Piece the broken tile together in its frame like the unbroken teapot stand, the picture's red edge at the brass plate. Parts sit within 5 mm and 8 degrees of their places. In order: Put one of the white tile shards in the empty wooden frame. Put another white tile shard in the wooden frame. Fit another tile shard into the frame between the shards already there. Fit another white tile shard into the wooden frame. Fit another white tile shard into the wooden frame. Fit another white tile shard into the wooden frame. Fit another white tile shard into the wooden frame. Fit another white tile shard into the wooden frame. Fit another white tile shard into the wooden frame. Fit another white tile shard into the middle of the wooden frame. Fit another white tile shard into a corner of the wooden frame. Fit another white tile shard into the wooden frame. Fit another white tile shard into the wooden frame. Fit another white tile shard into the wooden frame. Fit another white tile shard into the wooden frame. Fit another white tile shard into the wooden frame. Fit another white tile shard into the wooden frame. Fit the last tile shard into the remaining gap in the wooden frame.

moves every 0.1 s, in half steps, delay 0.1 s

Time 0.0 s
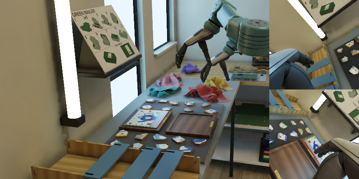C517 R594618660500600500400500505096t515488623i521606624m504606625e680594689 L554577575500600500600500495096t515512623i521394624m504394625e585543501

hold
B503497500
B510489499
B520479499
B530470498
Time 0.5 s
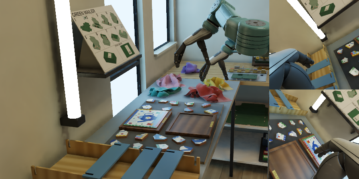C517 R592618663500600500400500505096t515488623i521606624m504606625e679594691 L552577577500600500600500495096t515512623i521394624m504394625e584543503

B537463497
B540459497
B540458498
B538460498
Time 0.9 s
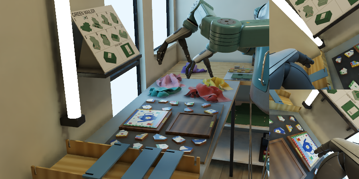C517 R576618682500600500400500506096t515488623i521606624m504606625e665594707 L535577596500600500600500494096t515512623i521394624m504394625e569543520

B533466498
B526474498
B517483499
B507493499
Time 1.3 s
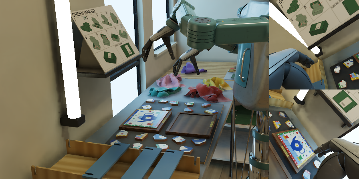C517 R564619698500600500400500506096t515488623i521606624m504606625e651594724 L522578613500600500600500494096t515512623i521394624m504394625e554543537

hold
hold
hold
hold
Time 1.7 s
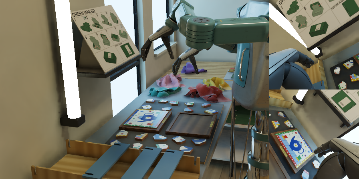C517 R564618698500600500400500506096t515488623i521606624m504606625e650594726 L522577613500600500600500494096t515512623i521394624m504394625e552543539

hold
hold
hold
R500502500 L500502500
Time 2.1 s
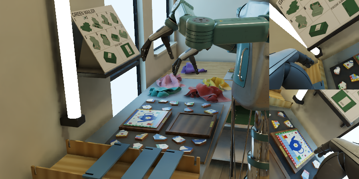C517 R563618698500600500400500506096t515488623i521606624m504606625e650594726 L522577613500600500600500494096t515512623i521394624m504394625e552543539

R500512500e500512500 L498512500e498530504
R500526500e498524500 L500526500e496558508
R498538500e498538500 L500540500e494572510
R496550502500500498500e498544498 L498546500e494576510
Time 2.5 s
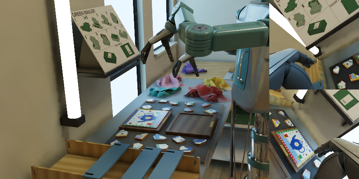C517 R563622698500600500400500506096t515488623i521606624m504606625e650597726 L522581613500600500600500494096t515512623i521394624m504394625e552549540

R498562500e500546496 L498556500e494582508
R498560500500500498500e500544496 L500554500e494576508
R498554500500500496500e496542498 L500548500e494566508
R498544500e494538500 L500538500e494556508
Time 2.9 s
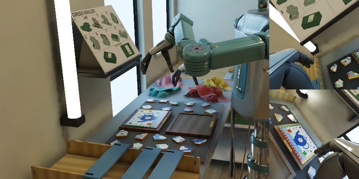C517 R563635698502600500400502506096t515488623i521606624m504606625e650606725 L521593613500600500600500494096t515512623i521394624m504394625e551566542

R498544500500500498500e496538500 L500538502e494554508
R500544500500500498500e496538502 L500536500e492552508
R500548500498500496500e496540502 L500540500500500498500e492558508
R498552500498500496500e494542500 L500544500e492562510
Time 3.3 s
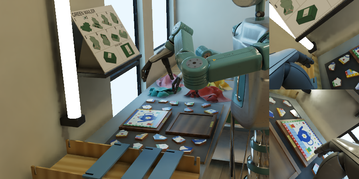C517 R563645698504600500400504506096t515488623i521606624m504606625e649615725 L521601613500600500600500494096t515512623i521394624m504394625e549579543

R498552502500500496500e494542500 L500542500e492562510
R498552500500500496500e494542500 L500542500e492564510
R498550500500500496500e494540500 L500540500e492556508
R498544500e494538502 L500534500e488540504
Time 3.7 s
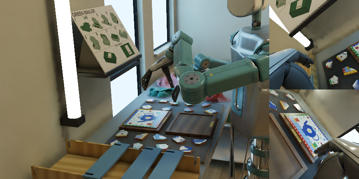C517 R562657698507600499400507506096t515488623i521606624m504606625e648624725 L521611613501600500600499494096t515512623i521394624m504394625e547592545

R498530500500500498500e492532506 L502522500500500502500e486524502
R500514500e494518504
L502500500
hold
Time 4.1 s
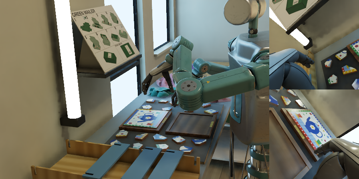C517 R562662698508600499401508506096t515488623i521606624m504606625e647631726 L521614613500600500600500494096t515512623i521394624m504394625e545599546

hold
hold
R496504496t500502501i500498501m500498500 L498508496t500498501i500502501m500502500e500496490
R488506488500502500500t500507501i500493501m500492500 L500516490t500496501i500505501m500505500e502494478
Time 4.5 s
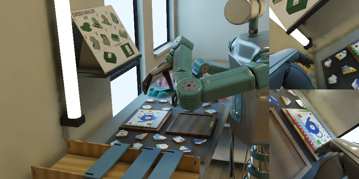C517 R562662698508600499401508506096t515488623i521606624m504606625e647630726 L522614613500600500600500494096t515512623i521394624m504394625e545598546

R471508467500504502500t500511501i500489501m500488500 L501524472m500505500e505490458
R453512449500506502500t500512500i500487500m500488500 L501532454t500495501i500505500m500505500e509484436
R434512429500508502500t500512500i500489500m500488500 L503536438t500495501i500503501m500501500e516480418
R422510416500508502500t500503500i500499500m500498500 L504536428t500487502i500507501m500503500e524476408
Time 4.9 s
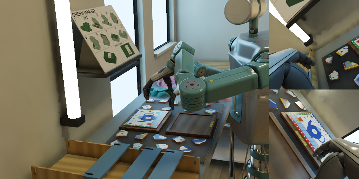C517 R554664690508600499401508510077t515501624i521591625m504593625e638635723 L522620606500600500600500494091t516506624i521401625m504400625e546596537

R416506410500508504500t500513500i500492500m500494499 L504538422t500498500i500502500m500501500e532482409
R416502408500510504500t500504500i500496500m500496500 L504538420t500493501i500505500m500504500e542498413
R416500408500510504500t500503500m500495500 L504536420t500505499i500496499m500501500
R416500408502510504500t500508500i500495500m500496500 L504534422
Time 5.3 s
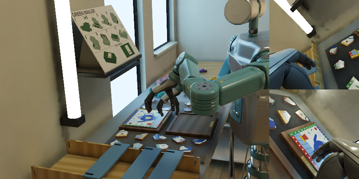C517 R536665671506600499402506517061t515510624i521585626m504586625e613646709 L522628589500600500600500494080t515499626i521406626m504402625e552593517

R416500410502510504500t500499500i500500499m500499500 L504532422m500499500
R416500410500510506500i500501500 L504530422i500499500
R416502408500508506500e420478428 L506526422498500500500
R418504410500508504500e413460450 L506520422
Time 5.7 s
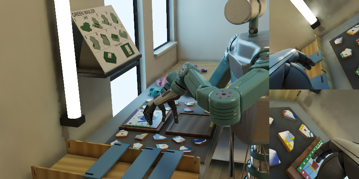C517 R517665652503600500403503524060t515510624i521584625m504584625e594647689 L523635572500600500600500494087t515504625i521402625m504402625e564595501

R424508420500508504500e425458448 L504514428
R433512433498508504500e449468441 L501508440
R455516451498506504500 L503500458
R475518471 L501494476
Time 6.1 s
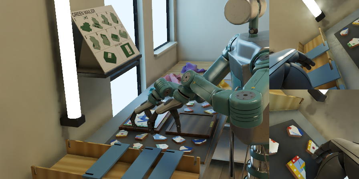C517 R501667635501600500405501530061t515509624i521585626m504585625e577639677 L523638557500600500600500494087t515504625i521402625m504402625e577593490

R488516490 L500492490
R496510500 L500492498
R500506500 L500494500
hold
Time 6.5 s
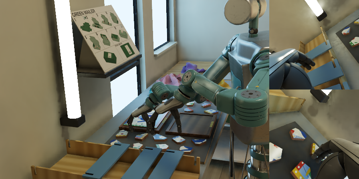C517 R498669633500600500405500531061t515509624i521585626m504585625e576638673 L523636555500600500600500494087t515504625i521402625m504402625e580592488

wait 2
R500502500
R500508498
R500512498
R502512498
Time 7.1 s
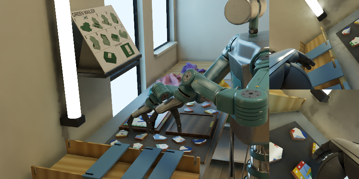C517 R498670633500600500405500531061t515509624i521585626m504585625e576638673 L523636555500600500600500494087t515504625i521402625m504402625e580592488

R502510498
R500510498
R500510500
R500510500
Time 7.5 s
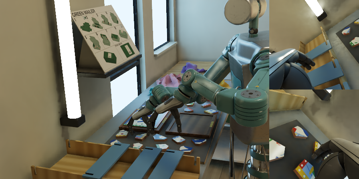C517 R499673633500600500405500530061t515509624i521585626m504585625e577639672 L523636555500600500600500494087t515504625i521402625m504402625e580592488

R500510500
R500508500
hold
R500504500
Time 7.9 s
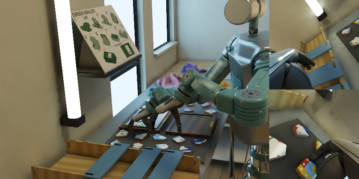C517 R499675633500600500405500531061t515509624i521585626m504585625e577639672 L523636555500600500600500494087t515504625i521402625m504402625e580592488

R500504500
R500504500
R500504500
R500506500
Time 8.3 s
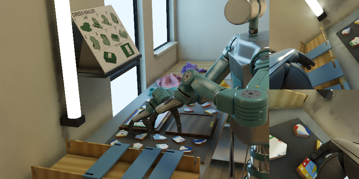C517 R499675633500600500405500531061t515509624i521585626m504585625e578639672 L523636555500600500600500494087t515504625i521402625m504402625e580592488

R500506500
R500504500
R500504500
R500506500
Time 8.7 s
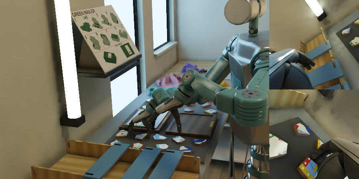C517 R499676633500600500405500531061t515509624i521585626m504585625e578639672 L523636555500600500600500494087t515504625i521402625m504402625e580592488

hold
R500500500
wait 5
Rt500501500m500499500
R502498498t500505500i500496500m500495500
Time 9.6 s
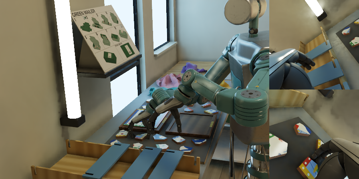C517 R499677633500600500405500531061t515509624i521585626m504585625e578640672 L523636555500600500600500494087t515504625i521402625m504402625e580592488

R502496498
Rt500505500i500496500m500495500
Rt500504500i500495500m500495500
Rt500504500i500495500m500495500
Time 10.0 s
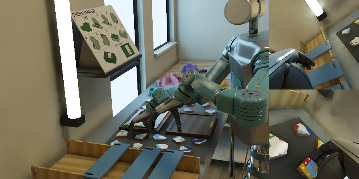C517 R499676632500600500405500531051t515514624i521581626m504579625e578640672 L523636555500600500600500494087t515504625i521402625m504402625e580592488

Rt500504500i500495500m500495500
Rt500504500i500495500m500495500
Rt500504500i500494500m500495500
Rt500499500i500494500m500501500
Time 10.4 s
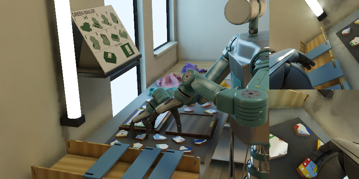C517 R499676632500600500405500531041t515518625i521574626m504574625e578640672 L523636555500600500600500494087t515504625i521402625m504402625e580592488

Rt500501500i500499500m500499500
Rt500507499i500497499m500498499
Rt501513498i500494498m500496499
R500498500t501515497i500492498m500495499
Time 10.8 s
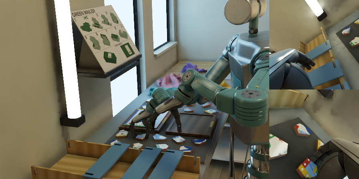C517 R499676632500600500405500531040t515518624i521572625m504573625e578640672 L523636555500600500600500494087t515504625i521402625m504402625e580592488

R500492500
R500488500i500491499m500494499
R500488500
R500492500
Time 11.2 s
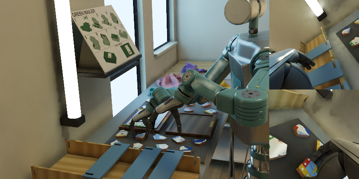C517 R499675632500600500405500531038t516519624i521572626m504573625e578639672 L523636555500600500600500494087t515504625i521402625m504402625e580592488

hold
hold
R500494500
R500486500
R504480500500498500500
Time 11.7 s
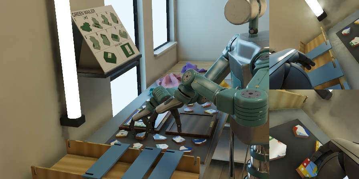C517 R499674632500600500405500531038t516519624i521571626m504572626e577639672 L523636555500600500600500494087t515504625i521402625m504402625e580592488

R512474500500492498500
R530474503500476498500
R550478505500462498500
R570486509500448498500
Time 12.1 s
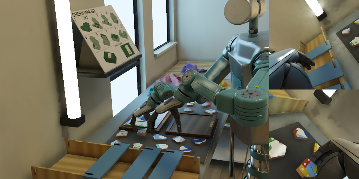C517 R502668632501600500403501522038t516519624i522571626m504572626e578640675 L523636555500600500600500494087t515504625i521402625m504402625e580592488

R582492510500436498500
R588498508500432496500e538506585
R588500508502432496500
R590502510502430496500
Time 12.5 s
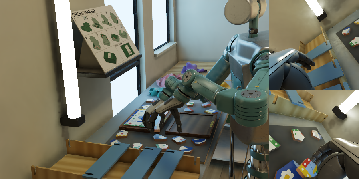C517 R519666634501600501402502479038t516519624i522571626m504572626e586643691 L523636555500600500600500494087t515504625i521402625m504402625e580592488

R590502510500430496500
R590500510500430496500
R590500508502430496500
R588502508502430496500
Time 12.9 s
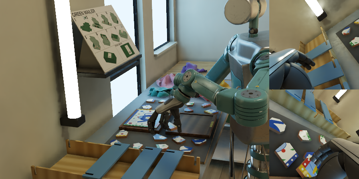C517 R538666636502600503426503433038t516519624i522571626m504572626e594640707 L523636555500600500600500494087t515504625i521402625m504402625e580592488

R588502508502432496500
R590500510502432498500
R588500510502432498500
R580502508502436498500
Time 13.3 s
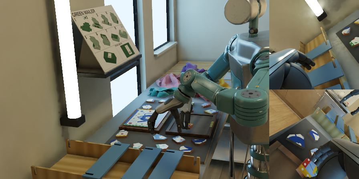C517 R557666637501600506468506405038t516519624i522571626m504572626e598635717 L523636555500600500600500494087t515504625i521402625m504402625e580592488

R570504507500444498500
R550504505500462498500
R528504503502478498500
R512504500502490498500
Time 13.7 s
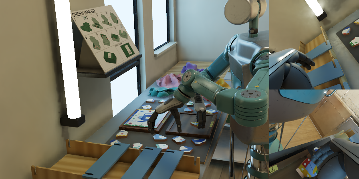C517 R572667638498600506507507400038t516519624i522571626m504572626e599632721 L523636555500600500600500494087t515504625i521402625m504402625e580592488

hold
hold
R500500500
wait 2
B500497496
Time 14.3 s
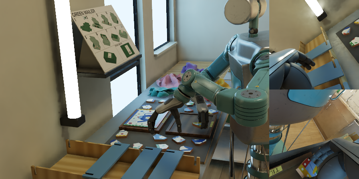C517 R574667638499600507512507401038t516519624i522571626m504572626e599632721 L523636555500600500600500494087t515504625i521402625m504402625e580592488

B500490483
B499479465
B498470450
B498465442
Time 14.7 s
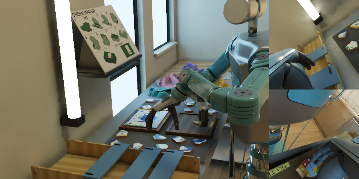C517 R575667646499600508506508401038t516519624i522571626m504572626e605632727 L521636566500600500599500488087t515504625i521402625m504402625e574592495

B498464440
B498466444
B499473454
B500483470
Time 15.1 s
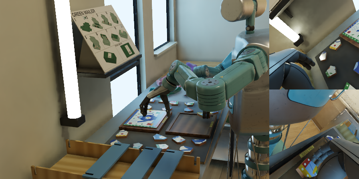C517 R585667673501600507488507401038t516519624i522571626m504572626e629632747 L517636604500600500596500471087t515504625i521402625m504402625e557592525

B500493488
hold
hold
hold
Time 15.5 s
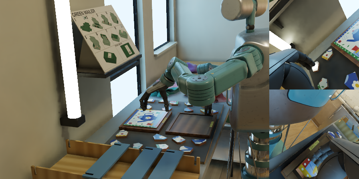C517 R589667681501600507483507402038t516519624i522571626m504572626e637632752 L517636615500600499594500466087t515504625i521402625m504402625e553592534

hold
hold
hold
hold
R498502502
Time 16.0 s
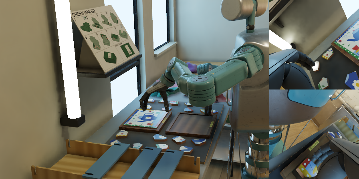C517 R589667680501600507483507402038t516519624i522571626m504572626e637632752 L517636615500600500594500466087t515504625i521402625m504402625e553592534

R498504502498498502500
R500508500
R502510500500500500500
R500510500
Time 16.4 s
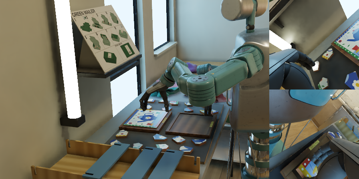C517 R589669680500600506484506402038t516519624i522571626m504572626e638632752 L518636615500600500594500466087t515504625i521402625m504402625e553592534

R500510500
R500512500
R500512500
R500510500
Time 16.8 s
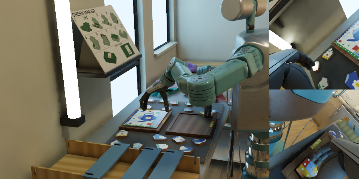C517 R589671681500600507483507402038t516519624i522571626m504572626e638633752 L517636615500600500594500466087t515504625i521402625m504402625e553592534

R500508500
hold
R500502500
Rt502513498i499491498
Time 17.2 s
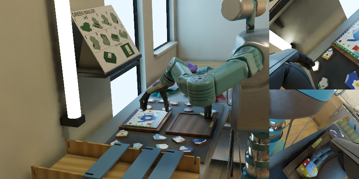C517 R589673681500600507484507402038t516519624i522571626m504572626e639633752 L517636615500600500594500466087t515504625i521402625m504402625e553592534

hold
hold
Rt500507499i500496499m500497499
Rt499500500i501500500m500501500
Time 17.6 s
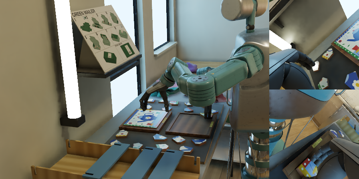C517 R589673681500600507484507402038t516519624i521571626m504572626e639633752 L517636615500600500594500466087t515504625i521402625m504402625e553592534

Rt500499500i500501500
Rt500499500i500502500m500502500
Rt500498500i500502500m500502500
Rt500498500i500503500m500503500
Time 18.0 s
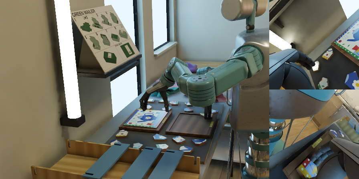C517 R589673681500600507484507402042t516517624i521573626m504574626e639633752 L517636615500600500594500466087t515504625i521402625m504402625e553592534

Rt500497500i500505500m500505500
Rt500499500m500503500
Rt499500500
hold
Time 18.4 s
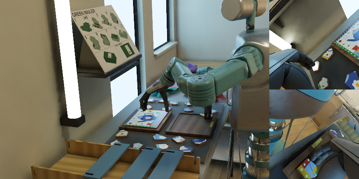C517 R589673681500600507484507402049t515515624i521578626m504578626e639633752 L517636615500600500594500466087t515504625i521402625m504402625e553592534

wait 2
R502500504
R502500508
R502500508
hold
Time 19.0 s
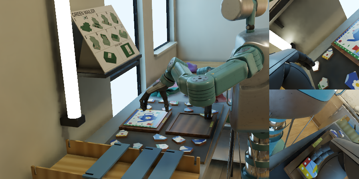C517 R589673682500600507484507402049t515515624i521578626m504578626e640632752 L518636615500600500594500466087t515504625i521402625m504402625e553592534

R500500502
hold
R500496500
R500490498
R500484498
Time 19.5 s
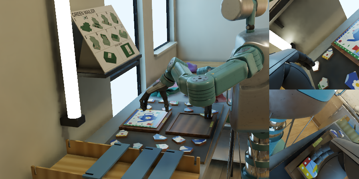C517 R589672682500600507484507402049t515515624i521578626m504579626e640632753 L517636615500600500594500466087t515504625i521402625m504402625e553592534

R500480504500496500500t500498500i500502500m500502500
R506478516498488500500t500492500i500508500m500508500
R511480530498476500500
R521490550496458500500
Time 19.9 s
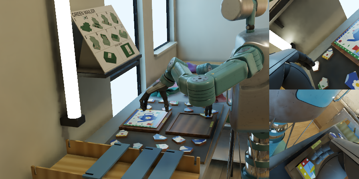C517 R590668684500600506490506401058t515511624i521583626m504583626e639630754 L517636615500600500594500466087t515504625i521402625m504402625e553592534

R529498569494444498500
R530508575494442496500
R529516571494444498500
R521520550496458498500
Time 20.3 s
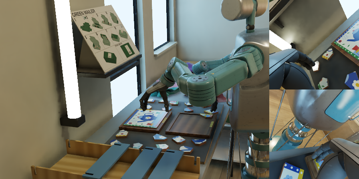C517 R596668698499600501529502404064t515507624i521586626m504586626e642622761 L518636615500600500594500466087t515504625i521402625m504402625e553592534

R511520530498476498500
R506518512500490500500
R502514504
hold
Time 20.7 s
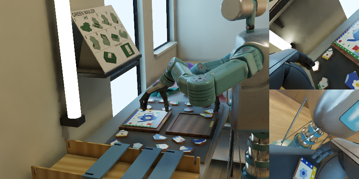C517 R599672704500600500544500410064t515507624i521586626m504586626e644620762 L517636615500600500594500466087t515504625i521402625m504402625e553592534

hold
hold
R500502498
R500506498
R500510500
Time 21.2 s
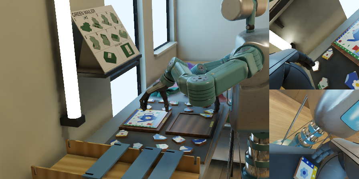C517 R599673703500600500544500410064t515507624i521586626m504586626e644621762 L517636615500600500594500466087t515504625i521402625m504402625e553592534

R500512500
R500512500
R500510500
R500508500t500506500i500496500m500495500
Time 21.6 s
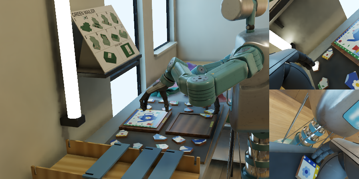C517 R599675703500600500544500410064t515507624i521586626m504586626e644622761 L517636615500600500594500466087t515504625i521402625m504402625e553592534

R500506500
Rt500506500m500495500
Rt500505500i500496500m500494500
Ri500496500m500494500
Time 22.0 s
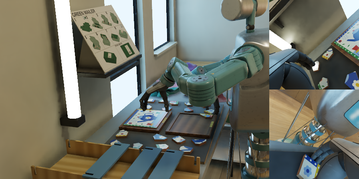C517 R599676703500600500544500410054t515513624i521582626m504581626e644622761 L517636615500600500594500466087t515504625i521402625m504402625e553592534

Rt500499500i500495500m500499500
Ri500495500
Ri500494500
R500498500t500504500i500498499m500497499
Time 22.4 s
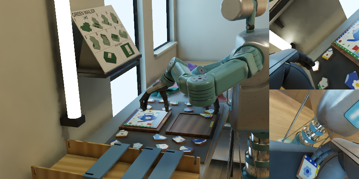C517 R599676703500600500544500410052t515512624i521577626m504580626e644622761 L517636615500600500594500466087t515504625i521402625m504402625e553592534

R500494500t501510499i500496499m500496499
R500490500t501516499i499494499m500495499
R500488500t501515498i499493499
R500492500i500491499m500494499
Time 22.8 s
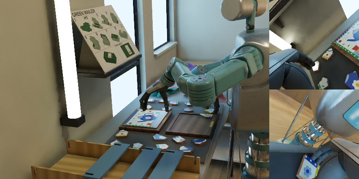C517 R599675703499600500544500410049t515514625i521577625m504579625e644622761 L517636615500600500594500466087t515504625i521402625m504402625e553592534

R500496502
hold
hold
hold
R500494500 L498504502500498500500t500502500i500499500m500499500
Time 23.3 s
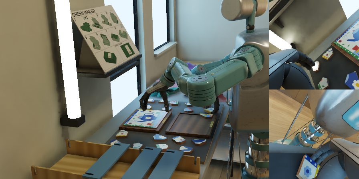C517 R599674704500600500544500410049t516514624i522577625m504578625e644621762 L517636615500600500594500466087t515504625i521402625m504402625e553592534

R498488500 L492510506500494500500
R494480500500502498500 L480518514500484500500
R486474500500508498500 L468524521500474500500
R464474503498522500500 L455530529500466500500
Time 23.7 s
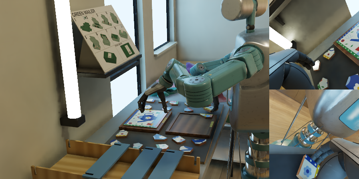C517 R598671704500600500543500410049t516514624i522577625m504578625e643621762 L515639617500600500596500474090t515506625i521401625m504401625e551593537

R442478505498538500500 L447536535500460500500
R426486504498552500500 L445540539500456500500
R418492504498562502500 L443544539500456502500
R418496502498566502500 L443546539500456502500
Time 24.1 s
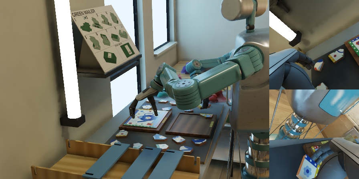C517 R585667705500600499513499401049t516514624i522576625m504578625e641620762 L503646625501600500600499504090t515506625i521401625m504401625e543600551

R422500500498566502500 L443546539500456500500e476522588
R430500499498566502500 L443546539500456500500e480518590
R438500495498568502500 L443542539500456502500
R446500491500568502500 L443542537500456502500
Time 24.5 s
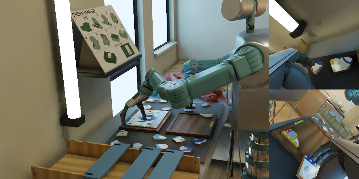C517 R569666705499600498464497407049t516514624i522576625m504578625e639622760 L491657634501600500593499536090t515506625i521401625m504401625e538606570

R452500489500566504500 L443540537500456502500
R462500487500566504500 L447540535500460502500
R468500485500568504500 L455538531500466502500
R476500479500568504500 L470532521500476502500
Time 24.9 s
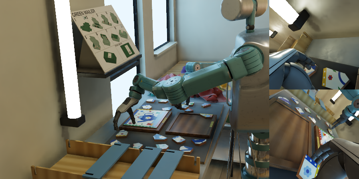C517 R559667703496600499423497436049t516514624i522576625m504578625e639627757 L480665642501600500577499564090t515506625i521401625m504401625e538609593

R482500478500566504500 L482526512500486502500
R491498476500566504500 L490518504
R497498474500568502500 L496510502
R503500472500568502500 L500506500
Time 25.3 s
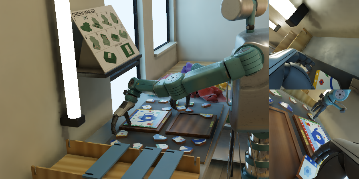C517 R555667699494600501402494480049t516514624i522576625m504578625e638637748 L476670644500600500571500570090t515506625i521401625m504401625e541609606

R511502470502566502500 L500502500
R517504470502560502500
R519504470502552502500t499514499m501494499
R514506478502538500500
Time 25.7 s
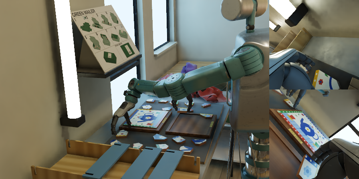C517 R558667692494600504404493527049t515514624i522576625m504578625e636648731 L476671644500600500571500570090t515506625i521401625m504401625e541609607

R510508488502522500500
R504508496
R502506500
Rt502515498i499492499
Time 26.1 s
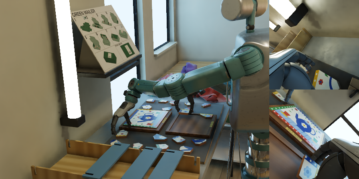C517 R559668690494600506409492540049t514513625i522576625m505578626e635651722 L476671644500600500571500570090t515506625i521401625m504401625e541609607

hold
hold
R500500500 L500502500
L500508500502500500500
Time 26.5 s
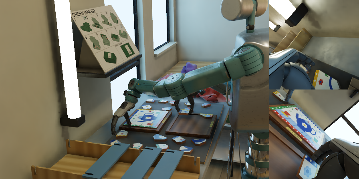C517 R559669690494600506409492540049t515514625i521576626m505578626e635651722 L476671644500600500571500570090t515506625i521401625m504401625e541609606

L500510500
L500510500
L500512500500498500500
L500512500
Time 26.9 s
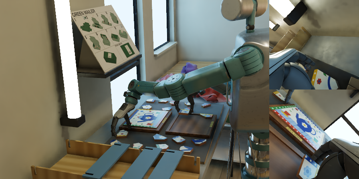C517 R559669690494600506409492540049t515514625i521576626m505578626e635651722 L476673644500600501571499570090t515506625i521401625m504401625e541610607

L500512500
L500510500
L500510500
hold
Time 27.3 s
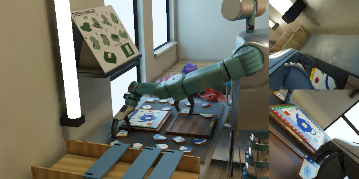C517 R559669690494600506409492540049t515514625i521576626m505578626e635651722 L476675644500600501571500571090t515506625i521401625m504401625e542611608

L500504502
L500504500
L500506500
hold
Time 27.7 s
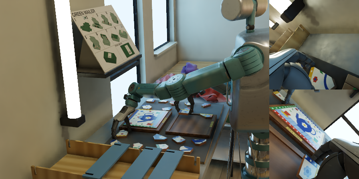C517 R559669690494600506409492540049t515514625i521576626m505578626e635651722 L476677644500600501571500571090t515506625i521401625m504401625e543611609

L500500500
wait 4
Lm500499500
L500500498t500501500m500501500
R500500500500502500500 Lt500496500i500505500m500505500
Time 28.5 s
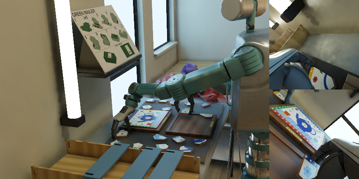C517 R559669690494600506409492540049t515514625i521576626m505578626e635651723 L476677644500600500571500571090t515506625i521401625m504401625e543611609

R498500500500506498500 L500496498500502500500t500496500
R498504500500506498500 L500496498i500504500m500505500
R498506500 Lt500497499i500504500m500505500
R500510500 Lt500497500i500504500m500505500
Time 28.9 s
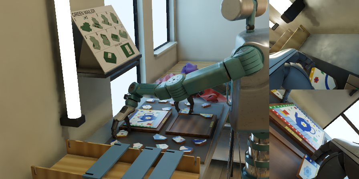C517 R559669690495600506410493543049t515514625i521576626m505578626e634652721 L476676644500600500571500570081t515502625i521406625m504406625e542611608

R500510500 Lt500496500i500504500m500505500
R500510500 Lt500495500i500504500m500505500
R500510500 Li500505500m500505500
R500508500 Lt500496500i500505500m500505500
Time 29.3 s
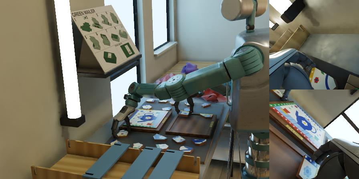C517 R559671690495600506410493543049t515514625i521576626m505578626e635652721 L476676644500600500571500570071t515498625i521410625m504412625e542611608

Lt500501500i500499500m500505500
Lt500499500i500501500m499500500
R500500502 Lt500493500i500504500m500501500
L500498500t500487500i500508500m500502500
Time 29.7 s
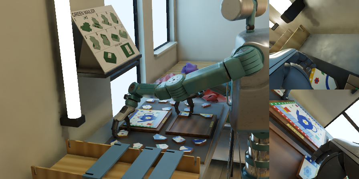C517 R559672690495600506410493543049t515514625i521576626m505578626e636652721 L476676644500600500571500570068t516497624i521412625m504416625e542611608

Rt501513498i500492499m499494499 L500496500t500485500i500509500m501504499
R500500500t501506499i500496499m500497499 L498494500
Rt499500500i500501500m501500500 L500492500t500486500i499510500m500506499
Rt500499500m501501500 L500492500
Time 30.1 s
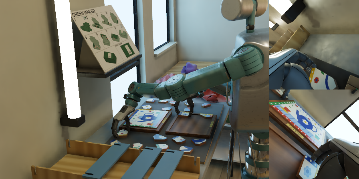C517 R559672691495600506410493543050t516513624i521577625m504578625e636652722 L476675644500600500571500570065t515495624i522413625m504416625e542611608

Rt500499500i500502500m500502500 L500492500t501486500
Rt500499500i500502500m500503500 L500492500m501505500
Rt500497500i500503500m500504500
Rt500496500i500504500m500504500
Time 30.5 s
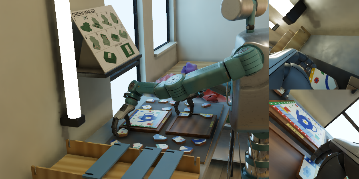C517 R559672691495600506410493543054t515511624i521579626m505581626e636652722 L476674644500600500571500570065t515495625i521413625m504416625e542611607

Rt500499500i500504500
hold
R498500500 L500496500
R496500502t500501500m499500500 L500492500
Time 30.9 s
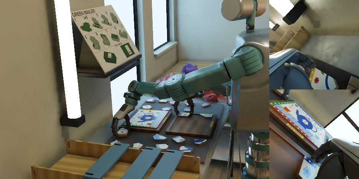C517 R559672691495600506410493543060t515509624i521583626m505584626e636652722 L476674644500600500571500570065t515495625i521413625m504416625e542610607

R494500504 L502484500500502500500
L506476502500506500500
R496500502 L516474506500516500500
L528476513500532500500
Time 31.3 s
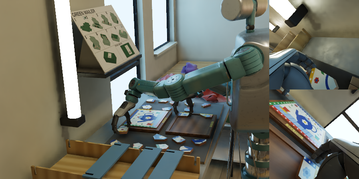C517 R558672691495600506410493543060t515509624i521583626m504584626e636652722 L477670644500600501574500568065t515495625i521413625m504416625e541610604

R500496500 L544484519498548500500
R502492498t500501500 L556490523498558502500
R502486500 L561496525500566502500e497504430
R500482500t500499500i500501500 L563498525500568500500e499498436
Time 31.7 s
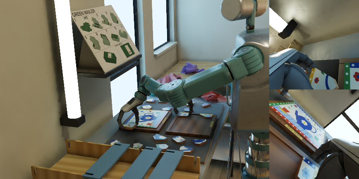C517 R558671691495600506410493543059t515510624i521583626m504584626e635652722 L487667648498600500593502536065t515495625i521413625m504416625e539612591

R494480506500498500500i500502500m500501500 L563498527500568502500e501498444
R486480514500494500500 L563500527500568502500e501498448
R471484525500488498500 L563500527500568502500e503496452
R455492539498482498500 L561500527502568500500e503492458
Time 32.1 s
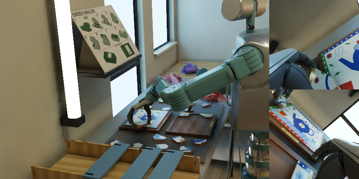C517 R556667693495600506409493540061t515509624i522585626m504585626e633651723 L501666653496600500599504485065t515495625i521413625m504416625e539612578

R445498549498478498500 L561500527502568500500e503490462
R441500553498476498500 L561500525502568502500e503490466
R439500555498474498500 L561498525502568502500e501486472
R439500557498474498500 L561498525502568500500e498484480
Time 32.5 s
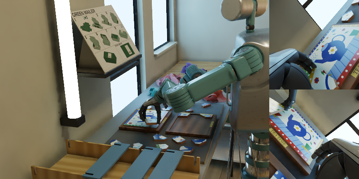C517 R544667704497600504403496524061t515509624i521585626m504585626e629646731 L515667659495600503579506439065t515495625i521413625m504416625e539610570

R437500557498476500500 L561500527502568500500e496480488
R437500555498476500500 L559500527504568500500e494476496
R439498555498474498500 L559498525504566500500e490472504
R439500557498474498500 L559500525504566500500
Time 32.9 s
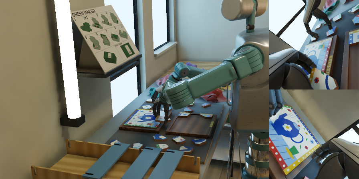C517 R531667716498600502400497505061t515509624i521585626m504585626e623639739 L528666664497600507538508408065t515495625i521413625m504416625e539606567

R439500557498476498500 L561500527502568500500
R439500555500476500500 L559500527502568500500
R441506551500476500500 L559500527502568498500
R447514547500478498500 L559500525502568498500
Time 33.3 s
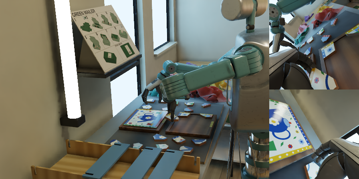C517 R518667728499600500401499487061t515509624i521585626m504585626e614631742 L542667670501600509489509401065t515495625i521413625m504416625e535599572

R461518535500484498500 L559498527502568500500
R476522521500490500500 L561498527504570498500
R488520512 L563498527504570496500
R496514504 L563498527504568498500
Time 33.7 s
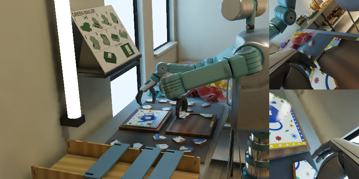C517 R510671735500600500403500476061t515509624i521585626m504585626e605625741 L555666675507599509442512419065t515495625i521413625m504416625e535601583

R502510502 L559502525502564498500
L552504523502558498500
R500502500 L540504519502544498500e513506560
L524504511500528500500
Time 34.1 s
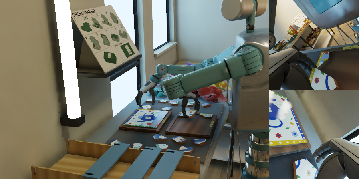C517 R510672735500600500403500476061t515509624i521585626m504585626e605625740 L568667680513599507413514453065t515495625i521413625m504416625e538607598

L512504504500514500500
L504504502
hold
hold
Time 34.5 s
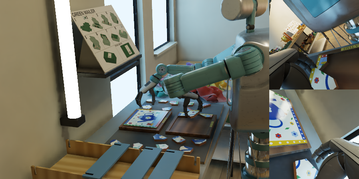C517 R510672735500600500403500476061t515509624i521585626m504585626e605625740 L570668681514599506409515462065t515495625i521413625m504416625e539607604

hold
L502502502498500504500
R500504500 L502502508496498510500
R500506502 L504500512496496512500
R500506500 L504498512496496510500
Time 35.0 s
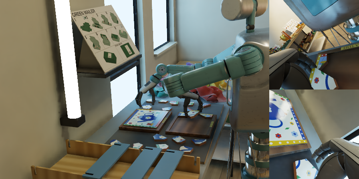C517 R510673735500600500403500476061t515509624i521585626m504585626e605625740 L570668682510599504409511461065t515495625i521413625m504416625e539606605

R500508500 L502500506498498506500
R500510500
R500510500 L500506500
R500510500t500504500i500496500m500496500 L500510500
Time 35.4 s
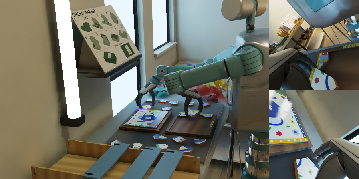C517 R510674735500600500403500476061t515509624i521585626m504585626e604625739 L571668683505600503409506459065t515495625i521413625m504416625e539605607

Rt500505500i500495500m500495500 L500512500
R500504500m500495500 L500510500
Rt500504500i500495500m500495500 L500506502
Rt500504500i500495500m500494500 L502502504
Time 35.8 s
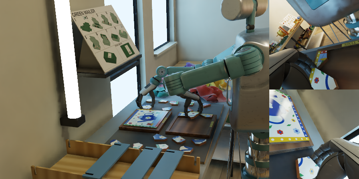C517 R510676735500600500403500476053t515513624i521581626m504580626e604626739 L571670683505600503409506459065t515495625i521413625m504416625e540606607

Rt500504500i500495500m500494500 L502500508
Rt500499500i499500500m500494500 L502500508
Rt500504499i500498499m500499499
R500498500t500510499i500495499m500499499 Lt501490500i499506500m501503499
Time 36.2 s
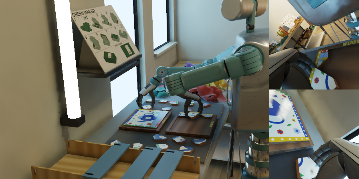C517 R510676735500600500403500476048t515514625i521577626m504575626e604626739 L571671685505600503409506459065t515495625i521413625m504416625e541606608

R500494500t501515498i500492499m500498499 Lt500498500i500501500m500501500
R500490500m500496499 Lt500501500i500499500m500499500
R500488500t501514498i499490499m501494499 Lt500501500i500499500m500498500
R500490500 Lt500502500i500498500m500498500
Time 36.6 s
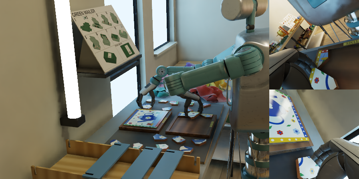C517 R510675735500600500403500476046t515516624i521577625m504576625e605626739 L571671685505600503409506459067t516497624i522412625m504416625e541606608

R500494500 Lt500502500i500497500m500497500
Lt500503500i500496500m500493500
Lt500501500
hold
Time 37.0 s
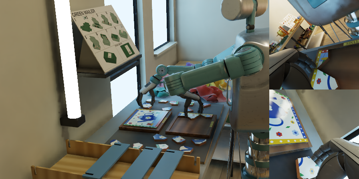C517 R510674735500600500403500476045t515516624i521576625m504575626e605625739 L571671685505600503409506459073t516499624i522409626m504412626e541606608

R500498500
R500492500 L500496500
R502486498500498498500 L500492500
R504478494500496498500 L500488498
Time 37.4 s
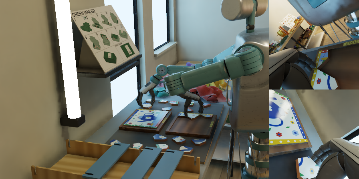C517 R510673735500600500403500476045t515516624i521576625m504575626e605625740 L571670685505600503409506459076t516499624i522408626m504408625e541606608

R512474484500492498500 L498486494t500496500i500503500m500504500
R529474465500484498500 L490484478t500490500i500509500m500509500
R545480443502472496500 L483488458498500502500t500497500i500502500m500501500
R560486421502462494500 L471492429498498502500i499500500m500501500e479482434
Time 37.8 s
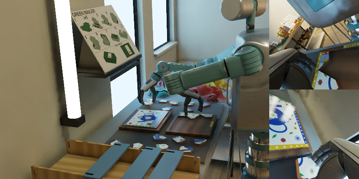C517 R513668732501600500405501470045t515516624i521576625m504575626e606625741 L570667683505600503409506459069t516495624i521411626m504412625e539605606

R570494411502458492500 L462496405t499497500i500504500m500504500e478482410
R574498406504456492500 L456498391498498502500i500504500m500505500e486484394
R576500404504454492500 L454500387498496502500i500504500m500504500e496486392
R576500404504454492500 L454500385498496502500t500497500e504484392
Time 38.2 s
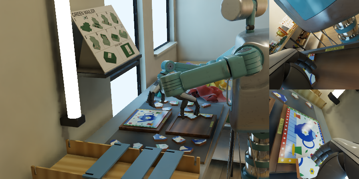C517 R527666713505600504418506443045t515516624i521576625m504575626e612629743 L562666664503600502409504458061t515492624i521415626m504416626e535601587

R576502404504454492500 L456502385496498502500t500501500i500500499e512484396
R574500404504452492500 L454502387496498502500t500498500i500501500m500501500e520486400
R574500406506454494500 L454504389498496502500t500493500i500505500m500503500e526486409
R568504413506460496500 L460512397498496502500t501500500i500501500m500501500e528488423
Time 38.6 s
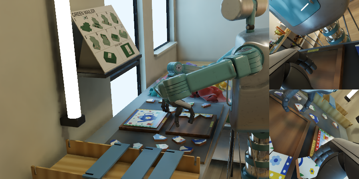C517 R543666692508599510443513419045t515516624i521576625m504575626e613631741 L551666639501600501411502455058t515490624i521417625m504417626e537598564

R556504429504466496500 L468516415498498502500t500501500
R537504453502476496500 L477520444m500499500
R521504472500488498500 L485520470498500502500
R508506488 L494516488
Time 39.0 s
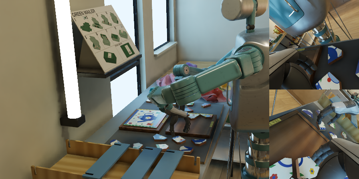C517 R555667677507599516465517408045t515516624i521576625m504575626e611633736 L544670621500600501411501454055t515489625i521418625m504418626e542597551

R502504498500498500500 L500512498
hold
hold
hold
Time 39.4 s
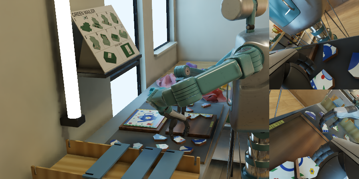C517 R556668676506598516467517407045t515516624i521576625m504575626e611634735 L543672620500600500411500454056t515489625i521418625m504418626e542598550

L498500500
R500500500 L498506502
R500502498500502500500 L500510502
R500506498 L500510500500498500500
R500508500 L500510500
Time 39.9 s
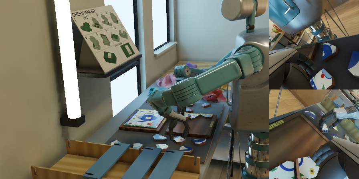C517 R556668676506598516467517407045t515516624i521576625m504575626e611634735 L543673620500600500411500454056t515489625i521418625m504418626e542598551

R500510500 L500512500
R500510500 L500510500t500496500i500504500m500504500
R500510500 L500506500t500495500i500505500m500505500
R502510500 L500504500t500495500i500505500m500505500
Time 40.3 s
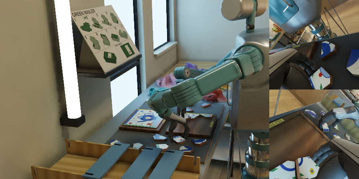C517 R556670676507598516467517407045t515516624i521576625m504575626e611635735 L543676620500600500412500453055t515488625i521418625m504419626e542599551

R502506504 Lt500496500i500505500m500505500
R500502506 Lt500496500i500505500m500506500
R500500508 Lt500496500i500504500m500506500
R500500508500502500500 Lt500499499i500499500m500501499
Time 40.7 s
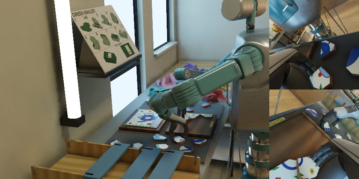C517 R556672676507598516467517407045t515516624i521576625m504575626e612635735 L543676620500600500412500453043t515483625i521425625m504425626e542600551

Lt500494499i500502500m500501499
Rt501509499i500494499m500497499 L500498500t500488498i500505499m500503499
Rt500502500i500499500m500499500 L500494500t501486498i500508499m500505499
Rt500499500i500501500m500501500 L500492500
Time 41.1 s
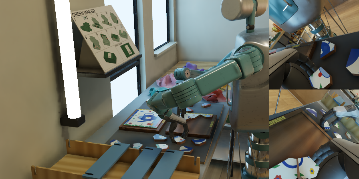C517 R556672677507599516466517408045t515516624i521576625m504575626e613635736 L543676620500600500412500453042t515482624i521425625m504425625e542600551

Rt500499500i500501500m500501500 L500490500i500509498m500507498
Rt500498500i500502500m500502500 L500490500
Rt500498500i500502500m500503500 Li499508499
Rt500497500i500504500m500506500 L502498500t500486498m500505499
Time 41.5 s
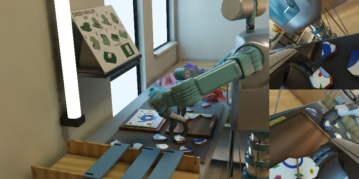C517 R556672677507598516466517408049t515514624i521578626m504577626e613635736 L543674620500600500412500453040t516482624i521426625m504426625e542599551

Rt500498500
hold
R502500502 L500498500
R502500504 L500492500
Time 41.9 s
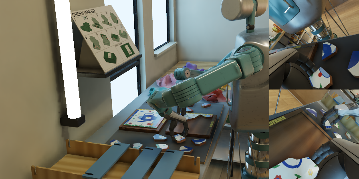C517 R556672677507598516466517408056t515511624i521582626m504583626e613635736 L543674620500600500412500453040t515482624i521426625m504426625e542599551

R502500508 L500486500
R502500506 L500480500
R502500504 L500474502
L500474504500498498500
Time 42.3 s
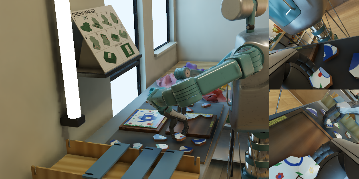C517 R557672678507598516466517408057t515511624i521583626m504583626e613635737 L543671620500600500412500453040t515482624i521426625m504426625e543598550

L502478512500496498500
R500496500i500499500 L503486530502490496500e492494512
R500490498 L505494546502484494500e488498522
R498484500 L507498560502478494500
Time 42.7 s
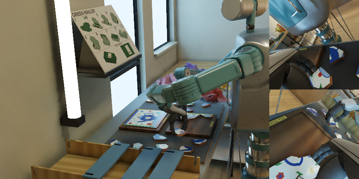C517 R557671679507598516466517408057t515511624i521583626m504583626e613635737 L544667623501600501414501450040t515482624i521426625m504426625e542596551

R496482506500502500500t500497500i500503500m500503500 L511500570504474494500
R490482520498510500500 L510500574506472492500
R481486540498522500500 L510500574506472492500
R469492567496536502500 L510500572506472494500e489508532
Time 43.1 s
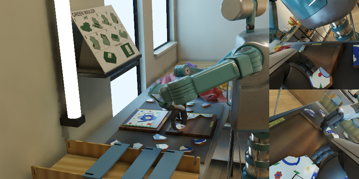C517 R556668680507599515463517409061t515509624i521585626m504585626e613634738 L546666638506600504425507435040t515482624i521426625m504426625e539599558

R456496589496548502500 L510500572506472494500
R450498603496554504500 L510500574508472494500
R448500607496558504500 L510502572508472494500
R448502609496558506500 L509502564506474496500
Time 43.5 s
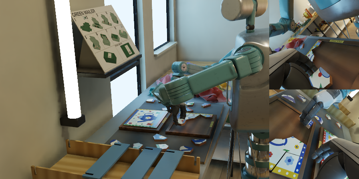C517 R547666698510599509435513425062t515508624i521585626m504586626e618632745 L549667654510599509440513421040t515482624i521426625m504426625e537601565

R448502609498558506500 L509504552506480496500e493502530
R448500609498558506500 L505506536504486498500e496502520
R448498609500558506500 L502506520502492500500e498504512
R448500607500558508500 L500504508e500504504
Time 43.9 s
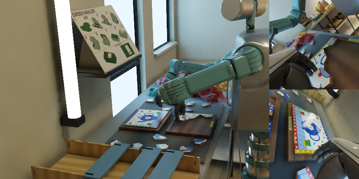C517 R537667722509600502409509460062t515508624i521585626m504586626e622630748 L551667665511598515454518413040t515482624i521426625m504426625e536602571

R448500607500558508500 L500502502502500500500e502502500
R448502607502558506500
R448504603502556506500
R452510593502552506500
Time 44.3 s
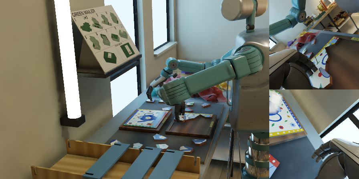C517 R526667746505600499400505502062t515508624i521585626m504586626e619628749 L551668667511598516455519413040t515482624i521426625m504426625e536603572

R460516577504544506500
R473520551504530504500
R485520528504516502500
R492516510502506502500 Lt499487498m501506499
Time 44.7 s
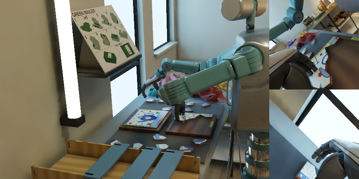C517 R518670763501600499406501534062t515508624i521585626m504586626e612626746 L551668667511598516455519413040t515482624i521426625m504426625e536603572

R498512502
R500506498
hold
hold
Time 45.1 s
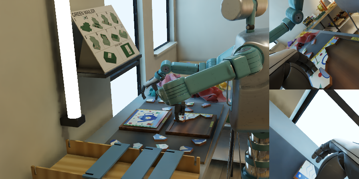C517 R517672764500600500407500537062t515508624i521585626m504586626e611626745 L551668667511598516455519413041t514482624i521426625m504426626e536603572

hold
R500502500 L502500500500498500500
R500506500 L502502500502494502500
R500508498 L502502500502492502500t502487498
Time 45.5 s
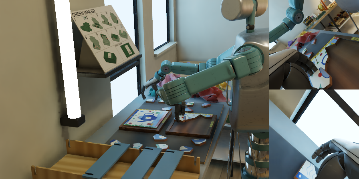C517 R517673764500600500407500537062t515508624i521585626m504586626e611626745 L551668667510598516456519412041t514482624i521426625m504426626e536603572

R500510498 L502506498
R500510500 L500508500
R500510500 L500510500
R500510500t500504500i500497500m500496500 L500508500
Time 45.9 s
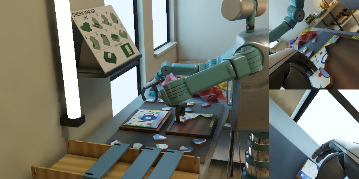C517 R517675764500600500407500537062t515508624i521585626m504586626e611627744 L551670667509598517458519411041t515482624i521426625m504426626e537603571

Rt500505500i500495500m500495500 L500510500
R500504500t500505500m500495500 L500508500
Rt500505500i500495500m500494500 L500504500
R500500500t500504500i500495500m500494500 L498502502
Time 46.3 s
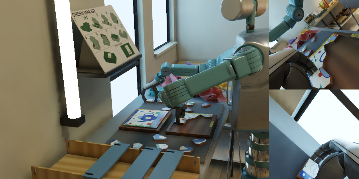C517 R517676764500600500407500537053t515513624i521581626m504581626e611627744 L551672667509598517458519411041t515482624i521426625m504426626e537604571

Rt500504500i500495500m500494500
Rt500499500i500495500m500500499 L498502500500500502500
Ri500494500
Rt500501500i500499500m500498499 Lt500491499i500505499m500504499
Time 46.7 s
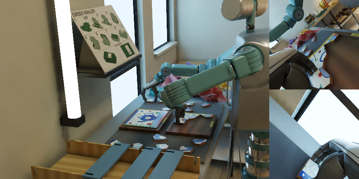C517 R517676764500600500407500537048t515513625i521575626m504578626e611627744 L551672667509598517458519411041t515482624i521426625m504426626e537605571

R500496500t500507499i500498499m500496499 Lt500498500i500501500m500501500
R500492500t501513499i500495499m500495500 Lt500501500i500499500m500499500
R500488500t501515498i500492498m500495499 Lt500501500i500498500m500498500
R498488500 Lt500501500i500498500m500498500
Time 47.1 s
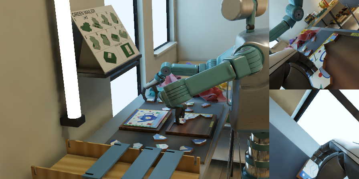C517 R517675764500600500407500537046t516515624i521574625m504577625e611627744 L551672667508598517458519411043t515484625i521425626m504425626e537605571

Rt500514498i500491499m500493499 Lt500502500i500497500m500497500
R500498500 Lt500503500i500496500m500495500
Lm500495500
Lt500503500
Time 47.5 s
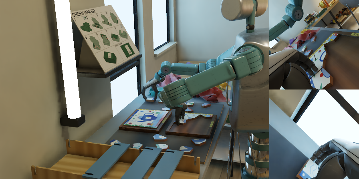C517 R517674764500600500407500537045t516515624i521574626m504576626e611627744 L551672667508598517458519411048t515485625i521421625m504421626e537605571

R500498500 L502500502m500499500
R500494500 L504500506t500503500m500501500
R500486500 L504500510
R502478496500496500500 L504500508t501501500
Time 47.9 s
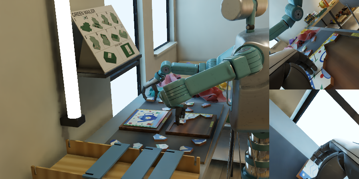C517 R517673764500600500407500537045t516515624i521574626m504576626e611627745 L551672668508598517458519411053t515489625i521420625m504420625e537604572

R504474486500488500500 L502500506
R509476468500472498500
R515480450502458498500
R521486432502444498500 L500496500t500498499
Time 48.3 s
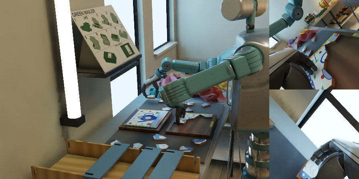C517 R518668759501600500403501522045t516515624i521574626m504576626e613626746 L552672669508598517458519411054t515489625i521420625m504421625e537604573

R526494423500434498500 L500490498
R526498417500428498500 L500484498t500498500
R526500417500428498500 L500482494500498500500t500502500i500497500m500496500
R526500417500428500500 L500482484
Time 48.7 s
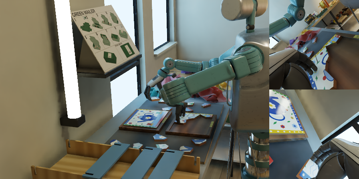C517 R523666742501600502404502474045t516515624i521574626m504576626e616626748 L552669668508598517458519411052t515487624i521420625m504420625e537603573

R524500416500428500500 L501484468498496500500t500502500m500497500e499476472
R524500416500430498500 L503490448494494502500
R526500417500430498500 L503496430492492502500
R526500415502428500500 L506498420492490502500
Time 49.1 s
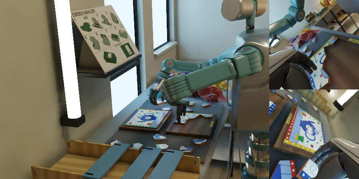C517 R528667724500600503430503428045t516515624i521574626m504576626e614626747 L552667660507599515462516409057t515490624i521418625m504417625e536599566

R526500417502428500500 L506498416494490504500
R526500417500430500500 L506500416492490504500e530476429
R526498417500430500500 L504500416492488502500e533474433
R526500419502430500500 L504500416492488502500e541482431
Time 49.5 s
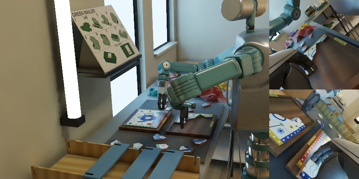C517 R533667706497600504477503403045t516515624i521574626m504576626e607626742 L552666641503599510469510406057t515490624i521418625m504417625e541594550

R526500419502430500500 L506500414492490502500e547486433
R526500417500430502500 L506500414490490502500
R526498419500428502500 L504500418490490502500
R526498419500428502500e453474451 L504502426492492500500
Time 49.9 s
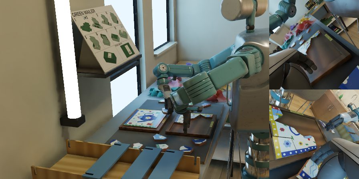C517 R539667687494600503529504405045t516515624i521574626m504576626e598624732 L553666622501600504477504403057t515490624i521418625m504417625e551590535

R526500417500430500500e453468447 L503500438494492500500
R524502418500430500500e455466441 L501500458
R524502420500432502500e459470433 L501500476496498500500
R522504428500438502500e467472435
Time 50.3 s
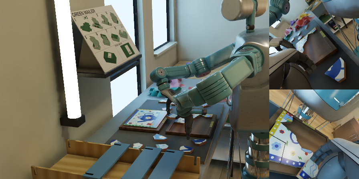C517 R544667669493600499574505433045t516515624i521574626m504576626e587618721 L553666611500600501481501402057t515490624i521418625m504417625e561588525

R519504440500448502500e473472441 L500500498
R513506460500466500500e483478458
R508508478498482500500e491488476
R502508492498492500500e496494492
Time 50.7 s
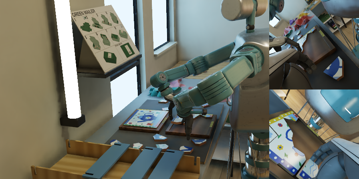C517 R547668658493600497592506461045t516515624i521574626m504576626e581613708 L553666610500600500482500402057t515490624i521418625m504417625e562587524

R500504498e496494500
hold
R500500500
hold
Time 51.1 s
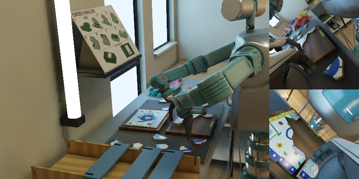C517 R547669657493600496593505463045t516515624i521574626m504576626e580611707 L553666610500600500482500402057t515490624i521418625m504417625e562588525

hold
R500500502500500498500
R498502504496502490500e496492490
R498502504494504484500
R498506504e494490490
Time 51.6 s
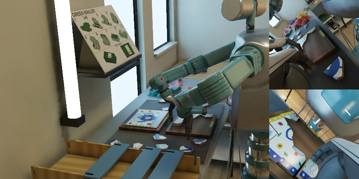C517 R547669658497600494592500462045t516515624i521574626m504576626e580611707 L553666610500600500482500402057t515490624i521418625m504417625e562588525

R500510502e496492496
R500510500e498494498
R500510500e498496498
hold
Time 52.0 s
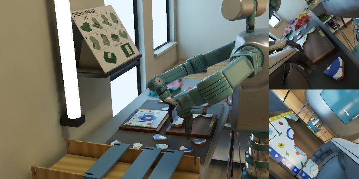C517 R547671658500600494592497461045t516515624i521574626m504576626e579609705 L553666610500600500482500402057t515490624i521418625m504417625e562587525

R498504502t501514498i499492498m501493497
R500502502
R502500502
hold
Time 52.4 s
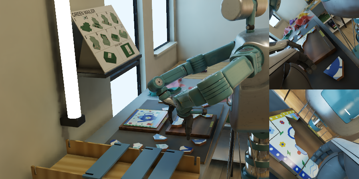C517 R547672658500600494592498461045t516515624i521573625m505575625e579609705 L553666610500600500482500402057t515490624i521418625m504417625e562588525

Rt500509499i500495499m500496499
Rt500502500i500499500m500499500
Rt500499500i500501500m500501500
Rt500499500i500502500m500502500
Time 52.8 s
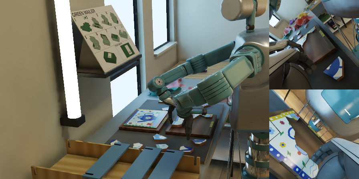C517 R547672659500600494592498461047t516514625i521574625m505576625e579609705 L553666610500600500482500402057t515490624i521418625m504417625e562588525

Rt500499500i500502500m500502500
Rt500498500i500502500m500502500
Ri500505500m500503500
Rt499499500i500505500m500503500
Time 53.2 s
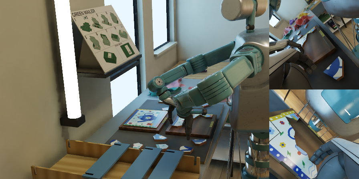C517 R547672659500600494592497461051t516512625i521577625m505578625e579609705 L553666610500600500482500402057t515490624i521418625m504417625e562588525

hold
Rt499501500i500502500
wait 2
R500496500
R500492500
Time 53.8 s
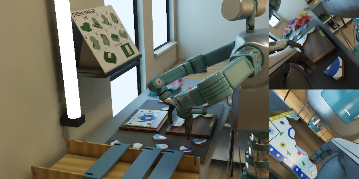C517 R547672659500600494592498461054t515512625i521581625m505581625e579609705 L553666610500600500482500402057t515490624i521418625m504417625e562588525

R500486502
R500482504500502500500t500499500i500501500m499501500
R506482518500508500500
R513484540500518500500
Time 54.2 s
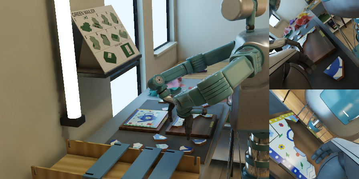C517 R547669659500600494592498461055t515512625i521582625m504581625e579608707 L553666610500600500482500402057t515490624i521418625m504417625e562588525

R523490570500532500500
R530496595502542498500e547508627
R536498611502550498500e565504635
R538498617502554498500e581500630
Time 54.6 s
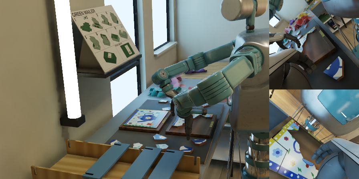C517 R552667673498600495581498442056t515511625i521582625m504582625e586610728 L553666610500600500482500402057t515490624i521418625m504417625e562588525

R539500619502554498500e594498618
R539500621502554498500e600492604
R539502621502554498500e606486590
R537502621502554496500e606484574
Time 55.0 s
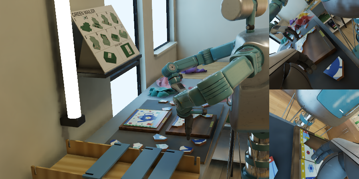C517 R561666698497600497551499414056t515511625i521582625m504582625e606609753 L553666610500600500482500402057t515490624i521418625m504417625e562588524

R537502621502554496500e605478562
R537504619502554498500e603474550
R534508609500548498500e591476536
R530516595500542498500e572480524
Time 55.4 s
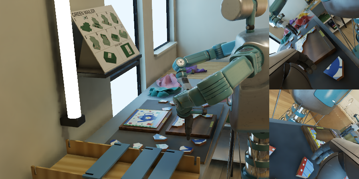C517 R569667724499600499513500401056t515511625i521582625m504582625e629604767 L553666610500600500482500402057t515490624i521418625m504417625e562587525

R521520566502530498500
R511520538502518498500
R504518516
R502514504
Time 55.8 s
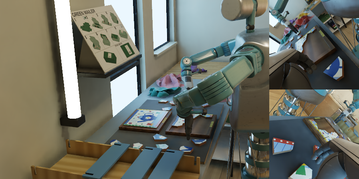C517 R575671739500600500489500401056t515511625i521582625m504582625e641602770 L553666610500600500482500402057t515490624i521418625m504417625e562588525

hold
hold
hold
R500502500
R500506500
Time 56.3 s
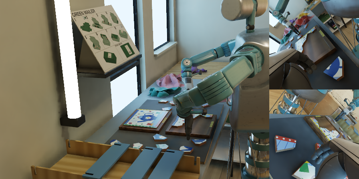C517 R575672740500600500488500401056t515511625i521582625m504582625e641602770 L553666610500600500482500402057t515490624i521418625m504417625e562588525

R500510500
R500510500
R500510500
R500510498
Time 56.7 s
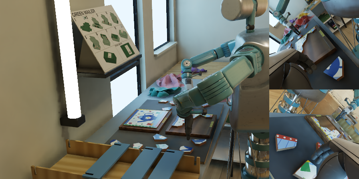C517 R575674740500600500489500401056t515511625i521582625m504582625e640603769 L553666610500600500482500402057t515490624i521418625m504417625e562588525

R500510498t500505500i500495500m500496501
R500506500
Rt500505500i500495500m500495500
Rt500504500i500495500m500494500
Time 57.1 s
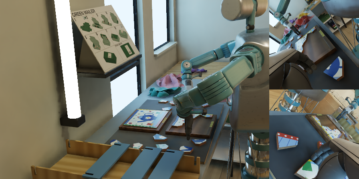C517 R575676740500600500489500401049t515514625i521579625m504579626e640604769 L553666610500600500482500402057t515490624i521418625m504417625e562588525

Rt500504500i500495500m500494500
Rt500504500i500495500m500495500
Rt500499500i500495500m500500499
R500502500t500503499i500499500m500498499
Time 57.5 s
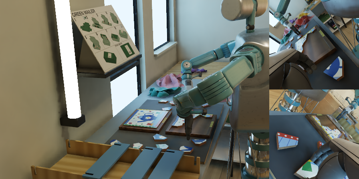C517 R575676740500600500489500401041t515517625i521573625m504574626e640604769 L553666610500600500482500402057t515490624i521418625m504417625e562588525

R500500500t500508498i500497499m500497499
R500494500t501514498i500494499m501495499
R500490500t501514498i500493499
R500488500i500492499m500494499
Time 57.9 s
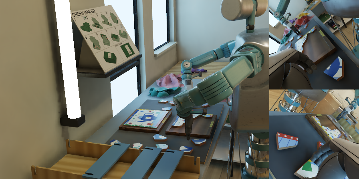C517 R575675740500600500489500401040t515519624i521573625m504573625e640604769 L553666610500600500482500402057t515490624i521418625m504417625e562588525

R500490500
Ri499492498
hold
hold
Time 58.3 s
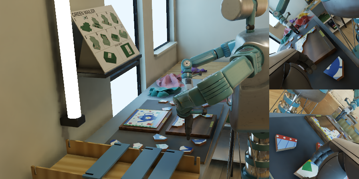C517 R575674740500600500489500401039t515518624i521572625m504573625e640603769 L553666610500600500482500402057t515490624i521418625m504417625e562588525

R500494500
R500488500 L500500502
R500480494 L502500506
R498476484500494500500 L504500510
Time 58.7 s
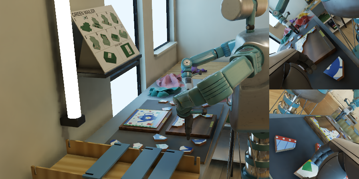C517 R575672740500600500489500401039t515518624i521572625m504573625e641603770 L553666610500600500482500402057t515490624i521418625m504417625e562588525

R497474460502484500500 L504500512
R495478434506472500500 L504500514
R494486408508462500500 L504504514
R492492392508456502500e428514476 L504508512
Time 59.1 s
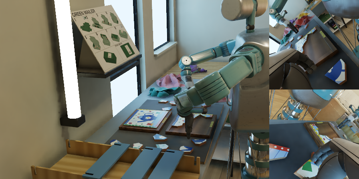C517 R574667729500600503504503400039t515518624i521572625m504573625e637602769 L554666613500600500482500402057t515490624i521418625m504417625e560588526

R492496384508454502500e417516468 L504512508
R493498382508452502500e411520458 L502516506
R493500382508452504500e407522446 L500514502
R492500386508452504500e407518436 L500510500
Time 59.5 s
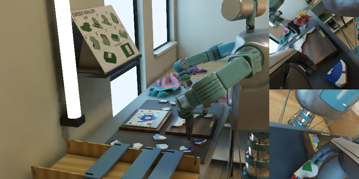C517 R571666704496600509538510408039t515518624i521572625m504573625e620606763 L554669615500600499482500402057t515490624i521418625m504417625e558589528

R496500394508456504500
R496502410506464504500
R497502438502474504500
R499502464500484502500
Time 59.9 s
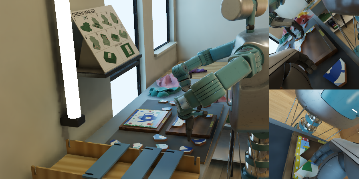C517 R570667683490599512563516424039t515518624i521572625m504573625e602610749 L554670615500600500482500402057t515490624i521418625m504417625e557590529

R498502484500494502500
Rt499513498
R500500500
hold
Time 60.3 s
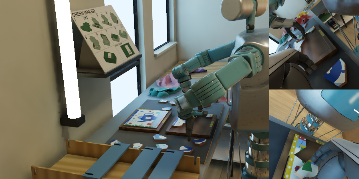C517 R569667680488599512567517427039t515518624i521572625m504573625e598610745 L554670615500600500482500402057t515490624i521418625m504417625e557590529

hold
B499500500
B491500500
B478500500
B470500500
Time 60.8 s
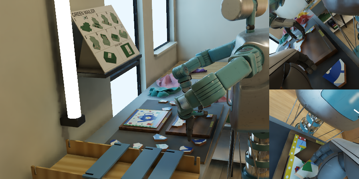C517 R570667680488599512567517427039t514518624i521572625m504573625e600610745 L555670614501600499482500402057t515490624i521418625m504417625e559590528

B473500500
hold
hold
hold
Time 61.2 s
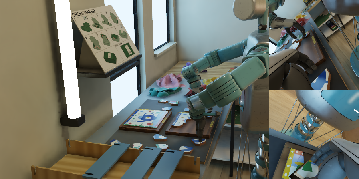C517 R581667675487598512566517427039t514518624i521572625m504573625e609610741 L566670610500600500482500402057t515490624i521418625m504417625e569590525

L498502500 B499500500
R500498500500500502500 L500504500
R496500502t501514498i500493499m501494498 L496508500
L492510502
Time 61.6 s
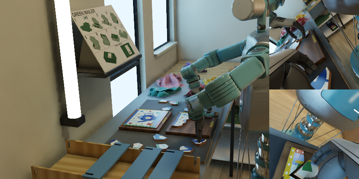C517 R580667676487598512566517427039t514518624i521572625m504573625e609610741 L565671611500600500481500402057t515490624i521418625m504417625e568590525

R496502502498502500500 L492510502
R500504500 L498510500
R502508500500500500500 L500510500
R500512500 L500512500
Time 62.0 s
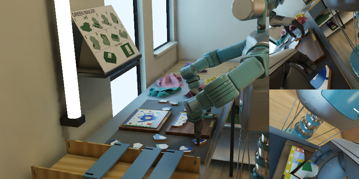C517 R579668676487599511566517426039t515519624i521572625m504573625e610611742 L564673611500600500482500402057t515490624i521418625m504417625e567591526

R500512500 L500512500
R500510500 L500510500
R500510500 L500508500t500496501i500503500m500503500
R500510498 L500506500t500494501i500505500m500505500
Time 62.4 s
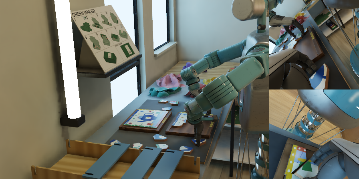C517 R580670676487599511566517427039t515519624i521572625m504573625e610612741 L564675611500600500482500402057t515490624i521418625m504417625e567592527

R500510500 L500504500t500494500i500505500m500505500
Lt500496500i500505500m500505500
R502504502 Lt500496500i500505500m500505500
R502502502 Lt500496500i500505500m500505500
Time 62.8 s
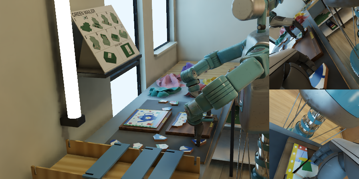C517 R580672676487599511566517427039t515519624i521572625m504573625e610613741 L564676611500600500482500402046t515484625i521423626m504423625e567592527

R502502504t502513498m500494498 Lt500501500i500500499m500505500
Lt500498500i500502500m500501500
R500502502t502510499i500494499m500495499 Lt500492499i500505499m500501499
Rt500503500i500498500m500498500 L498498500t501486498i500508499m500502499
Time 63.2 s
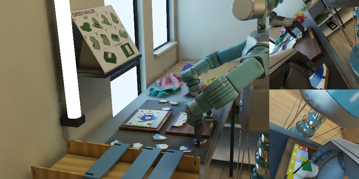C517 R580672677487598511566517427039t515518624i521572625m504573625e611613741 L564676611500600500482500402043t515484625i521425625m504427626e567592527

Rt500499500i500501500m500501500 L498494500t501485497i500509498m500504498
Rt500499500i500501500m500501500 L500490502i500510499m500505499
Rt500498500i500502500m500502500 L500488502
Rt500498500i500502500m500502500 L500492500
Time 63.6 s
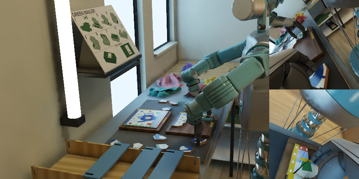C517 R580672677487598512566517427042t515517625i521574626m504575626e611613741 L564675611500600500482500402041t515482624i521426625m504426625e567592527

Rt500495500i500505500m500505500 Lt501486498i499510498
hold
hold
R498500502t501500500i500503500 L500494500
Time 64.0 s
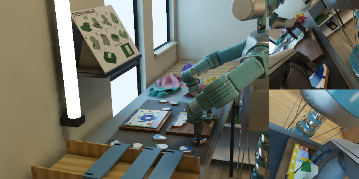C517 R580672677487598512566517427050t514513624i521577625m504579626e611613741 L564674611500600500482500402041t515482624i521426626m504427625e567591526

R494500506i500503500 L500486500
R494500506i500503500 L500480504500498500500
R496500504t500501500i500502500 L502476510500494500500
L503474524498486498500
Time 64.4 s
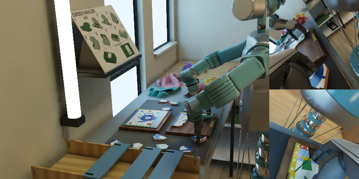C517 R579672678487599511566517427052t515513624i521581625m504580626e611613741 L564672611500600500482500402040t515482624i521426626m504427625e568591526

R498500502 L505476538496478498500
R500496502i500499500 L507486552496468500500
R500492500m500499500 L509494560496458500500
R500486498i500498500 L511498566496450498500
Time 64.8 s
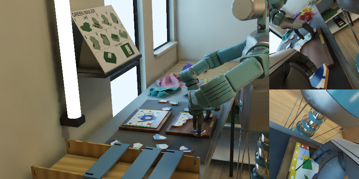C517 R579672678487599511566517427052t515514624i521581625m504581626e611612741 L565667619501600497498497400040t515482624i521426626m504427625e564592529

R500482502500502500500t500497500i500502500m500502500 L509498568496446498500
R496480514498504500500t500494500i500505500m500506500 L509498568498440498500e464556577
R491482528498508498500 L509498568498434498500e466560591
R487490548496514496500 L509498568498430498500e472564605
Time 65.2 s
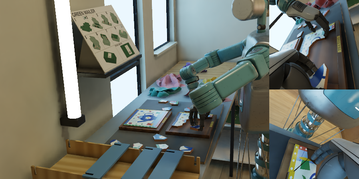C517 R578668679487599511565517426056t515511624i521583625m504582626e611611743 L568667633504600495536494407040t515482624i521426626m504427625e557603543

R481496566494518494500 L509500566498428498500e483566618
R476498578492522492500 L509500566498422498500e495564626
R476500582492524492500 L509500566498418496500e509562632
R476502582492524494500 L509502564498414496500e523560635
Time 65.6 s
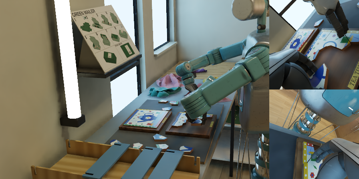C517 R575667692493599508555511417062t515508624i521585625m504586626e617609749 L570666648509600497579491439040t515482624i521426626m504427625e553616568

R476504582492524494500 L509504562498412496500e533550631
R476510576492522494500 L509504556498416496500e517504622
R479516566492518496500 L509504548500424496500e496454610
R487520546496512498500 L503506534500444500500e492450578
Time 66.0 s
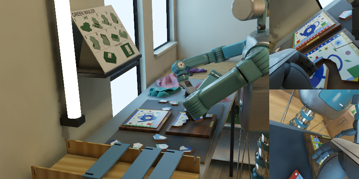C517 R570668709499600502540502408063t515508624i521585625m504586626e622608753 L573667661513599503599487499040t515482624i521426626m504427625e559625595

R493520526498508500500 L502506520500466500500e499472544
R496518510500504500500 L502506508502484500500e498486520
R498512502 Le496488506
R500506500 L498502500
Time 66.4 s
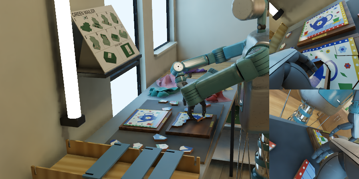C517 R569672716500600499534499406063t515508624i521585625m504586626e623609753 L574668667512599507595487528040t515482624i521426626m504427625e558617607

hold
hold
hold
R500502500
R500506498 L502500500498502500500e496490506
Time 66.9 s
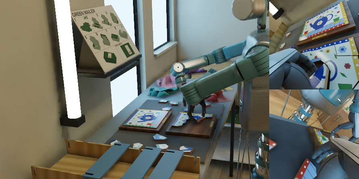C517 R569673716500600500534500406063t515508624i521585625m504586626e623609753 L573669667512599507595487528040t515482624i521426626m504427625e558616607

R500510498 L502504500e494486508
R500510500 L500506500e494486506
R500510500 L500508500e496492504
R500510498 L500510500
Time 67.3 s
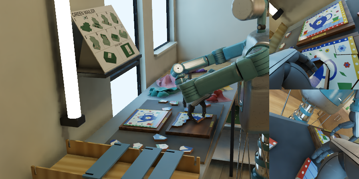C517 R569674716500600500534500406063t515508624i521585625m504586626e623610753 L574669667512599506595487527040t515482624i521426626m504427625e557614608

R500510500t500506500i500495500m500495500 L500510500
R500506500 L500510500
Ri500495500m500495500 L500508500
Rt500504500i500495500m500494500 L500504502500502500500
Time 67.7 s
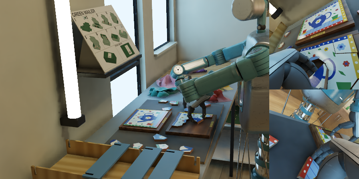C517 R569676716500600500534500406055t515512624i521582625m504582626e623611752 L574672667512599506595487527040t515482624i521426626m504427625e557615608

Rt500504500i500495500m500494500 L500502504
Rt500504500i500495500m500494500 L500500506500502500500
Rt500499500i500501500m500494500
Rt500503500i500498500m500499500 L500500502
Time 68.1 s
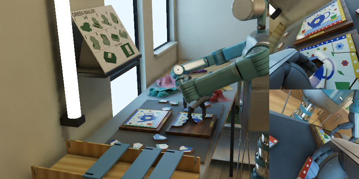C517 R569676716500600500534500406048t515514625i521578626m504576626e623611752 L574672667512599506596487526040t515482624i521426626m504427625e557615609

R500498500t500509499i500495499m500499499 Lt500493499i500505499m500502499
R500494500t501515498i500491499m500497499 Lt501500500i501500500m501500500
R500490500 Lt500501500i500499500m500499500
R500490500t501515498i499490499m500494499 Lt500501500i500498500m500498500
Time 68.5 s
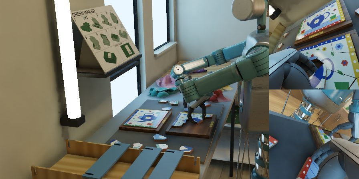C517 R569676716500600500534500406046t515515624i521577625m504575626e623611752 L574672668512599506596487526042t515483624i521426626m504426625e557615609

R500492500t501514498m500494498 Lt500502500i500498500m500497500
Lt500502500i500497500m500497500
R500498500 Lt500503500i500496500m500496500
Lt500501500
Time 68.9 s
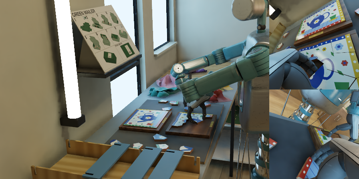C517 R569674716500600500534500406045t515516624i521577626m504575625e623610753 L574672668512599506596487525047t515485625i521423626m504423625e557615609

hold
R500496500 L502500500
R500492500 L506500502
R500484500 L508500502
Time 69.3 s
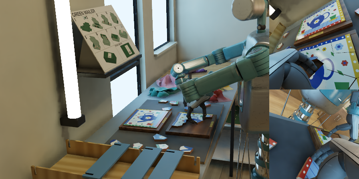C517 R569674716500600500534500406045t515516624i521577626m504575625e623610753 L574672668512599506596487526051t515487625i521420626m504420625e557615609

R500476502
R500474502 L502500500
R500476500
R500482500 L500498500
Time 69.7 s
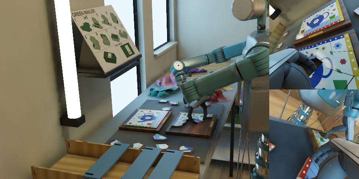C517 R569669716500600500534500406045t515516624i521577626m504575625e624608754 L575672668512599506596487525051t515487625i521420626m504420625e558615609

R500488500 L500494500
R500494496500502500500 L498488500
R502498492 L498482500e492480504
R506500482500508500500 L492480494500506502500t500505500i500495500m500495500e484472496
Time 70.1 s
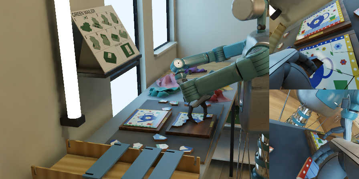C517 R569666716500600500533500406045t515516624i521577626m504575625e624607755 L575671668512599506596487525051t515487625i521420626m504420625e557615609

R513500468502516500500 L478480484500512502500t500510500i500489500m500489500e478472480
R521500450502522500500 L459484467498522502500t500513500i500488500m500487500
R527500435504526498500e520500510 L437490451498536504500t500509500
R530500427504530498500e516498508 L421496438498544504500
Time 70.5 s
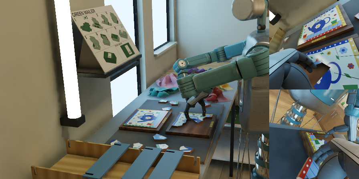C517 R571667709500600501523501403045t515516624i521577626m504575625e627608756 L570667664511599504598489517070t515495625i521410626m504411626e552608605

R530498425504532500500 L413500432498548506500
R532500425504532500500 L411500430500550506500
R532500425502532498500t500514498 L410500428500552506500e493450370
R530500425502532498500 L410500428500552506500e507452376
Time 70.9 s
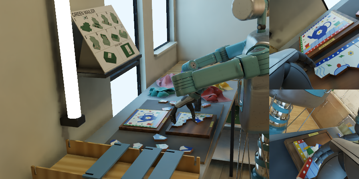C517 R577666693501600505500505400045t515516624i521577626m504575625e630608757 L551667651507600500598493482078t515500625i521407626m504407625e545599580

R528500427504532498500 L410502428502550506500e521458382
R527500431504530496500 L415506432502548506500
R525504435502528496500 L423512438502544506500
R521508450500522498500 L439518453502534504500
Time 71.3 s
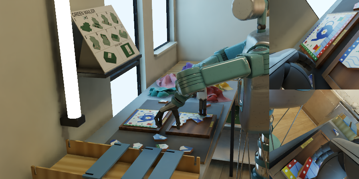C517 R583667677504600508478508403045t515516624i521577626m504575625e627611754 L531667636503600499585497447078t515500625i521407626m504407625e548589555

R513508468500514500500 L461520469502522502500
R506506484500508500500 L480518486502512502500
R504506494 L494516496
L500510500
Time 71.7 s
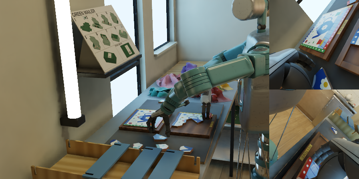C517 R586668669506600507466509406045t515516624i521577626m504575625e625616751 L522671628500600500573500432078t515500625i521407626m504407625e551588548

hold
hold
hold
R500500502498504500500 L500504500
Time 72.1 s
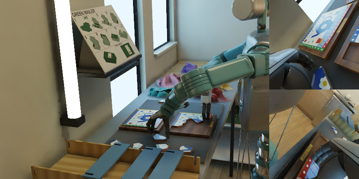C517 R587669669506600507466509406045t515516624i521577626m504575625e626616751 L522672628500600500573500432078t515500625i521407626m504407625e551589548

R502502502498506500500 L500510502500502500500
L500512502
L500510500
L500510500
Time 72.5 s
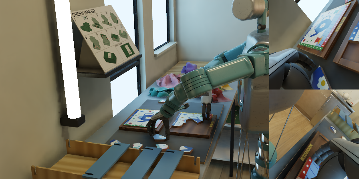C517 R587669669506600506464508407045t515516624i521577626m504575625e627616751 L522674628500600500573500431078t515500625i521407626m504407625e551590549

L500510500t500498500i500501500m500503500
R500504500 L500508500t500496500i500503500m500505500
R500508500 Li500504500
R500508500 Lt500496500i500504500m500505500
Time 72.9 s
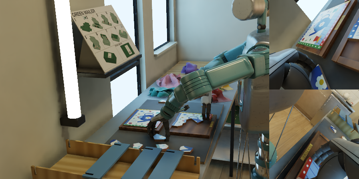C517 R587670669506600506464508407045t515516624i521577626m504575625e627616751 L522676628500600500573500431073t515498625i521409626m504410625e551591549

R500508500 L500500500t500496500i500504500m500505500
R500506500 Lt500496500i500504500m500505500
Lt500496500i500504500m500505500
R498502500500498500500 Lt500501500i500504500m500505500
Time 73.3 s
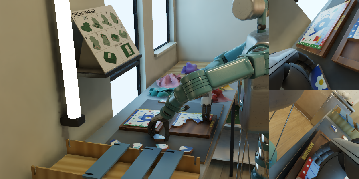C517 R587671669506600506464508407045t515516624i521577626m504575625e627617751 L522676628500600500573500431064t515494625i521414626m504415626e551592549

Lt500497500i500501500m500501500
R500500500500498500500 Lt500491500i500503500m500501499
Rt500511499i500493499m500497500 Lt501485499i500506499m500502499
Rt500504500i500498500m500499500 L500496500m500504499
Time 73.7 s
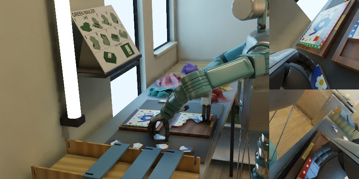C517 R587671669506600506465508407045t515516624i521577626m504575625e627617751 L522676628500600500573500431063t515493625i521415626m504416625e551592549

Rt500499500i500501500m500501500 L500492500t500486499i500509499m500506499
Rt500499500i500501500 L500490500i500510500m500507499
Rt500498500i500502500m500502500 L500490500e496486504
Rt500498500i500502500m500502500 L500492500e496486504
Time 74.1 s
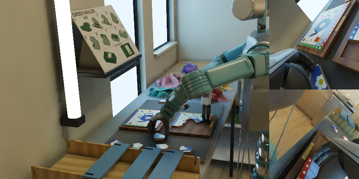C517 R587671669506600506465508407049t514513625i521578626m504576626e627617751 L522675628500600500573500431061t515492624i521415625m504416625e551591549

Rt500496500i500504500m500504500 Le500496500
Rt500498500m500505500
R500500500
Rt501501500
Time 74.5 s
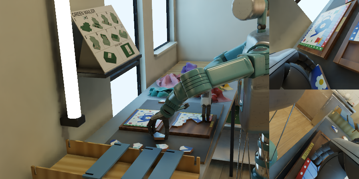C517 R587671669506600506465508407056t514511625i521582626m504581626e627617751 L522674628500600500573500431061t515492624i521415625m504417625e551589549

Le506520492
Le514540482
Le518546480
Le520546484
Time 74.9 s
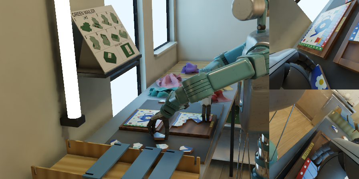C517 R587671669506600506465508407056t515511625i521582626m504582626e627617751 L522674629500600500573500431061t515492624i521415625m504417625e552594547

Le522546486
Le522548490
Le522548492
Le522546494
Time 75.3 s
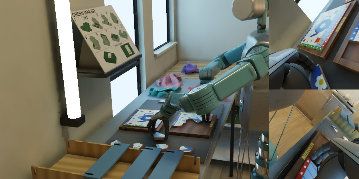C517 R587671669506600506465508407056t515511625i521582626m504582626e627617751 L522674628500600500573500431061t515492624i521415625m504417625e557603544

Le524546497
Le526548501
Le528550503
Le528550507
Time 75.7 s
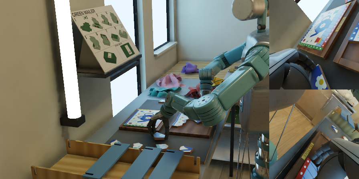C517 R587671669506600506465508407056t515511625i521582626m504582626e627617751 L522674628500600500573500431061t515492624i521415625m504417625e562614543

Le530550511
Le532552515
Le534552519
Le534552523
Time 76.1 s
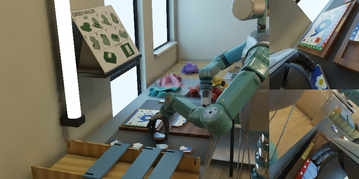C517 R587671669506600506465508407056t515511625i521582626m504582626e627617751 L522674628500600500573500431061t515492624i521415625m504417625e568625545

Le526538519
hold
hold
Lt502486500
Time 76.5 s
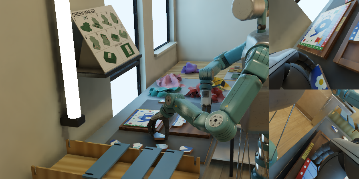C517 R587671669506600506465508407056t515511625i521582626m504582626e627617751 L522674628500600500573500431061t515492624i521415625m504417625e574632548

hold
hold
R500496500 L500494500
R500492500 L500488500
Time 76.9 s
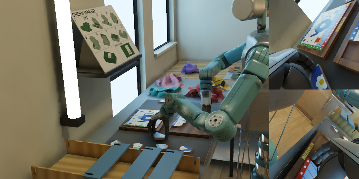C517 R587671669506600506465508407056t515511625i521582626m504582626e627617751 L522674628500600500573500431061t516493625i521415625m504417625e574632548

R500488500 L502480502
R498486502500502500500t500502500i500498500m501497500 L508474506500502500500t500485499i499508500m500505500
R494484510498510500500t500503500i500499500m501499500 L520474514500504500500
R490486520498520500500t500507499i500496499m500497499 L531476525502508502500
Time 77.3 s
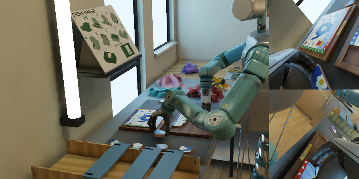C517 R586668670506600506463508407054t515512625i521582626m504581626e626616751 L523669629500600500572500431061t516492625i521415625m504417625e573631548

R479490538500536502500t500501500i500499500m500499500 L545482537504512504500
R469496551500552502500i500499500 L555492543504514504500
R465498561500562502500t500498500 L561498545504514504500
R463500567500566502500 L561500545504514504500
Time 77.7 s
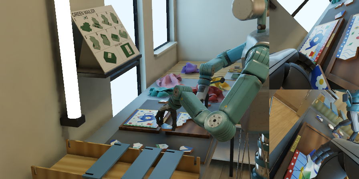C517 R581667679507600503437507423050t515515625i521580626m504579626e632615755 L533666637497600503566504425061t516492625i520415625m504417626e573633550

R461500567500568502500 L561500545506514502500t499486499i500509500m500506499
R461500567500568502500 L559500545506514502500
R461500567500568502500e518500506 L559500545504516504500
R461500567500568502500 L559500547504516504500
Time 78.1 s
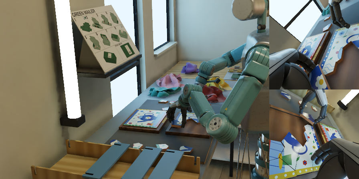C517 R573666693507600500407506463051t515514624i521580626m504579626e640616758 L546666647495600507557509418061t515492625i521415626m504417626e576637554

R461500565500568502500 L559500547506514502500
R463502565502568502500 L559500545506514502500
R463500565502566502500 L555502541506514502500
R461500565502566502500 L549504537504512502500
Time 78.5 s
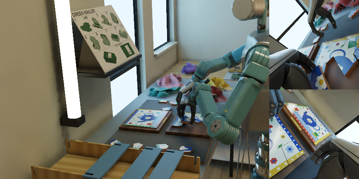C517 R565667708504600497401505514051t515514624i521580626m504579626e641617757 L559666657494599511547513413061t515492624i521415626m504417626e579642560

R461500565502568502500 L533506525502508502500
R461500565502568502500e468510481 L520506514502504502500
R461500565502568500500 L508504506502502500500
R461500565504568500500 L504504502
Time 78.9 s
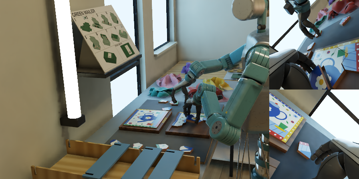C517 R557667723502600496420504560051t515514624i521580626m504579626e636620754 L566668662493599514543515411061t515492624i521415626m504417626e582645564

R461500565504566500500 L500502500
R461500565502566502500
R461500565502568500500
R461500565504568500500e441490463
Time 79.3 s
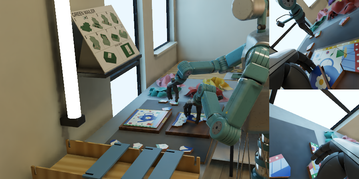C517 R549667737500600497460503592051t515514624i521580626m504579626e627622748 L566668662493599514542515411061t515492624i521415626m504417626e582645564

R461500565504566500500
R461502565504566500500
R463508559502562500500
R467514551502554500500
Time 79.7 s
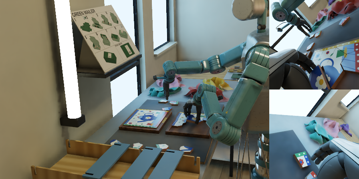C517 R541667752500600499510501600051t515514624i521580626m504579626e613619739 L566668662493599514543515411061t515492624i521415626m504417626e582645564

R475520537502538500500
R486520522502522500500
R494516510
R498512504
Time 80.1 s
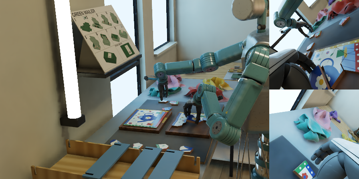C517 R537671759500600499534501594051t515514624i521580626m504579626e600613727 L566668662493599514543515411061t515492624i521415626m504417626e582645564

hold
hold
hold
R500502500
hold
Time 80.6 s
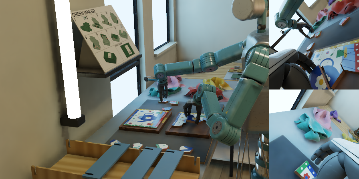C517 R536672759500600500534500594051t515514624i521580626m504579626e600613726 L566668662493599514542515411061t515492624i521415626m504417626e582645563

hold
R500502500
R500508502 L500502498498502502500
R500510502
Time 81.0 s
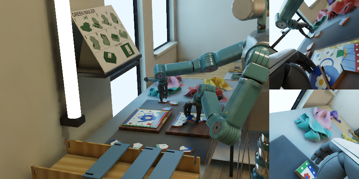C517 R536673759500600500534500594051t515514624i521580626m504579626e600613726 L566668662493599514542515411061t515492624i521415626m504417626e582645563

R500510500 L498500500
R500510500 L498502500
R500510500t500502500i500498500m500497500 L500506500
R500508500t500505500i500495500m500495500 L502510500
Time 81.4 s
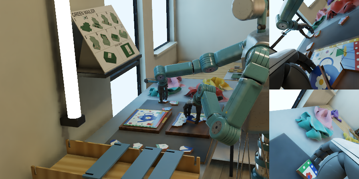C517 R536675759500600500534500594050t515514624i521580626m504579626e599613725 L566669661492599513542515410061t515492624i521415626m504417626e582645563

Ri500495500m500494500 L500510500
R500502500t500504500i500495500m500494500 L500510500
Rt500504500i500494500m500494500 L500510500
Rt500504500i500494500m500494500 L500506504
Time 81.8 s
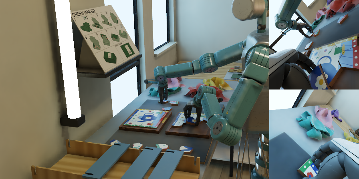C517 R536676759500600500534500594039t515519624i521574626m504572626e599613724 L566671662493599513542515410061t515492624i521415626m504417626e583645563

Rt500504500i500494500m500494500 L498504506
Rt500499500i500499500m500494500 L498500510
Rm500494500 L498500510
Rt500505499i500495499m500499499 L498500508
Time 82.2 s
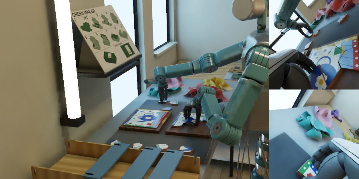C517 R536676759500600500534500594034t515519625i521570626m504566626e599613724 L566672663493599513542515410061t515492624i521415626m504417626e583645564

Rt501512498i500492498m500499498 Lt501487500i500508500m500505499
R500498500t501517497i500490498m500498498 Lt500494500i500504500m500502500
R500494500t501515497m500496498 Lt500501500i500499500m500499500
R500490500
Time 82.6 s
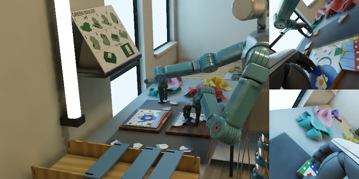C517 R536676759500600500534500594031t515521624i521569626m504566625e599613724 L565672664492599513542515410062t515493625i521415626m504416626e583646565

R500488500 Lt500501500i500498500m500498500
R500492500 Lt500502500i500498500m500498500
R500496500 Lt500504500i500496500m500496500
Lt500503500m500494500
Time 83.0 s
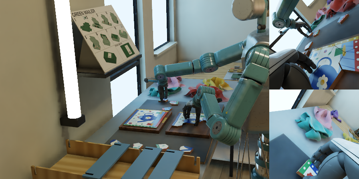C517 R536674759500600500534500594031t515521624i521569626m504566625e600613725 L565672664492599513542515410067t515495625i521412626m504414626e583646565

hold
hold
R500496500 L498500504
R500490500 L496500508
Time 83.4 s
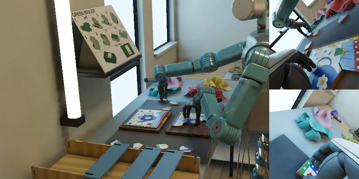C517 R536674759500600500534500594031t515521624i521569626m504566625e600613725 L565672664493599513542515410073t515498625i521410626m504409626e583646565

R500482500 L496500508
R500476500 L498500506
R500474500
R500476500 Lt501499500
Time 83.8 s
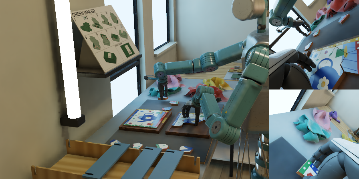C517 R536670759500600500534500594031t515521624i521569626m504566625e600613727 L565672665493599513542515410074t515498624i521410626m504409626e582646567

R500484500 L500498500
R500492500 L500494500
R500496500 L500488498
L498482498m500501500
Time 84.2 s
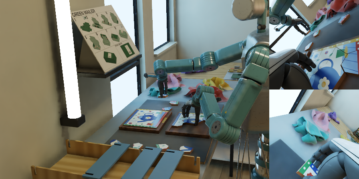C517 R536667759500600500534500594031t515521624i521569626m504566625e601612728 L565671665493599513542515410074t515498624i521410626m504409626e582646567

R500500496500498500500 L490480492500496500500i500505500m500506500
R502500488502496500500 L480482484498492500500i500504500
R503500462502484500500 L463488467498486498500t500495500i500501500m500500499
R503500434502470500500e526528517 L445494453498480498500t500497500i500501500m500502500
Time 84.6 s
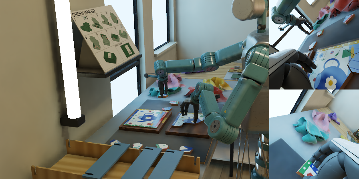C517 R537666757500600500531500595031t515522624i521569626m504566625e601613729 L562667663492599512545514412069t515497624i521413626m504414626e581645566

R506502404504456500500e530534517 L431498443496474498500t500495500i500503500m500505500
R509502380504446500500e528534509 L425500438496472496500t500495500m500505500
R509500368502442500500 L423500436496472496500i500504500m500504500
R507498364502440500500 L423500434496472498500t500496500i500504500
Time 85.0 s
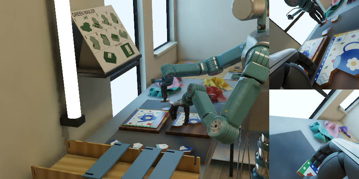C517 R537667735499600503497497600031t515522624i521569626m504566625e608620732 L546666650493599508562511422060t516491624i521416626m504417625e579642559

R509500364504438502500 L423500434496470498500i500501500
R509502364504438502500e498514482 L423500436496470496500t499500500
R507500366502440502500e492508478 L423500436496472496500t500499500i500501500m500501500e487478476
R507500368502440502500e491508474 L423500434496472498500t500494499i500505499m500503499
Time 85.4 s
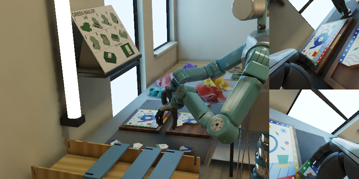C517 R538667706495600506453493588031t515522624i521569626m504566625e609624728 L529666637494600504577507437056t515489624i521418626m504419625e577638553

R509500366500440504500e489506470 L423498434498472498500t500499500i501500500m500500499
R509500368500440504500e485504468 L423498436498470496500i501500500m500499500
R509500368500440504500e483502464 L423500436498470496500t500502500
R509500368500440504500e483500462 L423504434498472496500
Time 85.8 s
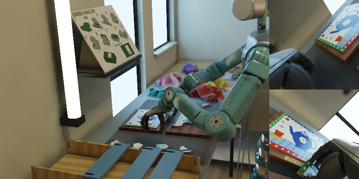C517 R539667677491599504419490558031t515522624i521569626m504566625e606626722 L513666623497600502589503455053t515487624i521419626m504419625e574634550

R509502378500444504500e483498462 L429508438498474496500
R506504390500450504500t502514497i499490497m500496499e485498464 L437514447498476496500
R504508420498462502500e491498472 L453518461498482498500
R503508450498476502500e494500484 L471520475500488500500
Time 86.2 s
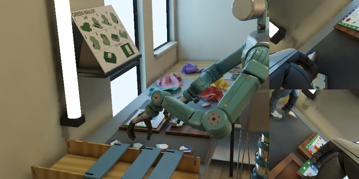C517 R540667651487599500403487522031t515521624i521569626m504566625e602626713 L498669610500600500596500473053t515488624i522419625m504419625e571631550

R503506476498488500500 L486518490
R500504494 L496514498
R498502500 L500508500
R500502502
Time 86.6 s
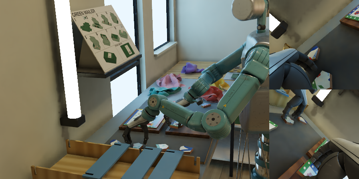C517 R540669646487599498402487514031t515521624i521569625m504566625e601626711 L495672608500600500597500476053t515488624i522419625m504419625e570631551

L500500500
hold
hold
R498500500502500500500 L500502500
R498502502506498500500 L500508500
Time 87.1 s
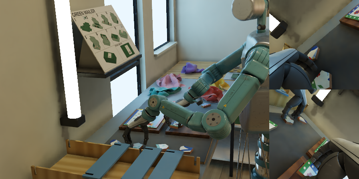C517 R540669646487599498402487514031t515521624i521569625m504566625e602626711 L495672608500600500597500476053t515488624i522419625m504419625e570632551

R498502500506498500500 L500512500
R498500500 L500512500
R498502500 L500510500
R500506500 L500510500t500498500i500501500m500501500
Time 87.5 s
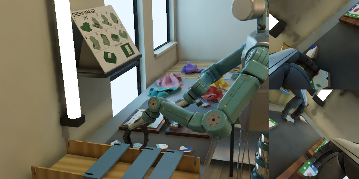C517 R540669647487599501402487513031t515521624i521569625m504566625e601625710 L495674608500600500597500476053t515488624i522419625m504419625e571632551

R502510500 L500508500t500494500i500505500m500505500
R500512500 L500506500
R500512500 Lt500495500i500505500m500505500
R500510500 Lt500496500i500505500m500505500
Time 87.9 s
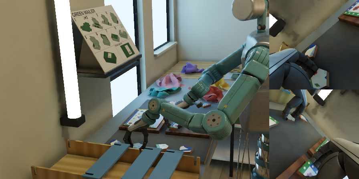C517 R540671647487599501402487513031t515522624i521569625m504566625e601626710 L495676608500600500597500476044t515483624i522424626m504423625e571633552

R500508500 Lt500497500i500505500m500505500
Lt500497500i500506500m500505500
R500502502 Lt500501500i499500500m500505500
R500500502500502500500 Lm500505500
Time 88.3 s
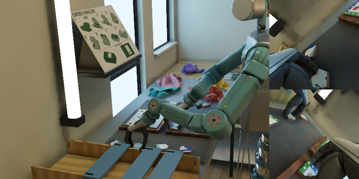C517 R540673647487599501402487513031t516522624i521569625m504566625e602627710 L495676608500600500597500476037t515481624i522428626m504429625e571633552

Lt500499500i500502499m499500500
R500502502t500512498i500491498m500497499 L500496500t500493499i500506499m500500499
Rt500505499i500496499m500499499 L500494502t501487498i500509498m500501499
Rt500499500i500501500m500501500 L500492502t501485498i500510499m500504499
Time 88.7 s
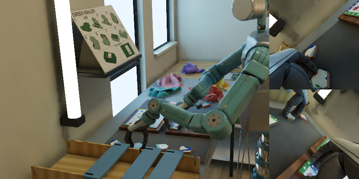C517 R540673647487599501402487514031t516521624i521569625m504566625e602627710 L495675608500600500597500476036t515481624i521429625m504431625e571633552

L500492500i500510498m500504499
Rt500499500i500502500m500502500 L500490500
Rt500498500i500502500m500502500
R500500500t500496500i500504500m500504500 Li499510498
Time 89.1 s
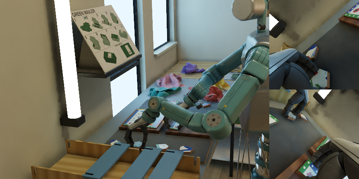C517 R540673647487599501402487514035t516520624i521571625m504568625e602627710 L495674608500600500597500476035t515480624i522429626m504431625e571632552

Rt499494500i500504500m500507500
hold
Rt499495500m500504500
R500498500 L500496500
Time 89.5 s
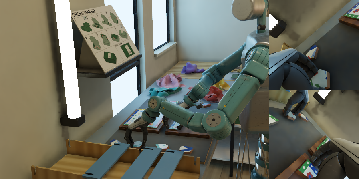C517 R540673647487599501402487514044t516516624i521575625m504575625e602627710 L495674608500600500597500476035t515480624i521429626m504431625e571632552

R500492500 L500490500
R500484500t499499501 L500482500
R500480502i500502500m500503500 L500474498
R500480514500506500500t500497500i500507500m500507500 L500472500
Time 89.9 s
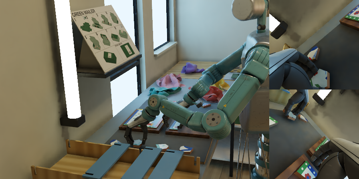C517 R540670647487599501402487514047t515513624i521576625m504576625e602626710 L495671608500600500597500476035t515480624i521429626m504431625e570632551

R499480528500514498500i500507500 L500476500
R497484554500526498500e502492520 L504484502
R494492580500538496500e507496528 L510490506
R494498598498546496500e513500532 L530496521500500502500
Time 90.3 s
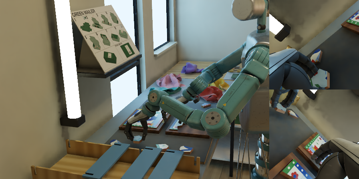C517 R540667656488599503405488528057t515511624i521582625m504582625e602625713 L495666609500600500597500476035t515480624i521429626m504431625e569630551

R494500606498550494500e515502532 L553500539500500506500
R496500610498552494500e513502532 L577500556502502508500
R496500610498552496500e513502530 L595502566504502508500
R494500610498552496500e513498528 L604502572504502508500
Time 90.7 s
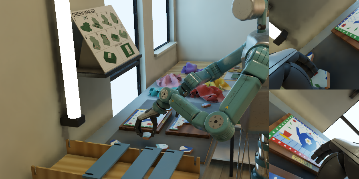C517 R539667679494600504421493561057t515510624i521583625m504582625e605625720 L508666618495600501597505475035t515480624i521429626m504431625e573634551

R494500610496552496500e511496526 L608500574502502510500
R494500610496552496500e509494524 L608500574502502510500
R494502610496552496500e508494522 L606502574504500508500
R494508604496548498500e506494518 L599504570504500508500
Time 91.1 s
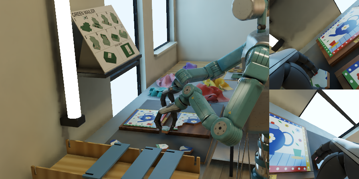C517 R539667703498600502451497587057t515510624i521583625m504582625e608625726 L532666633488599504596513474035t515480624i521429626m504431625e581642556

R494514594498544500500e504496514 L589504562502502508500
R497518568498532500500 L567504547502502504500
R497520540500520500500 L541506529502502502500
R498518518500510500500 L520506512
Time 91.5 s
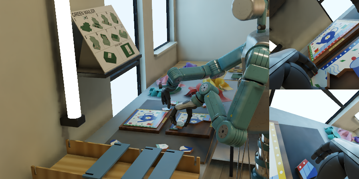C517 R538670721499600500478500597057t515510624i521583625m504582625e609624730 L549667645483598506595518474035t515480624i521429626m504431625e589649566

R500514506 L506506504
R500508502
hold
hold
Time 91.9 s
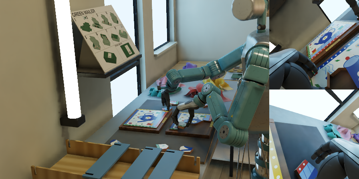C517 R538672722500600500480500598057t515510624i521583625m504582625e610625729 L551668646483598506595518474035t515480624i521429626m504431625e590650567

hold
R500504500 L500500498
R502508500 L500502496502500500500
R502510500 L500504496
R500510500 L500506498
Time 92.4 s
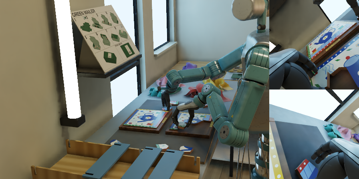C517 R538673722500600500480500598057t515510624i521583625m504582625e610625729 L550668645483598507595519474035t515480624i521429626m504431625e591650567

R500510500 L500508500
R500510500t500503500i500499500m500499500 L500510500
R500508500t500507500i500495500m500495500 L500510500
R500506500 L500508500
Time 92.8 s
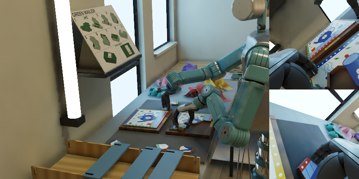C517 R538676722499600500480500598055t515512624i521582625m504582625e610626729 L550670645483598507595518474035t515480624i521429626m504431625e591650566

Rt500505500i500495500m500495500 L500506500
Rt500504500i500495500m500495500
Ri500495500m500495500 L498502502
Rt500499500i500495500m500500499 Lt502487497
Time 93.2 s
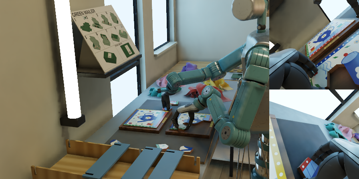C517 R538676722499600500480500598044t515517624i521576626m504576626e610626728 L550671645483598507595519474035t515480624i521429626m504431625e592650565

Rt500504499i500498499m500499499 L498500502
Rt501510499i500496499m500498499 Lt502488498i500509498m500503500
R500498500t501515498i500493499m500495500 Lt501495499i500504499m500501500
R500494500 Lt499500500i500499500m500499500
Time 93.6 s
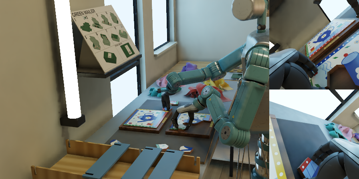C517 R538676722499600500480500598043t515518624i521575625m504576625e610626728 L550672646483598507595519474035t515480624i521429626m504432625e592650566

R500490500t501513498i500491499m500494499 Lt500501500
R500488500 Lt500501500i500498500m500498500
R500490500 Lt500502500i500498500m500497500
Lt500504500i500496500m500496500
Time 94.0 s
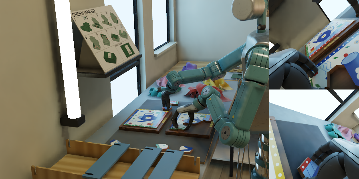C517 R538674722499600500480500598042t515518624i521574626m504575625e610626729 L550672646483598507595519474039t515482624i521427626m504430625e592650566

Lt500502500i500496500m500495500
Lm500496500
Lt500499500m500497500
R500496500 L498500500
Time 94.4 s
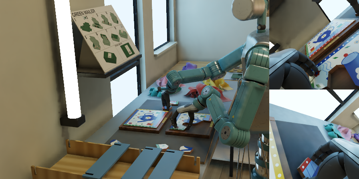C517 R538674722499600500480500598042t515518624i522574626m504575625e610625729 L550672646483598507595519474046t515485624i521423626m504424625e592650566

R500490500 L496500502t500499500
R500482500500498498500 L494500502
R502476496500494498500
R510474486500480500500
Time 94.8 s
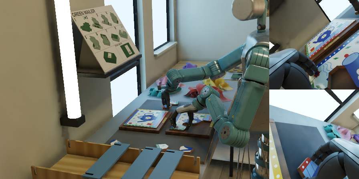C517 R538671722500600500479500598042t515518624i522574626m504575625e610625729 L549672646483598507595518474046t515484624i521423626m504423625e591650566

R521476472498466500500 Lt500499500
R529484461496452498500e527496539 L500496500
R533492453496440496500 L500492500
R535496449496434496500 L502488500
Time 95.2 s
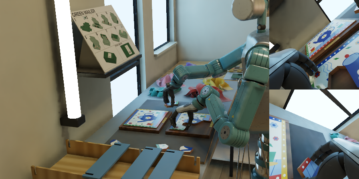C517 R543667715501600499452502588041t515518624i522574626m504575625e614624735 L549671646483598507595519474045t515484624i521423626m504423625e591650566

R537500447496432496500 L502484498t500501500i500499500m500499500
R539500447496432496500 L500482492500506498500t500507500i500494500m500493500e486490490
R539500447498432496500 L498484484498512498500t500511500i500489500m500488500
R537500447498432496500 L497488466498522498500
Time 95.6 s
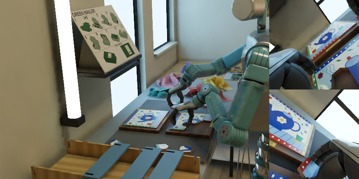C517 R551666704504600498415505553041t515518624i522574626m504575625e621624743 L549668645484598507594518471053t515487624i521419626m504419625e590649566

R537500447498434494500e515484524 L497494452498534496500
R537500447498434494500e510482522 L499498440496542494500
R535500447498432494500e506484516 L499500436496546494500t500501500
R537500447500432496500e502486512 L499500436496546494500
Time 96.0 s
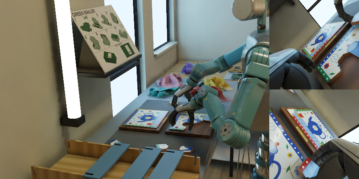C517 R559667692509600501400509505041t515518624i522574626m504575625e625621748 L549667634489599509584514447067t515494624i521412626m504411625e586642549

R537498447500432496500 L497498434496546494500
R537500447502434496500 L497500434494546494500
R537500445502434496500 L497500434494546496500
R539500445502432494500 L499500436494546496500
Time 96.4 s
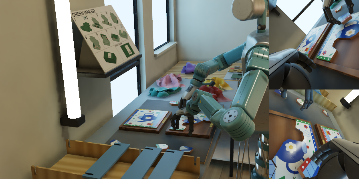C517 R567667680509599507411512456041t515518624i522574626m504575625e624618749 L548666620495600507561509421068t515495624i521412626m504411625e583622528

R537498447502432496500 L499500436494546496500
R537500447502432496500 L497500436494546496500
R539502447504432498500 L497502434494546496500
R537502449504436498500 L499508440494544498500
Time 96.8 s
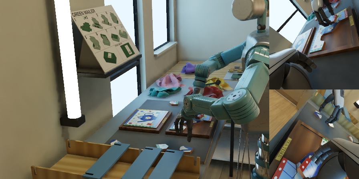C517 R575667668507599513445515418041t515518624i522574626m504575625e619616746 L548666605499600503530504405068t515495624i521412626m504411625e582602518

R533504455504444498500e465490471 L501514448494540498500
R523504466502458498500e472490477 L501518462496530500500
R514506480500474500500 L501520476498520500500
R508506490500488500500 L502518488
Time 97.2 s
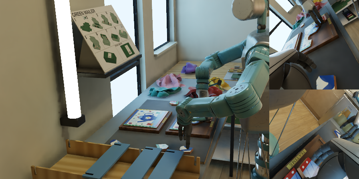C517 R581667660502598517478517404041t515518624i522574626m504575625e612614741 L547670595500600500505500400068t515495624i521412626m504411625e583596515

L502514496
R500502500 L500508500
L500504500
hold
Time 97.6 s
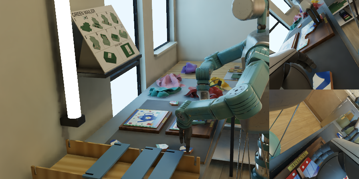C517 R581668659502598518482518403041t515518624i522574626m504575625e611615740 L547672594500600500503500400068t515495624i521412626m504411625e583597516

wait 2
L500504502
R500500500498500500500 L500508502
L500510500
Ri499492498m501494498 L500510500
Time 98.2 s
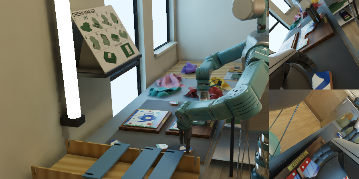C517 R581668659502599517481517403041t515518624i522574626m504575625e611615740 L548673594500600500503500400068t515495624i521412626m504411625e583598516

R500504500 L500510500
R500508500 L500510500t500499500m500501500
R500510500 L500508500t500495500i500504500m500505500
R500510498 L500506500
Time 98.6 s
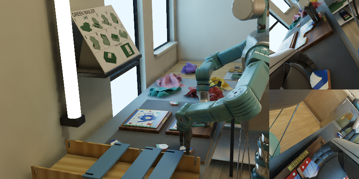C517 R581669659502599517481517403041t515518624i521574625m505575625e611615740 L548675594500600500503500400068t515495624i521412626m504411625e583599516

R500510498 Lt500495500m500505500
R500510500 Lt500496500i500504500m500505500
Lt500496500i500504500m500505500
R500504502 Lt500496500i500504500m500505500
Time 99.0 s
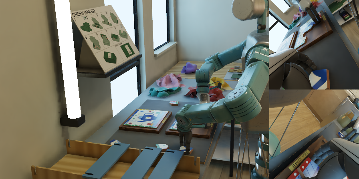C517 R581671659502599517481517403041t515518624i521574625m505575625e612616740 L548676594500600500503500400057t515489624i521416626m504418625e583600517

Lt500501500i500505500m501500500
R498500500 Li500505500m500499500
Li500505500
Rt501512498i500493499 Li500506500
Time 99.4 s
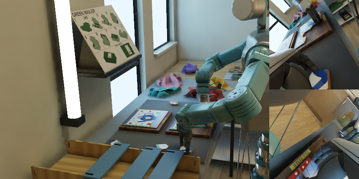C517 R581672659502599517481517403041t515518624i521574625m505575625e612616740 L548676594500600500503500400053t515489624i521422626m504419625e583600517

R500500500t500506499i500497499m500498499 L500498500t500495500i500502500m500502500
Rt500499500i500501500m500501500 L500494500t501489499i500504499m500503499
Rt500499500 L500490500t501484498i500507498m500505499
Rt500498500i500502500m500502500 L500488500
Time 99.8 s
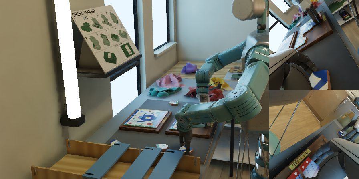C517 R581672659502599517481517403043t515517624i521575625m505576625e612616740 L548676594500600500503500400051t515488624i521424626m504419625e583599516

Rt500498500i500502500m500502500 L500490500i499510498m501506499
Rt500496500i500504500m500504500
Rt500497500m500503500 Lt500487499
Ri500503500 Lm500506499
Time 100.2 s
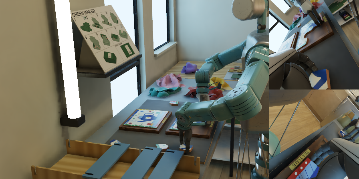C517 R581672659502599517481517403049t515514624i521577625m505578625e612616740 L548674594500600500503500400049t515487624i521425625m504420625e583598516

hold
R500496500 L500496500
R500492500 L500490500
R500488500 L502482504
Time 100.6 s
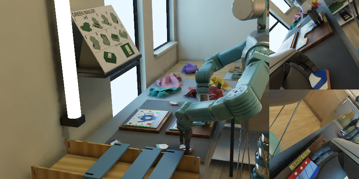C517 R581672659502599517481517403053t515513624i521580625m505580625e612616740 L548673594500600500503500400049t515487624i521425625m504420625e583598516

R500484502i500501500m500501500 L502476510
R504482516500504500500t500494500i500506500m500507500 L505474526502500500500
R507482534498510500500i500506500 L509476546504500500500
R513486564496520500500 L513482568506500502500
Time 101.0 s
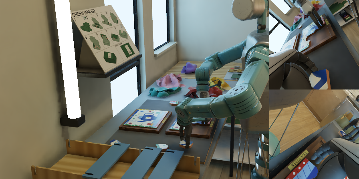C517 R581668660502599517480517403056t515512624i521582625m505582625e612615741 L548669597500600500503500400049t515487624i521426625m504420625e583597516

R516492594494530500500 L516492582508500502500
R522498614492538502500 L518496590508500502500
R523500625492540504500 L518498592508500502500
R525500629492540502500 L518500592510500502500
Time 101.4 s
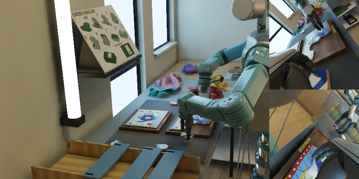C517 R585666679504599512460512409065t515507624i521586625m504587625e630611756 L552667614499600505503505400049t515487624i521426625m504420625e579608522

R523500629492542502500 L518500592510500502500
R523502629494542504500 L518500592508500502500
R525504629494540506500 L518500592508500502500
R523508621496538506500 L518502586508500500500
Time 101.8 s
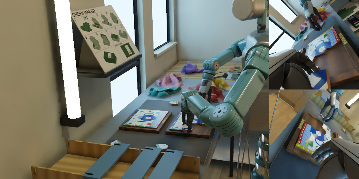C517 R591666706504600504434506425065t515507624i521586625m504587625e658600767 L556666634498599512503512401049t515487624i521426625m504420625e574622535

R520514608496536504500 L516504576508500500500
R514520580498526502500 L511506556506500502500
R509522550498516502500 L505506534e493514528
R505518524 L504504516
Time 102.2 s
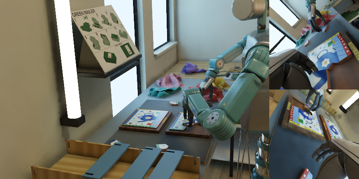C517 R596669728501600500417501444065t515507624i521586625m504587625e675590767 L560667651497599517503517401049t515487624i521426625m504420625e572631548

R502514506500502500500 L502504506502500500500
R500508500 L500502500i500508499
hold
hold
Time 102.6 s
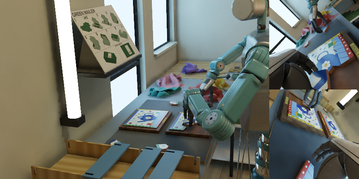C517 R597672731500600500415500447065t515507624i521586625m504587625e675590767 L560668653497598518503518402049t515487624i521426625m504420625e572632550

hold
R500504500 L500500500
R498508500 L500502500
R498510500 L500504500
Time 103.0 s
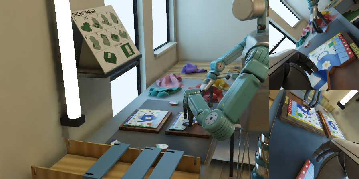C517 R597673731500600500415500447065t515507624i521586625m504587625e675591767 L560668653497598518503518402049t515487624i522426625m504420625e572632550

R500510500 L500508500
R500510500 L500510500
R500510500t500502500i500498500m500499500 L500508500
R500508500t500506500i500494500m500495500 L500508500
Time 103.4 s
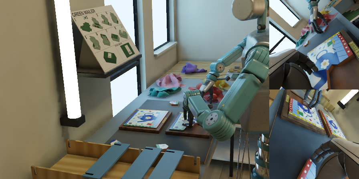C517 R596675731500600500415500447065t515507624i521586625m504587625e674592767 L560670653497598518503518402049t515487624i522426625m504420625e572632550

R500506500 L500510500500498500500
Rt500505500i500495500m500495500 L500508500
Rt500504500i500495500m500495500 L498504502
Rt500504500i500495500m500495500 L496502504
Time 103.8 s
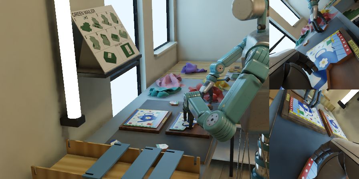C517 R596676731500600500415500447053t515513624i521580625m505581625e674592767 L560672653497598518504518402049t515487624i522426625m504420625e573633550

Rt500499500i500501500m500495500 L496500504
Ri500501500m500495500
Rm500495500 L498500502t500487499i499507499
R500496500t500501500m499500500 Lt500494500i500503500m500502500
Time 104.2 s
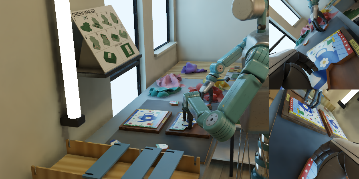C517 R596676731500600500415500447051t515512625i521580625m505576625e674592767 L559672653497598518504518402049t515487624i522425625m504420625e573633551

R500494500t500507500i500497500m499500500 Lt500501500i500499500m500499500
R500490500t501512499i500493499m500498499 Lt500501500m500499500
R500488500t501514498i499491499m500496499 Lt500501500i500498500m500498500
Rt501511498 Lt500502500i500498500m500498500
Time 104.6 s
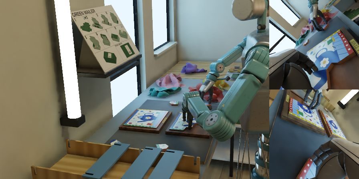C517 R596674731500600500416500447044t515517624i521577625m504575625e674592767 L559672654497598518504518402052t515489625i522424625m504419625e573633551

Rt500510498i500492499m500495499 Lt500504500i500496500m500496500
Rt500510498i500491499 Lt500503500i500493500
Rt500511498 Lm500499500
Rt501512498m500496500
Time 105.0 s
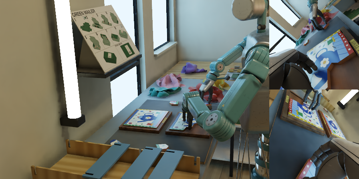C517 R596674731500600500415500447039t515520624i521574625m504571624e675591767 L559672654497598518504518402059t515491625i522418626m503415625e573633551

R500494500t501513498i500492499 L500500502m501500500
R500490500 L500500506i499499500
R500482498 L500500506
R500476492500498500500 L500502504
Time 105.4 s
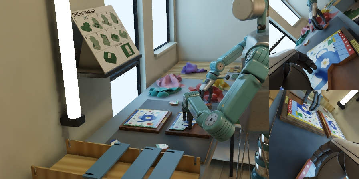C517 R596672731500600500415500447038t515520624i521574625m504571625e675591767 L559672654497598518504518402061t515492625i521416626m504415625e572633551

R496474478502494500500 L500502502
R491476460502490498500
R487482440502486498500 L500498500
R486490428504484498500e454526501 L500494500
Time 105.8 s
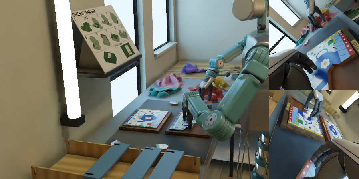C517 R595667725501600501419501442038t515520624i521574625m504571625e674591767 L559672655497598518504518402062t515493625i521416626m504415625e572634552

R484496420504482498500e442530501 L498488498t500499500
R484498418504482498500 L498482498500498500500t500501500i500498500m500498500
R486500418504480498500 L486482494500496500500t500504500i500494500m500494500
R486500418504480498500 L470482489500494500500
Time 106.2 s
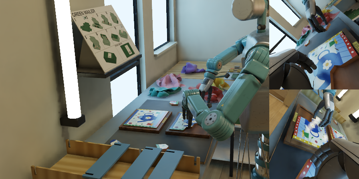C517 R591666708502600505427505432038t515520624i521574625m504571625e663598767 L559669654497598518505518402063t515493625i521414626m504414625e572633552

R484500418504482498500 L444488479498488500500
R484500418504482498500 L419494468494482498500
R486500418504480498500 L399496460494476498500
R486500418504480500500 L391498456494474498500
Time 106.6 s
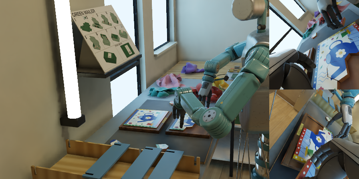C517 R588667690503600508438508422038t515520624i521574625m504571625e646607763 L544667649496599515515515402071t515496625i521410626m504410625e569629550

R484498418504482500500 L389500454494474498500
R484500418504482500500 L389500454494476498500
R486500418504482498500 L389500456494476498500
R486500418504480498500e423514440 L387500456494474498500
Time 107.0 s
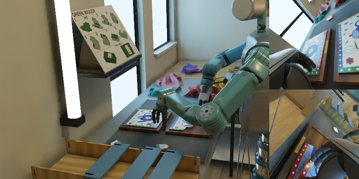C517 R584667672502599512449511414038t515520624i521574625m504571625e629615754 L520667640495599509534510406071t515496625i521410626m504410625e565625550

R484500418504480500500e427508436 L387498456494474498500
R486500420504482500500 L387498456494474498500
R488502424502484500500 L389500456494474496500
R489504432502484500500 L389502456494474496500
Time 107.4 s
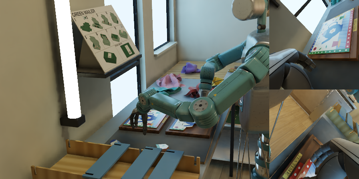C517 R580667655501599515462515409038t515520624i521574625m504571625e613617740 L495666630497600504551505414071t515496625i521410626m504410625e560621555

R491506450502488502500 L395508458494476498500
R493506470502492502500 L405514462494480498500
R496506486 L431518473496484498500
L456520485498490500500
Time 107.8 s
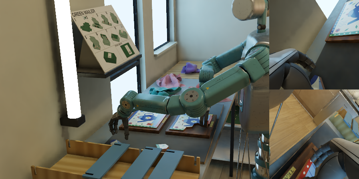C517 R578668645499598517469516406038t515520624i521574625m504571625e605619729 L474668622500600501565500424071t515496625i521410626m504410625e552615569

R502502498 L478520494498496502500
L492514498498498502500
R500500500 L498508500
hold
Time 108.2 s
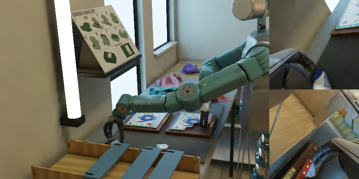C517 R578668645499599517469516406038t515520624i521574625m504571625e605619729 L470672620500600500567500426071t515496625i521410626m504410625e550612577

hold
hold
hold
R500500500502500500500 L502504500
R500502498506502502500 L502508500
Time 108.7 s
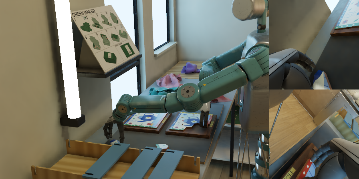C517 R578668645499599517469516406038t515520624i521574625m504571625e605619729 L470672621500600500567500426071t515496625i521410626m504410625e550612577

L500510500
L500512502
R500502500 L500510502
R500506500 L500510500m500501500
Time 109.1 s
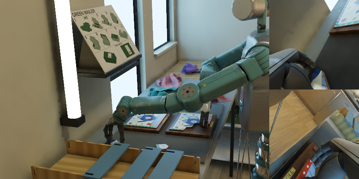C517 R578669645498598520468518407038t515520624i521574625m504571625e604619728 L470674621500600500567500426071t515496625i521410626m504410625e550613578

R500510500 L500508500t500496500i500504500m500505500
R500510500 L500506500
R502508500t502513498m500495499 Lt500496500i500504500m500505500
R502508500 Lt500496500i500504500m500505500
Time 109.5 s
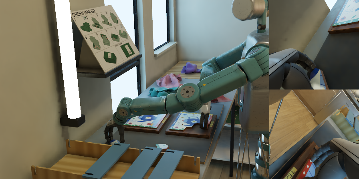C517 R578671645498598520468518407038t515520624i521574625m504571625e605620727 L470676621500600500567500426064t515493625i521413626m504414625e550613579

R500508500 Lt500496500i500504500m500505500
Lt500496500i500505500m500505500
R500502502 Lt500496500i500505500m500505500
Lt501500500i501500500m499500500
Lt500494500i500502500m500501500
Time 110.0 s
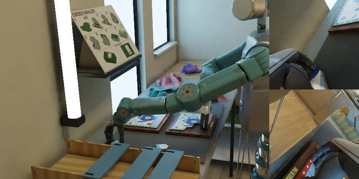C517 R578672645498598519468518407038t516519625i521574625m504570625e605620728 L470676621500600500567500426057t515490625i521418626m504420625e550613579

Rt500512498m501497499 Lt501489499i500506499m500502499
Rt500506499i500497499m500499499 L500498500t500486499i500508499m500504499
Rt500499500i500501500m499500500 L500494500
Rm500501500 L500490500t500486498i500510499m500506499
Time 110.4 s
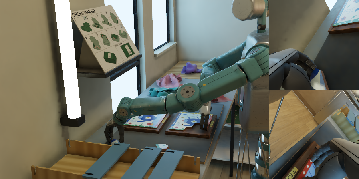C517 R578672645498598519468518407038t516519624i521574625m504571625e606621728 L470676621500600500567500426055t515489624i521418625m504420625e550613579

Rt500498500i500502500m500502500 L500488500
Rt500497500i500503500m500503500
Rt500495500i500505500m500508500 L500496500t501486499
Rt499497500i500503500
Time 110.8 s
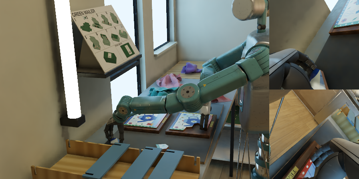C517 R578672645498598520468518407043t516517625i521577625m504573625e606621728 L470674621500600500567500426054t515489624i521418625m504420625e550613578

hold
hold
R502500504 L500496500
R502500508 L500490500
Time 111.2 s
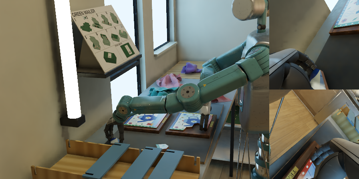C517 R578672645498598520468518407050t515514625i521579625m504579625e606621728 L470674621500600500567500426055t515489624i521418625m504420625e550613578

R502500508 L504482500
R502500504 L508476502
R502500502 L522476506500504500500
L542476513502506502500
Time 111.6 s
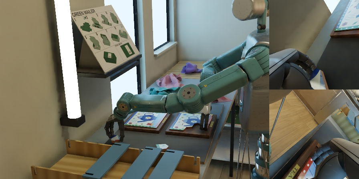C517 R579672647498598519468518407050t515514625i521579625m504579625e606620729 L471670621500600500567500426055t515489624i521418625m504420625e551613574

R500496500 L562482517502510502500
R500492498 L578490520502512502500e527520433
R498488500 L584496524504514502500e529516439
R498482502 L587500526504514502500
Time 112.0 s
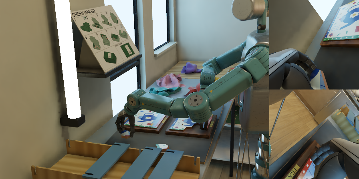C517 R579671647498598520468518407050t515514625i521579625m504579625e606620729 L485667624498600501561502421055t515489624i521418625m504420625e555617562

R496480514t500494500i500506500m500506500 L587498526504514502500
R491482534t500492500i500508500m500508500 L586500524504514500500
R483488566496498500500 L584500524504514500500
R474494593494496500500t500497500 L586500524502514502500
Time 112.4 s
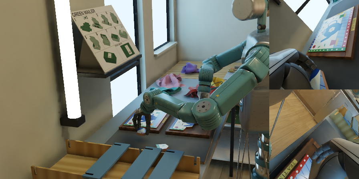C517 R577667652498598519469518407062t515509625i521585625m504585625e606618732 L504666629496600504553505415054t515489624i521418625m504420625e561621551

R468498615494496498500 L587500526502514502500
R465500625494496498500 L585500526504512500500
R463500629494496498500 L584500524504512500500
R463500629494496500500 L584500524502514502500
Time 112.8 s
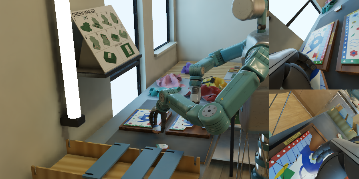C517 R571666677498599514472513405065t515507625i521587625m504587625e618612748 L523666634495600507545508411054t515489624i521418625m504420625e567623546

R463500629492496500500 L586500524502514502500
R465500629492496498500 L586500524504514500500
R465500629494496498500 L586500524504514500500t502486499i499509500
R463500627494496500500e510484512 L586502524504514500500
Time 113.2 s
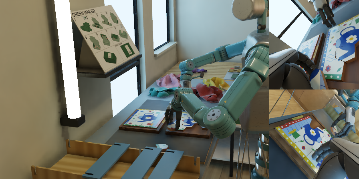C517 R564666705499600508474507404065t515507625i521587625m504587625e629607757 L541666639494599509535511407054t515489624i521418625m504420625e571626543

R463500627494496500500 L586502524504514500500
R463500629494496498500 L584500524502514502500
R465500619496496498500 L578502522502512502500
R468500607496496500500 L570504519504510500500
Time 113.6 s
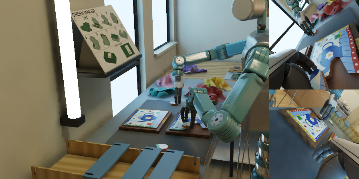C517 R557666733500600502477502403065t515507625i521587625m504587625e629605758 L560667644494599512525513404054t516489624i521418626m504420625e575631543

R476500580 L554506515502508498500
R487502548500498498500 L532506509500506500500
R494500522 L516506504
R498500508
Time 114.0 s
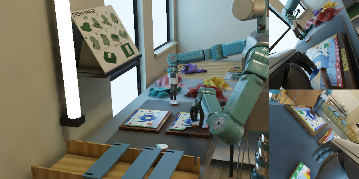C517 R553666748500600499478499402065t515507625i521587625m504587625e621604754 L570668647495599513520514403054t516489624i521418626m504420625e579634545

hold
L500500500
hold
hold
L500500500502500498500
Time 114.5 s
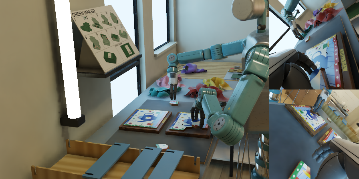C517 R553666748500600500479500402065t515507625i521587625m504587625e620604753 L570668647495599513520514403054t516489624i521418626m504420625e579635545

L500502500504502496500t500486499m501505499
L498504498504504496500
L498506498
L500508498
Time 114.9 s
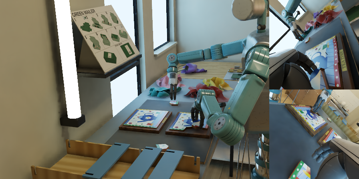C517 R553666748500600500479500402065t515507625i521587625m504587625e620604753 L570669647497599516519516403054t515489624i521418626m505420625e579634544

L502510500
L500510500
L500508500
L500508502
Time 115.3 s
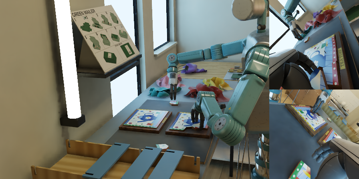C517 R553666748500600500479500402065t515507625i521587625m504587625e620604753 L570671647497599516519516403054t515489624i521418626m505420625e580634544

L500506506
L502502508500502500500
L502500510
L502500512500502500500
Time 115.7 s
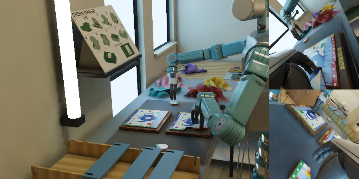C517 R553666748500600500479500402065t515507625i521587625m504587625e620604753 L570672648497599516518516403054t515489624i521419626m505420625e580635544

L502500508500502500500
Lt500487499i499508499
Lt500494500i500504500m500502500
Lt500501500i500499500m500499500
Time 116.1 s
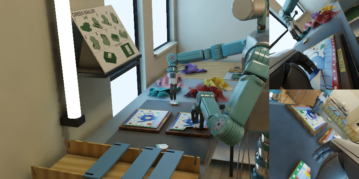C517 R553666748500600500479500402065t515507625i521587625m504587625e620604753 L571672649497599516517516403055t515489624i521419626m505420625e579636546

Lt500501500
Lt500501500i500498500m500498500
Lt500502500i500498500m500498500
Lt500504500i500496500m500496500
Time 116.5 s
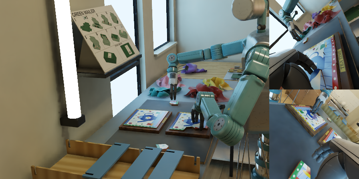C517 R553666748500600500479500402065t515507625i521587625m504587625e620604753 L571672649497599516517516403059t515491624i521416626m505419625e579636546

Lt500503500m500495500
Lt500501500
hold
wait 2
L498500504
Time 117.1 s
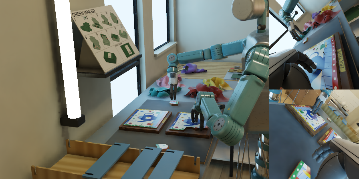C517 R553666748500600500479500402065t515507625i521587625m504587625e620604753 L571672649497599516517516403066t515494624i521413626m505414625e579636546

L498500508
L498500510
hold
Lt500499500
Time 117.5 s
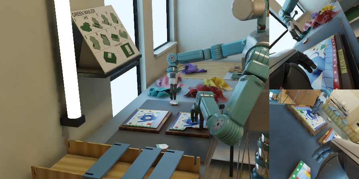C517 R553666748500600500479500402065t515507625i521587625m504587625e620604753 L570672650498599516517516403066t515494624i521413626m505413625e579636547

hold
L500496500
L500492500
L500486498
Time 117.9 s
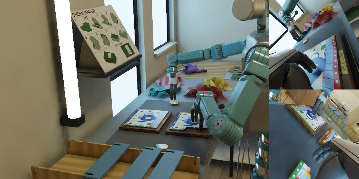C517 R553666748500600500479500402065t515507625i521587625m504587625e620604753 L570671651497599516517516403066t515494624i521413626m505413625e579636548

L496482496t500497500i500502500m500502500
L486482486498502500500t500497500i500501500m500501500
L475484473t500492500i500504500m500503500
L453488453496504498500t500499500i501500500m500501500
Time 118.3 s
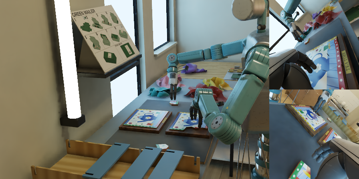C517 R553666748500600500479500402065t515507625i521587625m504587625e620604753 L568668648498599515516515403062t515492624i521414626m505415625e577634547

L435494435494506498500i500501500
L424498422492506500500
L418500416492506500500
L418500416492508498500
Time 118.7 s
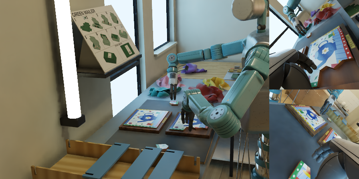C517 R553666748500600500479500402065t515507625i521587625m504587625e620604753 L554667634498599510512511401060t515491624i521415626m505416625e573623537

L418500416492508498500
L418500416492506500500
L420504418490506500500
L428510424492506500500
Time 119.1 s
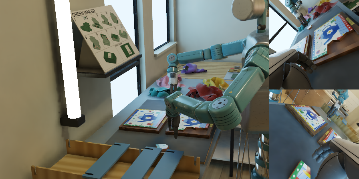C517 R553666748500600500479500402065t515507625i521587625m504587625e620604753 L535667616499600505508505400060t515491624i521416626m505416625e572612529

L435514435494506500500
L455520453494504500500
L475522475
L488518490
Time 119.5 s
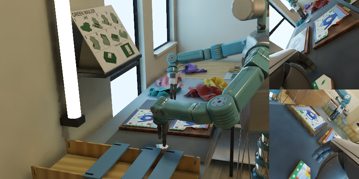C517 R553666748500600500479500402065t515507625i521587625m504587625e620604753 L523670604500600501504501400060t515491624i521416626m505416625e571611530

L498512496
L502506500
hold
hold
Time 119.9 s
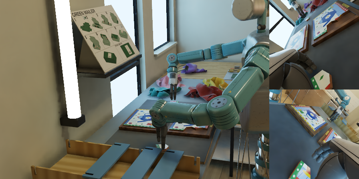C517 R553666748500600500479500402065t515507625i521587625m504587625e620604753 L522672603500600500504500400060t515491624i521416626m505416625e571612530

L500504502
L500508502
L500510500
L500510500
L500510500
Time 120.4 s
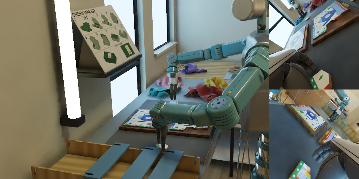C517 R553666748500600500479500402065t515507625i521587625m504587625e620604753 L522674603500600500504500400060t515491624i521416626m505416625e571612531

L500512500
L500510498t500495500i500504500m500505500
hold
L500502500i500504500m500505500
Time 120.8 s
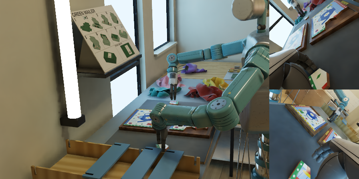C517 R553666748500600500479500402065t515507625i521587625m504587625e620604753 L522676603500600500504500400058t515490624i521416626m505417625e571613531

Lt500496500i500505500m499505500
Lt500496500i500505500m499505500
Lt500496500i500505500m500505500
Lt500501500i500506500m500499500
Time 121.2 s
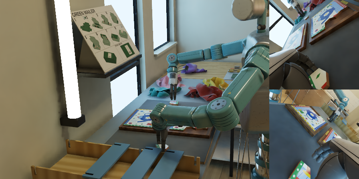C517 R553666748500600500479500402065t515507625i521587625m504587625e620604753 L522676603500600500504500400047t515485625i521423626m504423626e571613531

Lt500499500i500502500m500501500
L500498500t500493499i500503499m500503499
L500494500t501487499i500506499m500505499
L500490500t501485498i500508499
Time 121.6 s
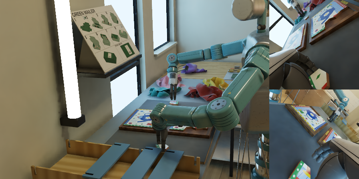C517 R553666748500600500479500402065t515507625i521587625m504587625e620604753 L522676603500600500504500400046t515486625i521425626m504424626e571613531

L500488500i500508499m500505499
L500490500t500486498i500509498m500506499
hold
hold
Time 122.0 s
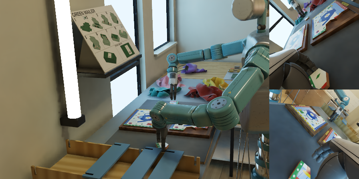C517 R553666748500600500479500402065t515507625i521587625m504587625e620604753 L522674603500600500504500400044t516484624i521425626m504424625e571612531

hold
L500494500
L500488502
L504480504500498500500
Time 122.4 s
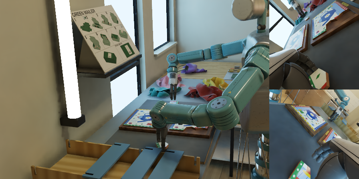C517 R553666748500600500479500402065t515507625i521587625m504587625e620604753 L522673603500600500504500400044t515484625i521426625m504424626e571612531

L512476512500490500500
R498500500 L529474531504474502500e510478478
R498502498 L551478549506458502500e519484476
R500504498 L565486563508450504500e528516487
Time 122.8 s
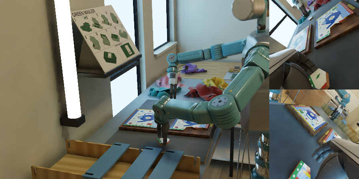C517 R553666748500600500479500402065t515507625i521587625m504587625e620604753 L525669606499600501513501401044t515484625i521426625m504424626e572609528

R500508500 L570494572510446504500e536556505
R500514500 L572498574510442504500e537584525
R500518500 L572500576508438506500
R500520500 L572500578508436510500
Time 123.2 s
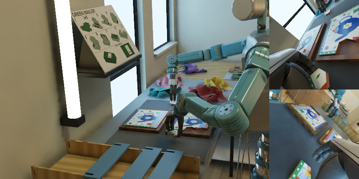C517 R552668748500600500479500402065t515507625i521587625m504587625e619605753 L541667621495600506550507414044t515484625i521426625m504424626e579619529

R500518500 L570500576508436510500
R500514500 L566502571506440510500
R500508500 L549504553504456508500
L531504531502474504500
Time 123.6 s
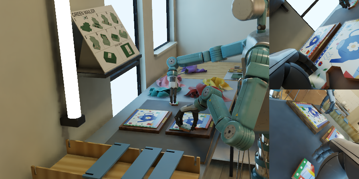C517 R553672748500600500479500402065t515507625i521587625m504587625e618607751 L556667636486599507583516446044t515484625i521426625m504424626e591645550

L514506512
R500500500 L504506504498498502500
Lt502486498
hold
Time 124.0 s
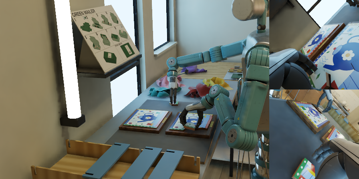C517 R553672748500600500479500402065t515507625i521587625m504587625e618607751 L560668640483598506588518456044t515484625i521426625m504424626e596650557

hold
R500502500
R500506500 L500502502498498498500
R500510500 L500504502
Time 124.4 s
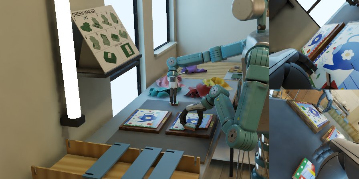C517 R553672748500600500479500402065t515507625i521587625m504587625e618607751 L560668640483598506588518456044t516484625i521426625m504424626e596650558

R500512500 L500506502
R500512500 L500508500
R500510500 L500508500
R500508500t500505500i500494500m500495500 L500510500
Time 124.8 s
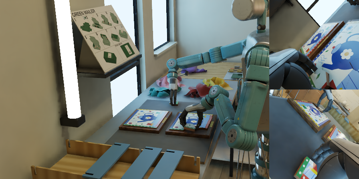C517 R553675748500600500479500402065t515507625i521587625m504587625e618608750 L560670641483598505589517457044t516484625i521426625m504424626e596650558

R500506500 L500510500t500485498
Ri500494500m500495500 L500508500
Rt500504500i500495500m500495500 L502504500
Rt500504500i500495500m500495500 L502502500
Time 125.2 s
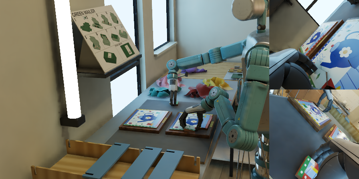C517 R553676748500600500479500402056t515511625i521581625m504582625e617608750 L560672641483598505588517457044t516484625i521426625m504424626e597650558

Ri500499500m500495500
Rt500502500i500499500m501500500
Rt500507499i500496500m500499500
R500498500t500512498i500493499m500497499 Lt500493499i500504499m500503499
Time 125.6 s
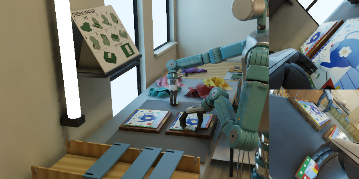C517 R553676748500600500479500402052t515512625i521579625m504579625e617608750 L560672641483598505588517457044t516484625i521426625m504424626e597650558

R500494500t500513498i499492499m500496499 Lt501500500i500501500m500501500
R500490500t501514499i499490499m500494499 Lt500501500i500499500m500499500
R500488500 Lt500501500i500498500m500498500
R500492500 Lt500501500i500498500m500497500
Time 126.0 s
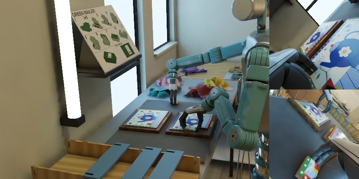C517 R553674748500600500479500402050t515514624i521578625m504579625e618608750 L560672641483598505588517457047t516486625i521424625m504423626e597650558

R500496500t501514498i500491499 Lt500502500i500497500m500497500
Lt500503500i500495500m500495500
L500500500t500502500
Lm500498500
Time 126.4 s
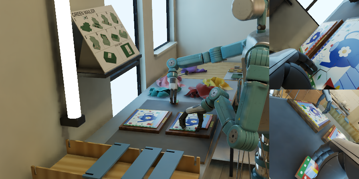C517 R553674748500600500479500402050t515513624i521578625m504579625e618608751 L560672641483598505588517457054t516488625i521420625m504419625e597650558

R500496500 L498500500t499500500
R500492500 L496500502
R500484496500502502500 L494500502
R500478490498504500500e516484514 L496500502
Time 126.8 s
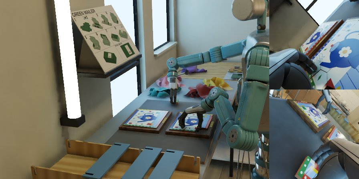C517 R553672748500600500478500402050t515513624i521578625m504579625e618607751 L560672641483599505589517457055t515489625i521419625m504418625e597650558

R501474472498514500500e528488523 L498500502
R499474446498526500500e545496531
R502482418498540500500e555500533 L500498500
R502490394498550500500e553500529 L502494498
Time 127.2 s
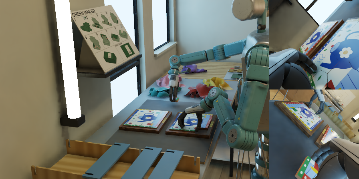C517 R552667739500600500465500406050t515513624i521578625m504579625e625605756 L559672641483599505589517457055t515489625i521419625m504418625e597650558

R502494384496554502500e540498519 L502488498
R504498384496552502500 L500482498
R504500388496552504500 L496478498500504500500t500504500i500496500m500496500
R502500388496550504500e498536486 L488476488500508498500t500509500i500490500m500491500
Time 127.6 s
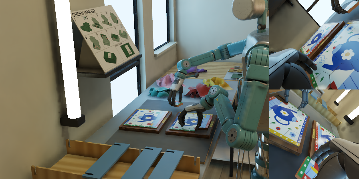C517 R552667715499600499432499427050t515513624i521578625m504579625e633605760 L560669641483598505588517456055t515489625i521418625m504418625e596650558

R502498386496550502500e491566468 L479474476500514498500t500514500i500485500m500486500
R502500384496554502500e477574452 L461476459498526496500t500515500i500488501m501485500
R501498380498558504500 L445476443496538492500
R499498376498560506500 L436476429494546490500i500495500
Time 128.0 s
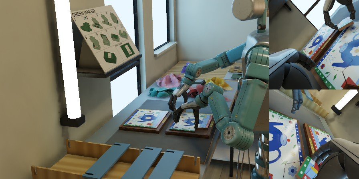C517 R553667690497600498409496458050t515513624i521578625m504579625e630616754 L553664634487599506581514443088t515505625i521402626m504402626e590645551

R499498376498560506500 L432474425494548490500
R501500376500560504500 L430474422494550490500
R501500378500560504500e437546355 L432474425494548490500
R500500386500554504500e445524359 L435476431494544492500
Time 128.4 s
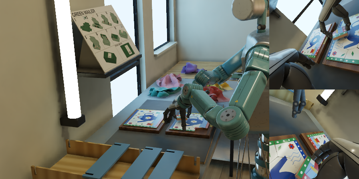C517 R552666663493600499400493501050t515513624i521578625m504579625e618632730 L538658618495600503556506417093t515507624i521398626m505399626e580622530

R500502400500546504500e461512367 L443478439494540494500
R502504428500534502500e476504401 L461480457496528496500
R501504458502520502500e483496444 L479484476498518498500
R500502482502508500500e488490478 L492490490
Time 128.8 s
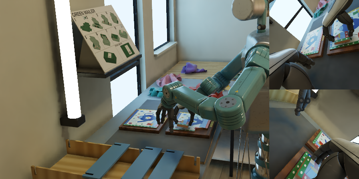C517 R552667644491600502406491531050t515513624i521578625m504579625e609636704 L527653607499600501534501406093t515507624i521398626m505399626e576610525

R500502494500502500500e490490498 L498494498
hold
R500500502
hold
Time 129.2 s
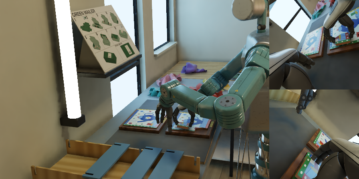C517 R552667643490599502406490534050t515513624i521578625m504579625e607634701 L527652606499600500532501405093t515507624i521398626m505399626e575609525

hold
R500500500 B499500500
B491500500
L502498500 B477500500
B463500500
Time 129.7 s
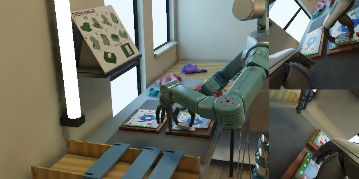C517 R553668643491600502406490533050t515513624i521578625m504579625e608634701 L527653606500600500532500405093t515507624i521398626m505399626e576609525

B456500500
B458500500
B470500500
B488500500
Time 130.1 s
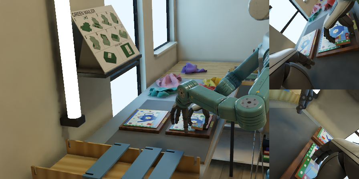C517 R570667636490599502406490533050t515513624i521578625m504579625e624634695 L545652600499600500532501405093t515507624i521398626m505399626e593609519

hold
L494504502498500498500
hold
hold
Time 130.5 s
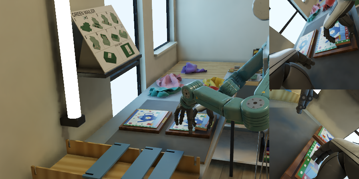C517 R572668636490600502406490533050t515513624i521578625m504579625e627634694 L547652599500600500532500405093t515507624i521398626m505399626e596609518

hold
hold
hold
hold
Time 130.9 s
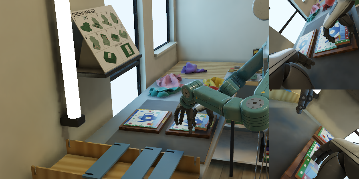C517 R572667636490600502406490533050t515513624i521578625m504579625e627634694 L547652599500600500532500405093t515507624i521398626m505399626e595609518

hold
R500502500500502498500e494494500
R500504500e490490502
R500506498e490490504
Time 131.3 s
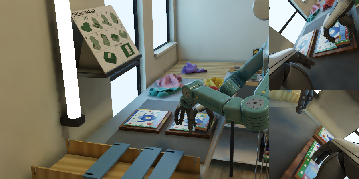C517 R572667636491600502406491534050t515513624i521578625m504579625e627634694 L547652599500600500532500405093t515507624i521398626m505399626e595609518

R500508500e492490504
R502510500e494490506
R500510500e494492504
R500510500e492492504
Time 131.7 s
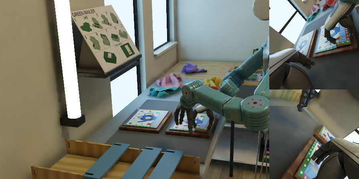C517 R573669635491600502406491534050t515513624i521578625m504579625e625632695 L547652599500600500532500405093t515507624i521398626m505399626e595609518

R500508500e494494504
R500504500
hold
hold
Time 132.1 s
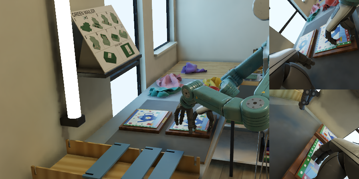C517 R572671635491600502406491534050t515513624i521578625m504579625e624630695 L547652599500600500532500405093t515507624i521398626m505399626e595609518

R500500500t500507500i500495500m500497500
Rt500499500i500499500m500499500
Ri500501500m500501500
Rt500499500i500502500m500502500
Rt500498500i500502500m500503500
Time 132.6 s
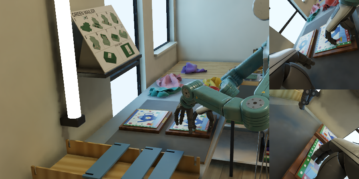C517 R572671635491600502406491534053t515512624i521579626m504580626e624630695 L547652599500600500532500405093t515507624i521398626m505399626e595609518

Rt500497500i500503500m500503500
Rt500497500i500504500m500504500
hold
hold
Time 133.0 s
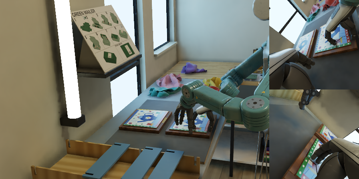C517 R572671635491600502406491534060t515509624i521583626m504584626e624630695 L547652599500600500532500405093t515507624i521398626m505399626e595609518

hold
hold
Rt500501500
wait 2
R500498500
R500494500
R500486502
R502480506t500497500i500503500m501502500
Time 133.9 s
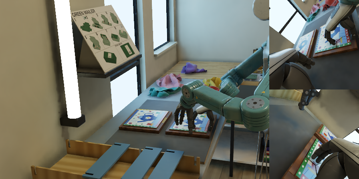C517 R573670635491600502406491534060t515509624i521584626m504585626e624630695 L547652599500600500532500405093t515507624i521398626m505399626e595609518

R504478522500494498500t500491500i500509500m501508500
R509478542500488498500t500486500i500514500m500513500
R516480576500478498500t500486500i500510500m500514500e516484596
R522482604500470496500i500508500e533474633
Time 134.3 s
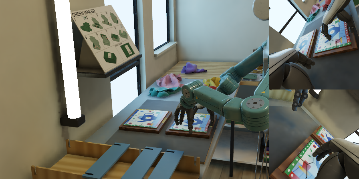C517 R574665642492600502404492528082t515498625i521596626m504595626e624629701 L547652599500600500532500405093t515507624i521398626m505399626e595609518

R525482625500466496500e555464651
R527482631500462496500e575454652
R527482633500462494500e591440644
R527482635500462494500e603428628
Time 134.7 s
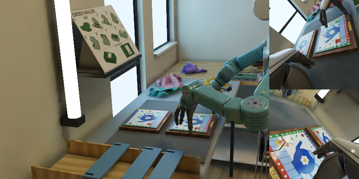C517 R580661669494600500400494501094t515492624i521601626m504601626e636622732 L547652599500600500532500405093t515507624i521398626m505399626e595609518

R527482635500462496500e614420608
R529482635500462496500e614416584
R529482635502462494500
R527482633502464494500
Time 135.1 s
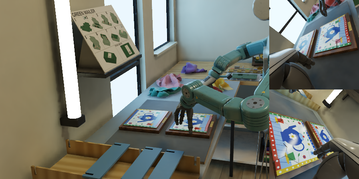C517 R587657697498600499404497473094t515492624i521601626m504601626e660605755 L547652599500600500532500405093t515507624i521398626m505399626e595609518

R523484621500466496500
R520486604500470498500
R514486572502478500500
R509488540502488500500
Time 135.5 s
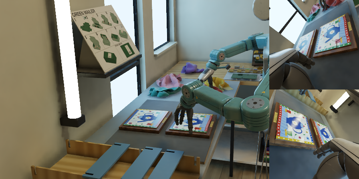C517 R593654722499600500413499452094t515492624i521601626m504601626e678593761 L547652599500600500532500405093t515507624i521398626m505399626e595609518

R504494516500494498500
R502496504
R500498500
hold
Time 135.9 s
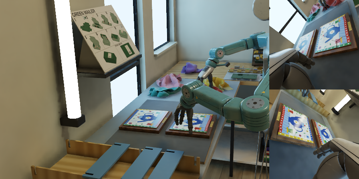C517 R594652725500600499415500448094t515492624i521601626m504601626e680591761 L547652599500600500532500405093t515507624i521398626m505399626e595609518

hold
hold
hold
hold
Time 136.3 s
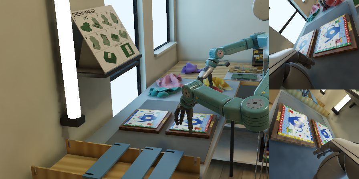C517 R594652725500600500415500448094t515492624i521601626m504601626e680591761 L547652599500600500532500405093t515507624i521398626m505399626e595609518

hold
hold
hold
hold
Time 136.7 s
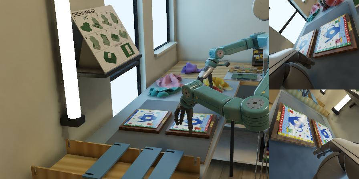C517 R594652725500600500415500448094t515492624i521601626m504601626e680591761 L547652599500600500532500405093t515507624i521398626m505399626e595609518

done
